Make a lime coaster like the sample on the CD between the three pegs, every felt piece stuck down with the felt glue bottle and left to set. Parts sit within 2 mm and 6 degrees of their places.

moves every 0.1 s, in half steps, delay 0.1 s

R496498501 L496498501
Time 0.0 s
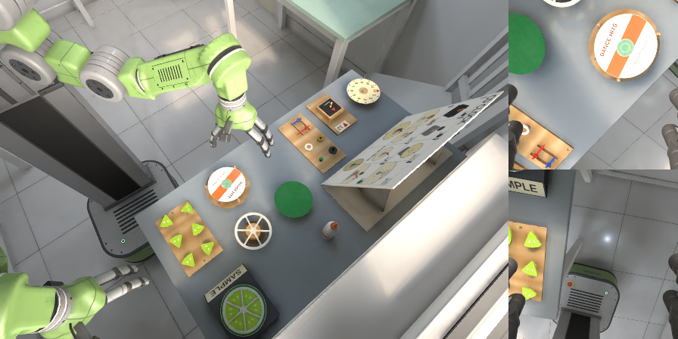C565 R423650245505600500435504424126t518426647i518574647m482574647r482426647e355605285 L486654342505600492404507526126t518574647i518426647m482426647r482574647e412615365

B499502500
B497509500
B495517500
B492526500
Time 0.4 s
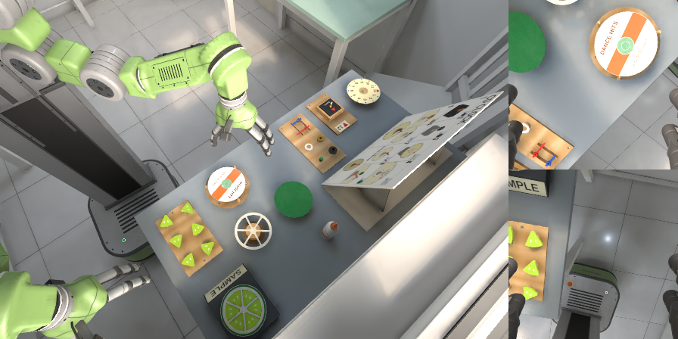C565 R424650247505600501435504424126t518426647i518574647m482574647r482426647e356605286 L487654343505600492404507526126t518574647i518426647m482426647r482574647e412615367

L504502507 B489534500
B487541500
B485547499
B484552499
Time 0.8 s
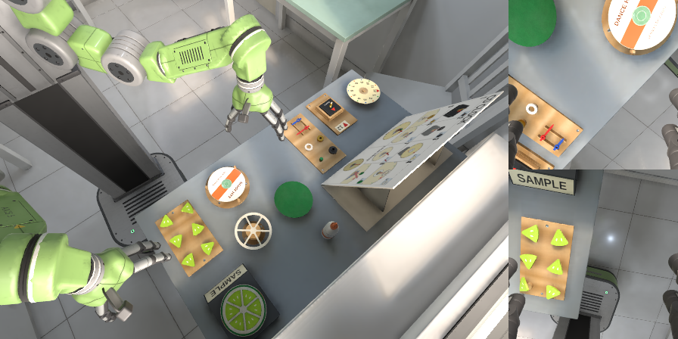C565 R434650260505600501435504424126t518426647i518574647m482574647r482426647e365605297 L497654356505600492404507526126t518574647i518426647m482426647r482574647e421615378

B483555499
B482557500
B482558500
B482558500
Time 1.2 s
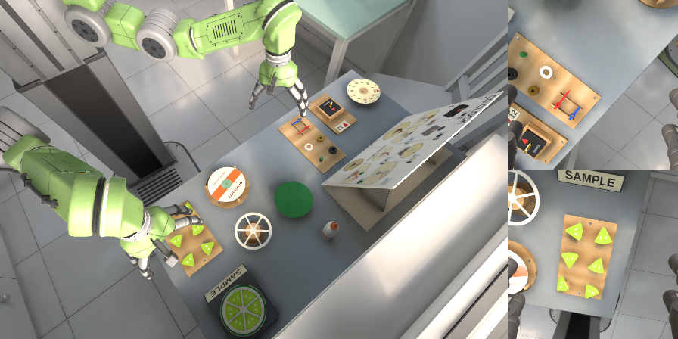C565 R448650277505600500435504424126t518426647i518574647m482574647r482426647e381605316 L511654373504600492404507526126t518574647i518426647m482426647r482574647e437615397

B482556500
B483553500
B485549500
B487544499
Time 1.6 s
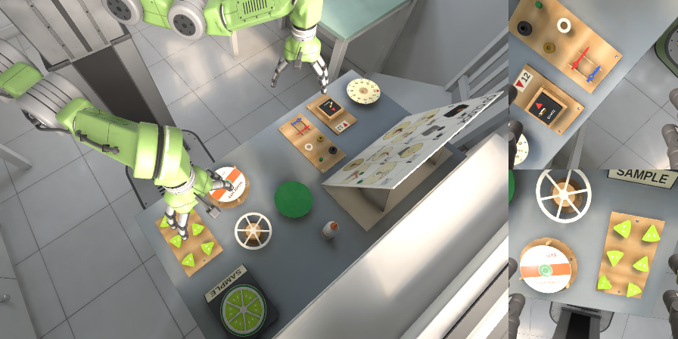C565 R466650299505600500435503424126t518426647i518574647m482574647r482426647e397605336 L529654395504600491404506526126t518574647i518426647m482426647r482574647e453615417

B488537499
B490529500
B493521500
B496513500
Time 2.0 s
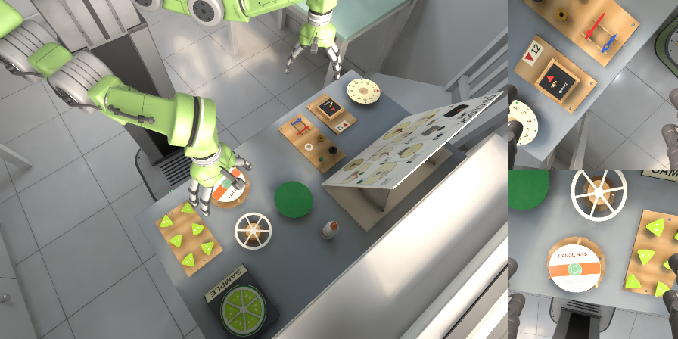C565 R476650311505600500435503424126t518426647i518574647m482574647r482426647e407605349 L539654407504600491404506526126t518574647i518426647m482426647r482574647e464614430

hold
hold
hold
hold
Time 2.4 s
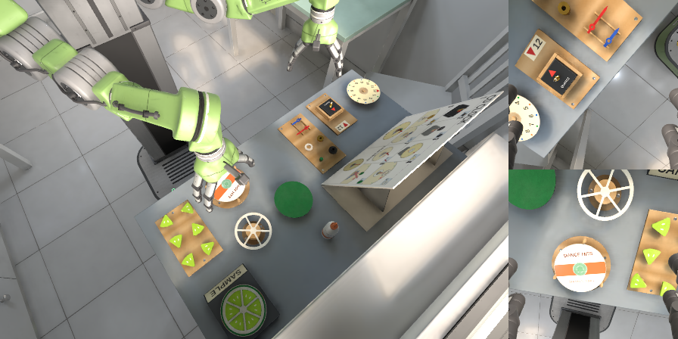C565 R477650312505600500435504424126t518426647i518574647m482574647r482426647e409605352 L540654408504600492404507526126t518574647i518426647m482426647r482574647e466614433

hold
R499496503 L499500503500502500500t500499500i500501500m500501500r500499500
R494496483491504499500t500502501i500499501m500499501r500501501 L496498489505518496500t500494500i500506500m500506500r500494500
R488494460483510500500t500511504i500484505m500484505r500516505 L495498472509536490500t500488500i500512500m500512500r500488500
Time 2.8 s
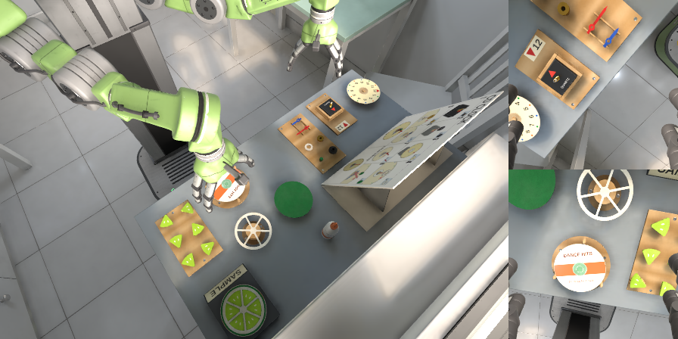C565 R477650312505600500435504424126t518426647i518574647m482574647r482426647e410605352 L540654408504600492404506527126t518574647i518426647m482426647r482574647e466614432

R482490430473514496500t500502500i500498500m500498500r500502500e501500496 L491496456512554485500t500489500i500511500m500511500r500489500e494510481
R478484406465518495500t500506502i500490503m500490503r500510503 L490496446516568484500t500491500i500511500m500511500r500489500
R474476395456522494500t500520503i500469503m500469503r500531503 L489498444519574483500t500494500i500511500m500511500r500489500
R474468395453524493500t500499499i500502499m500502499r500498499 L490500446520574485500t500495500i500511500m500511500r500489500
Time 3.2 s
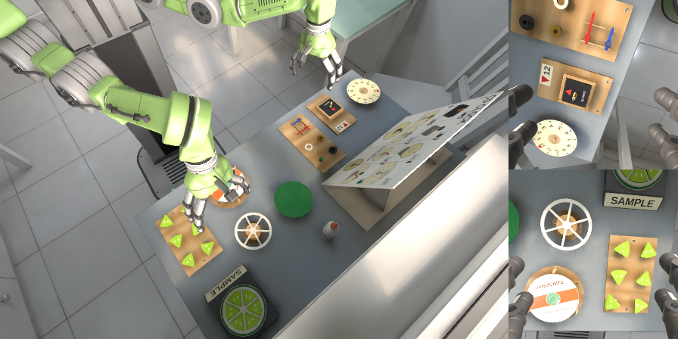C565 R474647295506597477426489434114t518434649i518564650m482564650r482436650e408606351 L540654398513599499426510567102t518559647i518441647m482441647r482559647e464616429

R475460397452522491500t500510501i500484501m500484501r500516501e497508497 L490500446520572485500t500495500i500511500m500511500r500489500e490510478
R477454396452520489500t500487495i500520494m500520494r500480494 L492498446522572484500t500493500i500511500m500511500r500489500
R476444400451518487500 L492498446522572484500t500492500i500511500m500511500r500489500
R478436404451516485500 L491498444525572485500t500492500i500512500m500511500r500488500
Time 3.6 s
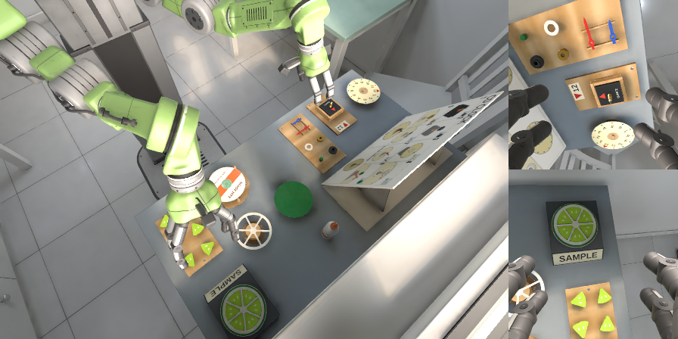C565 R469638271506584445415475453105t518437649i518558650m482558650r482442650e406609349 L539654387525597505473502596081t518552647i518455647m482455647r482545647e461617425

R478430410450514483500t500496499 L489498444525572485500t500492500i500512500m500512500r500488500
R480422416449512480500 L489498444526572485500t500491500i500505500m500505500r500495500
R482414424448508478500 L490500446528572484500t500491500i500505500m500505500r500495500
R485408431448506478500 L490500446529570486500t500489500m500503500
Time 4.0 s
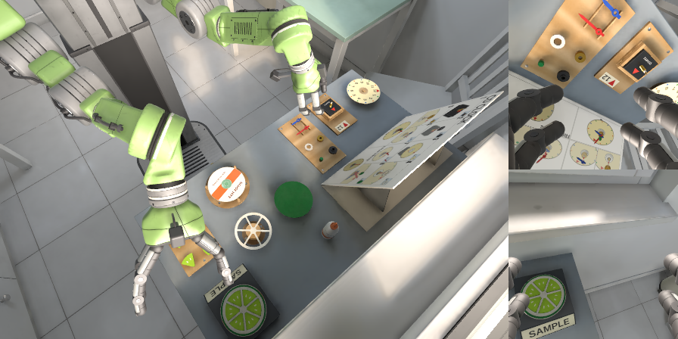C565 R466622252509558419408473471124t518430646i518569647m482569647r482431646e404612347 L538654374539592506526483595059t518541647i518466647m482466647r482534647e459617421

R488400441448500478500 L490500446531570485500t500496499i500509498m500509498r500491498
R493396449447496476500 L492498446530568483500t500485497i500525493m500525493r500475493
R497390461449490475500 L491498448532568483500t500498500i500501500m500502500r500499500e486496490
R503388472449484475500 L491498448534568482500t500500501i500492502m500493502r500508502
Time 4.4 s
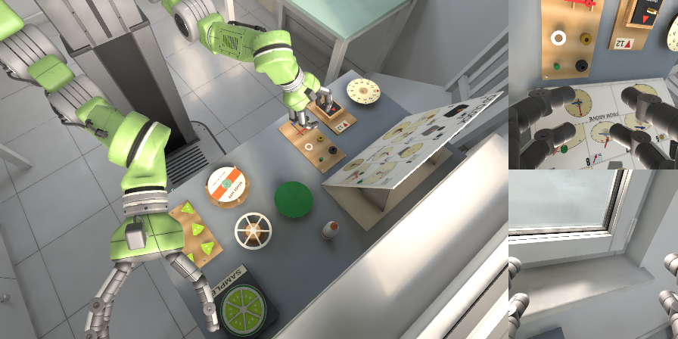C565 R464600238516523404404480480124t518430646i518570646m482570646r482430646e401616346 L537654362552586504565458564030t518528645i518481644m482481644r482519644e456618418

R509386489447478476500 L490500446533568480500t500504501i500487503m500487503r500513503
R516388503448470478500 L491502448535566479500
R527392523451458481500 L493500448537564479500
R532406538457452485500 L493498449535560479500
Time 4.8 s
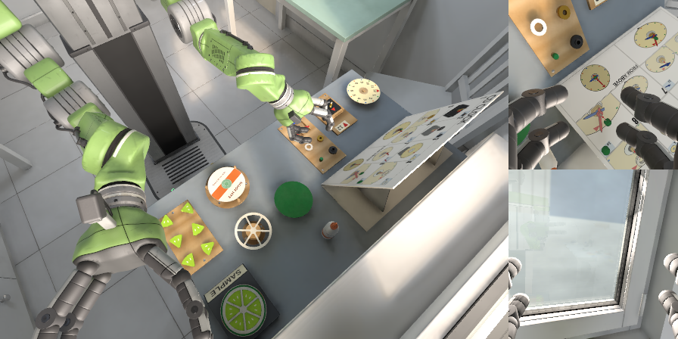C565 R467578236531489406405487471124t518430646i518570646m482570646r482430646e398618344 L536654352562578498577439519045t518531647i518470647m482470647r482530647e453618416

R522440535470464491500e484510491 L493498467523542486500e496500495
R510472524484478495500 L495498485510520492500
R508490516493486498500 L497500492505510496500
R508492516494488502500 L500498494505510496500
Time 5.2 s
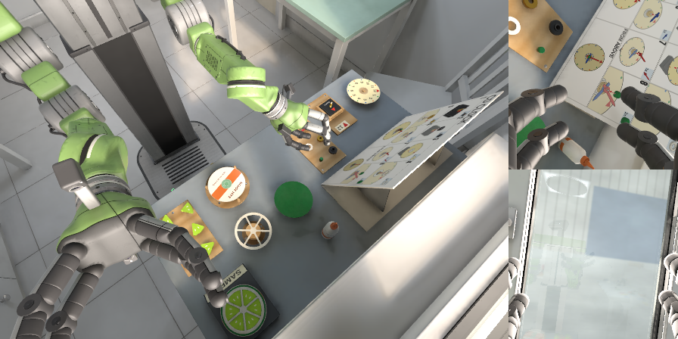C565 R473564243552467421414485451124t518430646i518570646m482570646r482430646e394620343 L535654344569572491571431483045t518531646i518469647m482469647r482531647e452618415

R507492514494488502500 L498500494505510496500
R510494509496490501500 L496498495505508496500
R511492509496490501500 L496498495505508496500
R505492515496490499500 L497498492505510496500
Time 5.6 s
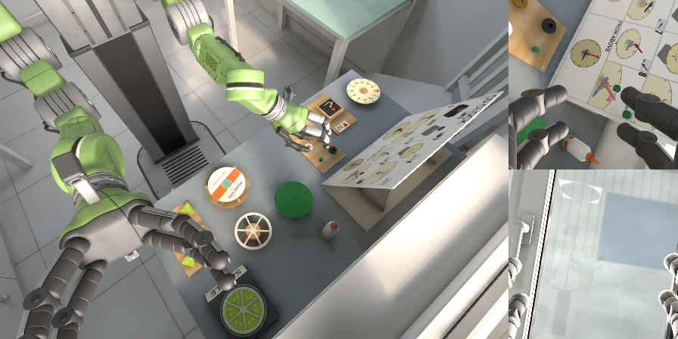C565 R476563245559465427419482444124t518430646i518570646m482570646r482430646e393618343 L535654342570571489567430475045t518531646i518469647m482469647r482531647e452618415

R501492516496488499500 L497500492505510496500
R503492516494486502500 L498498494505508496500
R501490523495486504500 L496498495507508496500
R503494527495484504500 L497498492507510496500
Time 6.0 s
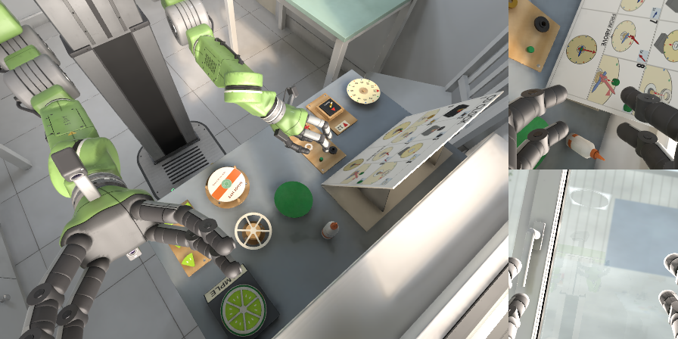C565 R477561247563462432423480439124t518430646i518570646m482570646r482430646e389603347 L535654340571569488563430467045t518531646i518469647m482469647r482531647e451618415

R506496519496486501500 L497498492505510496500
R512500521497484503500 L498498488508514493500
R516510535497476510500 L498500482515522488500
R517518543499470515500 L497500478519528487500
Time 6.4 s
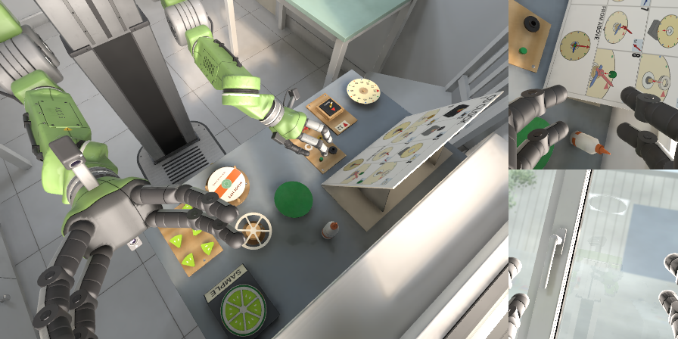C565 R480561253572462442431476431124t518430646i518570646m482570646r482430646e386593349 L534654337573567485556429457045t518531646i518469647m482469647r482531647e451618414

R516520545500468517500 L494498477519528487500
R514530552503464520500 L494498470521534482500
R513558561509456531500 L494500458531546474500
R502582563514456542500 L493500449540554467500
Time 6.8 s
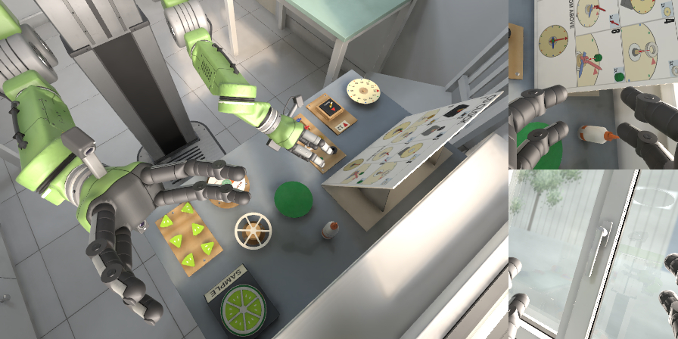C565 R484568264589474462455469416124t518430646i518570646m482570646r482430646e382593349 L534654331576561478534433434045t518531646i518469647m482469647r482531647e451619414

R487596555519464549500 L493500448541556465500
R472598548521472550500 L493500448540556463500
R461600539522478552500 L493500448539554461500
R451598530522484552500e496502493 L494500447541552459500e504496486
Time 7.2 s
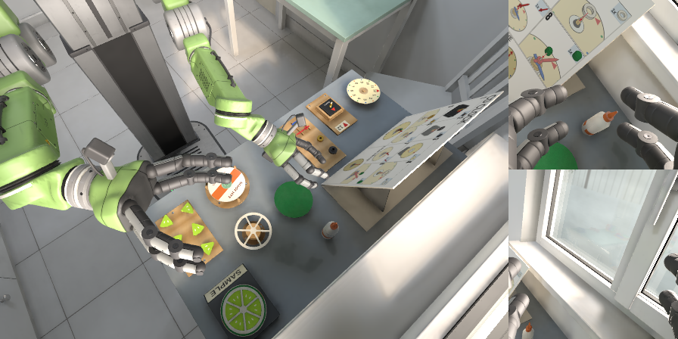C565 R481590276598511484487472405124t518430646i518570646m482570646r482430646e378593350 L533654318579550463486456411045t518531646i518469647m482469647r482531647e450620412

R441594525524490551500e496500493 L494500445539552455500e506494485
R432590519523496549500 L494500451534546459500
R425584515521500550500 L496500463527536467500
R420578513519504549500 L497500478517524477500
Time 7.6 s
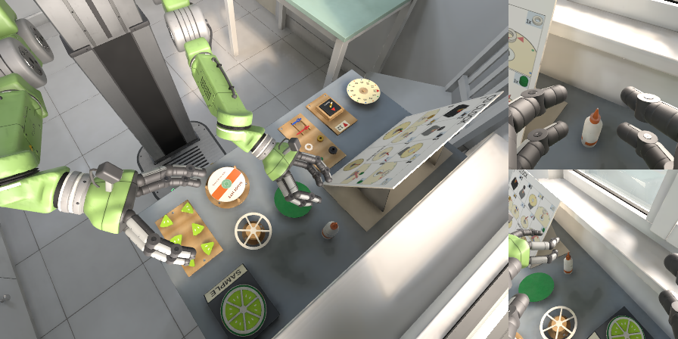C565 R468611280588548494501486401124t518430646i518570646m482570646r482430646e375595350 L532654307576538448447491416046t518531646i518469647m482469647r482531647e451619409

R417568510516506547500 L499498490507512489500
R426556506514506540500
R446538504510506528500
R468524505506504519500
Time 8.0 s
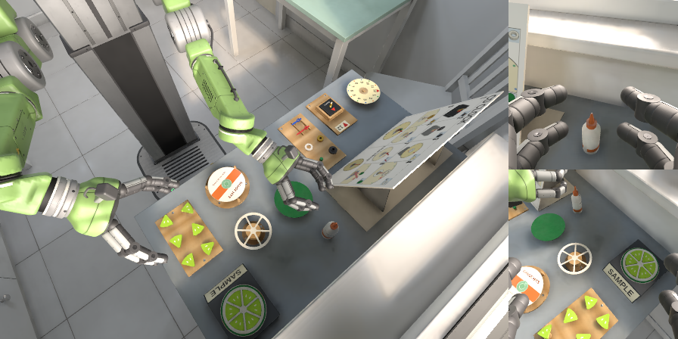C565 R451626282569572497498498400124t518430646i518570646m482570646r482430646e373597351 L532654304575536444440500420045t518531646i518469647m482469647r482531647e452619408

Re510548480
Re510548480
L499498503
R499498503
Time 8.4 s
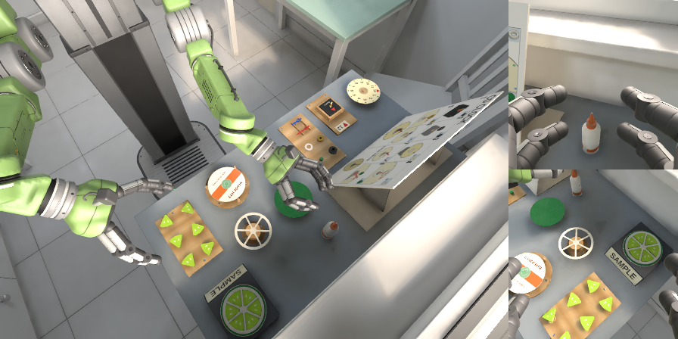C565 R448628282564576498497499400124t518430646i518570646m482570646r482430646e373597350 L532654304575536444440500420045t518531646i518469647m482469647r482531647e452619408

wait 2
R499498503e509548482 L497496503
R497498503
Re509550482
Re509548482
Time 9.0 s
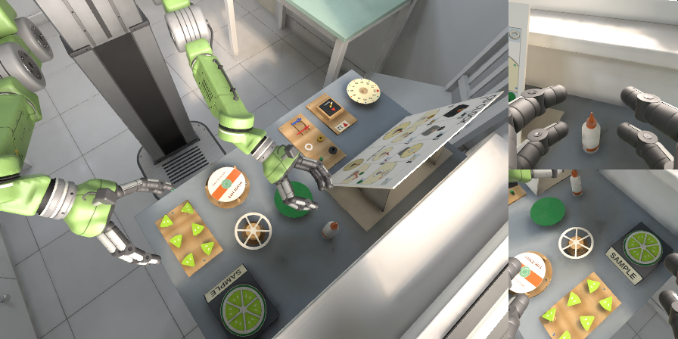C565 R448628282564577498497499400124t518430646i518570646m482570646r482430646e373597350 L531654304575536444440499420045t518531646i518469647m482469647r482531647e452619409

Re511548482
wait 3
R499504503e502512495 L499504503e501506497
R499516504e502524495 L499518503e501520497
R499532503e502536495 L499532503e501534497
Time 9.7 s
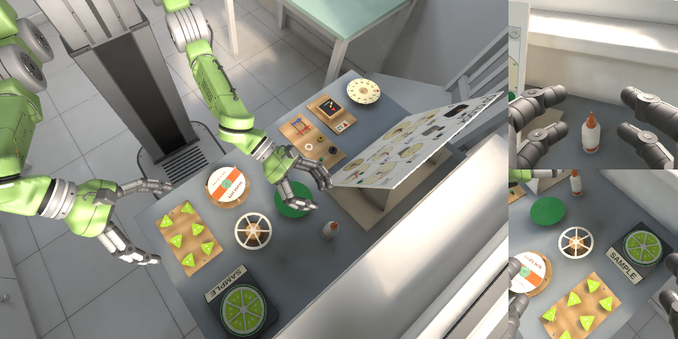C565 R448629282564576498497499400124t518430646i518570646m482570646r482430646e373598350 L531655304575536444440499420045t518531646i518469647m482469647r482531647e452619409

R501544502e502544495 L501542502e501544497
R501554502e501550497 L501552502e502550495
R499556503500500500500e501550497 L501558502e502552495
R499550503e501548497 L499552503e501550496
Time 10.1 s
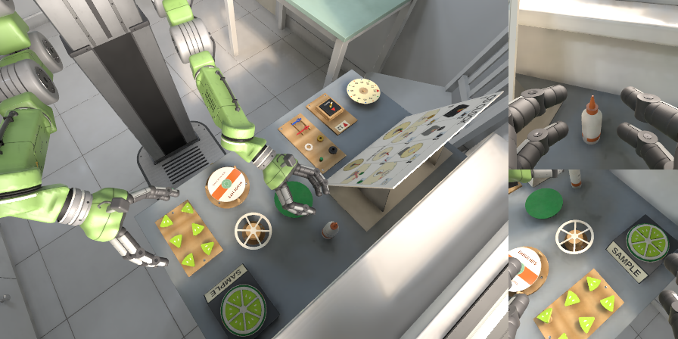C565 R448640282564577498497500400124t518430646i518570646m482570646r482430646e373608350 L532665304575536444440499420045t518531646i518469647m482469647r482531647e452628408

R499544503e501546497 L499544503e501548497
R499542503e501546497 L499542503e501546497
R499542503e502546495 L499542503e501544497
R499542503e503544497 L499542503e501544497
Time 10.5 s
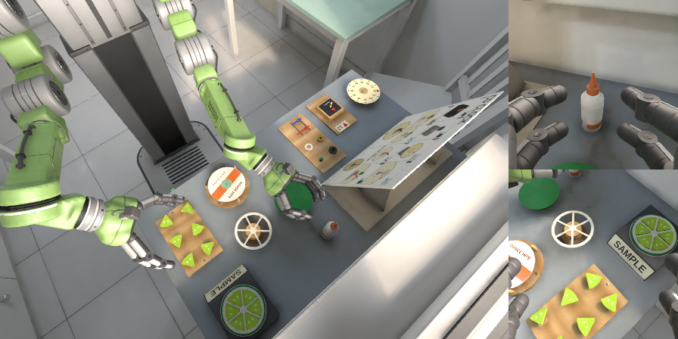C565 R448650282564577498497500400124t518430646i518570646m482570646r482430646e373618350 L532676304575536444440499420045t518531646i518469647m482469647r482531647e452639408

R499542503e501542497 L499542503e501544497
R499534503e502538495 L499534503e501540497
R499520503e502528495 L498520501e501530497
Re502514495
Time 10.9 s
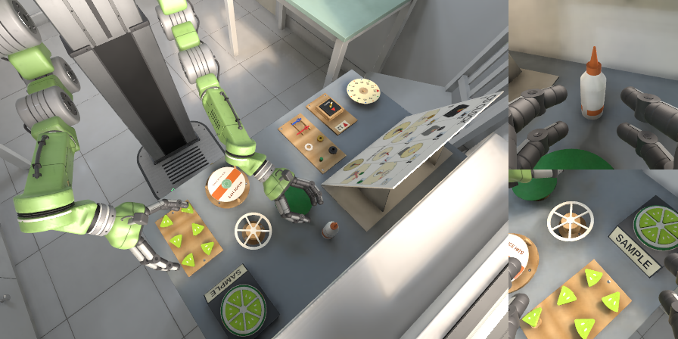C565 R448658282564577498497500400124t518430646i518570646m482570646r482430646e373627350 L531684304575536444440500420045t518531646i518469647m482469647r482531647e452648409

hold
hold
hold
hold
L513510494
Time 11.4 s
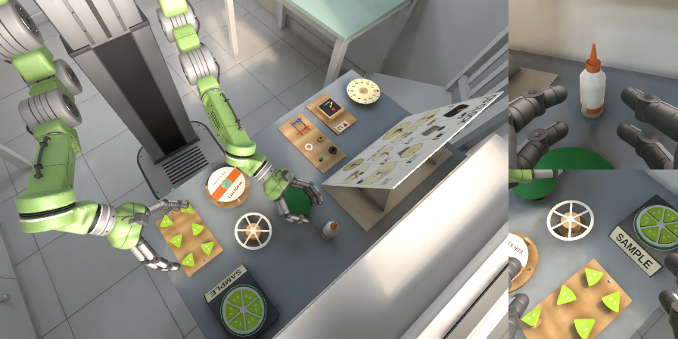C565 R448659282564577498497500400124t518430646i518570646m482570646r482430646e373629350 L531684304575536444440499420045t518531646i518469647m482469647r482531647e452650409

L525520485
L536526477
L541528471501500497500
L539524472
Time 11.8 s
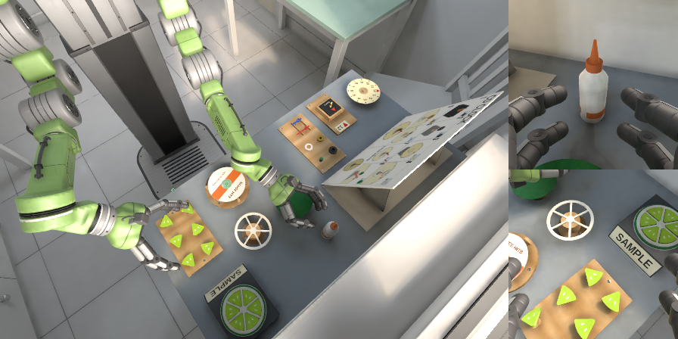C565 R448659282564577498497500400124t518430646i518570646m482570646r482430646e373629350 L535687302575536444440499420045t518531646i518469647m482469647r482531647e455650404

L534516476500500500500
R499498503 L530510481
L525506485
L514504491
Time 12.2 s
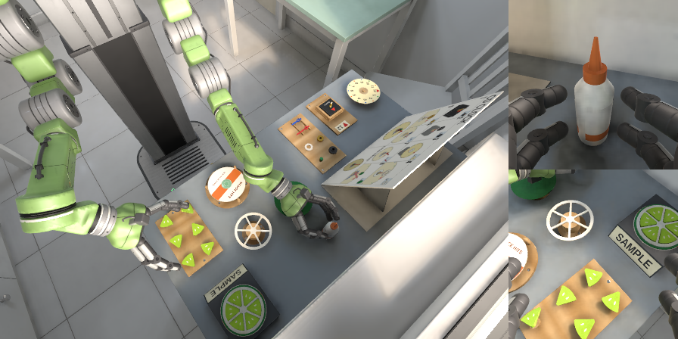C565 R448659282564577498497500400124t518430646i518570646m482570646r482430646e373629350 L544693295575536445441500420045t518531646i518469647m482469647r482531647e461650396

hold
hold
hold
Lt500495500i500505500m500505500r500495500
L499498503499500498500
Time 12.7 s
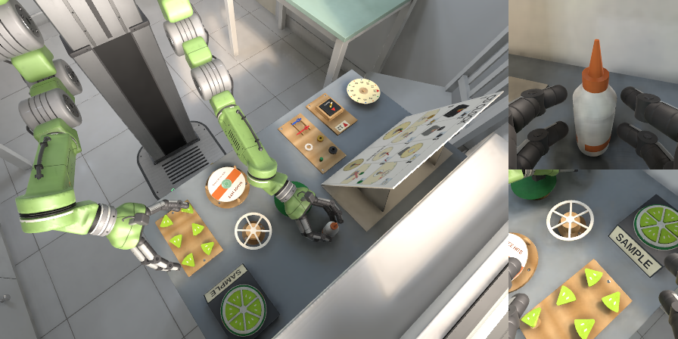C565 R448659282564577498497500400124t518430646i518570646m482570646r482430646e373629350 L546693294575536444440500420045t518531646i518469647m482469647r482531647e463649394

Lt500495500i500505500m500505500r500495500
Lt500495500i500505500m500505500r500495500
Lt500495500i500505500m500505500r500495500
Lt500495500i500505500m500505500r500495500
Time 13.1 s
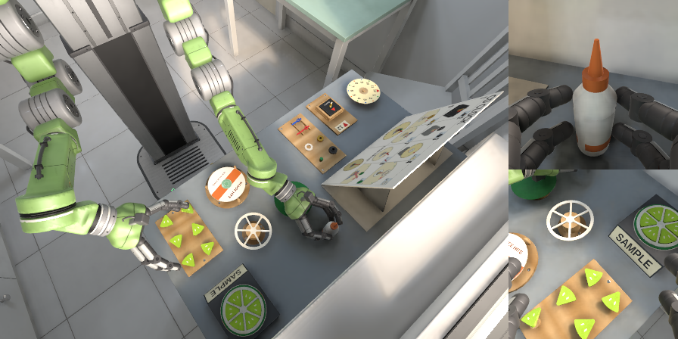C565 R448659282564577498497500400124t518430646i518570646m482570646r482430646e373629350 L546693294575535444440501420034t518525646i518475647m482475647r482525647e462650394

Lt500499500i500501500m500501500r500499500
Lt500494498i500509497m500509497r500491497
Lt500488495i500518493m500518493r500482493
Lt500484494i500524491m500524491r500476491
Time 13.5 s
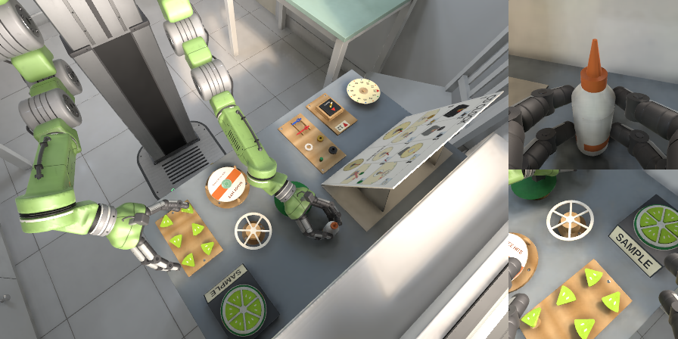C565 R448659282564577498497500400124t518430646i518570646m482570646r482430646e373629350 L546693294575535444440501420028t518522646i518478646m482477646r482523646e462650394

hold
L499494503i500521492
L496476501
L494452500496498501500
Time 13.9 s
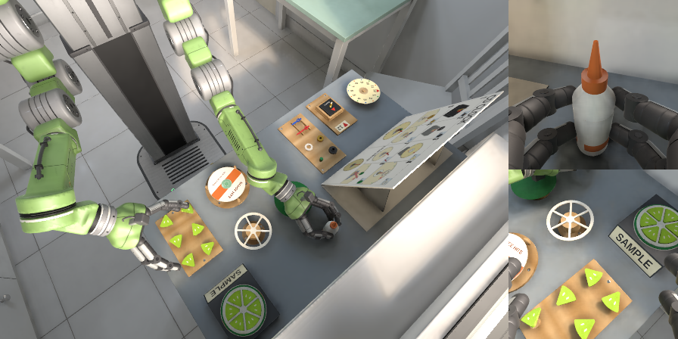C565 R448659282564577498497500400124t518430646i518570646m482570646r482430646e373629350 L546693294575535444440501420025t518521646i518479646m482479646r482521646e462650394

L480428505482494515500
L463414510466488531500
L449422518450482545500
L441442525440476554500
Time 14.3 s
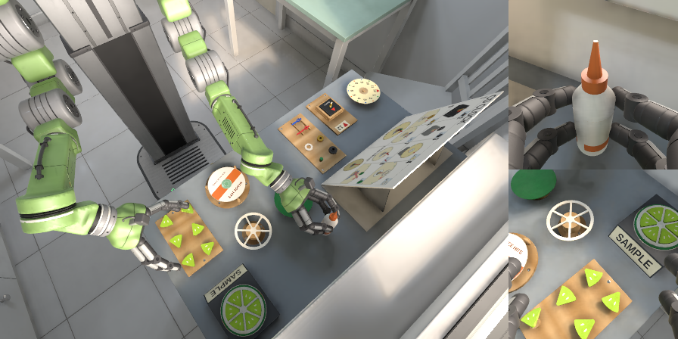C565 R448659282564577498497500400124t518430646i518570646m482570646r482430646e373629350 L541677295573536443447478418025t518520646i518479646m482479646r482521646e459645398

L440466527436474560500
L439482525437472562500
L439492525437472564500
L439494525437470564500
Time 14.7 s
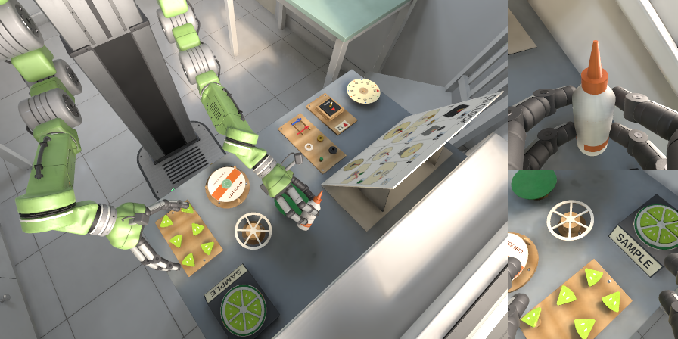C565 R448659282564577498497500400124t518430646i518570646m482570646r482430646e373629350 L527671300568540439484426434025t518520646i518479646m482479646r482521646e452647408

L437496526440470565500
L437496526441470567500
L437500526443468568500
L437502526446466569500
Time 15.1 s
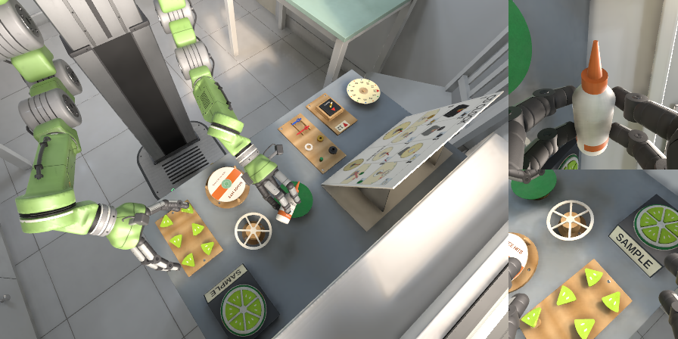C565 R448659282564577498497500400124t518430646i518570646m482570646r482430646e373629350 L514671305562544434536410474025t518520646i518479646m482479646r482521646e447652416

L437504526448466569500
L437506526448466569500e481514536
L438510528448464571500e481512538
L439514525451464572500e483512537
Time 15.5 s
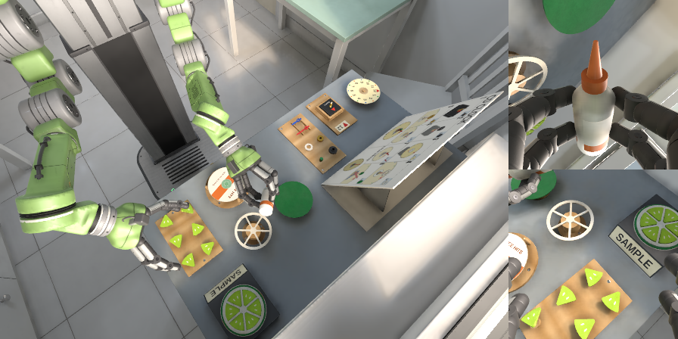C565 R448659282564577498497500400124t518430646i518570646m482570646r482430646e373629350 L500672310555547431577439520025t518520646i518479646m482479646r482521646e442656425

L439526525454466571500
L445534523459468565500
L462542517471476546500
L480540511485488524500
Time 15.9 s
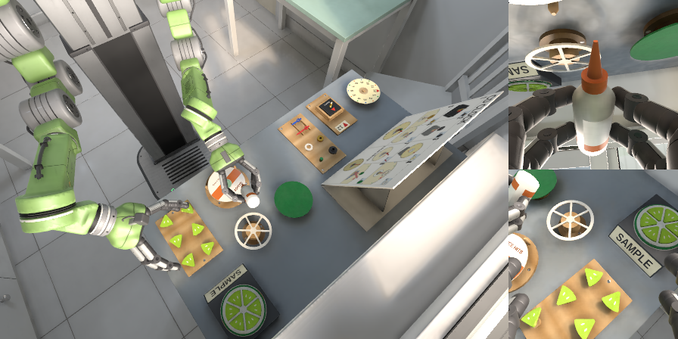C565 R448659282564577498497500400124t518430646i518570646m482570646r482430646e373629350 L488678315549550428585492552025t518520646i518479646m482479646r482521646e439660433

L491524505494496508500
hold
hold
hold
L499512503
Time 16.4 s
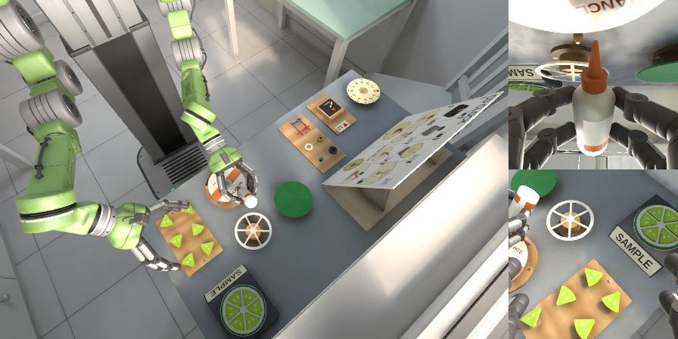C565 R448659282564577498497500400124t518430646i518570646m482570646r482430646e373629350 L486682316548550428583499555025t518520646i518479646m482479646r482521646e438662435

R499498503499500498500 L499524503
L501524502
L501516502
L499498503498500501500
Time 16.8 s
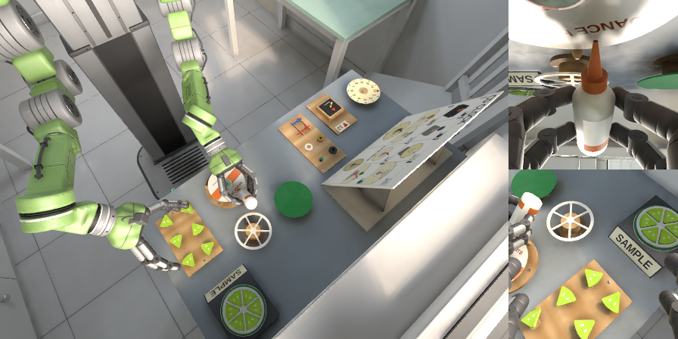C565 R448659282565576498497499400124t518430646i518570646m482570646r482430646e373629350 L487686316548550428583499555025t518520646i518479646m482479646r482521646e438663436

L494484502
L475480494
L452486485
L442498480
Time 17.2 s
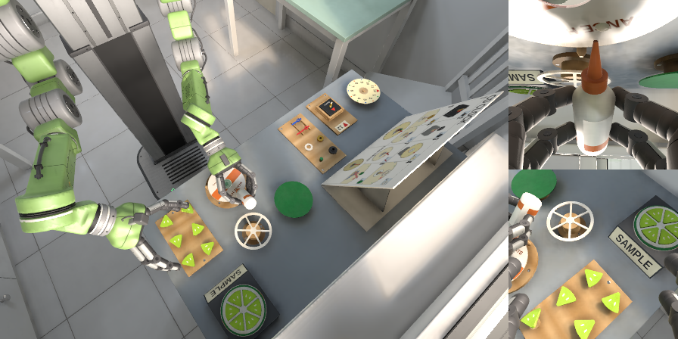C565 R448659282565576498497499400124t518430646i518570646m482570646r482430646e373629350 L484685315548550428583500555025t518520646i518479646m482479646r482521646e438663436

L445510481
L464516489
L487514498
L499498503
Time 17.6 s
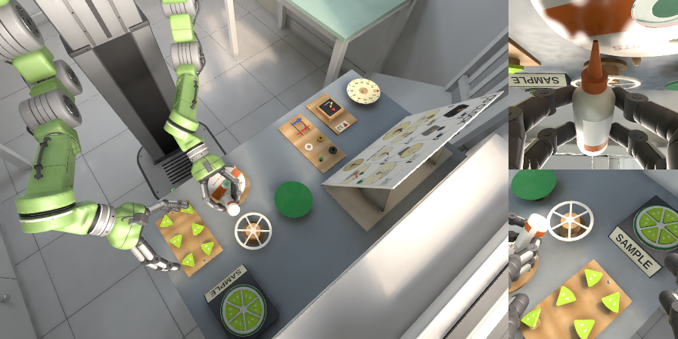C565 R448659282565576498497499400124t518430646i518570646m482570646r482430646e373629350 L474686311548550428583500556025t518520646i518479646m482479646r482521646e437664433

L498484507
L490480527
L483486548
L480500560
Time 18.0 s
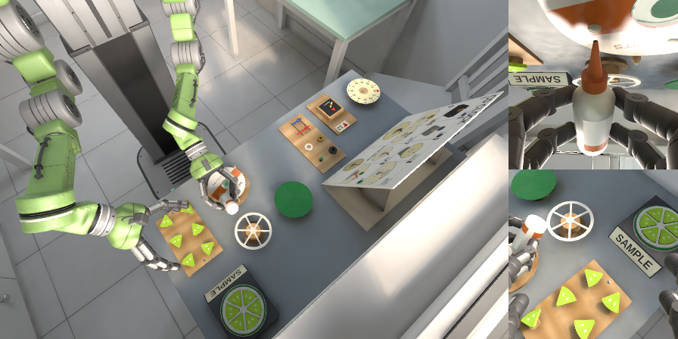C565 R448659282565576498497500400124t518430646i518570646m482570646r482430646e373629350 L473685313548550428583500555025t518520646i518479646m482479646r482521646e437663435

R499498503 L481510555
L486516534
L496514512
L501498502
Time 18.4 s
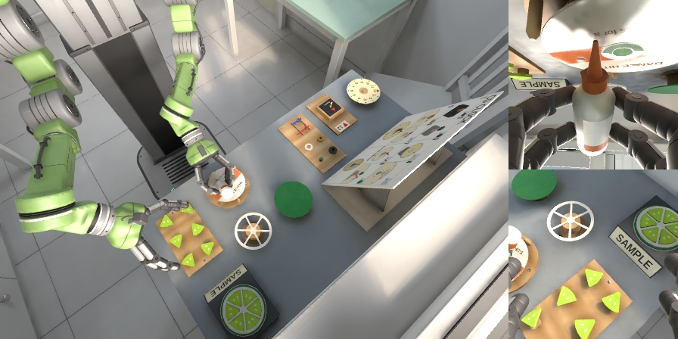C565 R448659282565576498497499400124t518430646i518570646m482570646r482430646e373629350 L469686324548550428583500555025t518520646i518479646m482479646r482521646e436663446

L503484503e499490498
Re501506497 L523480511e498488505
L544486519e495492510
L557502523e493498511
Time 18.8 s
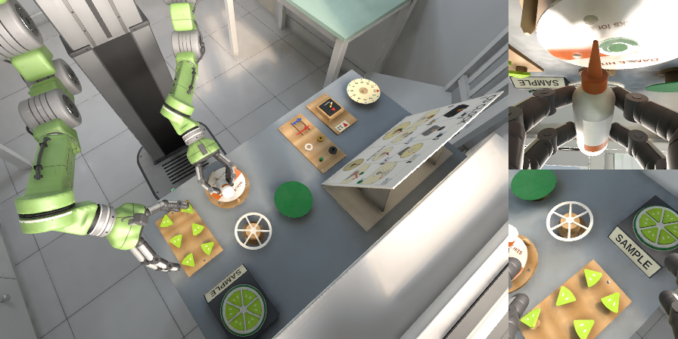C565 R448659282565576498497499400124t518430646i518570646m482570646r482430646e373630350 L471684325548550428583500555025t518520646i518479646m482479646r482521646e436662447

L556510521500500500500e492500509
L534516514e495502504
L511512507e498502501
L499498503e500500500
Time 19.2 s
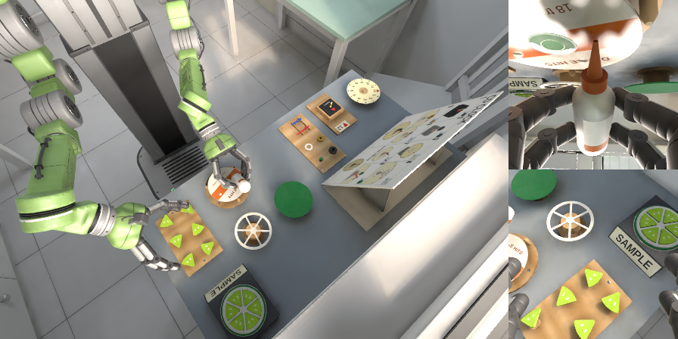C565 R448659282565576498497499400124t518430646i518570646m482570646r482430646e373630350 L482686328548550428584500555025t518520646i518479646m482479646r482521646e435662449

L499482503e501498497
Re500502500 L508470499500498500500e501492491
R501500504 L522466497
R518506509500502500500 L552470491500494500500
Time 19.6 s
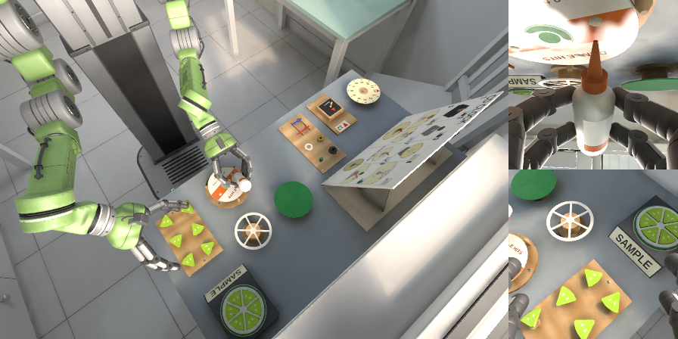C565 R448659282565576498497499400124t518430646i518570646m482570646r482430646e373630350 L483684329548550428583500555025t518520646i518479646m482479646r482521646e435661448

R538512519500504500500e516522503 L581476483500490500500e506500475
R564520531499506498500 L597480481500488500500e518498443
R581526540499508496500e514518510 L600480485500488500500e526498440
R590528545501508496500 L602476490500488500500e530494445
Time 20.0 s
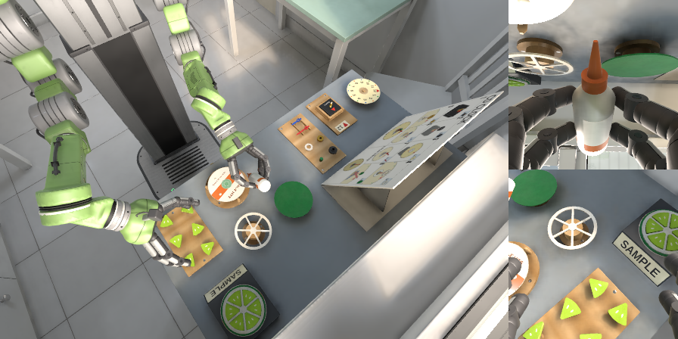C565 R456662286565576496495500400124t518430646i518570646m482570646r482430646e376634351 L498679325552550431580500560025t518520646i518479646m482479646r482521646e437660439

R592528547501510496500 L601476497500486500500
R592530547498510494500 L599476506500486500500
R592528547498508494500 L598474513499486498500
R592530547498508494500 L597474524499484498500
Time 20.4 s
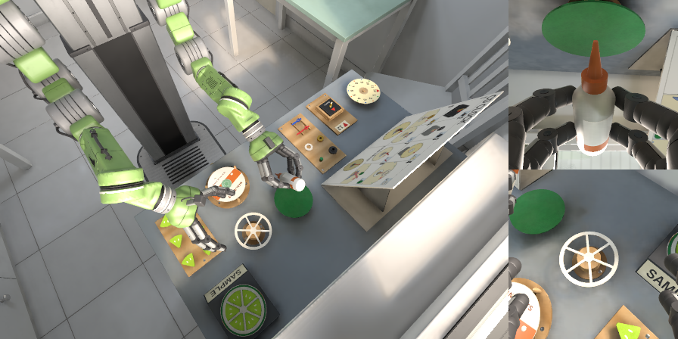C565 R476668295567574492488500401124t518430646i518570646m482570646r482430646e382637356 L520674324558550436574501567025t518520646i518479646m482479646r482521646e444659428

R593530544498510494500 L594472533500484500500
R591530545498510494500 L587472544500484500500
R591530545498510494500 L580472555500484500500
R590530545500510494500 L573474566502484499500e522484501
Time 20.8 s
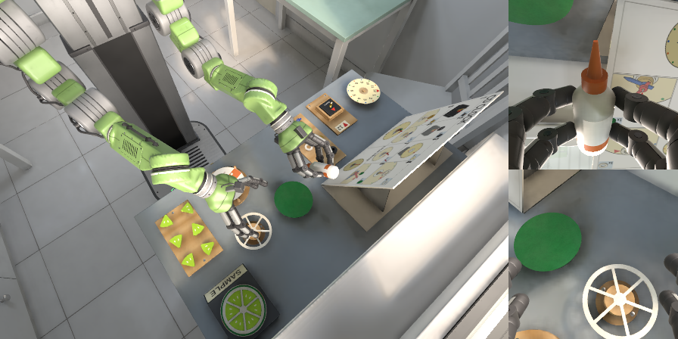C565 R496675304568572487481500402124t518430646i518570646m482570646r482430646e391639358 L541669331565550443566501575025t518520646i518479646m482479646r482521646e451657423

R590528545500510494500 L565472573502484499500
R587528544498508494500 L556474576500484500500
R579528540498508494500 L547476575499486498500
R556528527 L533480560499490498500
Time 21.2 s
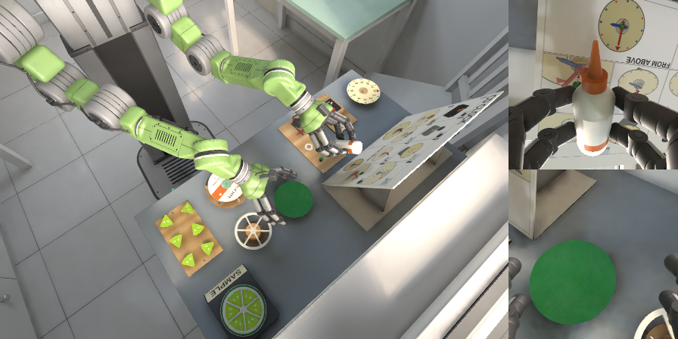C565 R516682313569570482475500403124t518430646i518570646m482570646r482430646e404638360 L556664346571551451557500582025t518520646i518479646m482479646r482521646e455654425

R529528516499504498500 L521486542500492500500
R508518506 L509490520
hold
L498496501
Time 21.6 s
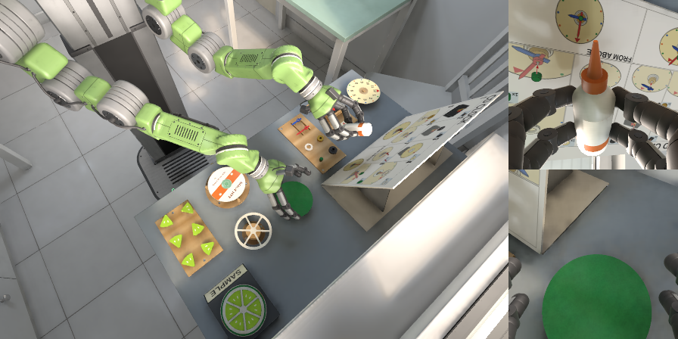C565 R524688318569569480472500404124t518430646i518570646m482570646r482430646e410637361 L562661356573550454552501585025t518520646i518479646m482479646r482521646e456654427

hold
R498498501
hold
hold
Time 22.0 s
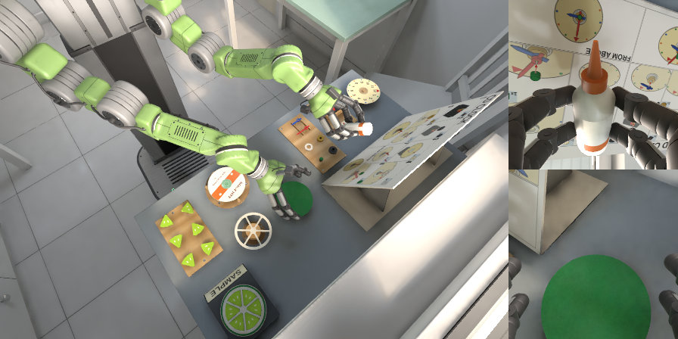C565 R524688317570569479472500404124t518430646i518570646m482570646r482430646e410637361 L562661356574550455552500585025t518520646i518479646m482479646r482521646e456654426

L496496499
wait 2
L496498501
hold
R496504499
R496514499499500498500
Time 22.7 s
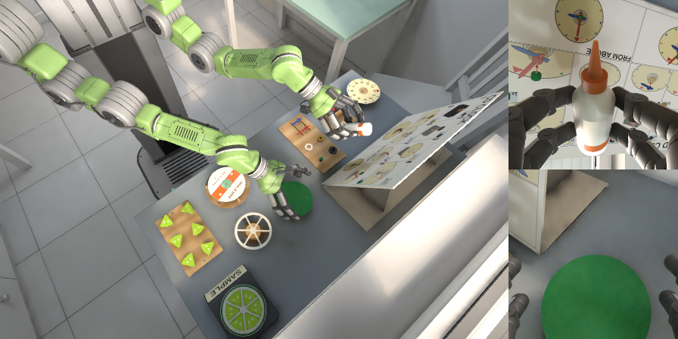C565 R524688317570569479472500404124t518430646i518570646m482570646r482430646e410637361 L562661356574550455552500585025t518520646i518479646m482479646r482521646e456654427

R495522498
R497522499
R498514501
hold
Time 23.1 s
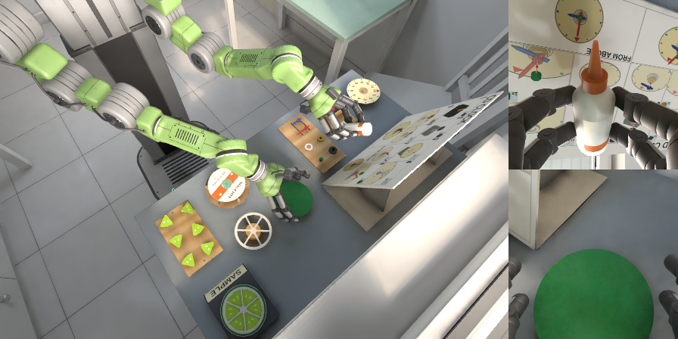C565 R524692317570568479472500404124t518430646i518570646m482570646r482430646e410639361 L562661356574550455552500585025t518520646i518479646m482479646r482521646e456654427

hold
hold
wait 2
R497498499
hold
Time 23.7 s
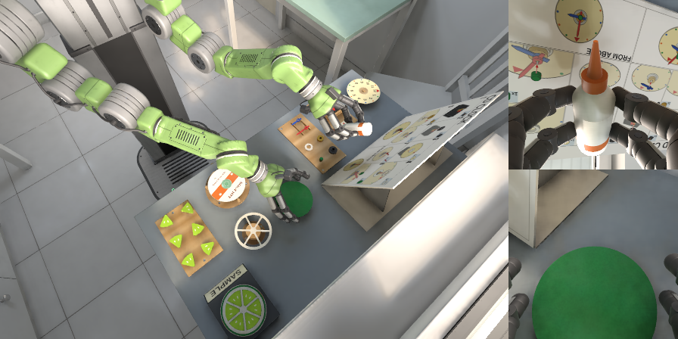C565 R524693317570568479472500404124t518430646i518570646m482570646r482430646e410639361 L562661356574550455552500585025t518520646i518479646m482479646r482521646e456654427

R496498499
hold
hold
Rt500505500i500497500m500497500r500503500
R499498503499500498500t500507500i500494500m500494500r500506500
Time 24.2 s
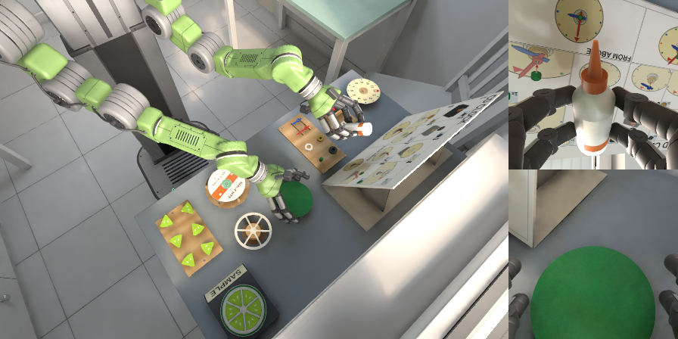C565 R524693317570568479472500404124t518430647i518570646m482570646r482430646e410639361 L562661356574550455552500585025t518520646i518479646m482479646r482521646e456654427

hold
Rt500501501i500497501m500497501r500503501
Rr500502501
Rt500501500i500498501m500496501r500504501
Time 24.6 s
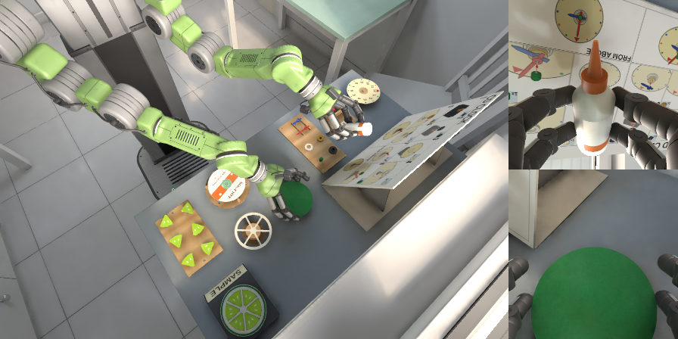C565 R524693317571568479472500404112t518436647i518564647m482565647r482434647e410640361 L562661356574550455552500585025t518520646i518479646m482479646r482521646e456654427

Rt500502500
hold
Ri500499500
R494494500
R484478503500498500500
R470462506500496500500
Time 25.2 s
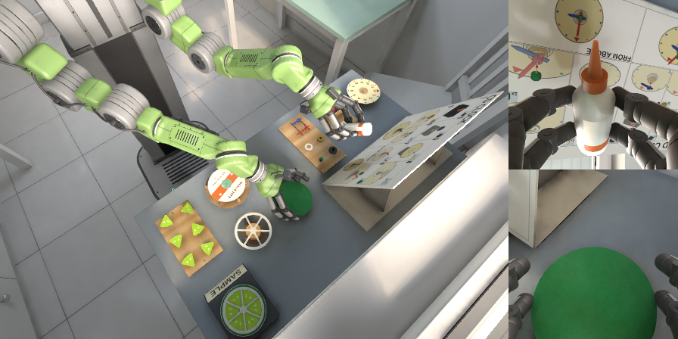C565 R524692317571568479472500404109t518437647i518562648m482565647r482435647e409640361 L562661356574550455552500585025t518520646i518479646m482479646r482521646e456654427

R439462514501488502500
R410470522500480500500
R393480528500474500500
R390488529502472499500
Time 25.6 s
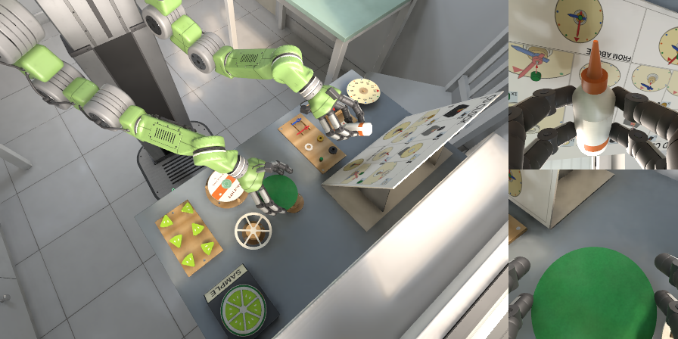C565 R510685321572568486482500402108t518437647i518562648m482565647r482435647e398643364 L562661356574550455552500585025t518520646i518479646m482479646r482521646e456654427

R390496529502472499500
R390504529500472500500
R391510529500472500500
R397516527502474499500
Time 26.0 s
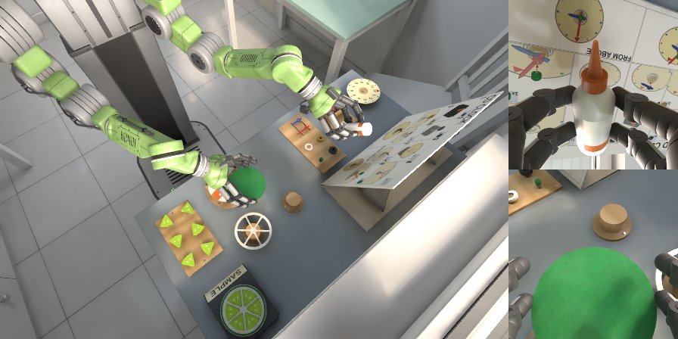C565 R486685327574567501502499400108t518437647i518562648m482565647r482435647e378647370 L562661356574550455552500585025t518520646i518479646m482479646r482521646e456654426

R424524520502482499500
R456530513501488502500
R481522506501494502500
hold
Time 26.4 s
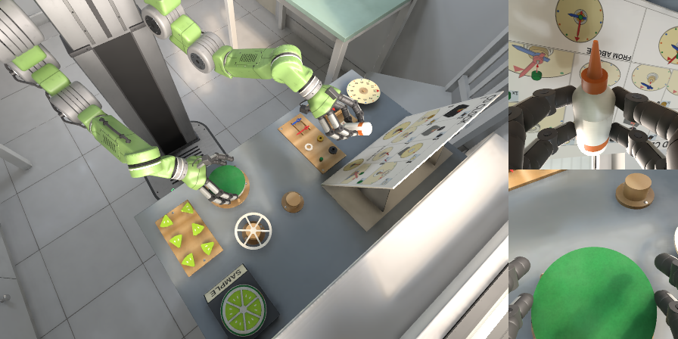C565 R473689331573567509513500401108t518437647i518562648m482565647r482435647e368650375 L562661356574550455552500585025t518520646i518479646m482479646r482521646e456654426

hold
hold
R497502503
R497506503
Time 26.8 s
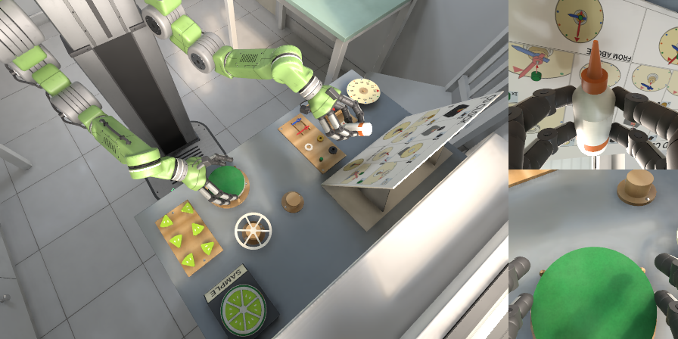C565 R472690331573567510514500401108t518437647i518562648m482565647r482435647e368650375 L562661356574550455552500585025t518520646i518479646m482479646r482521646e456654426

R499508503e502516499 Le502498499
R500508500e502518499 Li500520493r500477491e500496500
R498508501
R498504501
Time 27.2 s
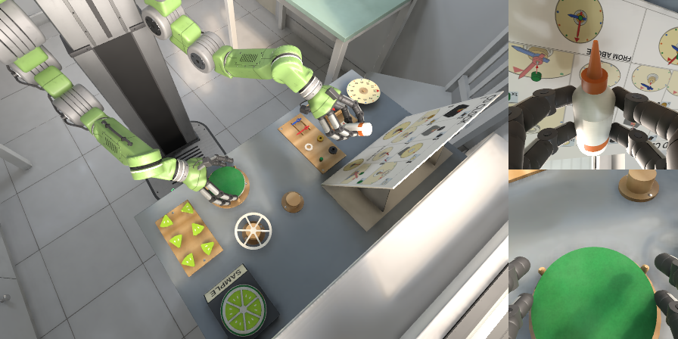C565 R473692331573568510514500401108t518437647i518562648m482565647r482435647e368652375 L562661356574550455552500585025t518520646i518479646m482479646r482521646e456654426

hold
hold
R498502501t500499499i500502499m500498500r500502500
hold
hold
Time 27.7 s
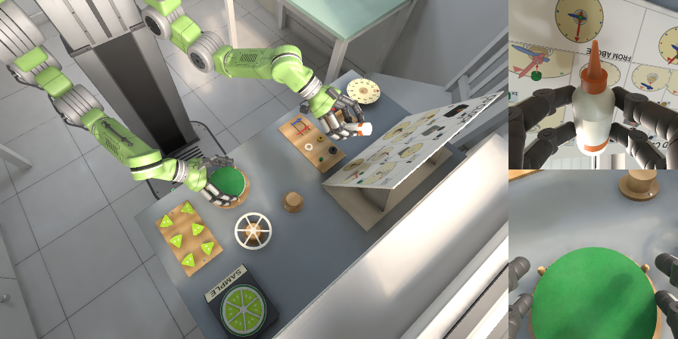C565 R473693331573567510514500401110t518437647i518563647m482565646r482435646e368653375 L562661356574550455552500585025t518520646i518479646m482479646r482521646e456653427

hold
Rt500499500i500501500m500499501r500501501
Rt500497501i500504500m500502501r500500501
Rt500493500i500507500m500501501r500498501
Rt500492500i500508500m500503501r500494501
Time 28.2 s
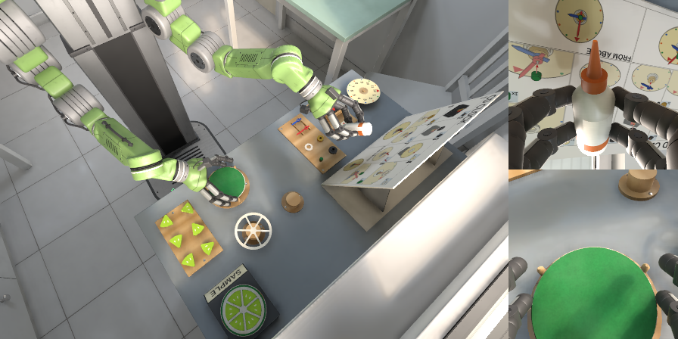C565 R472693331573568510514500401116t518434647i518566647m482567647r482433646e368653375 L562661356574550455552500585025t518520646i518479646m482479646r482521646e456653426

Rt500495500m500503501r500497501
Ri500503500m500504500r500496500
Rt500498500m500504499r500497499
hold
Rt500499500
R498484501 L490500489500502500500
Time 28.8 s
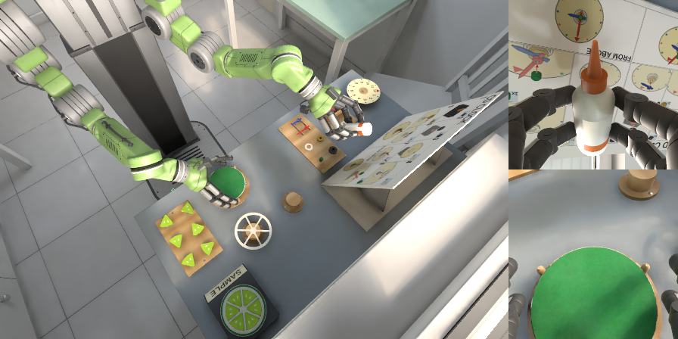C565 R473693331573568510514500401126t518426647i518574646m482573647r482427646e368653375 L562661356574550455552500585025t518520646i518479646m482479646r482521646e456653427

R498466501m500501500 L478506474500506500500
R488450485500502500500 L460512452500510500500
R476442462501504502500 L444516435499512498500
R465446440499504504500 L432518426499514498500
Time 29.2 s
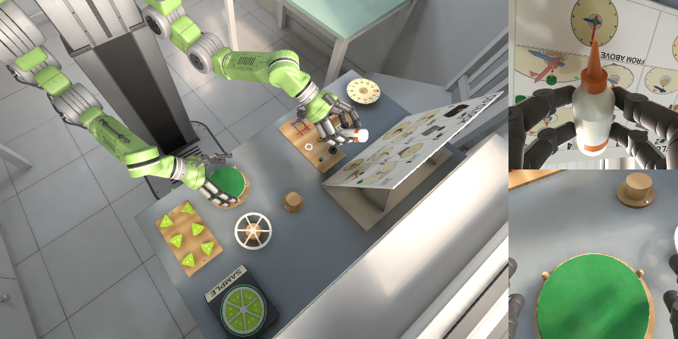C565 R472687330573567510513500401126t518426647i518574647m482574646r482426646e368651374 L558662350572550452556501583025t518520646i518479646m482479646r482521646e455654426

R457456424500506506500 L426522426500516500500
R452460417500508506500 L420522432500518500500
R452460417500508506500 L415522438500518500500
R453460419498506507500 L410520446500518500500
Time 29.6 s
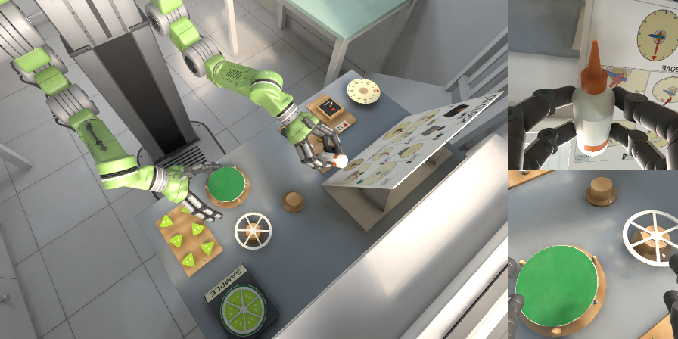C565 R463677315571570507509501400126t518426647i518574647m482574646r482426646e369646368 L543667334566550444564500577025t518520646i518479646m482479646r482521646e451656424

R453462419498506507500 L407520456500516500500
R455462418500508506500 L401522464498516501500
R455462418500508506500 L401522471500518500500e472506522
R454462423498508507500 L400520479500516500500e473502526
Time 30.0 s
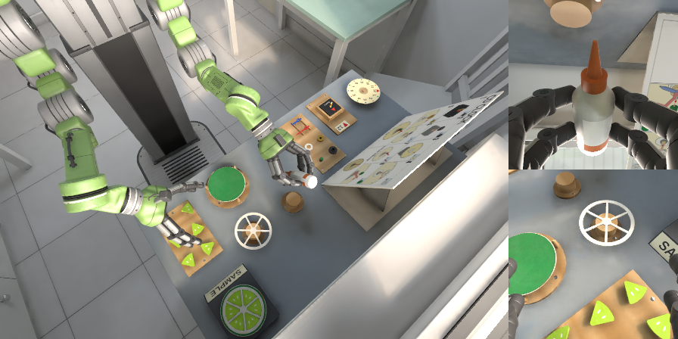C565 R455670299568573504505501400126t518426647i518574647m482574646r482426646e371640358 L525671324560550438572500569025t518520646i518479646m482479646r482521646e445659427

R457462424498508505500 L400518486498516501500
R464470438498506505500 L400522492498516501500
R474476456499504503500 L403520493500514500500
R486488477499504503500 L427524498500510500500
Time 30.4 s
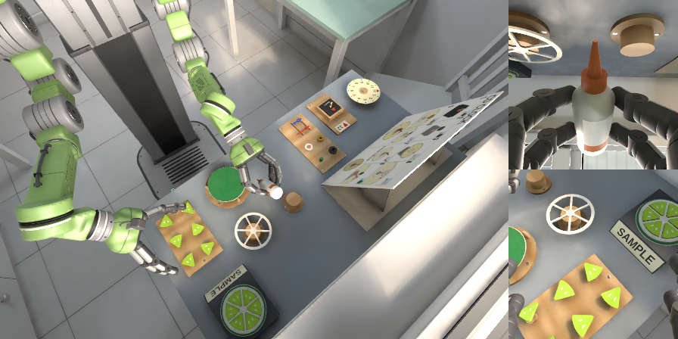C565 R445662280565576500499501400126t518426647i518574647m482574646r482426646e372633348 L500677319552550430580500559025t518520646i518479646m482479646r482521646e440660433

L460530499500506500500
R501498502 L485526501
hold
hold
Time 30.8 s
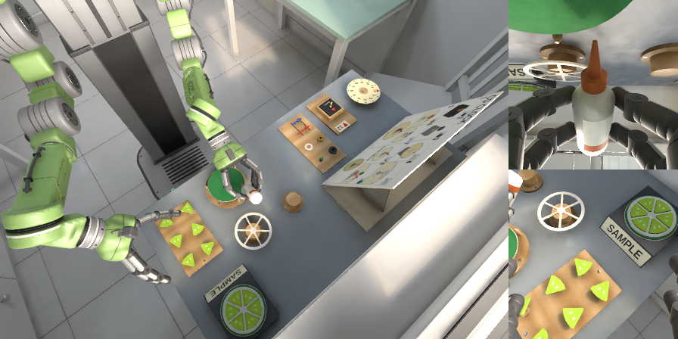C565 R443661277564577499497500400126t518426647i518574647m482574646r482426646e372631346 L490682318548550428583500556025t518520646i518479646m482479646r482521646e438662437

L499498503500502500500
hold
hold
hold
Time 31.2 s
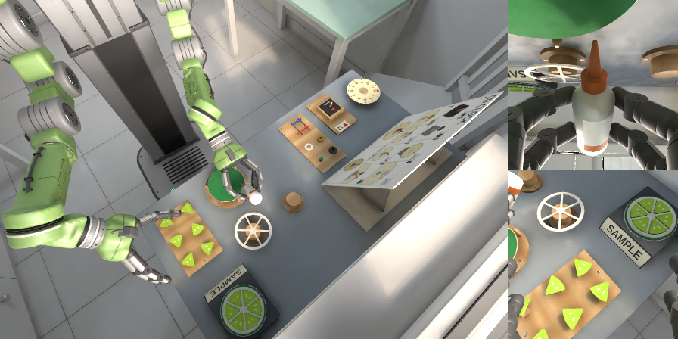C565 R443660277564577498497500400126t518426647i518574647m482574646r482426646e372631346 L490683318548550428584500555025t518520646i518479646m482479646r482521646e438662437

hold
R499500503 L501498502
R501500504
L501498502
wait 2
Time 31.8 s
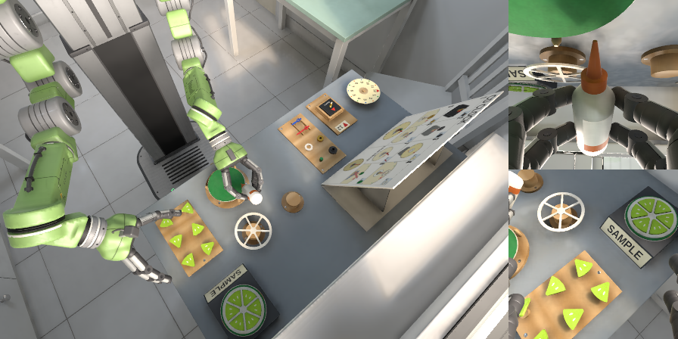C565 R443661277564577498497500400126t518426647i518574647m482574646r482426646e372631346 L490683319548550428584500555025t518520646i518479646m482479646r482521646e438662437

R499498503499500498500t500501500i500499500m500498500r500502500 L499508503
Rt500507500i500493500m500493500r500508500 L499516503
Rt500512500i500488500m500488500r500513500e501508496 L499518503e500502500
Rt500511500i500489500m500488500r500512500 L499512503e500502500
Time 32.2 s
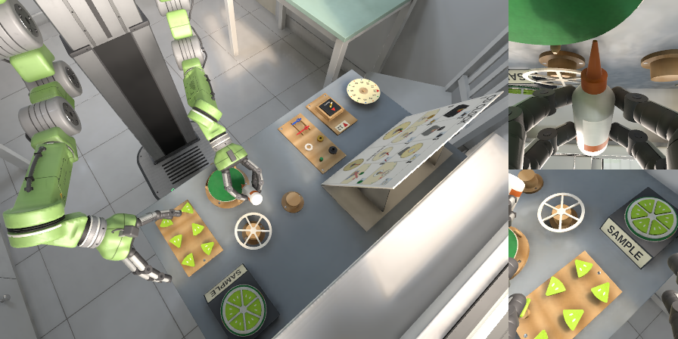C565 R443661277565576498497500400126t518428647i518571647m482571647r482429646e372632347 L490685319548550428584500555025t518520646i518479646m482479646r482521646e438663437

Rt500509500i500489500m500488500r500512500 L499498503
Rt500506500i500489500m500488500r500512500 L496482501
R499498503t500505500i500489500m500488500r500512500 L476480504
Rt500505500i500489500m500488500r500512498 L455486509
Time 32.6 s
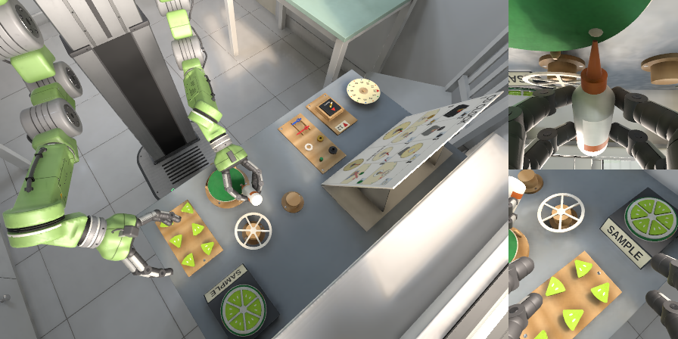C565 R443661277565576498497500400098t518442647i518556647m482555647r482445646e372633346 L490685319548550428584500555025t518520646i518479646m482479646r482521646e438663437

Rt500507499i500489496m500488494r500512492 L444500511
Rt500508499i500489492m500488489r500513487 L448510507
Rt500509499i500488486m500488485r500513487 L466518505
Rt500509495i500488487m500489489r500511491 L488514502
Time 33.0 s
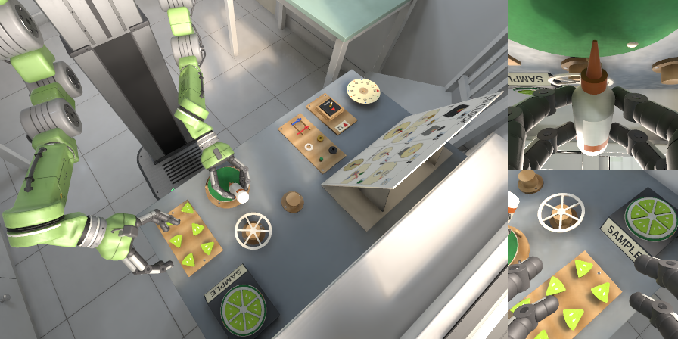C565 R443661277565576498497500400075t518450646i518541643m482539641r482462639e372633346 L479685320548550428584500555025t518520646i518479646m482479646r482521646e437663441

Rt500510492i500489492m500490494r500511496 L498498501
Rt500510489i500489497m500490499r500506499 L497484499
Rt500512489i500494499m500495500r500505500 L486480484
Rt500510492i500495500m500495500r500504500 L473484465
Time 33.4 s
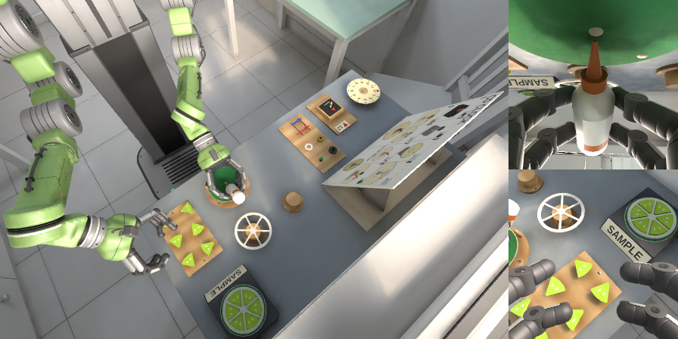C565 R443661277565576498497500400048t518463638i518527631m482526631r482475631e372633346 L478685320548550428584500555025t518520646i518479646m482479646r482521646e437663441

Rt500508496i500496500 L466498457
R503500501t500507499 L467512459
R517506507t500503499i500499499m500499499 L479516476
R534514514t500502499i500499499m500498499r500502499 L492512494
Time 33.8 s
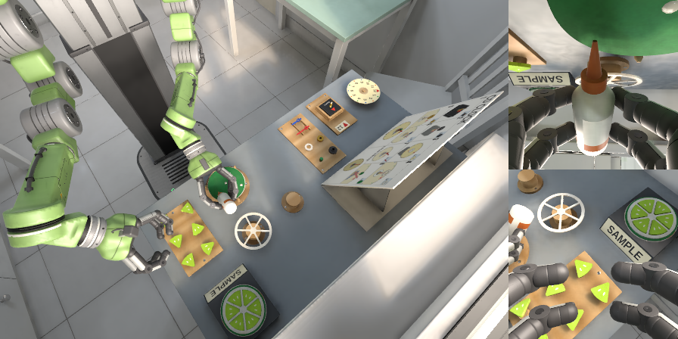C565 R443661277565576498497500400030t518475631i518521631m482521631r482479630e372633346 L472685311548550428583500555025t518520646i518479646m482479646r482521646e437663433

R558524522501500502500t500503500i500499500m500499500r500501500 L499498503
R577532528t500501500i500498499m500498499r500502499 L501484510
R586538530t500502501i500500501m500501501r500499501 L506480542
R589540531 L510486579
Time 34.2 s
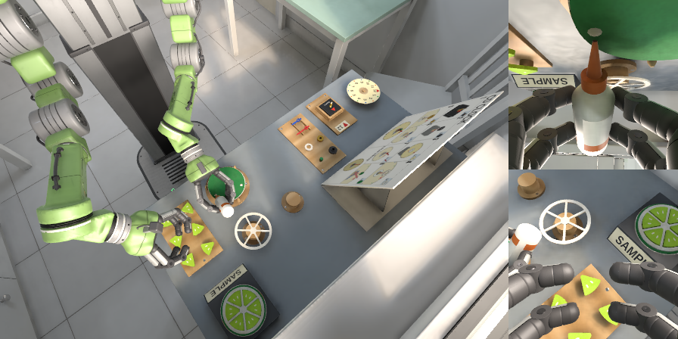C565 R455666281564577499497501400026t518478630i518520630m482520630r482480630e377634347 L470685311548550428584500555025t518520646i518479646m482479646r482521646e437664433

R589538531 L511500600
R589538531 L512510595
R589538531 L507516559
R588540529 L503514520
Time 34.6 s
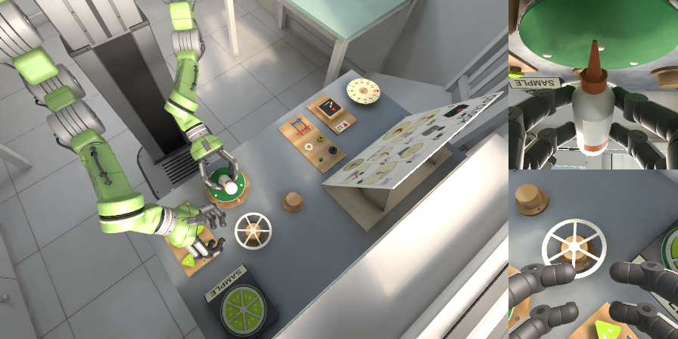C565 R474675287564577499498501400025t518479631i518521631m482521631r482479631e386637347 L473684329547550428584500555025t518520646i518479646m482479646r482521646e436663451

R585540526 L501500502
R578538524 L500484500500498500500
R555534519 L508466504e499488496
R525530512e517516500 L520458508500496500500e497482492
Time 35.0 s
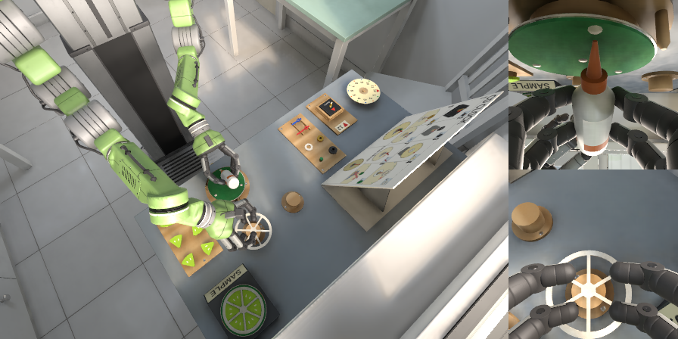C565 R493684293564577499498501400025t518479631i518521631m482521631r482479631e397636346 L473685331548550428583500555025t518520646i518479646m482479646r482521646e435662453

R506516506 L547452513500490500500
R499506503 L574448517500484500500
L591444518500480500500
L593446519500478500500
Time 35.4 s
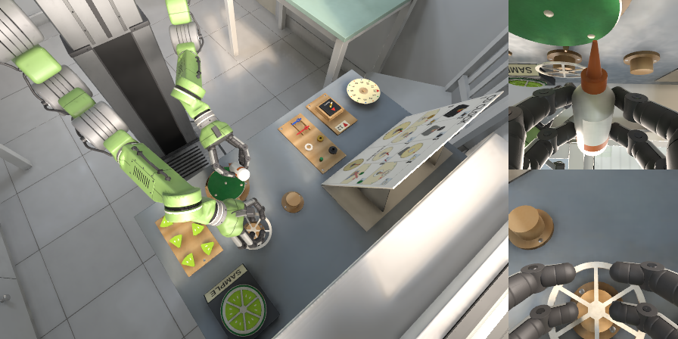C565 R497688294564577499497500400025t518479631i518521631m482521631r482479631e399638346 L484675334552550431580500561025t518520646i518479646m482479646r482521646e434659451

L591446519499480498500
L587450519499482498500
L567458515500484500500
L544470510500488500500
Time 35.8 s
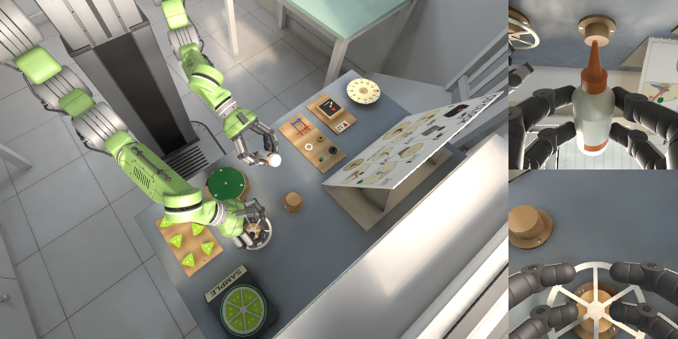C565 R497688294564577499497500400025t518479631i518521631m482521631r482479631e399639346 L504664338561550439570500571025t518520646i518479646m482479646r482521646e435658443

L522484507
R498498501
L498498501
hold
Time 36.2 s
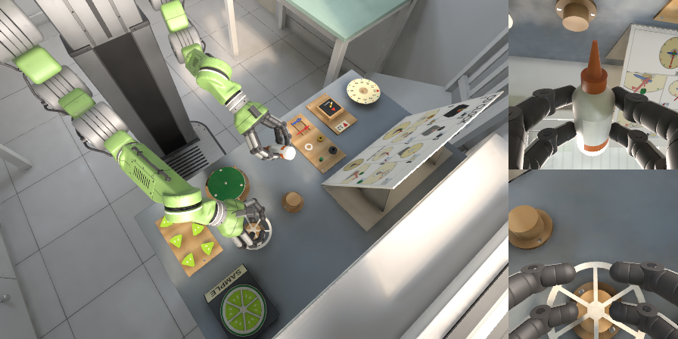C565 R497688294564577499497500400025t518479631i518521631m482521631r482479631e399639346 L510660339564550442567501575025t518520646i518479646m482479646r482521646e437657440

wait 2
L496498501
R496498499
L496498501
R498498501
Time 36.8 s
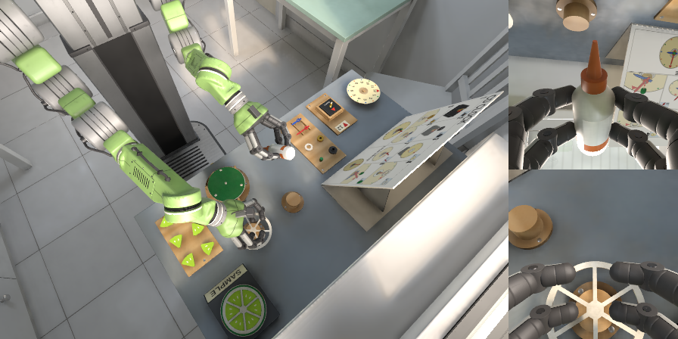C565 R497688294564577499497500400025t518479631i518521631m482521631r482479631e399639346 L510660339565550442566500575025t518520646i518479646m482479646r482521646e437657440

hold
hold
R498506501
R496514501
R496520501500502500500
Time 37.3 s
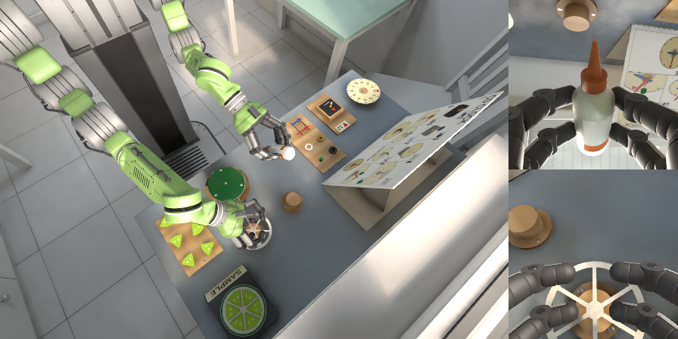C565 R497688294564577499497500400025t518479631i518521631m482521631r482479631e399639346 L510660339565550442566500575025t518520646i518479646m482479646r482521646e437657440

R498520501
R498518501
R498516501
hold
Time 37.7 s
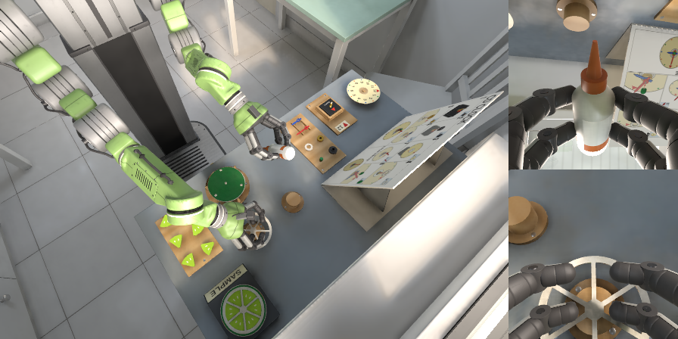C565 R497693294564577498497500400025t518479631i518521631m482521631r482479631e399640346 L510660339565550442566500575025t518520646i518479646m482479646r482521646e437657440

hold
hold
hold
R498498501499500498500t500505500i500495500m500495500r500505500
R496500501499500496500
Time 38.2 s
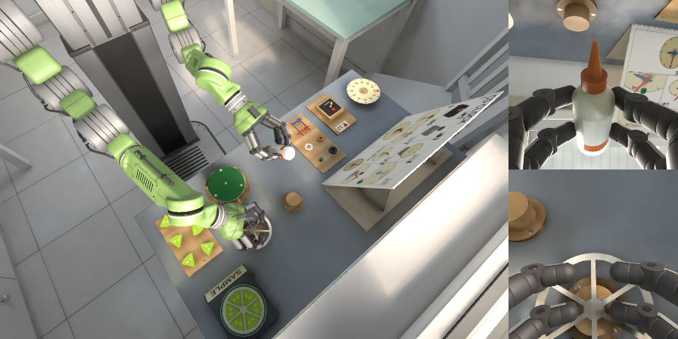C565 R496694294564577498496500400025t518479631i518521631m482521631r482479631e399641346 L510660339565550442566500575025t518520646i518479646m482479646r482521646e437657440

Ri500495500m500495500r500505500
Rt500503500i500495500m500495500r500505500
Ri500495500m500495500r500505500
Rt500503500i500495500m500495500r500506500
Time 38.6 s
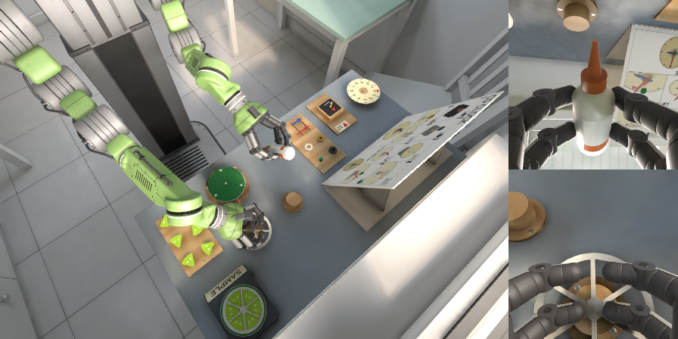C565 R496694294565576498496500400014t518485631i518515631m482515631r482485631e398642347 L510660339565550442566500575025t518520646i518479646m482479646r482521646e437657440

Rt500504499i500494499m500499499r500501499
Rt500504500i500494500
Rt500504500i500495500
Rt500504500i500496500
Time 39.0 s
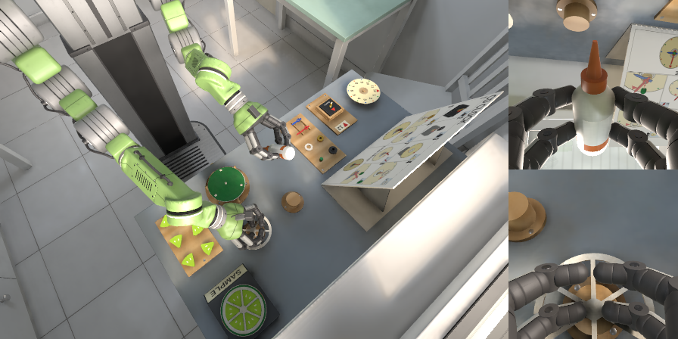C565 R496694294565576498496500400002t518490631i518507631m482514631r482486631e398642347 L510660339565550442566500575025t518520646i518479646m482479646r482521646e437657440

Rt500504500
R497494503t500504500
R492478513500502500500t500500499i500498499
R486464526501502502500t500500498i500496497m500496498r500504498
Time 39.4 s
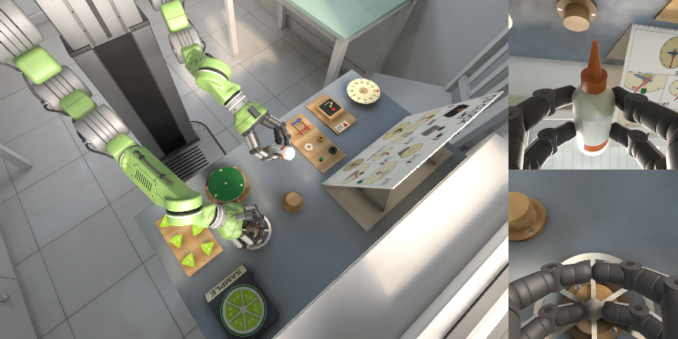C565 R496694294565576498496500400000t518493631i518506631m482514631r482486631e398642347 L510660339565550442566500575025t518520646i518479646m482479646r482521646e437657440

R468462555501502502500
R452470582500504500500t500502499i500496498
R443484598500506500500
R441494600500506500500 L496498501
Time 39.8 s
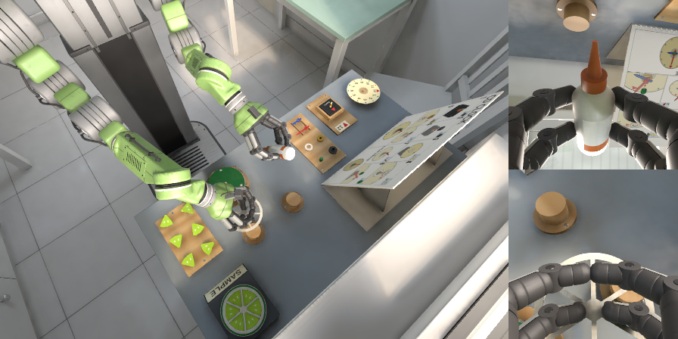C565 R488687307565576495493500400000t518492630i518505630m482514631r482486631e390644356 L510660339564550442566500575025t518520646i518479646m482479646r482521646e437657440

R444506602501506502500
R448514594501506502500
R462524568
R476530542502502499500
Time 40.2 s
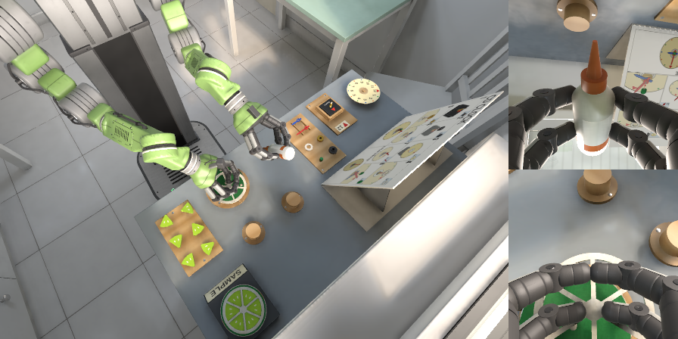C565 R477688327564576492488499401000t518492630i518505630m482514631r482486631e374650373 L510661339565550442566500575025t518520646i518479646m482479646r482521646e437657440

R490522520
hold
Rt500501499
Ri500497498
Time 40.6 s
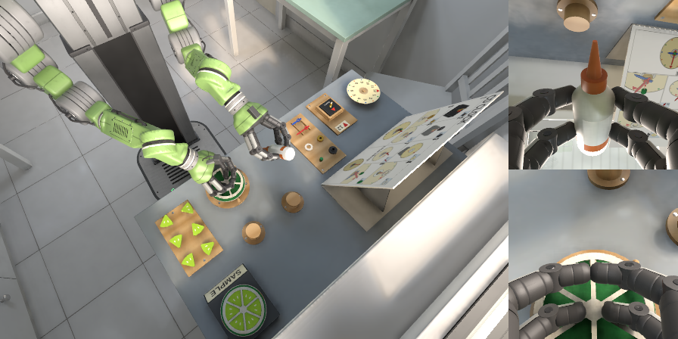C565 R475692331564576492488500401000t518492630i518505630m482514631r482486631e370652376 L510661339565550442566500575025t518520646i518479646m482479646r482521646e437657439

hold
R498502501
R498504501
R500506500
R500506500
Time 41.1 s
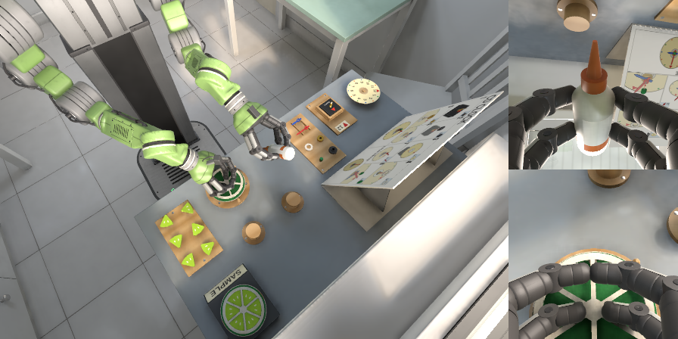C565 R475693331564576492488500401000t518492630i518504630m482514631r482486631e370652376 L510661339565550442566500575025t518520646i518479646m482479646r482521646e437657440

R498506501
R498506501
hold
hold
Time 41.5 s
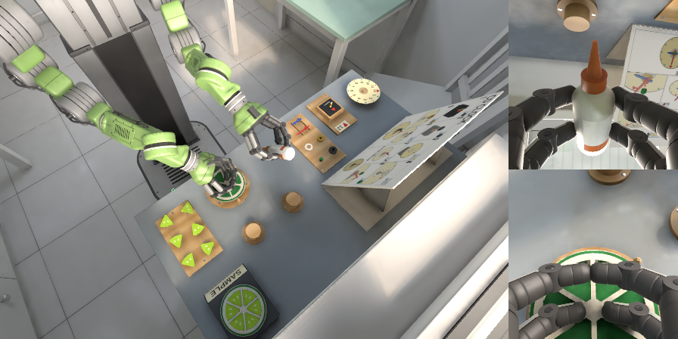C565 R475694330564576492488500401000t518492630i518504630m482514631r482486631e370652376 L510660339565550442566500575025t518520646i518479646m482479646r482521646e437657440

Rt500501499i500498498
R498500501499500498500t500496500i500504500m500500499r500501499 L498498501503500501500
Rt500488502i500514501m500506500r500494500
Rt500483502i500521501m500511500r500489500 Lt500487495m500523491
Rt500486501m500511500r500488500
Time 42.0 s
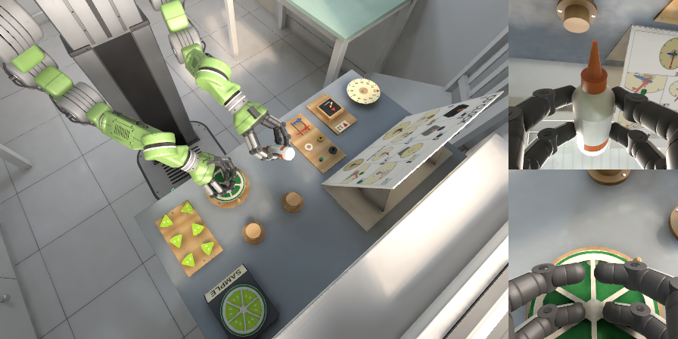C565 R475695330564576492488500401012t518484631i518512631m482517630r482483630e370652376 L510661339564551443566500575025t518520646i518479646m482479646r482521646e437657439

Rm500508500r500490500
Rt500498499m500505500
R499496503m500502501r500496501
R499480503t500501499
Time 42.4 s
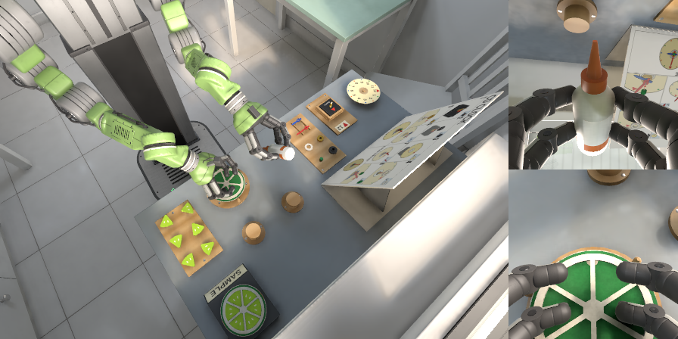C565 R475694330564576492488500401037t518473631i518526631m482526630r482473630e370652376 L510660339564551443566500575025t518520646i518479646m482479646r482521646e437657439

R495462498r500501500 L498500501
R482458472500502500500m500499500r500502500e503498490 L487508494499504498500e500498500
R468460443501506502500r500503500e506502481 L473518484497508499500e495500510
R459468423501508504500r500502500e506498475 L455532473497512499500e496498508
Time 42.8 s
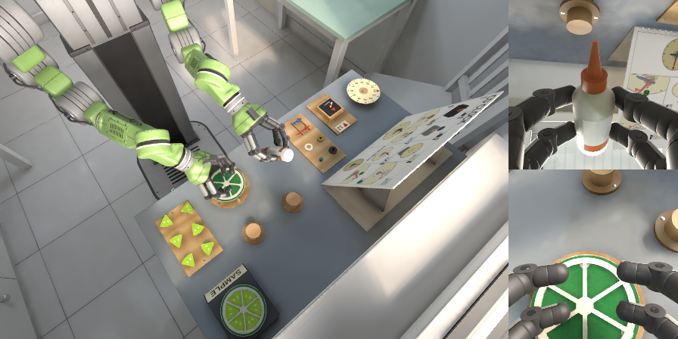C565 R473688326564576491486500401036t518474631i518526631m482526631r482473631e370651376 L508662338563551442568500573025t518520646i518479646m482479646r482521646e437657439

R456476414501508502500 L441542463499518498500
R450484411499508504500 L433550460500522500500
R450484411499508504500 L433552458500522500500
R453480413499510504500 L435550459500520500500
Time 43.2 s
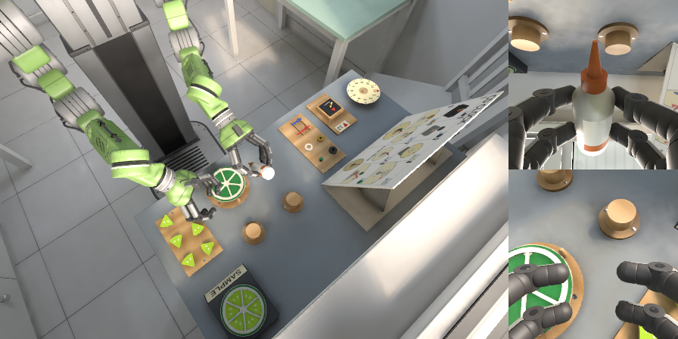C565 R463683308562578488481500402036t518474631i518526631m482526631r482474631e371650370 L496672330556550434577500564025t518520646i518479646m482479646r482521646e436658442

R454482414499510504500 L443548463498518501500
R453482419501510504500 L462544477498512501500
R457484424501508502500 L482536491500506500500
R467486440499506503500 L494526500
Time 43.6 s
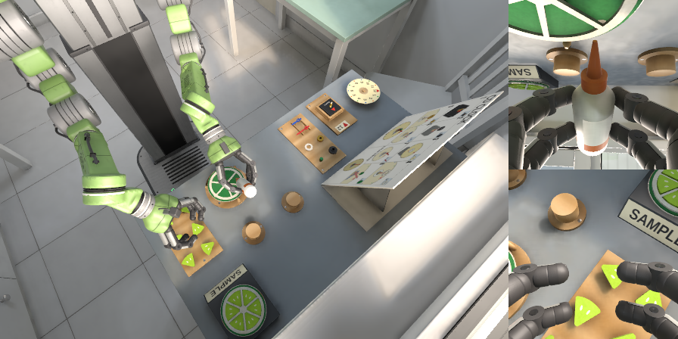C565 R453679289559579485474501403036t518474631i518526631m482526631r482474631e372647361 L486682323548550428583500556025t518520646i518479646m482479646r482521646e436661442

R477490459499504503500 L499518503
R487494481 L499514503
R494498496498502501500 L499512503
R499498503 L499498503
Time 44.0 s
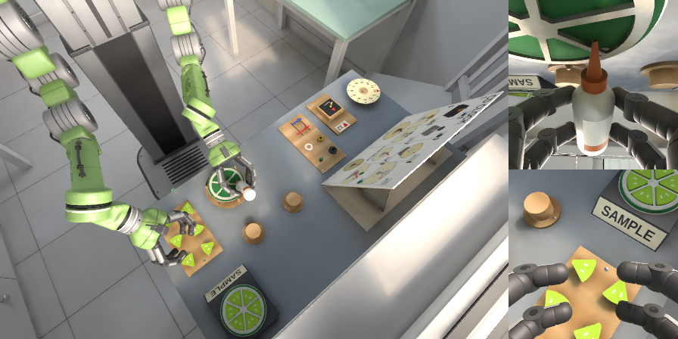C565 R449678281558580484472500404036t518474631i518526631m482526631r482474631e373644356 L485686322548550428583500555025t518520646i518479646m482479646r482521646e436663442

L496486506
L475488519
L458498531
L469508526
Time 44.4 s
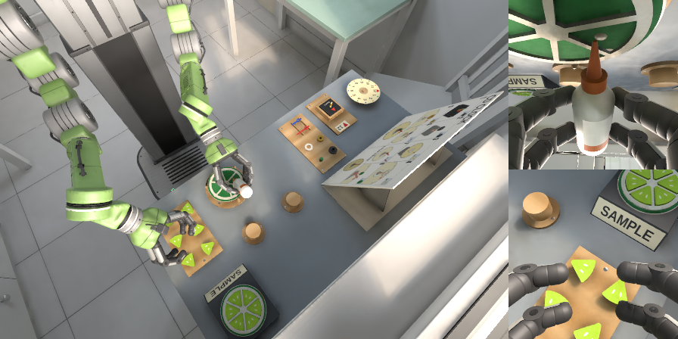C565 R449678281558580483472500404036t518474631i518526631m482526631r482474631e373645356 L482685325548551428583500555025t518520646i518479646m482479646r482521646e436662444

L487510511
L499498503
L496486499
L471488491
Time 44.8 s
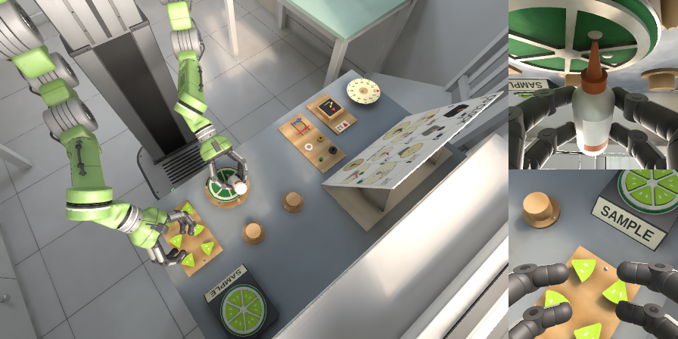C565 R449678281558580483472500404036t518474631i518526631m482526631r482474631e373645356 L479686327548550428583500555025t518520646i518479646m482479646r482521646e435662448

L451500481
L461508486
L485510494
L498500501
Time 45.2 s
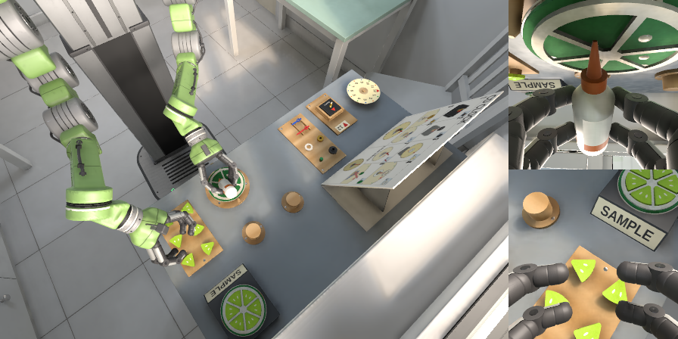C565 R449678281558580483472500404036t518474631i518526631m482526631r482474631e373645356 L472686324548550428583500555025t518520646i518479646m482479646r482521646e436663446

L499486498
L497488473
L493498449
L493508460
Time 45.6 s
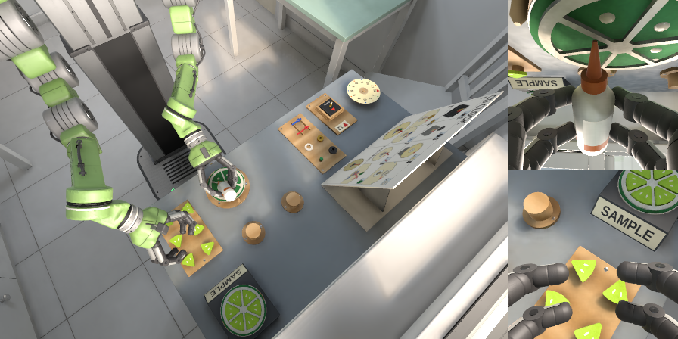C565 R449678282558580483472500404036t518474631i518526631m482526631r482474631e373645356 L472685320548550428583500555025t518520646i518479646m482479646r482521646e436663443

L495510487
L498498501
L503484501
L523488486
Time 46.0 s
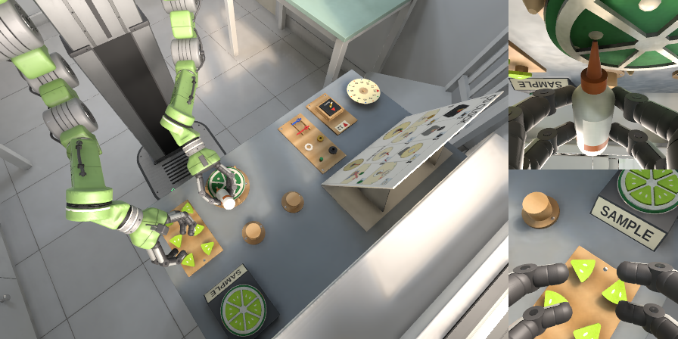C565 R449678281558580483472500404036t518474631i518526631m482526631r482474631e373645356 L471686316548550428583500555025t518520646i518479646m482479646r482521646e437664438

L543500471
L534510476
L512510492
L499496503
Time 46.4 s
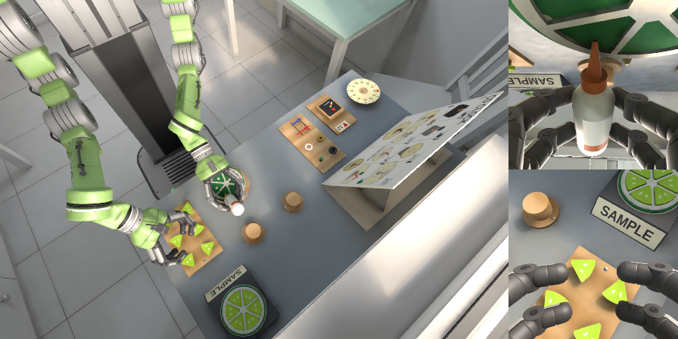C565 R449678281558580483472500404036t518474631i518526631m482526631r482474631e373645356 L477687312548551428583500555025t518520646i518479646m482479646r482521646e438664433

L502484506
L526488514
L548500522
L537510517
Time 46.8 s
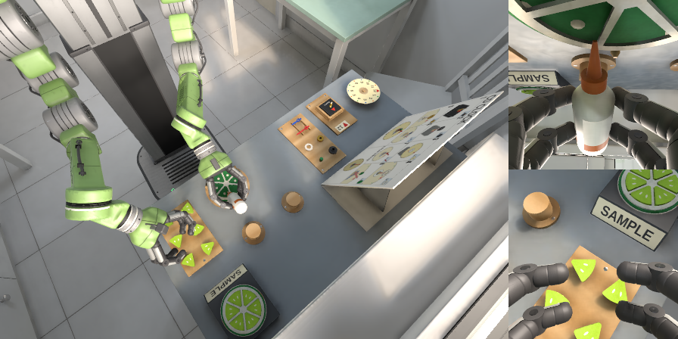C565 R449678281558580483472500404036t518474631i518526631m482526631r482474631e373645356 L481685313548550428583500555025t518520646i518479646m482479646r482521646e438663433

L513510508
L499498503
L496482501e500492500
L498472501e501488497
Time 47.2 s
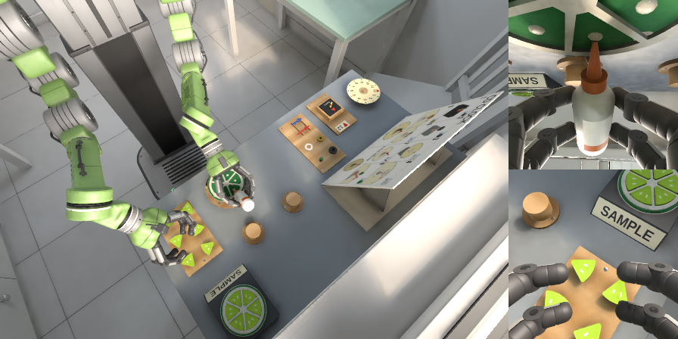C565 R449678281558580483472500404036t518474631i518526631m482526631r482474631e373645356 L484686315548550428583500555025t518520646i518479646m482479646r482521646e438664435

L501472502e501490497
Re503508497 L501484502e499496498
Le500500500
hold
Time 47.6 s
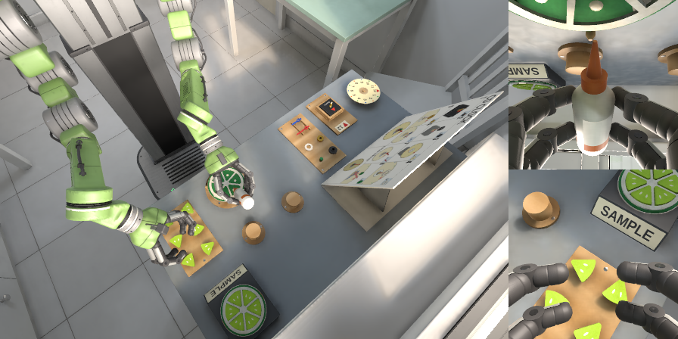C565 R449678281558580483472500404036t518474631i518526631m482526631r482474631e373644356 L484682315548550428583500555025t518520646i518479646m482479646r482521646e438662434

hold
hold
L499498503
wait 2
L501498504
hold
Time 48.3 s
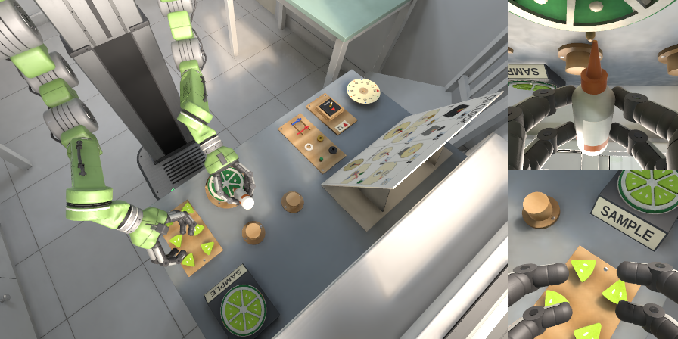C565 R449678281558580483472500404036t518474631i518526631m482526631r482474631e373645356 L484682315548550428583500555025t518520646i518479646m482479646r482521646e438662434

L499498503
hold
R502506493500498500500 L500486500501502497500
R504520482500494500500 L504466499502504493500
R507538470500490500500 L519456494512510479500
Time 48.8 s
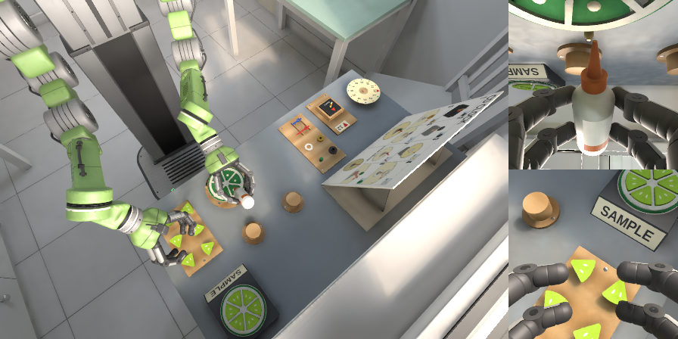C565 R449678281558580483472500404036t518474631i518526631m482526631r482474631e373645355 L484681315548550428583500555025t518520646i518479646m482479646r482521646e438662434

R507558466500490500500 L542462486529522454500
R507562472500492500500 L557472481542532437500
R503552484 L563480480546536431500
R501532496497498499500 L563486480548536431500
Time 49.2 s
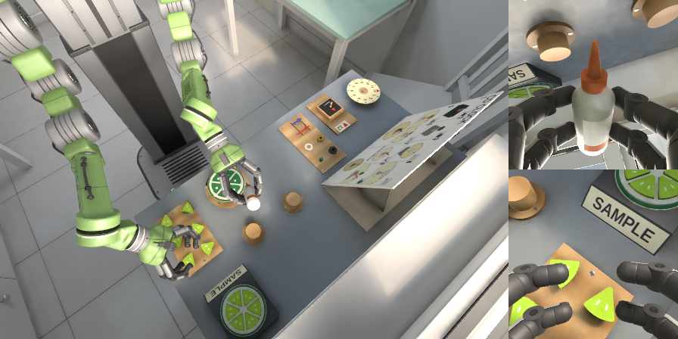C565 R451690274558580488479500402036t518474631i518526631m482526631r482474631e376646349 L492673312552549430585465538025t518520646i518479646m482479646r482521646e440659429

R499514503 L563490480550534430500
L563492480552534431500
L563494480552534431500
L562496479555534432500
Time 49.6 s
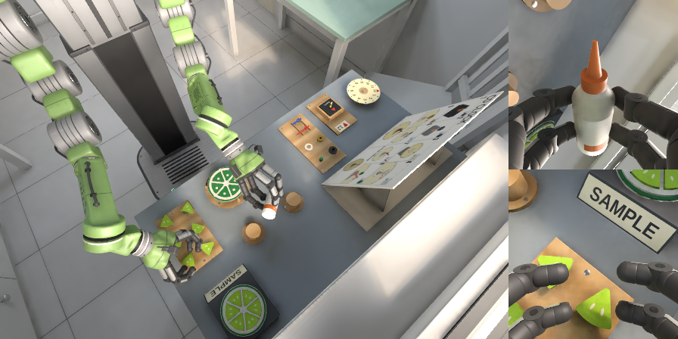C565 R451694273559580488480500402036t518474631i518526631m482526631r482474631e376648348 L507671307558547433560420496025t518520646i518479646m482479646r482521646e444655420

L562498479556532434500
L563498480558532434500
L563502480560532435500
L563504480560532435500
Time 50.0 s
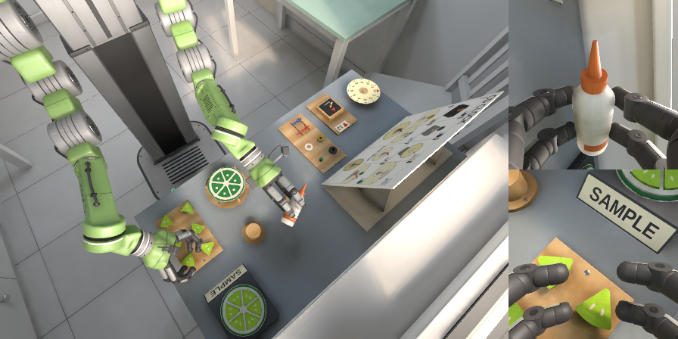C565 R451694273559580487480500402036t518474631i518526631m482526631r482474631e376648348 L521671302564544437510414450025t518520646i518479646m482479646r482521646e449651412

L562506479561530437500
L562518479563528438500
Re501502497 L562532479564528440500e534470452
L555552481560526446500
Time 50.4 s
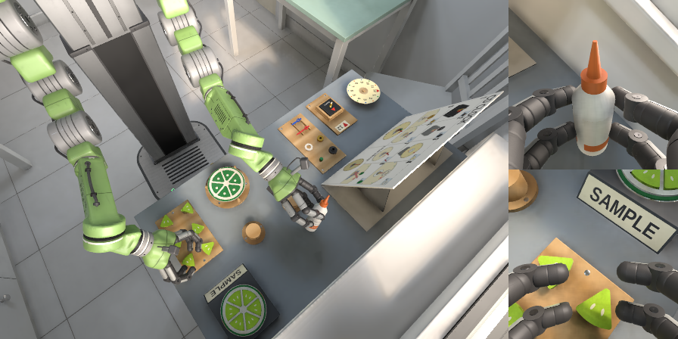C565 R451694273559580487480499402036t518474631i518526631m482526631r482474631e376648348 L535673298571540442462451421025t518520646i518479646m482479646r482521646e456647403

L546568486550520455500
L529572492534514469500
L511562496516508486500
L500546500
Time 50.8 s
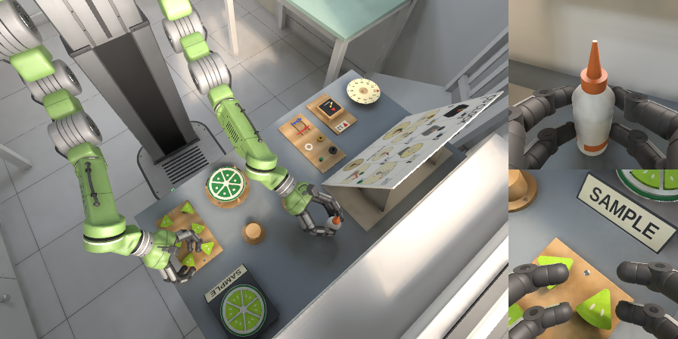C565 R451694273559580487480499402036t518474631i518526631m482526631r482474631e376648348 L546686294575537445442498419025t518520646i518479646m482479646r482521646e462646395

L497526503
L497512503
hold
hold
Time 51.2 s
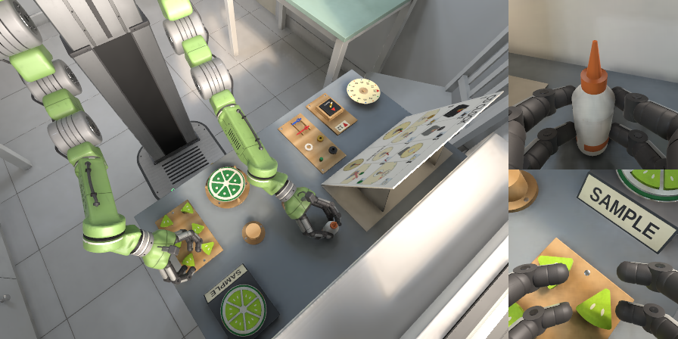C565 R451694273559580487480500402036t518474631i518526631m482526631r482474631e376648348 L546693294575537445441501420025t518520646i518479646m482479646r482521646e463649394

hold
R499504503e502510495
R499512503
R499516503502502499500
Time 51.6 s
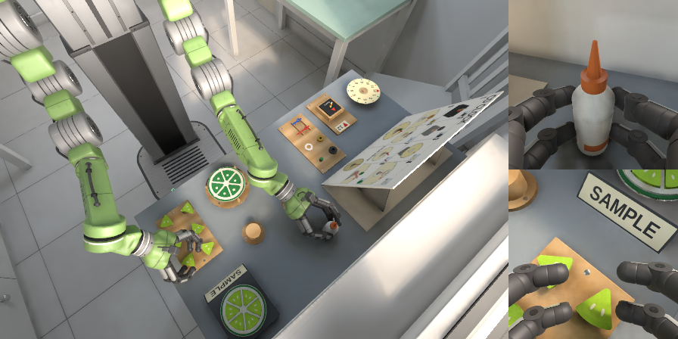C565 R451695273559580488480500402036t518474631i518526631m482526631r482474631e376649348 L546693294575537445440500420025t518520646i518479646m482479646r482521646e463649394

R498512501
R499508503
R499502503
hold
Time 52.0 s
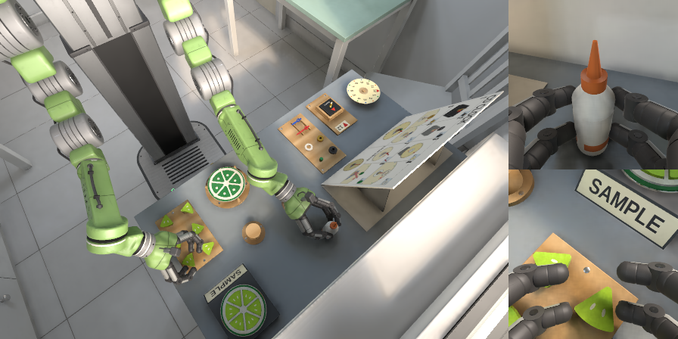C565 R451698273559580488479501402036t518474631i518526631m482526631r482474631e376650348 L546693294575537445441500420025t518520646i518479646m482479646r482521646e463649394

hold
Rt500502500i500497500m500497500r500503500 L499498503499500498500t500490497i501516495m501518494r501483494
R498498501499500498500t500508500i500491500m500491500r500509500 L499498503499500496500t500497499i500505498m500506498r500494498
Rt500501499i500498499m500498499r500501499 Lt500501500i500499500m500499500r500501500
Rt500502499i500495498m500495498r500504498 Lt500501500i500499500m500499500r500501500
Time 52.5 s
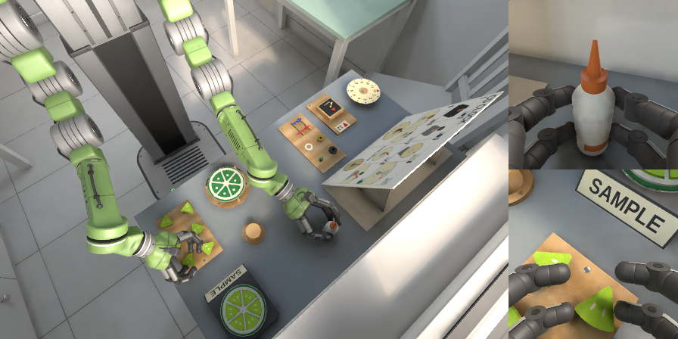C565 R451698273559579488479500402030t518477631i518523631m482523631r482477631e376651349 L546693294575536445441501420026t519521646i518479646m482478646r482522646e462650394

Rt500501500i500496499m500499499r500501499 Lt500501500i500499500m500499500r500501500
R501498502i500496500m500500501r500500501 L497498503t500502500i500498500m500498500r500502500
R501496502t500503500i500496501m500500501 L483490512t500506500i500494500m500495500r500505500
R499492504t500504500m500499500 L468480524501500502500t500511500i500490500m500490500r500510500
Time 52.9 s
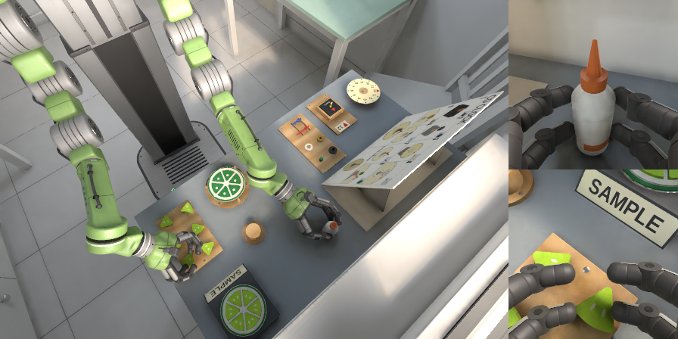C565 R451698273560579488479500402023t518479630i518518630m482522631r482478630e375651349 L546693294575536445441501420031t519523646i518476646m482476646r482524646e462650394

R499474511m500500499 L454466537501500504500t500509500
R504456524t500503500 L445452544504498505500
R514450552498498501500t500500499i500497498m500496498r500504498 L442438545506498511500m500498500
R522458581500496500500t500502498i500493496m500492497r500509496 L443428545509496514500
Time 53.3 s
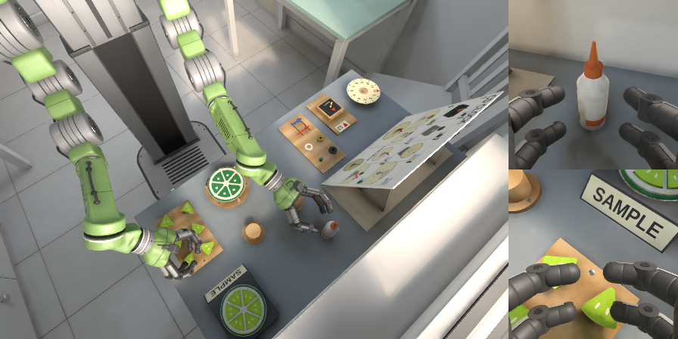C565 R452693276560579487479500402016t518483630i518516631m482522630r482478631e375650350 L537687301574539446441501419050t518534646i518467646m482467646r482533646e455649403

R528472600500496500500t500501501i500500501m500496501r500505500 L450426551512496517500e473478539
R531484608500496500500m500497501r500504501 L456428562513494521500e479492539
R531494610501494502500t500501500i500500501m500499500r500501500 L465436576517494524500e485496537
R531496610502494499500t500501500i500502500m500499500r500501500 L476444584517494526500e492494532
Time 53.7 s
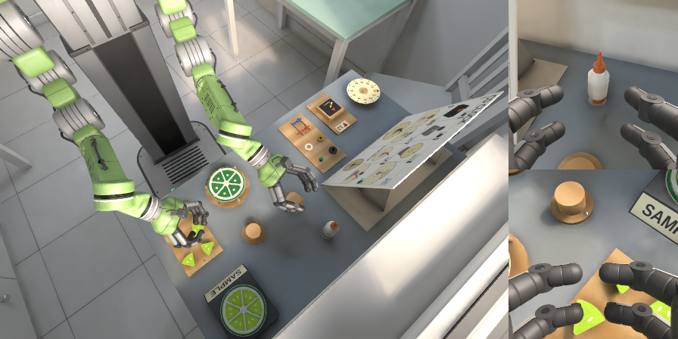C565 R457686295560579488481499402013t518485630i518513630m482516630r482484630e373651362 L526673312570552451443500418051t518534646i518466646m482466646r482534646e449644413

R532502612502494499500t500500501m500499501r500500501e491506529 L484454590517494526500e498500526
R531506610t500499500r500500501e483502544 L488460589517494524500e502500518
R531508610500496500500t500499500e481504543 L491470571513494521500
R527510603500494500500 L494480551512496515500
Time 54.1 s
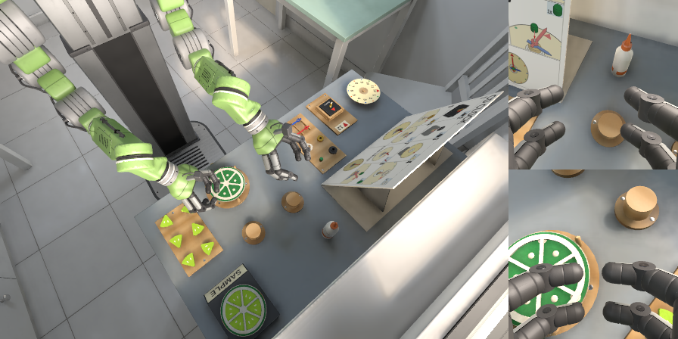C565 R464687319560580491485500401014t518485631i518515630m482515631r482484631e369653373 L521663331561568460446500416052t518534646i518466646m482466646r482534646e448644420

R520520576 L498488526
R511528545 L499496509
R505520521502498499500
hold
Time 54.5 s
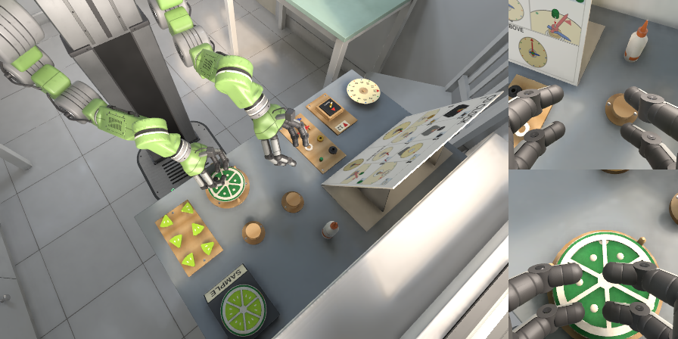C565 R469691336559580492487500401015t518484630i518515630m482515631r482485630e366654379 L520660337557574465447500415052t518534646i518466646m482466646r482534646e448643421

hold
hold
R493482486t500495500i500506500m500506500r500494500
R488466466t500490500i500510500m500511500r500490500
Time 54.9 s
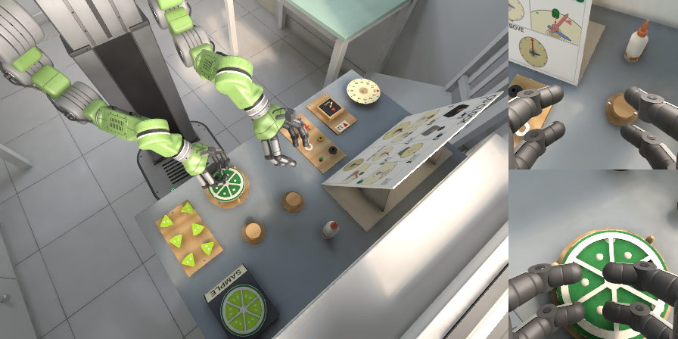C565 R469692337560580493488500401015t518484630i518515630m482515631r482485630e366655379 L520660337557574465447500415052t518534646i518466646m482466646r482534646e448643421

R482468434500504500500
R473480408i500506500r500494500
R467486393500504500500
R466490389500506500500
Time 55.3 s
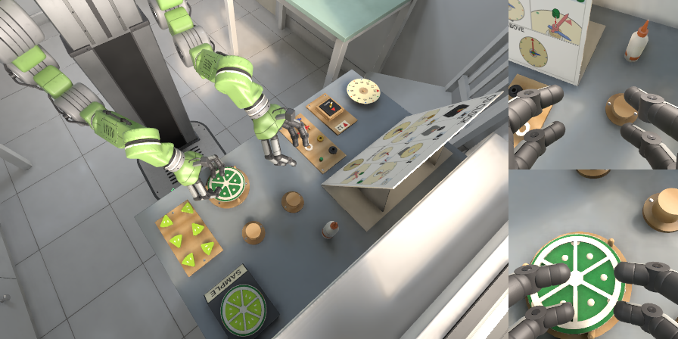C565 R466686323560580492486500401034t518475630i518525630m482525631r482475631e369652375 L520660337557574465447500415052t518534646i518466646m482466646r482534646e448643421

R467496391498506501500
R467498391498506501500
R467502391498506501500
R467508391498506501500
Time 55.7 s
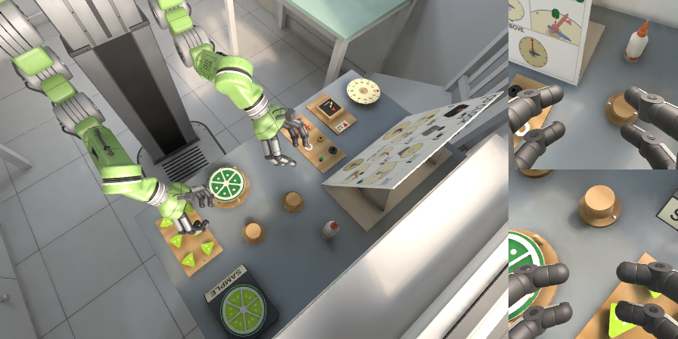C565 R459685299559580490483501402035t518474630i518526630m482526631r482474631e373650364 L520660337557574465447500415052t518534646i518466646m482466646r482534646e448643421

R470516400
R475524414500504500500
R482532443
R490536472497504499500
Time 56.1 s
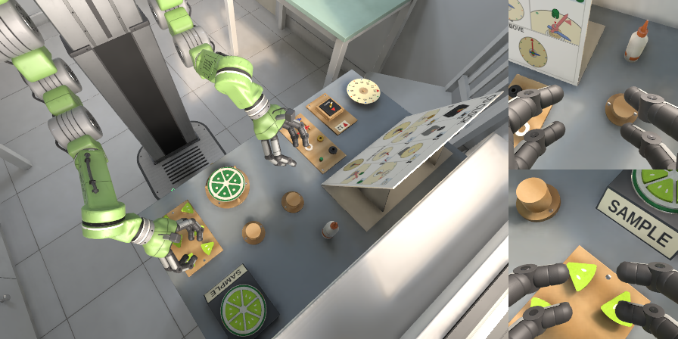C565 R453689277559580489480501402035t518474630i518526630m482526631r482474631e376647350 L520660337557574465447500415052t518534646i518466646m482466646r482534646e448643421

R496524493
hold
hold
hold
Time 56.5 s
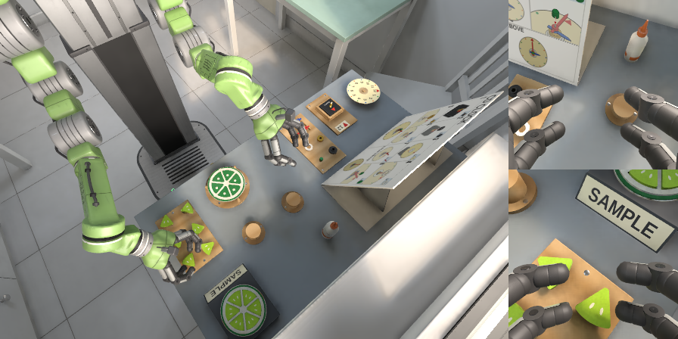C565 R451694273559580487478500402035t518474630i518526630m482526631r482474631e376648348 L520660337557574465447500415052t518534646i518466646m482466646r482534646e448643421

hold
hold
R501500502
hold
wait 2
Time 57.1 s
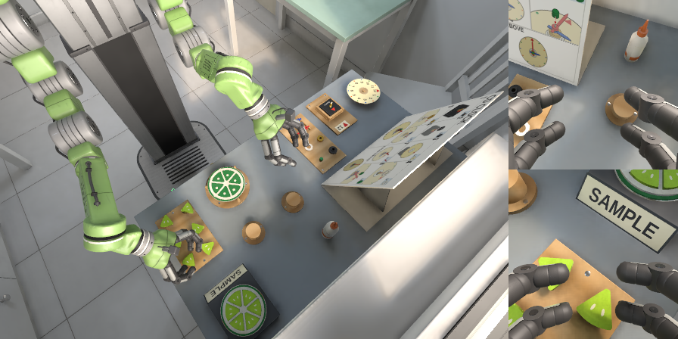C565 R452694273559580487478500402035t518474630i518526630m482526631r482474631e376649348 L520660337557574465447500415052t518534646i518466646m482466646r482534646e448643421

R499506503
R499512503
R499516503
R498514501
hold
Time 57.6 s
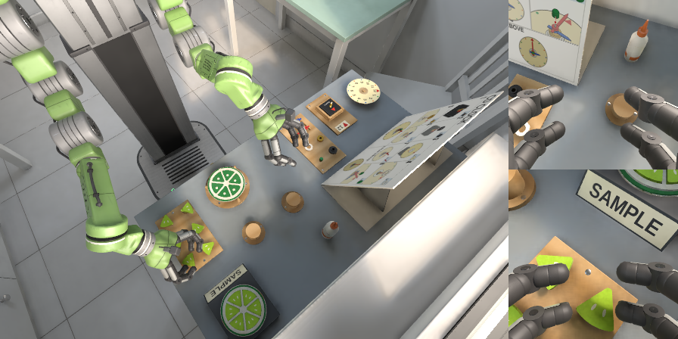C565 R452696274559580487478500402035t518474630i518526630m482526631r482474631e376649349 L520660337557574465447500415052t518534646i518466646m482466646r482534646e448643421

hold
R499498503
hold
Rt500504500i500497500m500497500r500503500
R499500503t500507500i500492500m500491500r500508500
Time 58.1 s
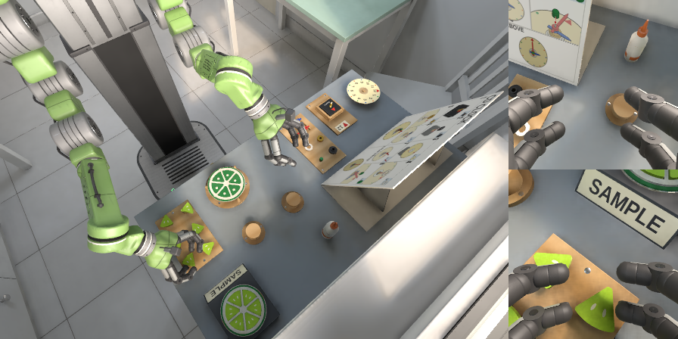C565 R451698274559580487478500402035t518475630i518526630m482526631r482474631e376650349 L520660337557574465447500415052t518534646i518466646m482466646r482534646e448643421

R498500501499502498500i500490500m500493500r500510500
Rt500503500i500495500m500495500r500505500
Ri500496500m500499499r500500499
R499500503t500501500
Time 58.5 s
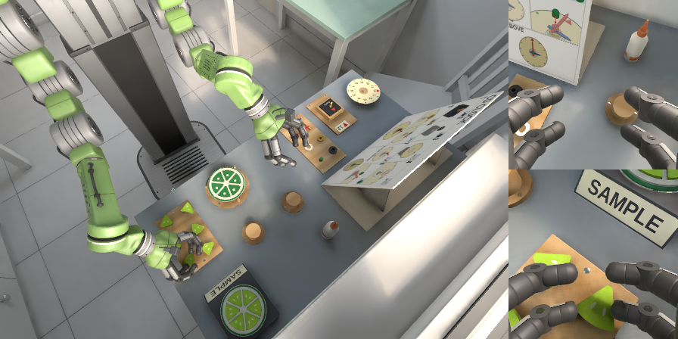C565 R451698274559579486477500403021t518481631i518518630m482522632r482479632e375650349 L520660337557574465447500415052t518534646i518466646m482466646r482534646e448643421

Rt500502500i500498500
Rt500503500
Rt500500499i500497499m500496498r500505498
Rt500501498i500494497m500492497r500508497
Rt500504497i500491495m500488495r500512495
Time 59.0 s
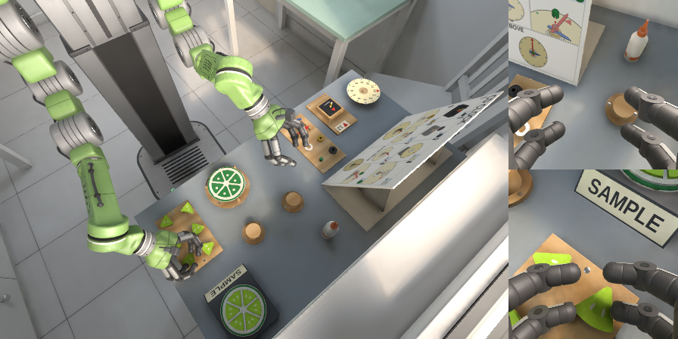C565 R451698274559579486477500403016t518483631i518515630m482521631r482478631e375650349 L520660337557574465447500415052t518534646i518466646m482466646r482534646e448643421

hold
hold
Ri500499500
Rm500488494
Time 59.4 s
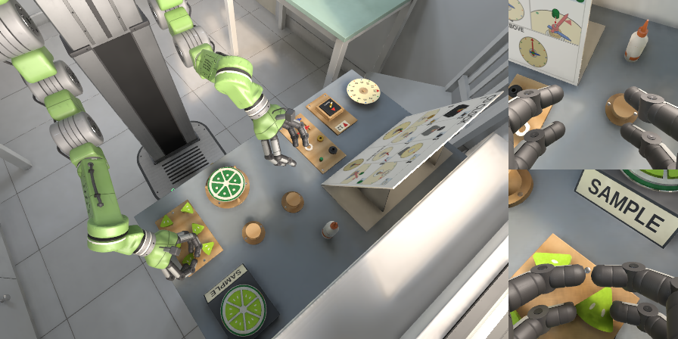C565 R451698274559579486477500403003t518487627i518507626m482521631r482478631e375650349 L520660337557574465447500415052t518534646i518466646m482466646r482534646e448643421

R499496503
R500484506t500499500
R503464514
R508452535500498500500
R518452566500496500500
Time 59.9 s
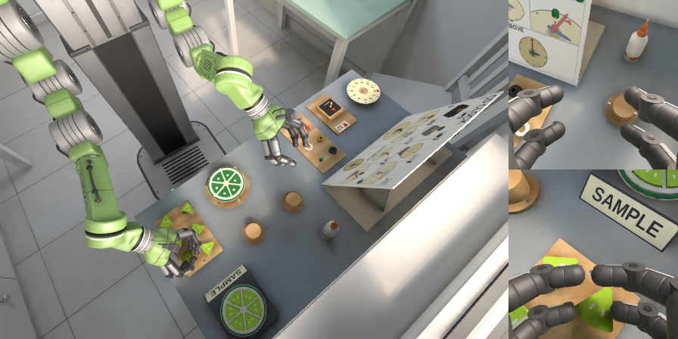C565 R452693276560579486477500403004t518487627i518507626m482521631r482478631e375649350 L520660337557574465447500415052t518534646i518466646m482466646r482534646e448643421

R525464591501494502500
R530476606501494502500
R531488610500494500500
R532496612502494499500e485514556
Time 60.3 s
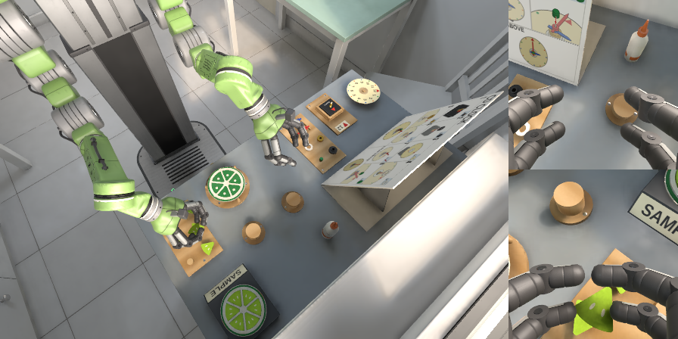C565 R457686295559580488481500402004t518486627i518507626m482521631r482478631e373649361 L520660337557574465447500415052t518534646i518466646m482466646r482534646e448643421

R530500612502494499500e484514552
R530504612500494500500e482510546
R531506610500494500500e485508541
R529510610503494501500e485508535
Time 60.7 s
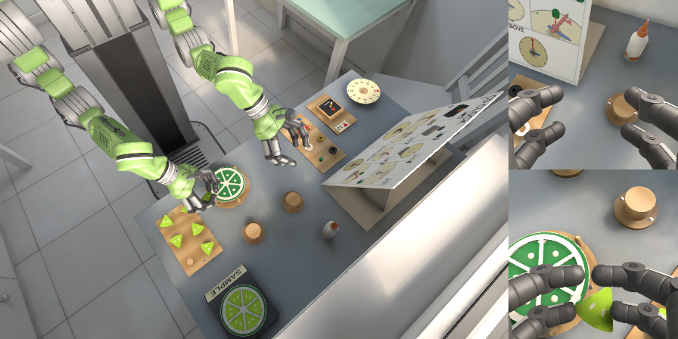C565 R464687319560580490485499401004t518486627i518507626m482521631r482478631e369652373 L520660337557574465447500415052t518534646i518466646m482466646r482534646e448643421

R526516593502494499500
R517526562
R507524532
R502512512
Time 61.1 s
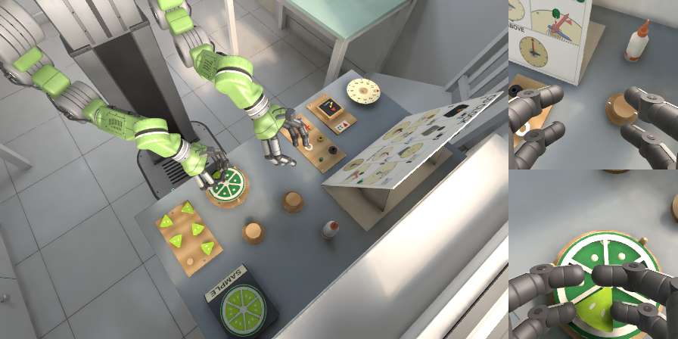C565 R469691336560580492487500401004t518486627i518507626m482521631r482478631e366654379 L520660337557574465447500415052t518534646i518466646m482466646r482534646e448643421

hold
hold
hold
hold
R497502499500496500500
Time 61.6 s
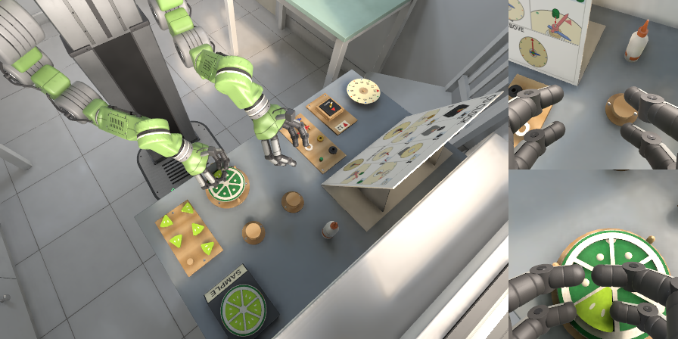C565 R469692337560580493488500401004t518486627i518507626m482521631r482478631e366654379 L520660337557574465447500415052t518534646i518466646m482466646r482534646e448643421

R496506499500494500500
R496508499
R498508501
R498506501
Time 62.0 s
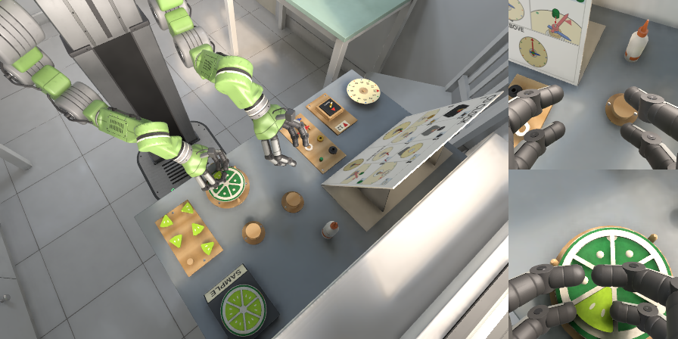C565 R469693336560580494490500400004t518486627i518507626m482521631r482478631e366655379 L520660337557574465447500415052t518534646i518466646m482466646r482534646e448643421

R498504501
R498502501
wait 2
Rt500499500i500501500m500490495r500511495
R498502501499500498500t500495502i500508503m500495498r500506498
Rt500490503i500516504m500502499r500499499
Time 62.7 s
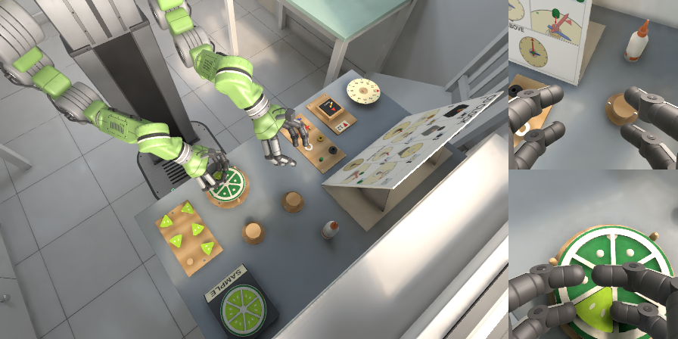C565 R469694336560580494490500400005t518486627i518507626m482521631r482477631e366655379 L520660337557574465447500415052t518534646i518466646m482466646r482534646e448643421

Rt500489503i500517504m500505500r500497500
Rm500505500r500496500
R498498501m500505501r500496501
R498482494m500504501r500496501
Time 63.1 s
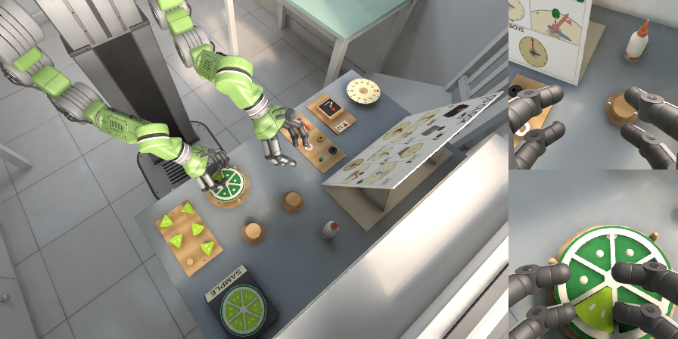C565 R469694336561579494490500400032t518475631i518523630m482524630r482476630e365655379 L520660337557574465447500415052t518534646i518466646m482466646r482534646e448643421

R498466482500498500500
R496458453500492500500m500501500r500499500
R492464427501488502500m500499500r500501500
R492474408501484502500
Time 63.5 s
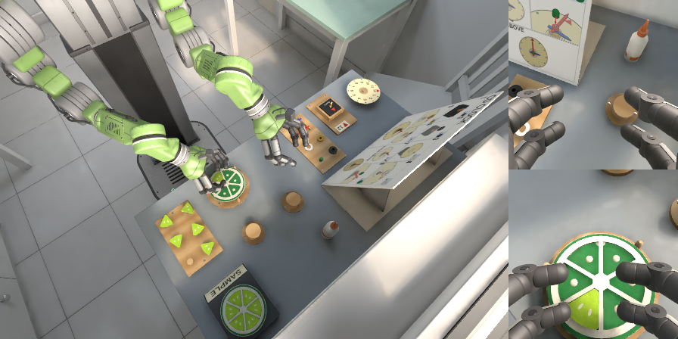C565 R468689331560580496493500400036t518474631i518525631m482527631r482473631e368653377 L520660337557574465447500415052t518534646i518466646m482466646r482534646e448643421

R490484398500482500500
R488492396500482500500
R488496398498484501500
R488502398498484501500
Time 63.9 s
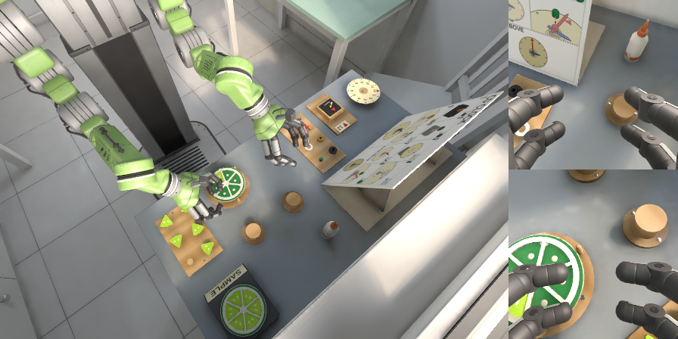C565 R467685313560580503504501400036t518474631i518525631m482526631r482474631e376649363 L520660337557574465447500415052t518534646i518466646m482466646r482534646e448643421

R490508402498484501500
R490516410499486498500
R491526425497488499500
R495532453
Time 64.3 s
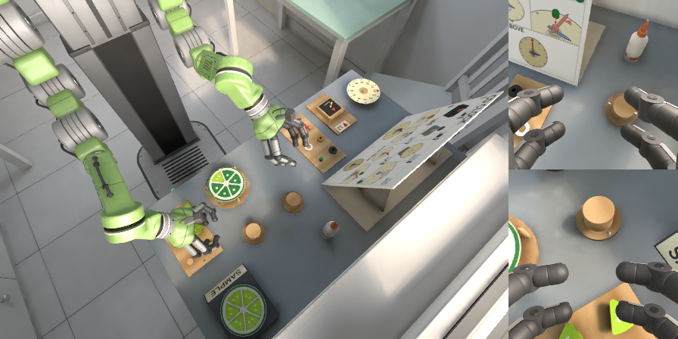C565 R465688289559580512518501402036t518474631i518525631m482526631r482474631e383643345 L520660337557574465447500415052t518534646i518466646m482466646r482534646e448643421

R497532480498498501500
R499520496
hold
hold
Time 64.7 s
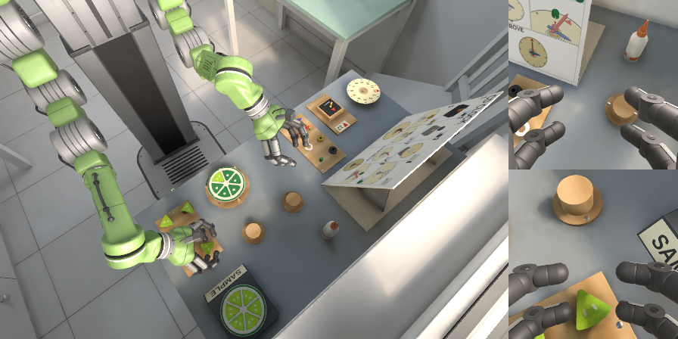C565 R464694282558580514522501402036t518474631i518525631m482526631r482474631e385642339 L520660337557574465447500415052t518534646i518466646m482466646r482534646e448643421

R499500503
hold
R499506503
R499512503
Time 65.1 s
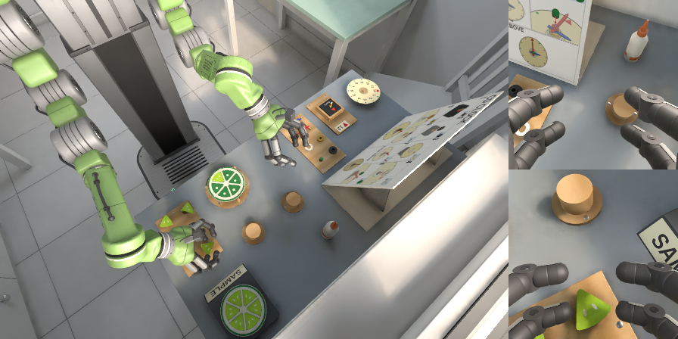C565 R464694282559580513521500402036t518474631i518525631m482526631r482474631e385642339 L520660337557574465447500415052t518534646i518466646m482466646r482534646e448643421

R499518503500502500500
R498516501
hold
hold
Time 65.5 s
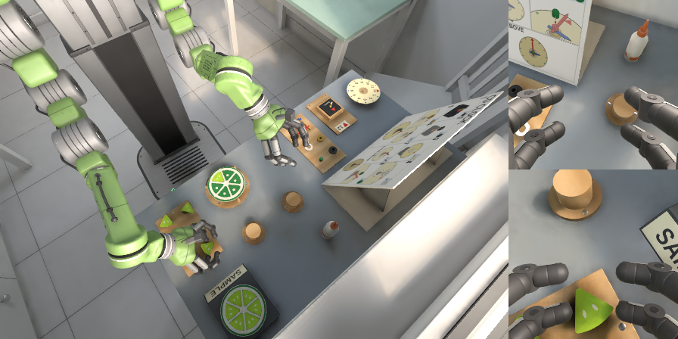C565 R464697283559580513520500402036t518474631i518525631m482526631r482474631e385644339 L520660337557574465447500415052t518534646i518466646m482466646r482534646e448643421

hold
R497500503499500498500t500506500i500494500m500494500r500506500
R496498501t500511500i500490500m500489500r500511500
Rt500501499i500497499m500497499r500503499
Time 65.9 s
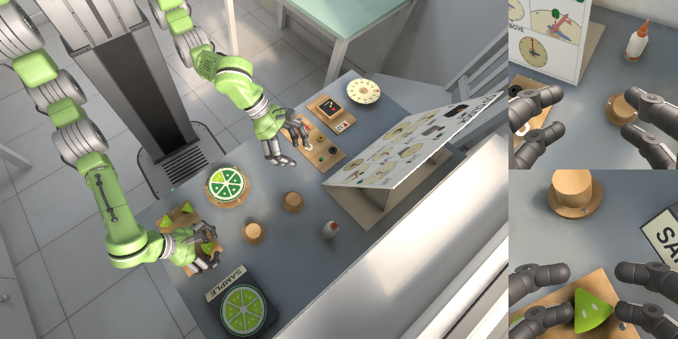C565 R464698283559580512520500402030t518477631i518523631m482523631r482477631e385644340 L520660337557574465447500415052t518534646i518466646m482466646r482534646e448643421

Rt500500498i500496497m500496497r500504497
Rt500499498m500495496r500505496
Rt500504499i500495498m500492497r500508497
R499496503t500504499i500495499m500491497r500509497
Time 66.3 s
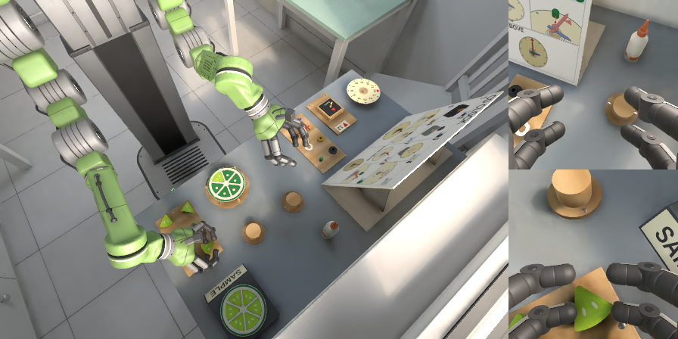C565 R464698282559580512520500402022t518480629i518517628m482522630r482478630e384644340 L520660337557574465447500415052t518534646i518466646m482466646r482534646e448643421

R499492503i500495499m500490496r500510496
R501478508t500502499m500489495
R502462518499502498500t500502499i500497499r500511495
R502454542500508500500
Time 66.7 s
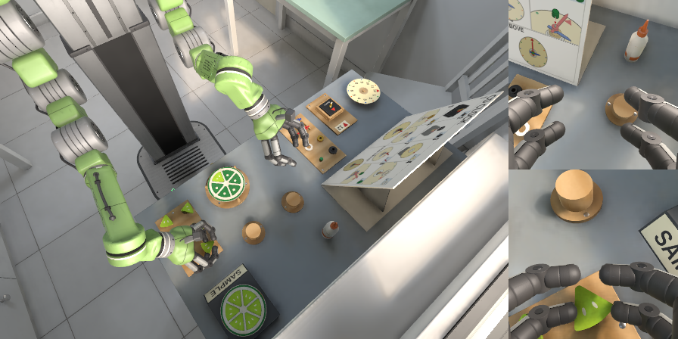C565 R464695283559579512520500402013t518484628i518512627m482522631r482478631e384644340 L520660337557574465447500415052t518534646i518466646m482466646r482534646e448643421

R504454566500514500500t500501500
R506464587500518500500
R508480599502520499500e473528581
R510494602502522499500e468528581
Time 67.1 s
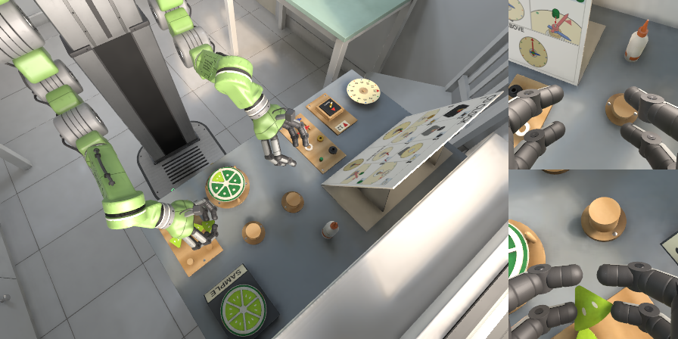C565 R465686298560580505509499400010t518485628i518511627m482522631r482478631e380646353 L520660337557574465447500415052t519534646i518466646m482466646r482534646e448643421

R510504602501522502500e467524577
R509510600501520502500
R507516593502518499500
R504522566502514499500
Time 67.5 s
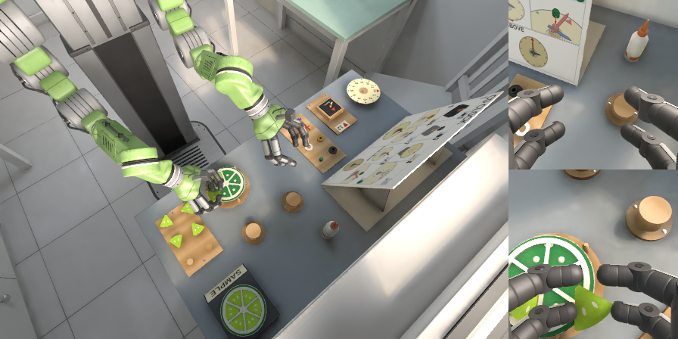C565 R467688319560580495493499400010t518485628i518511627m482522631r482478631e373651370 L520660337557574465447500415052t518534646i518466646m482466646r482534646e448644420

R502526537
R501518515500502500500
R499506504
hold
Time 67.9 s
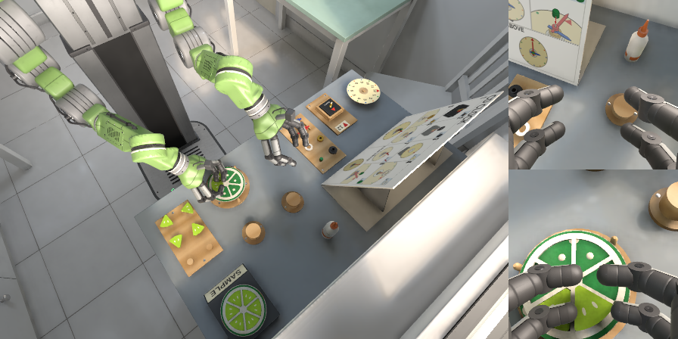C565 R468692326560580492487500401010t518485628i518511627m482522631r482478631e369654376 L520660337557574465447500415052t518534646i518466646m482466646r482534646e448644420

hold
hold
hold
hold
R498502501500498500500
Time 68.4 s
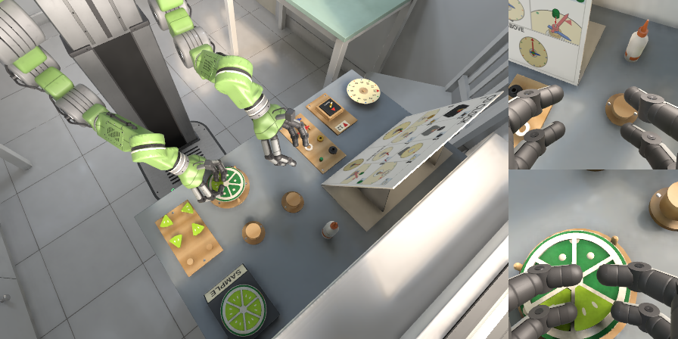C565 R468692326560580492487500401010t518485628i518511627m482522631r482478631e368654376 L520660337557574465447500415052t518534646i518466646m482466646r482534646e448644420

R496506501
R496508501500498500500
R498508501
R498508501
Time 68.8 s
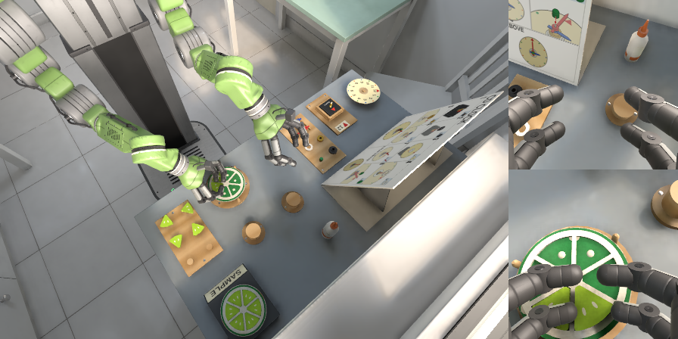C565 R467693326560580493489500401010t518485628i518511627m482522631r482478631e368654376 L520660337557574465447500415052t518534646i518466646m482466646r482534646e448644420

R499506503
hold
Rm500488495
hold
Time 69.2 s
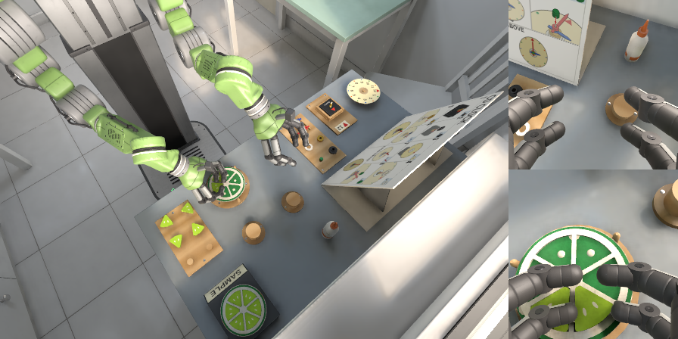C565 R468694326560580493489500401010t518485628i518511627m482522631r482479630e368654376 L520660337557574465447500415052t518534646i518466646m482466646r482534646e448644420

hold
hold
hold
hold
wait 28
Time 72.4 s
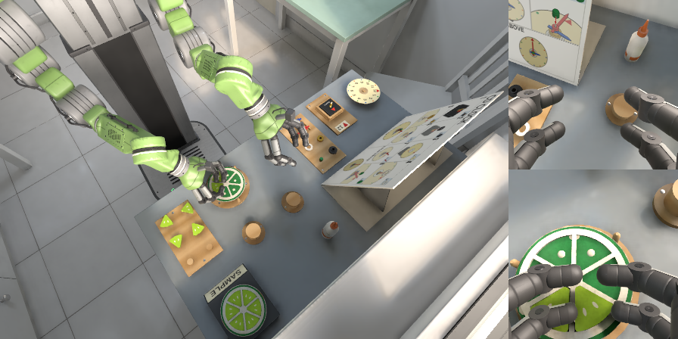C565 R468694327560580493489500401010t518485628i518511627m482522631r482479630e368654376 L520660337557574465447500415052t519534646i518466646m482466646r482534646e448644420

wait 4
R498498501
hold
hold
hold
R498502501499500498500t500499500i500501500m500489495
R496504501t500496501i500506502m500494497r500505498
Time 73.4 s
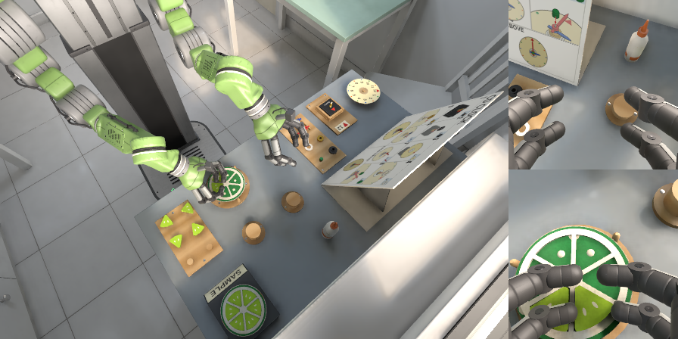C565 R468694326560580493489500401010t518485628i518511627m482522631r482479630e368654376 L520660337557574465447500415052t518534646i518466646m482466646r482534646e448644420

R496504501499500498500t500491503i500513504m500501499r500498500
Rt500490503i500515504m500504500r500495501
Rm500505500r500494501
R498500501r500493501
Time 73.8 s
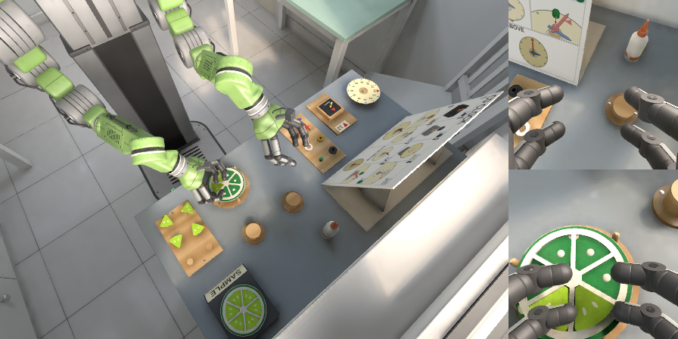C565 R467694326561579493489500401032t518475631i518523630m482524631r482478630e368655376 L520660337557574465447500415052t518534646i518466646m482466646r482534646e448644420

R494484494501498502500i500502500m500502500r500494501
R485468482501494502500r500495502
R469458458500482500500r500499501
R452464434500470500500r500502500
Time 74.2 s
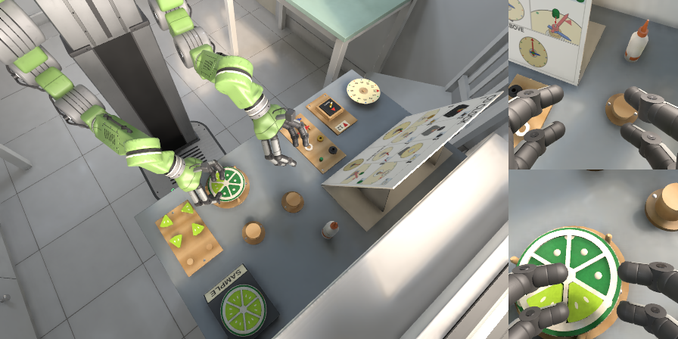C565 R465690324560580496493500400037t518473631i518527631m482527631r482471631e368653375 L520660337557574465447500415052t518534646i518466646m482466646r482534646e448644420

R442474416500462500500e520484436
R438488411500458500500e521482421
R435498410500458500500e521474413
R436506412500458500500e517470408
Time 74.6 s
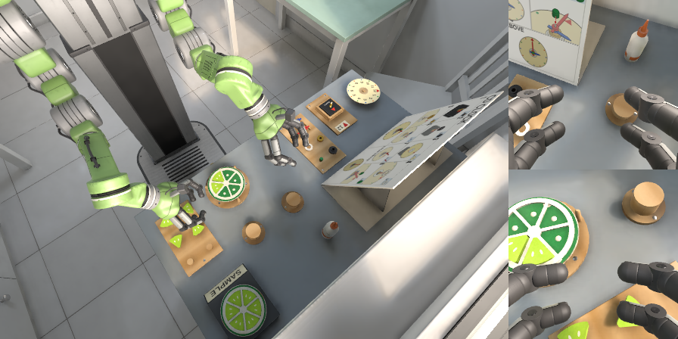C565 R453685306559579513521500402037t518474631i518527631m482527631r482473631e372650363 L520660337557574465447500415052t518534646i518466646m482466646r482534646e448644420

R441518421498462501500e514474411
R451526432498470501500e511482420 Le501500497
R468532456499482503500
R485532480499492503500
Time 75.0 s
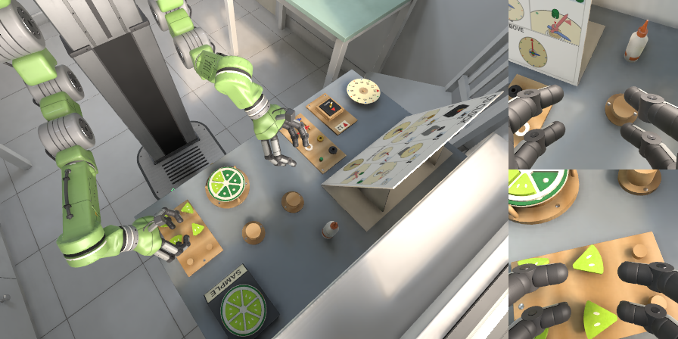C565 R441690290554579528546500411037t518474631i518527631m482527631r482473631e374644344 L520660337557574465447500415052t518534646i518466646m482466646r482534646e448644420

R494522496
hold
hold
hold
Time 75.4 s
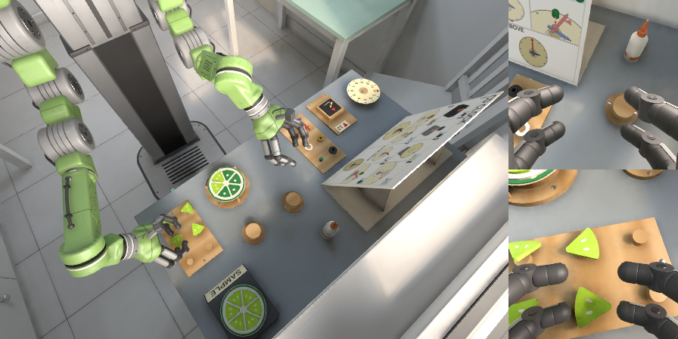C565 R440694288553580529547500412037t518474631i518527631m482527631r482473631e375645341 L520660337557574465447500415052t518534646i518466646m482466646r482534646e448644421

R499506503
R499514503
R501518504
R501514502
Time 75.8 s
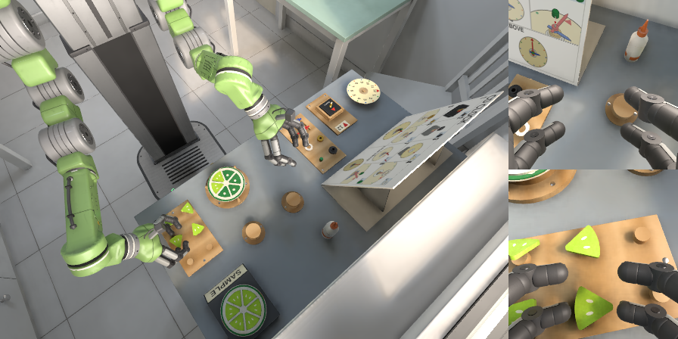C565 R440696289553580529547500412037t518474631i518527631m482527631r482473631e375645341 L520660337557574465447500415052t518534646i518466646m482466646r482534646e448644420

R499508503
hold
hold
hold
R500498500499502498500t500505500i500494500m500494500r500506500
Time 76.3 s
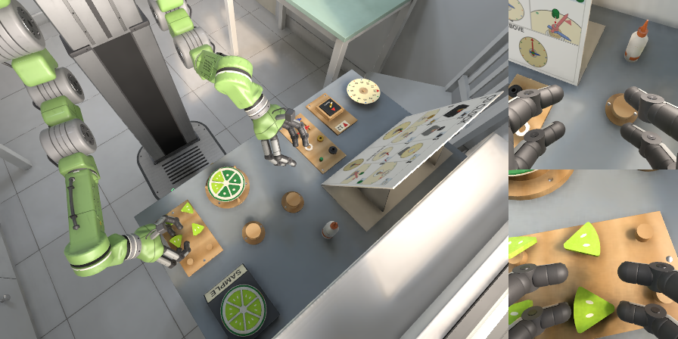C565 R440698289553580528547500412037t518474631i518527631m482527631r482473631e375646341 L520660337557574465447500415052t518534646i518466646m482466646r482534646e448644421

R498496501501502497500t500510500i500490500m500489500r500511500
R498496501t500501499i500497499m500497499r500503499
Rt500498500i500499500m500499500r500501500
Rt500500499i500496500r500501499
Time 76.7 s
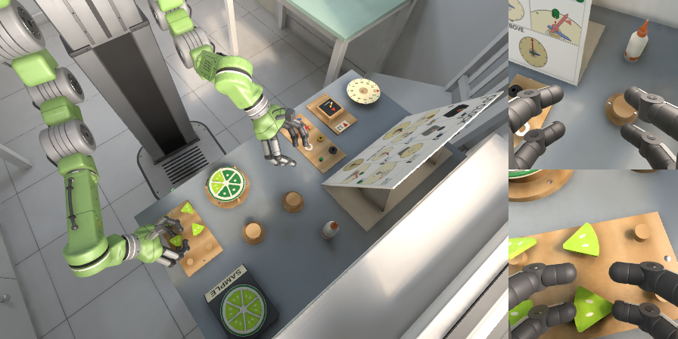C565 R440697289554579528546500411026t518479631i518521630m482523631r482477631e374646341 L520660337557574465447500415052t518534646i518466646m482466646r482534646e448644420

Rt500503500
R499496503t500505500
R499492504t500504500
R503478509t500499500m500497499r500502499
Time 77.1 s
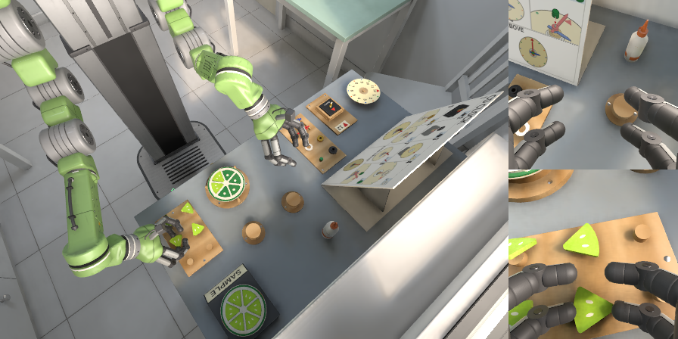C565 R440697289554579528546500411019t518481631i518517631m482523631r482477631e374646341 L520660337557574465447500415052t518534646i518466646m482466646r482534646e448644420

R510462518500504500500t500500498i500495497m500493497r500507497
R526452540500512500500t500503497i500491495m500489495r500511495
R542456562500520500500t500505497i500491495m500488494r500512494
R555470580500526500500
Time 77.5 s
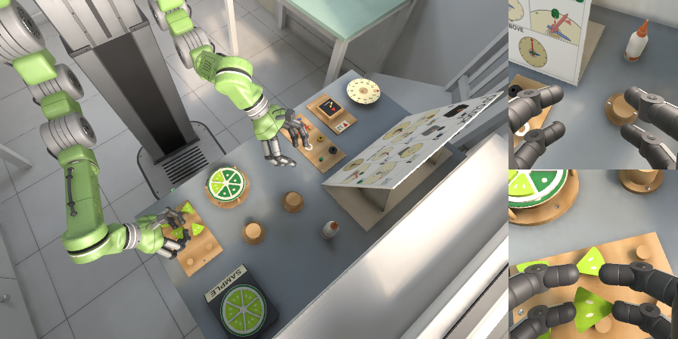C565 R444689294555579525541500409011t518483628i518510627m482523631r482477631e374645346 L520660337557574465447500415052t518534646i518466646m482466646r482534646e448644420

R560482589500530500500t500501500i500498500
R563492591500532500500
R563496591500532500500e490526569 Le501498497
R563502591502530499500
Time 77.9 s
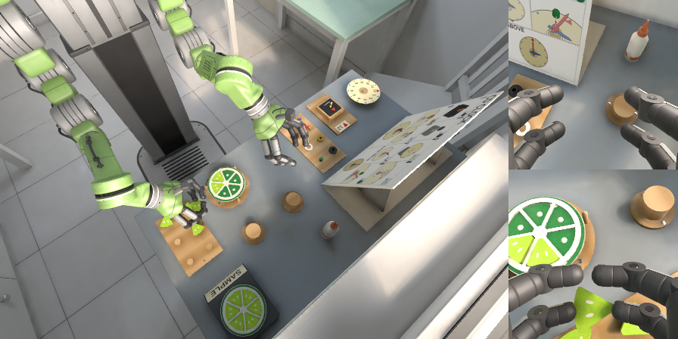C565 R458686313559580511519500402006t518486628i518507626m482523631r482477631e373649362 L520660337557574465447500415052t518534646i518466646m482466646r482534646e448644420

R563506591501530497500
R560508587499530498500
R553512581500528500500
R540520560500520500500
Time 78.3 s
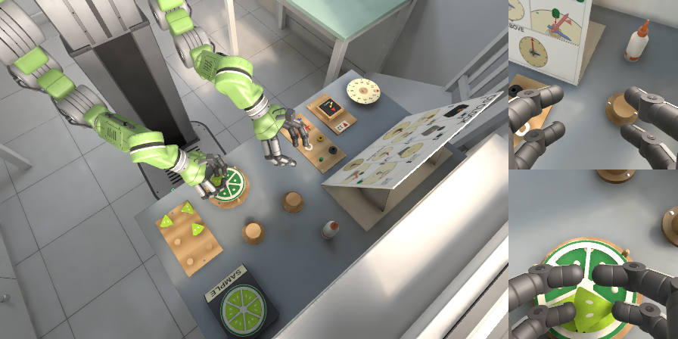C565 R470687329560580499499500400006t518485628i518507626m482523631r482477631e371653374 L520660337557574465447500415052t518534646i518466646m482466646r482534646e448644420

R522524535499512498500
R510518516
hold
hold
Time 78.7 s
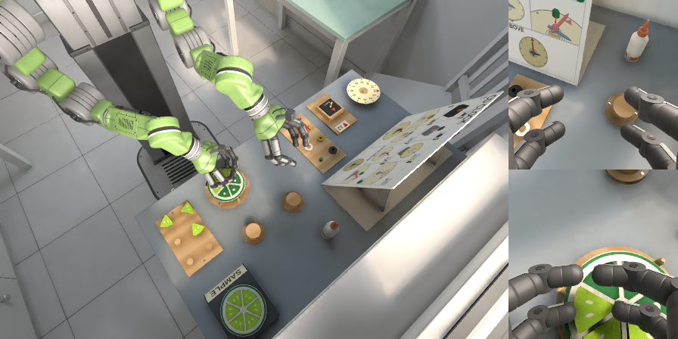C565 R476692338560580493488500401006t518485628i518507626m482523631r482477631e371654377 L520660337557574465447500415052t518534646i518466646m482466646r482534646e448644420

hold
hold
R498502501500502500500
R498506501500504500500
R496508501500504500500
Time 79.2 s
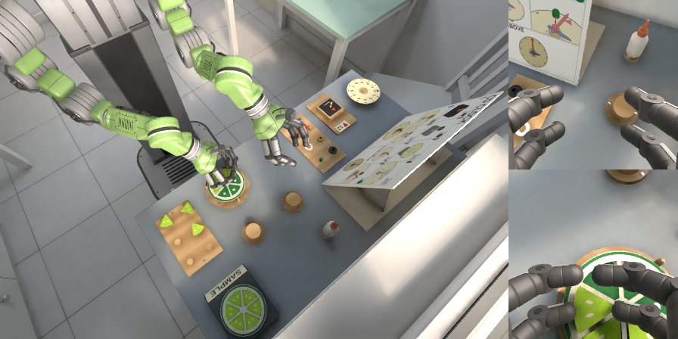C565 R476692338560580492488500401006t518485628i518507626m482523631r482477631e371654377 L520660337557574465447500415052t518534646i518466646m482466646r482534646e448644420

R498508501
R499506503
R499504503
hold
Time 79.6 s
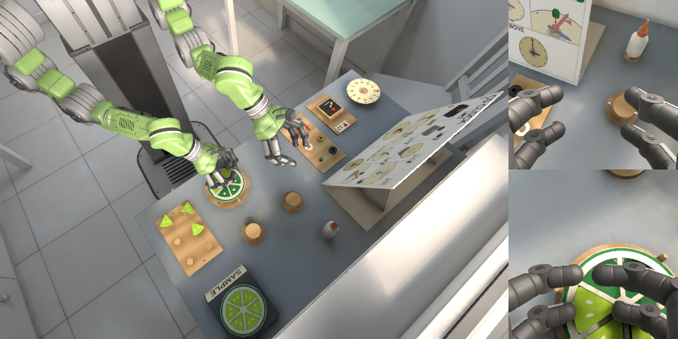C565 R476694338560580491486500401006t518485628i518507626m482523631r482477631e370655378 L520660337557574465447500415052t518534646i518466646m482466646r482534646e448644420

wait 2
Rt500499500i500502500m500489495r500511495
R498500501501500497500t500495501i500509502m500495497r500505497
Rt500490502i500516504m500501499r500498499
Rt500489503i500517504m500504500r500496500
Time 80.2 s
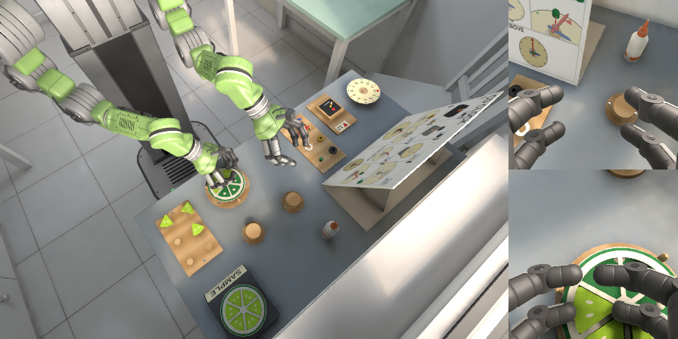C565 R476694338560579492486500401010t518484628i518510627m482523631r482477631e370655378 L520660337557574465447500415052t518534646i518466646m482466646r482534646e448644420

Rm500505500r500495500
R497496499t500497501
R492482494m500504501
R481464488499496503500m500502501
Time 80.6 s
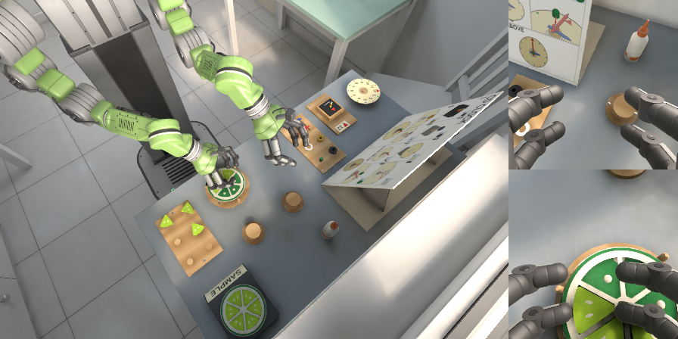C565 R476694338560579492486500401037t518473631i518526631m482526630r482473630e370655378 L520660337557574465447500415052t519534646i518466646m482466646r482534646e448644420

R458460470499490503500m500499500r500501500
R435466453500486500500m500499500e484504491 Le501500502
R420476441500482500500e483508487
R415486436500478500500e488502483
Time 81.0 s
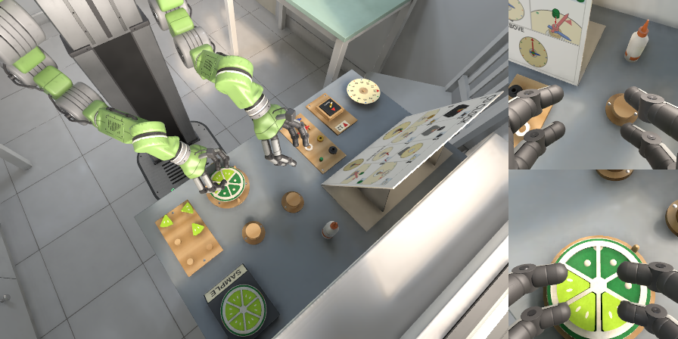C565 R467687331560580495492500400037t518473631i518526631m482527631r482473630e367654377 L520660337557574465447500415052t518534646i518466646m482466646r482534646e448644420

R412494435501478502500
R412498435501478502500
R415504436500480500500
R415510436500480500500
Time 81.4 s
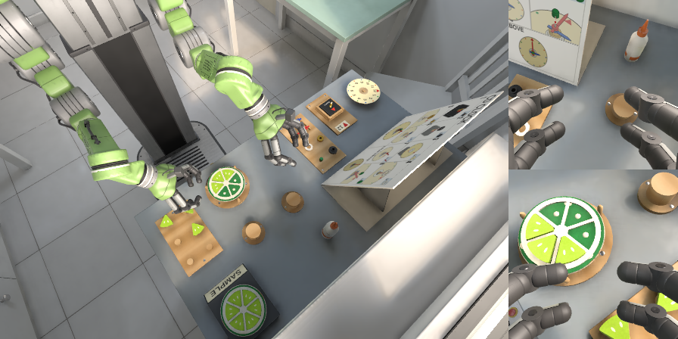C565 R449685318560580505508500400037t518473631i518526631m482527631r482473630e365653373 L520660337557574465447500415052t518534646i518466646m482466646r482534646e448644420

R423518442501482502500
R434528451501484502500
R456534471498490501500
R478534486498496501500
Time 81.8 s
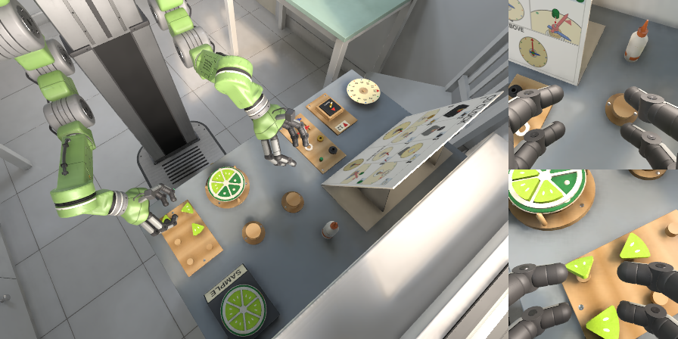C565 R433689305559579514522501402037t518473631i518526631m482527631r482473630e364652366 L520660337557574465447500415052t518534646i518466646m482466646r482534646e448644421

R493522498
R498506501
hold
hold
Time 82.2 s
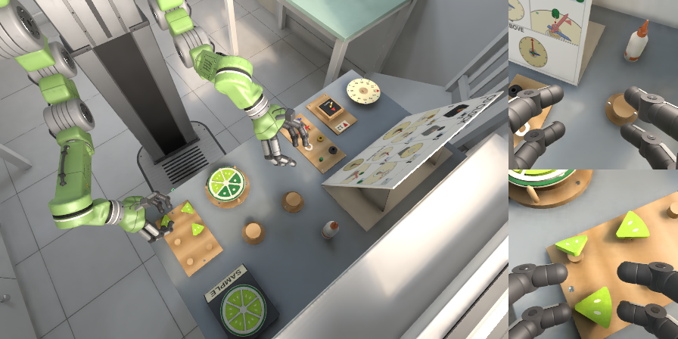C565 R430694303559580515524500403037t518473631i518526631m482527631r482473630e363654365 L520660337557574465447500415052t518534646i518466646m482466646r482534646e448644421

R501506502
R501512502
R499516503
R499514503500502500500
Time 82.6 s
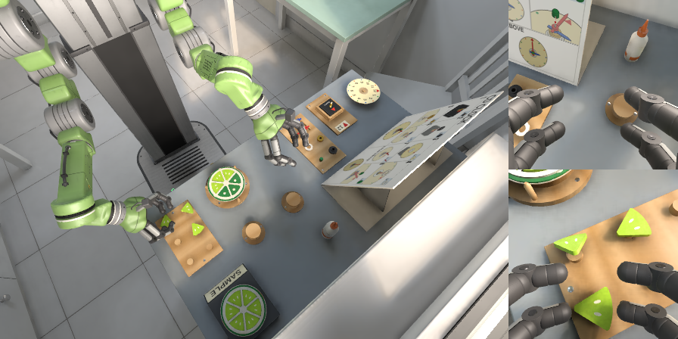C565 R430696303559580514524500403037t518473631i518526631m482527631r482473630e363654365 L520660337557574465447500415052t518534646i518466646m482466646r482534646e448644421

R499508503
hold
hold
Rt500505500i500495500m500494500r500505501
R498500501499500498500t500510500m500489500r500510501
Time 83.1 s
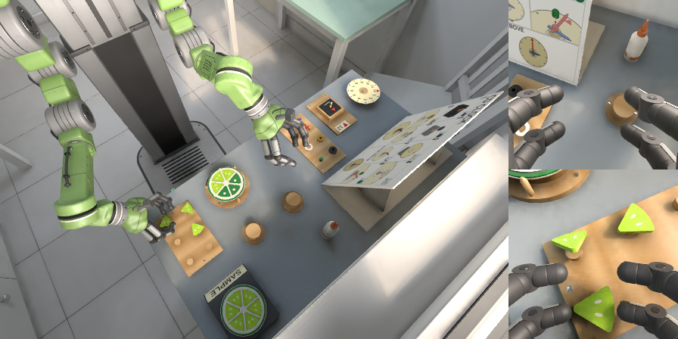C565 R430698304559580514523500403037t518473631i518526631m482527631r482473630e363655365 L520660337557574465447500415052t518534646i518466646m482466646r482534646e448644421

Ri500495500m500495500r500505500
Rt500502500i500495500m500499500r500501500
R501498502t500500499i500495500r500501499
Ri500496500
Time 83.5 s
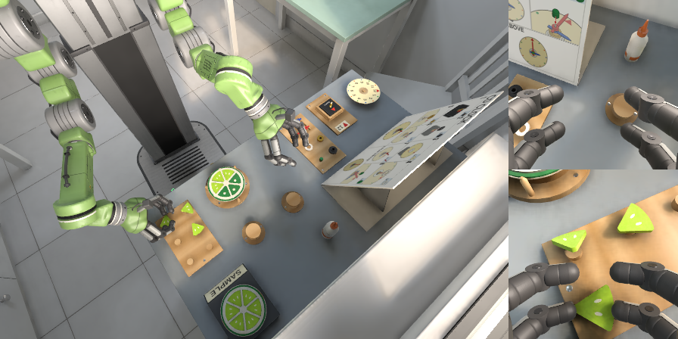C565 R430698304559579514523500403022t518481631i518520631m482523632r482477632e363655366 L520660337557574465447500415052t518534646i518466646m482466646r482534646e448644421

Rt500502500r500501499
R501492502t500499500i500498499m500496498r500505498
R506476504t500501498i500495497m500492496r500508496
R516460509500502500500t500503497i500491495m500488494r500512494
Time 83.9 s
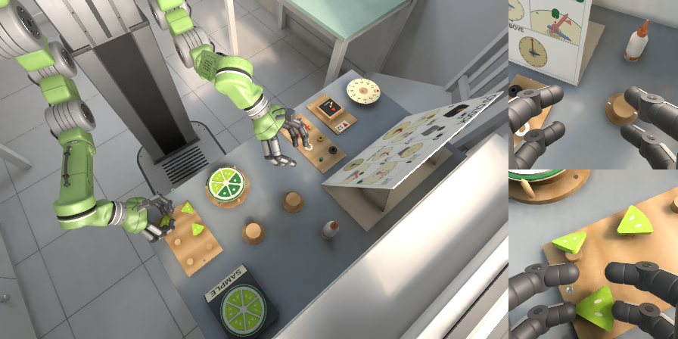C565 R430696304559579514523500403019t518482630i518516630m482523631r482477631e363655366 L520660337557574465447500415052t518534646i518466646m482466646r482534646e448644421

R539454521500508500500t500504498m500487494r500513494
R564454533500514500500t500503499
R585468543500520500500i500499500
R594482546500524500500
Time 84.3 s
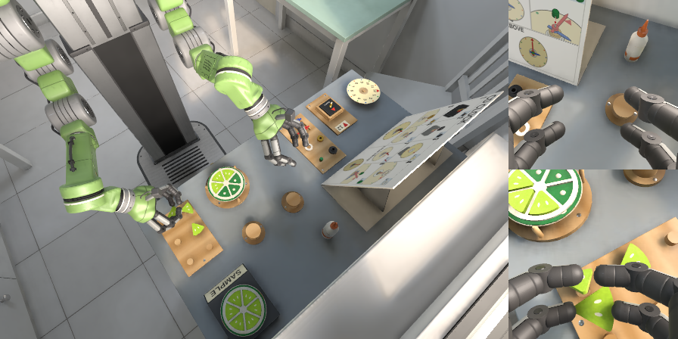C565 R441687308560580509515500401007t518486628i518508626m482523631r482477631e364653367 L520660337557574465447500415052t518534646i518466646m482466646r482534646e448644421

R597496547500524500500
R595502548500524500500
R595508548500522500500
R587512544499520498500
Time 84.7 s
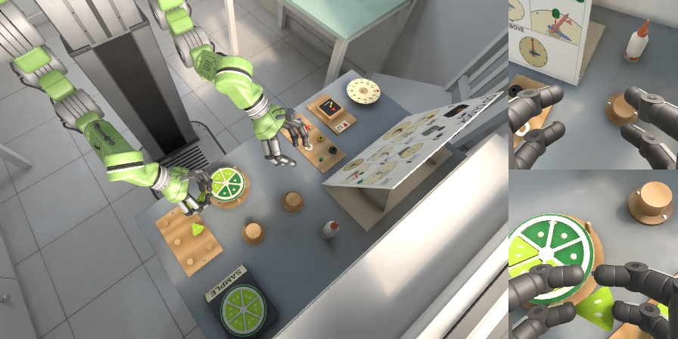C565 R462687318560580499498500400007t518486628i518509626m482523631r482477631e369653371 L520660337557574465447500415052t518534646i518466646m482466646r482534646e448644420

R564520531499516498500
R536526517
R513518508500504500500
R501506504
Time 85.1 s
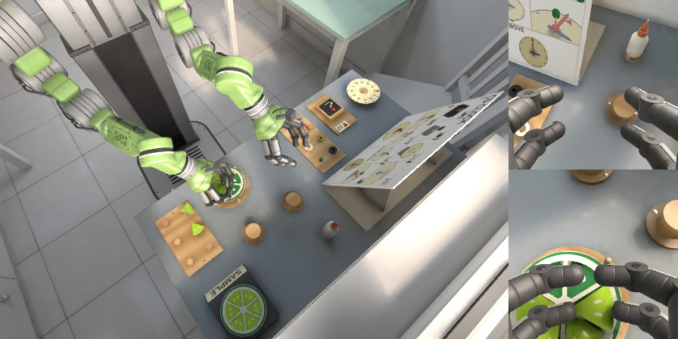C565 R474691324559580493488500401007t518486628i518509626m482523631r482477631e374654372 L520660337557574465447500415052t518534646i518466646m482466646r482534646e448644421

hold
R498500501
hold
R498504501499502498500
R498508501499504498500
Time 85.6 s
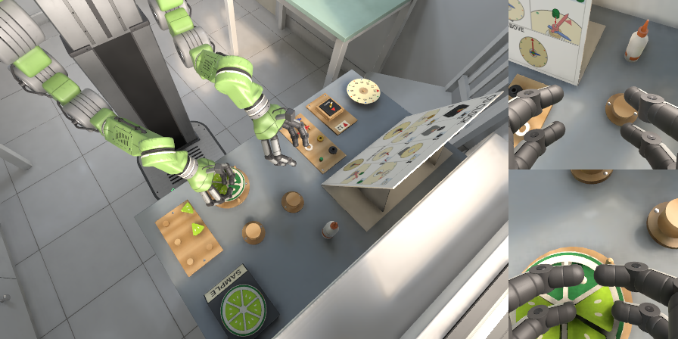C565 R474692324559580493488500401007t518486628i518509626m482523631r482477631e374654372 L520660337557574465447500415052t518534646i518466646m482466646r482534646e448644421

R498508501
R500506500
R499508503
R499506503
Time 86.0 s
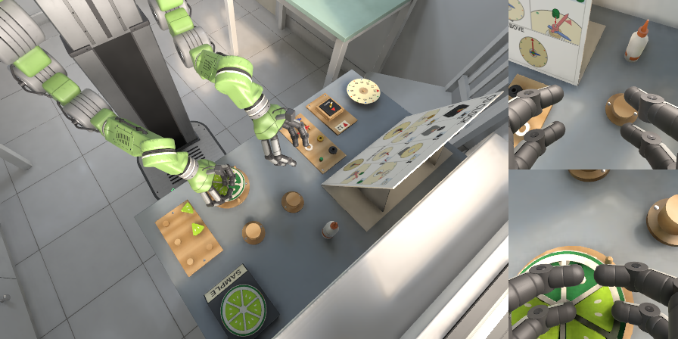C565 R474694324560580492486500401007t518486628i518509626m482523631r482477631e374655372 L520660337557574465447500415052t518534646i518466646m482466646r482534646e448644421

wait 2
Rt500499501i500501501m500489495r500511495
Rt500495501i500507502m500494497r500506497
R498502501499500498500t500490503i500514504m500501499r500499499
Rt500490502i500515503m500503499r500497499e498508501
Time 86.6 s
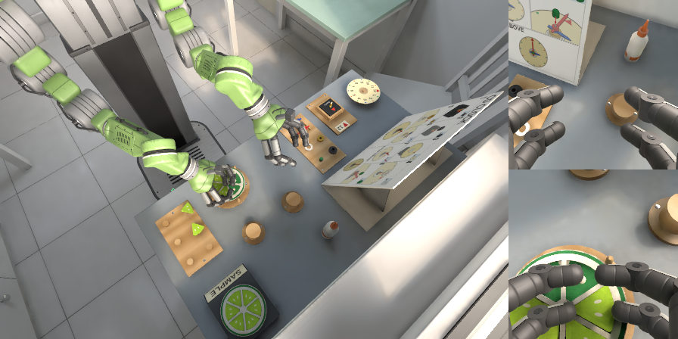C565 R474694324560580492486500401010t518484628i518510627m482523631r482477631e374655372 L520660337557574465447500415052t518534646i518466646m482466646r482534646e448644421

Ri500511502
R496498501m500504501r500496501
R491482499501500504500
R482466496499498509500m500503501r500497501
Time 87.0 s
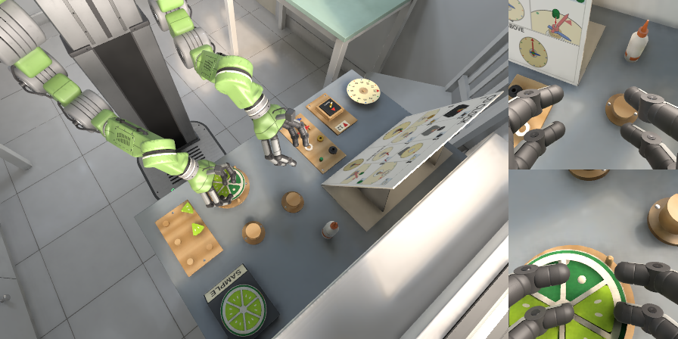C565 R474694324560579491486500401034t518475630i518525630m482525630r482475630e373656373 L520660337557574465447500415052t519534646i518466646m482466646r482534646e448644420

R464458489493492523500m500501500r500499500
R447460482486488541500m500499500r500501500
R437472477483486548500
R433488477480484553500
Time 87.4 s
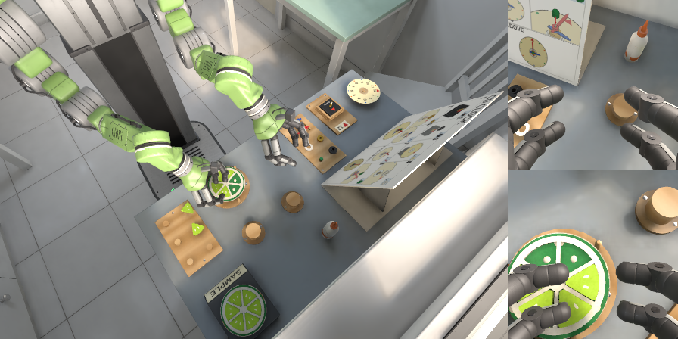C565 R467687321547588490491493401035t518474630i518525630m482527631r482473631e376650371 L520660337557574465447500415052t518534646i518466646m482466646r482534646e448644420

R433506478478484554500
R436518480479486550500
R451534485483490537500
R467544490491494522500
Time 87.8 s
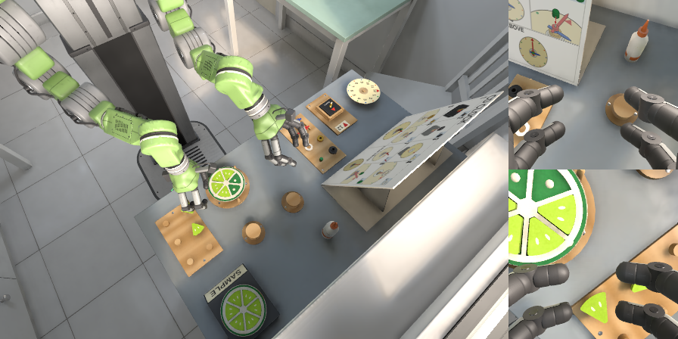C565 R454687316518597481506480402035t518474630i518525630m482526631r482474631e380646369 L520660337557574465447500415052t519534646i518466646m482466646r482534646e448644420

R482544496495496510500
R491538499
R496522499498500501500
hold
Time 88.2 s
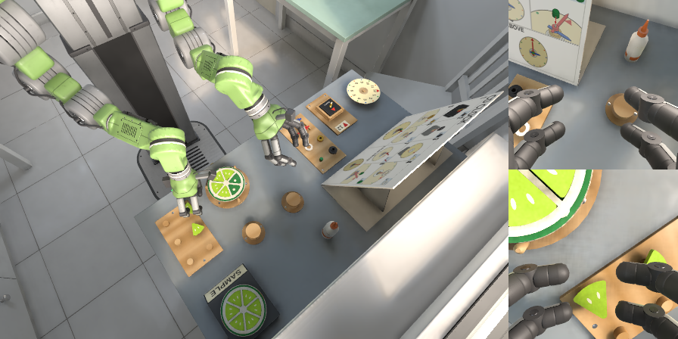C565 R447696314505597475514475404035t518474630i518525630m482526631r482474631e380649370 L520660337557574465447500415052t518534646i518466646m482466646r482534646e448644420

R499498503
hold
hold
hold
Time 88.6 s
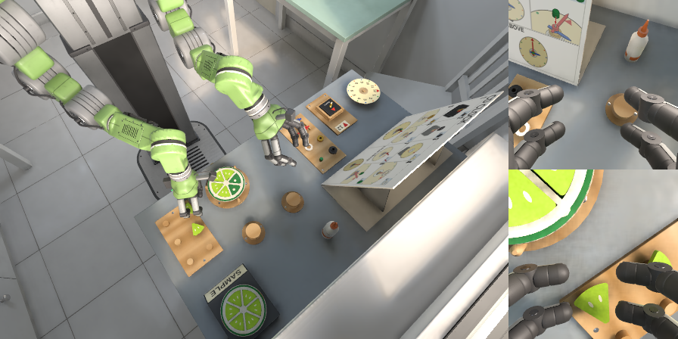C565 R447698314504597475513474404035t518474630i518525630m482526631r482474631e379649370 L520660337557574465447500415052t518534646i518466646m482466646r482534646e448644420

R496506499
R493512498
R493514498
R493514498500502500500
hold
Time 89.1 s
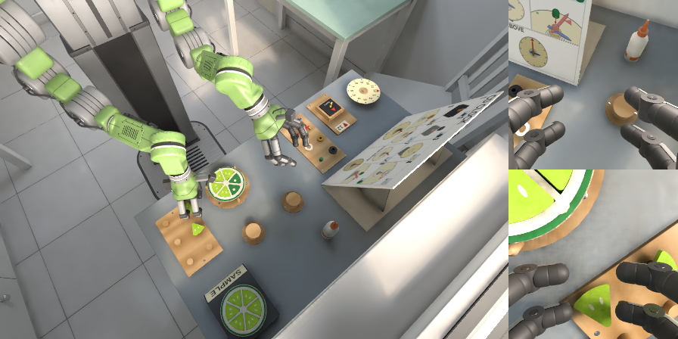C565 R446700314504597475513474404035t518474630i518525630m482526631r482474631e379650370 L520660337557574465447500415052t518534646i518466646m482466646r482534646e448644420

hold
hold
R499498503t500505500i500495500m500494500r500506500
R499498503501498497500t500510500i500490500m500489500r500511500
Rt500501500i500497499m500497499r500503499
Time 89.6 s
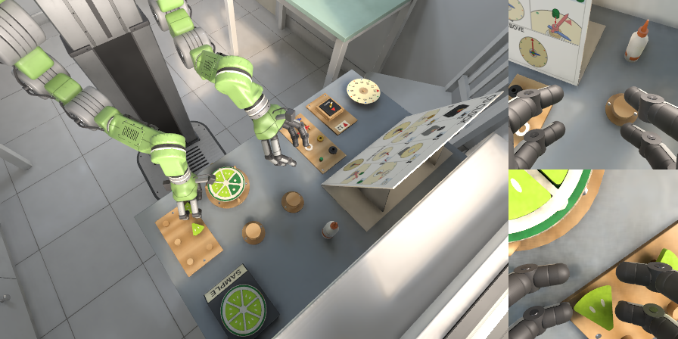C565 R446701314504597475513474404033t518476630i518525630m482525631r482475631e379651371 L520660337557574465447500415052t518534646i518466646m482466646r482534646e448644420

R498498501499500498500t500498500i500499500m500500499r500500499
Rt500501500i500496500r500500499
Rt500503500i500496501
R499496503t500504500i500496500
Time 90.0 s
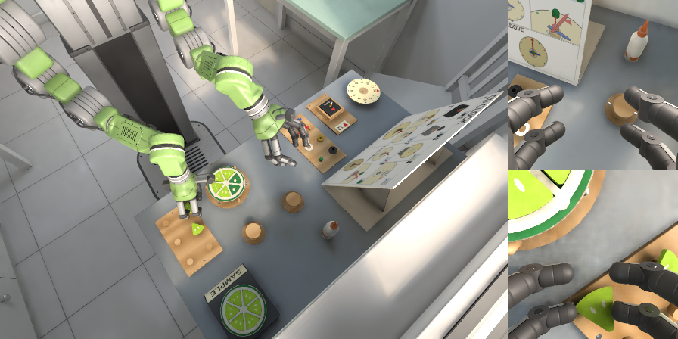C565 R446701314506597475513474404025t518479630i518519630m482522631r482478631e378651371 L520660337557574465447500415052t518534646i518466646m482466646r482534646e448644420

R501494502t500504500i500498500
R503488501t500499500r500501500
R503482503501500502500t500500499i500496498m500495498r500505498
R504480505t500502498i500492496m500491497r500509496
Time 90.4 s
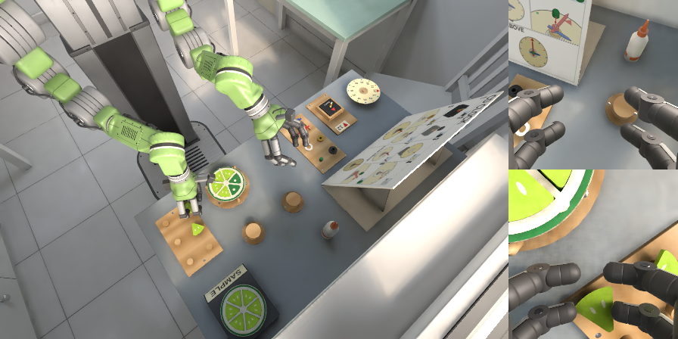C565 R446700314506597475513474404016t518483630i518515630m482522630r482478631e378650371 L520660337557574465447500415052t519534646i518466646m482466646r482534646e448644420

R504482505t500505497i500491495m500489495r500511495
R503488503
Ri500497499
hold
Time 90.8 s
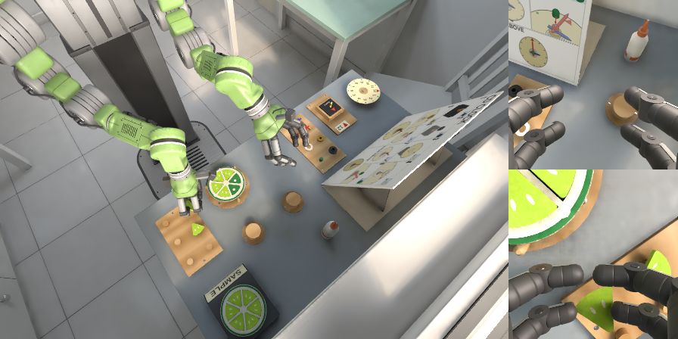C565 R447697314505597475513475404005t518486628i518507626m482522630r482478631e380649370 L520660337557574465447500415052t518534646i518466646m482466646r482534646e448644420

hold
R506478504499502498500e506496498
R517456513502502493500e509488497
R543450527510506480500e508484497
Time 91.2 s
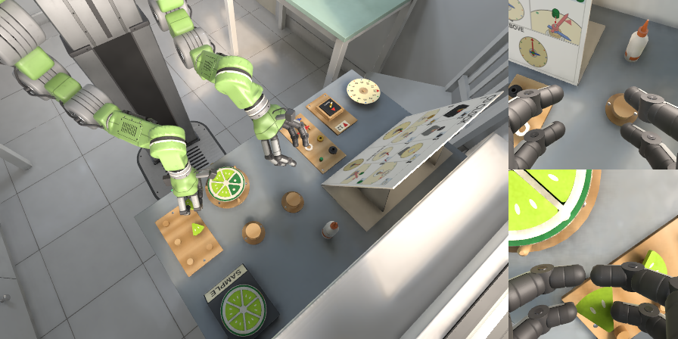C565 R449694315506597475512475404003t518487627i518506626m482522630r482478631e380648370 L520660337557574465447500415052t518534646i518466646m482466646r482534646e448644420

R567458540517510464500e506488498
R583474550522512452500e495504504
R589490556524514445500e489522510 Le501502497
R590506558521514444500 L498498501
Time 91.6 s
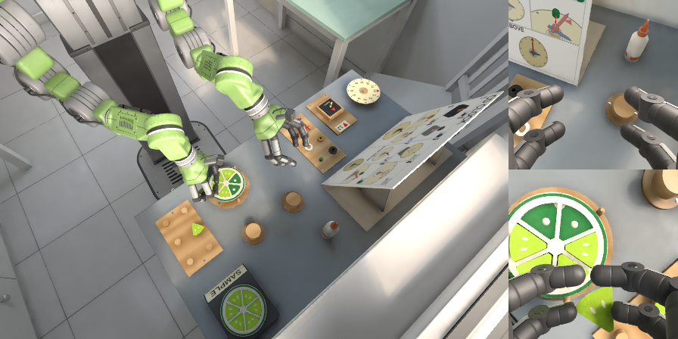C565 R464687324531594486499486401003t518487627i518506626m482522630r482478631e381646370 L520660337557574465447500415052t518534646i518466646m482466646r482534646e448644420

R584514554518512447500
R560526541512508462500
R536528524507504478500
R515520512502502489500
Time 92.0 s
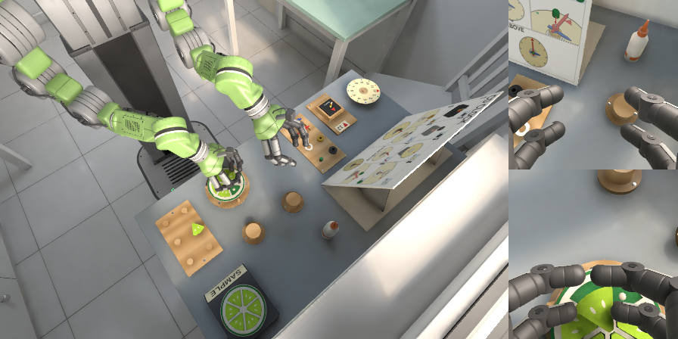C565 R480689334556582493489498401003t518487627i518506626m482522630r482478631e378653374 L520660337557574465447500415052t518534646i518466646m482466646r482534646e448644420

R503508503
hold
hold
hold
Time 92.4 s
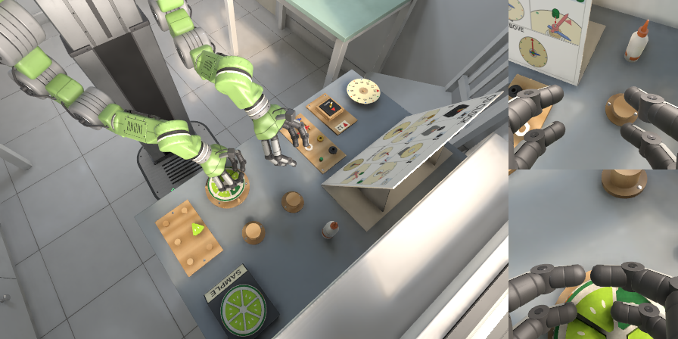C565 R482692335560580493488500401003t518487627i518506626m482522630r482478631e377655374 L520660337557574465447500415052t518534646i518466646m482466646r482534646e448644420

R498502501500496500500
R498506501500494500500
R498508501
R498508501500498500500
R499506503
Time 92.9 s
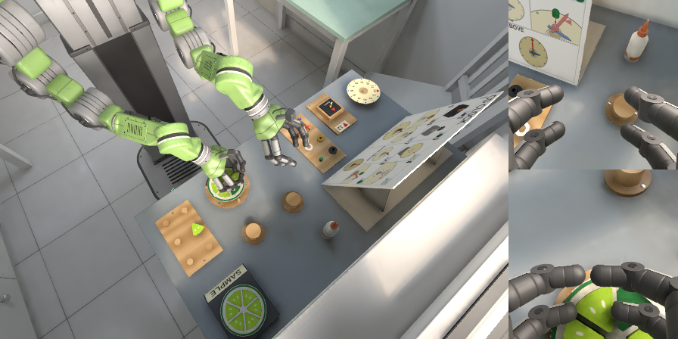C565 R482693335560580495491500400003t518487627i518506626m482522630r482478631e377656374 L520660337557574465447500415052t518534646i518466646m482466646r482534646e448644420

R499504503
hold
R498500501
hold
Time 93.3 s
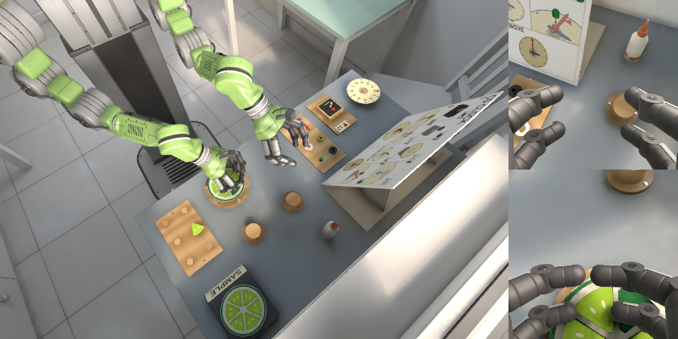C565 R482694335560580495491500400003t518487627i518506626m482522630r482478631e377656374 L520660337557574465447500415052t518534646i518466646m482466646r482534646e448644420

hold
Rt500498501i500502501m500490496r500510496
R498500501499500498500t500494502i500509503m500496498r500504498
Rt500488503i500517504m500503499r500498499
Rt500488503i500518504m500505500r500495500
Ri500513502m500506501r500494500
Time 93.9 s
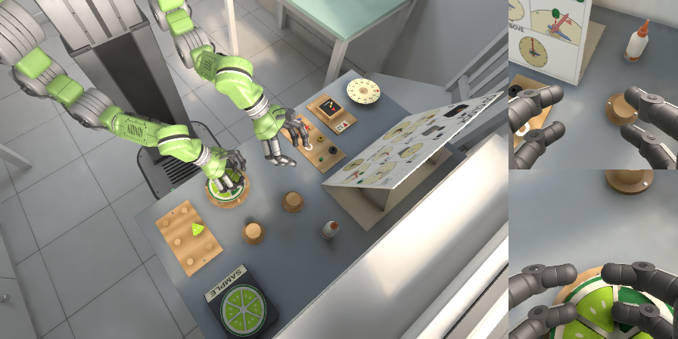C565 R482694335561579495491500400017t518481629i518514629m482522630r482478630e377656374 L520660337557574465447500415052t518534646i518466646m482466646r482534646e448644420

R498496501m500503501
R492480494500498500500m500502501r500496501
R483464482500492500500m500501500r500499500
R465458459500474500500r500501500
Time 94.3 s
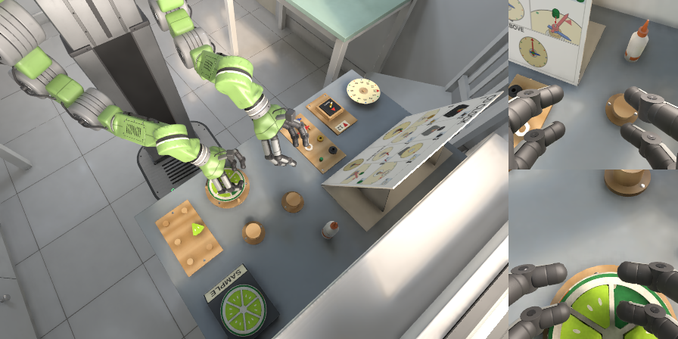C565 R482693335560580495492500400038t518473631i518526631m482527631r482472630e377656374 L520660337557574465447500415052t518534646i518466646m482466646r482534646e448644420

R448464435501458502500
R437476420501446502500
R431488416500440500500
R430498414500438500500
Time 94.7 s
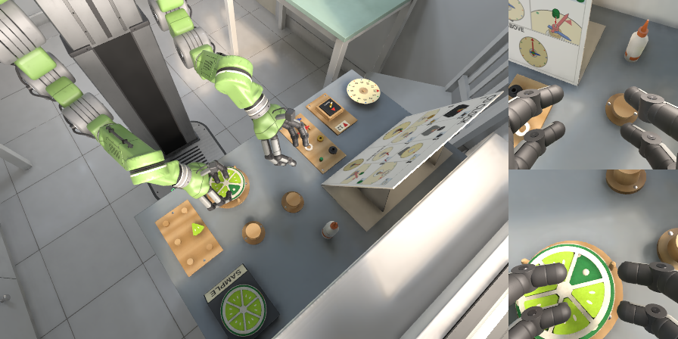C565 R472686323559580512519500402038t518473631i518527631m482527631r482473630e378651365 L520660337557574465447500415052t518534646i518466646m482466646r482534646e448644420

R431506416500440500500m500499500
R439516426500448500500
R447526438498458501500
R465532461498474501500
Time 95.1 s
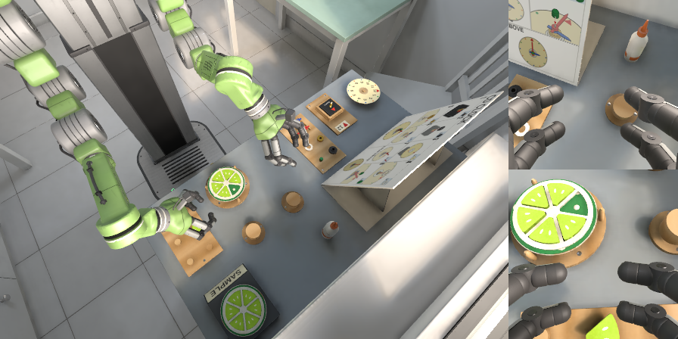C565 R456688304548579538562500422038t518473631i518527631m482527631r482473630e382643346 L520660337557574465447500415052t518534646i518466646m482466646r482534646e448644420

R482532483498488501500
R492522496499496503500
hold
hold
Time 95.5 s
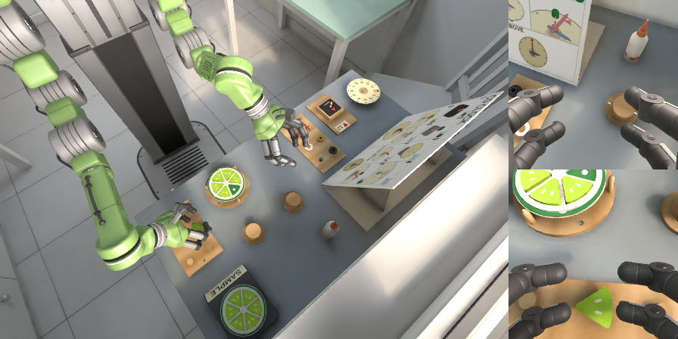C565 R452694300543580542569500428038t518473631i518527631m482527631r482473630e384642339 L520660337557574465447500415052t518534646i518466646m482466646r482534646e448644421

hold
R501506502
R501514502
R499516503
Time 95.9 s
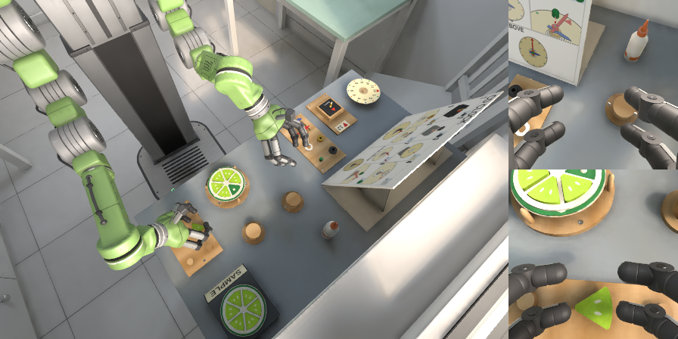C565 R452695300543580542569500428038t518473631i518527631m482527631r482473630e384643339 L520660337557574465447500415052t518534646i518466646m482466646r482534646e448644420

R499514503499502498500
hold
hold
hold
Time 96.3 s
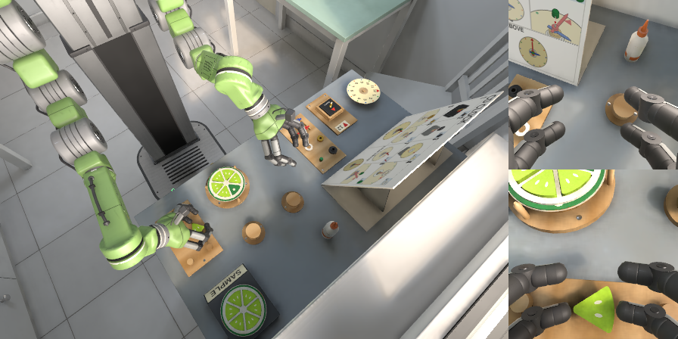C565 R453698300544580541569500427038t518473631i518527631m482526631r482473630e384644340 L520660337557574465447500415052t518534646i518466646m482466646r482534646e448644420

hold
R498500501t500506499i500494500m500494500r500505500
R498500501502500499500t500511499i500489500m500490500r500511500
R498498501t500502499i500497499m500497499r500503499
Rt500498500i500499500m500500499r500501500
Rt500500501i500497500m500500499r500500499
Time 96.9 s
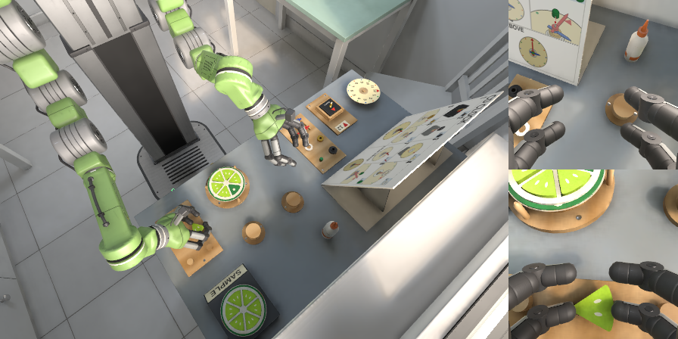C565 R452698300544579542569500427024t518480630i518520631m482523631r482477631e384644339 L520660337557574465447500415052t518534646i518466646m482466646r482534646e448644420

Rt500503500
R499496503t500505500i500496500
R501492502t500504500
R504474507t500501499i500497499m500496499r500504499
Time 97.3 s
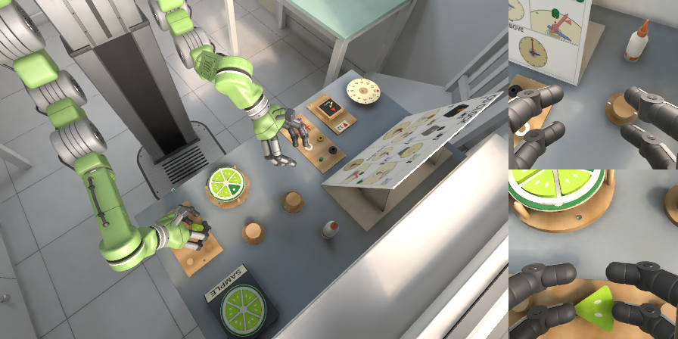C565 R452698300544579542568500427021t518481631i518517631m482523630r482477631e384644339 L520660337557574465447500415052t518534646i518466646m482466646r482534646e448644420

R513456519500498500500t500502498i500494497m500492497r500508497
R531450542500494500500t500503497i500491495m500489495r500512495e516486516
R552456565500490500500e525490523
R565470579500486500500i500496498e534492526
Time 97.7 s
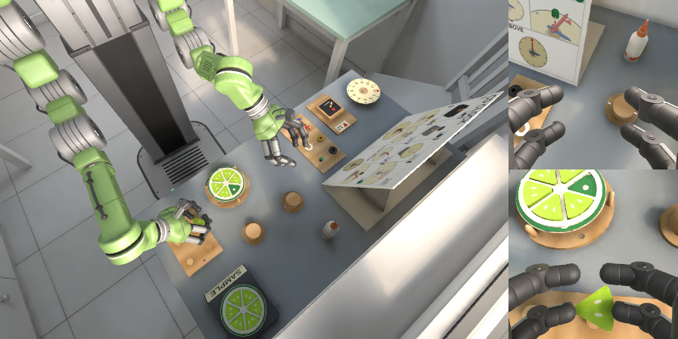C565 R456690304544579542570500428012t518484629i518511628m482523631r482477631e385642341 L520660337557574465447500415052t518534646i518466646m482466646r482534646e448644420

R572486585500484500500i500499500e538496525
R572504587500486500500e541502526
R568512580500486500500e540506524 Le501500497
R551520561500490500500
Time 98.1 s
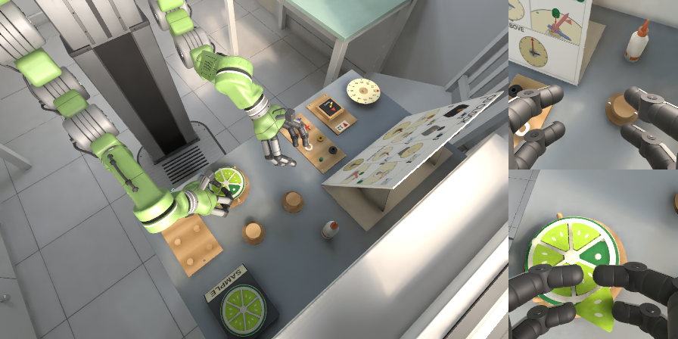C565 R471687322538580546577500436006t518486628i518508626m482523631r482477631e392641348 L520660337557574465447500415052t518534646i518466646m482466646r482534646e448644420

R529526536
R512518517499498498500
hold
hold
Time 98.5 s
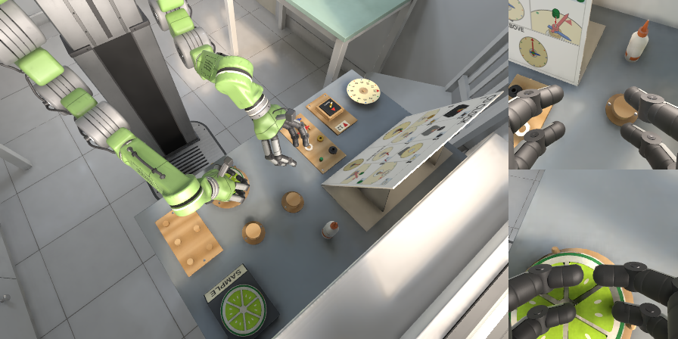C565 R479691331536580548580501440006t518486628i518508626m482523631r482477631e397643350 L521660337557574465447500415052t518534646i518466646m482466646r482534646e448644420

hold
hold
hold
R498504501500504500500
R500508500500506500500
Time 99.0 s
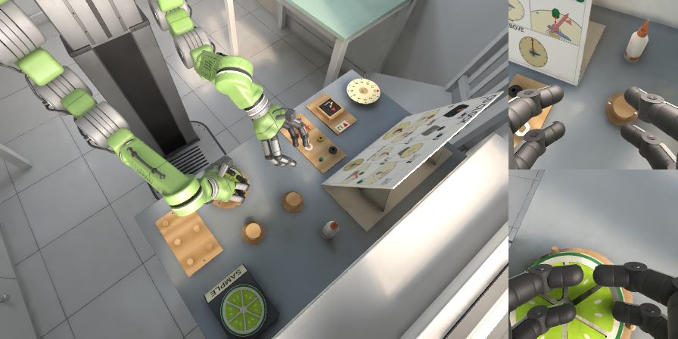C565 R479692331536580548580500440006t518486628i518508626m482523631r482477631e397643350 L520660337557574465447500415052t518534646i518466646m482466646r482534646e448644420

R500508500
R498508501
R498508501
R499506503
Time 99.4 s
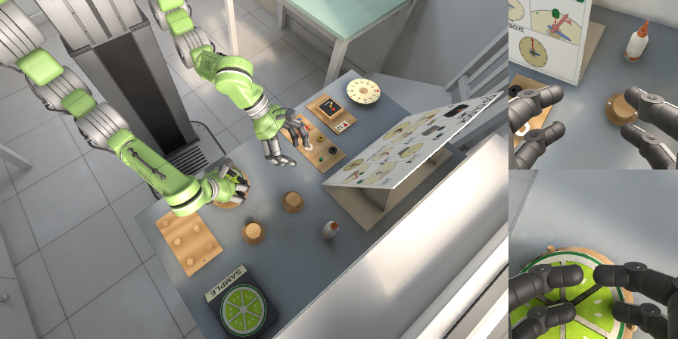C565 R479694331537580547579500438006t518486628i518508626m482523631r482477631e396644351 L520660337557574465447500415052t518534646i518466646m482466646r482534646e448644420

hold
hold
R496500501502500499500r500511495
Rt500496501i500505502m500493497r500507497
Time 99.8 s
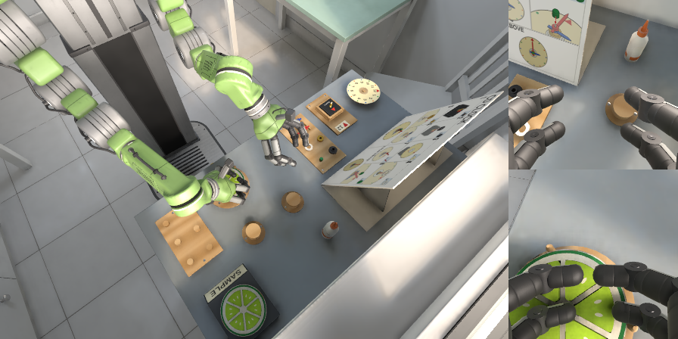C565 R479694331537580547579500438006t518486628i518508626m482523631r482477631e396644351 L520660337557574465447500415052t518534646i518466646m482466646r482534646e448644420

Rt500489503i500515504m500501499r500499499
Rt500485504i500521504m500507500r500493500
Rt500488503i500518502m500508500r500492500
Rm500509501r500491501
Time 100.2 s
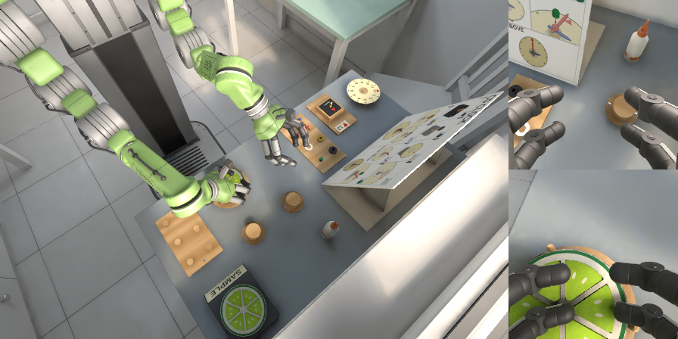C565 R479694331537580548579500438035t518473631i518524630m482526630r482475630e396644351 L520660337557574465447500415052t518534646i518466646m482466646r482534646e448644420

Ri500504500r500493501
R498496501t500500499m500505501
R496478499501502497500m500500501r500496501
R492454496501504497500m500498500
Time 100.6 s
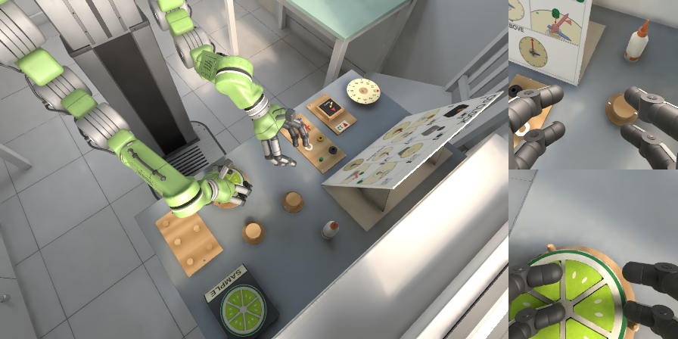C565 R479694331537579548578500438045t518469631i518530630m482533631r482467631e396644351 L520660337557574465447500415052t518534646i518466646m482466646r482534646e448644420

R482428489500512500500r500502500
R468416481500522500500
R449418469501540497500r500503500
R435428459503556497500
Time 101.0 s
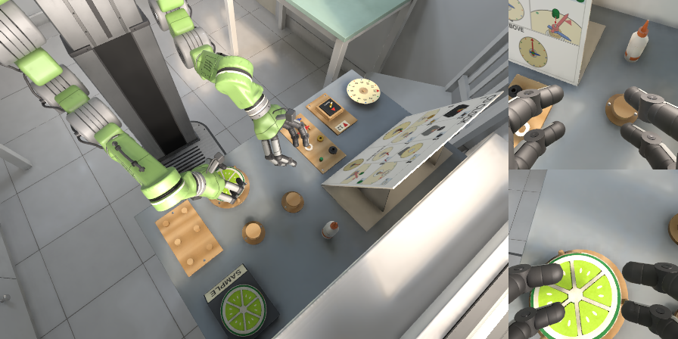C565 R474679327544579542570499428045t518470631i518530630m482531631r482468631e392641352 L521660337557574465447500415052t518534646i518466646m482466646r482534646e448644420

R429438454503564497500e431514534 Le501498497
R429446453501564497500e440528533 Le499498498
R428454451502564499500e449536530 Le501498497
R431462454502562499500e458534525 Le499500498
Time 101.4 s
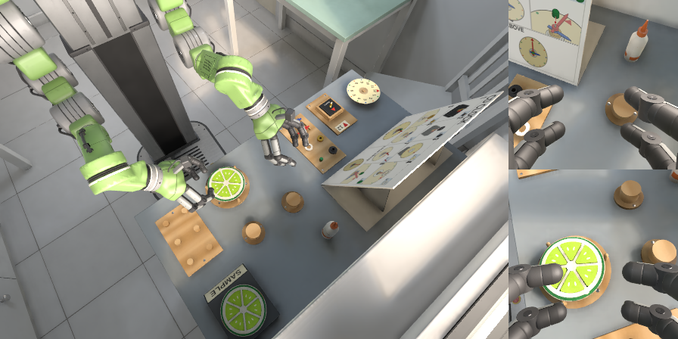C565 R460666316561577518530499405045t518470631i518530630m482531631r482469631e377644359 L520660337557574465447500415052t518534646i518466646m482466646r482534646e448644420

R445472464501548497500e469524519
R462480475501534497500e479512513
R481490488500518500500e492504507
R492496496e500502500 Le501498497
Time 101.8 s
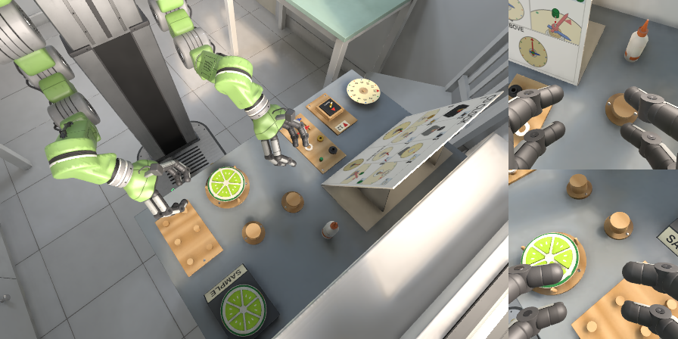C565 R450660309565576499498500400045t518470631i518530630m482531631r482469631e370649364 L520660337557574465447500415052t518534646i518466646m482466646r482534646e448644420

hold
hold
hold
hold
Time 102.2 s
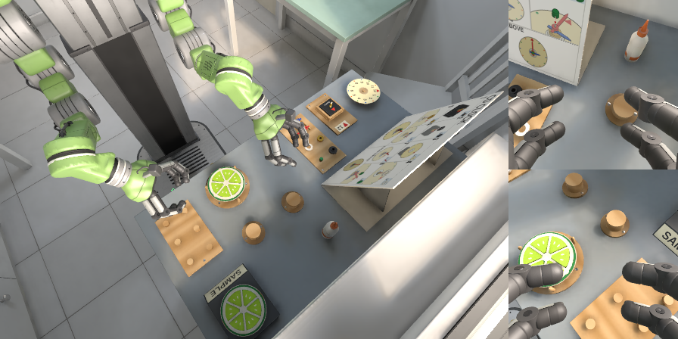C565 R449660308564577498497500400045t518470631i518530630m482531631r482469631e370649364 L520660337557574465447500415052t518534646i518466646m482466646r482534646e448644420

hold
hold
hold
hold
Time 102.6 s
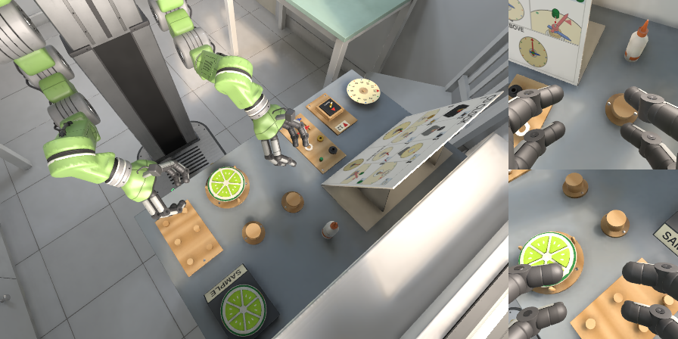C565 R449660308564577498497500400045t518470631i518530630m482531631r482469631e370649364 L520660337557574465447500415052t518534646i518466646m482466646r482534646e448644420

hold
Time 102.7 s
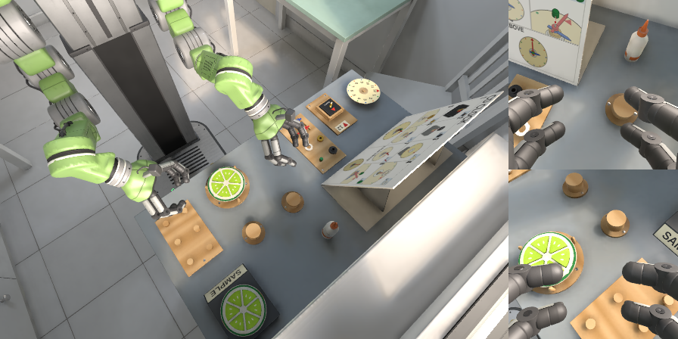C565 R449660308564577498497500400045t518470631i518530630m482531631r482469631e370649364 L520660337557574465447500415052t518534646i518466646m482466646r482534646e448644420

hold
hold
hold
hold
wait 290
done
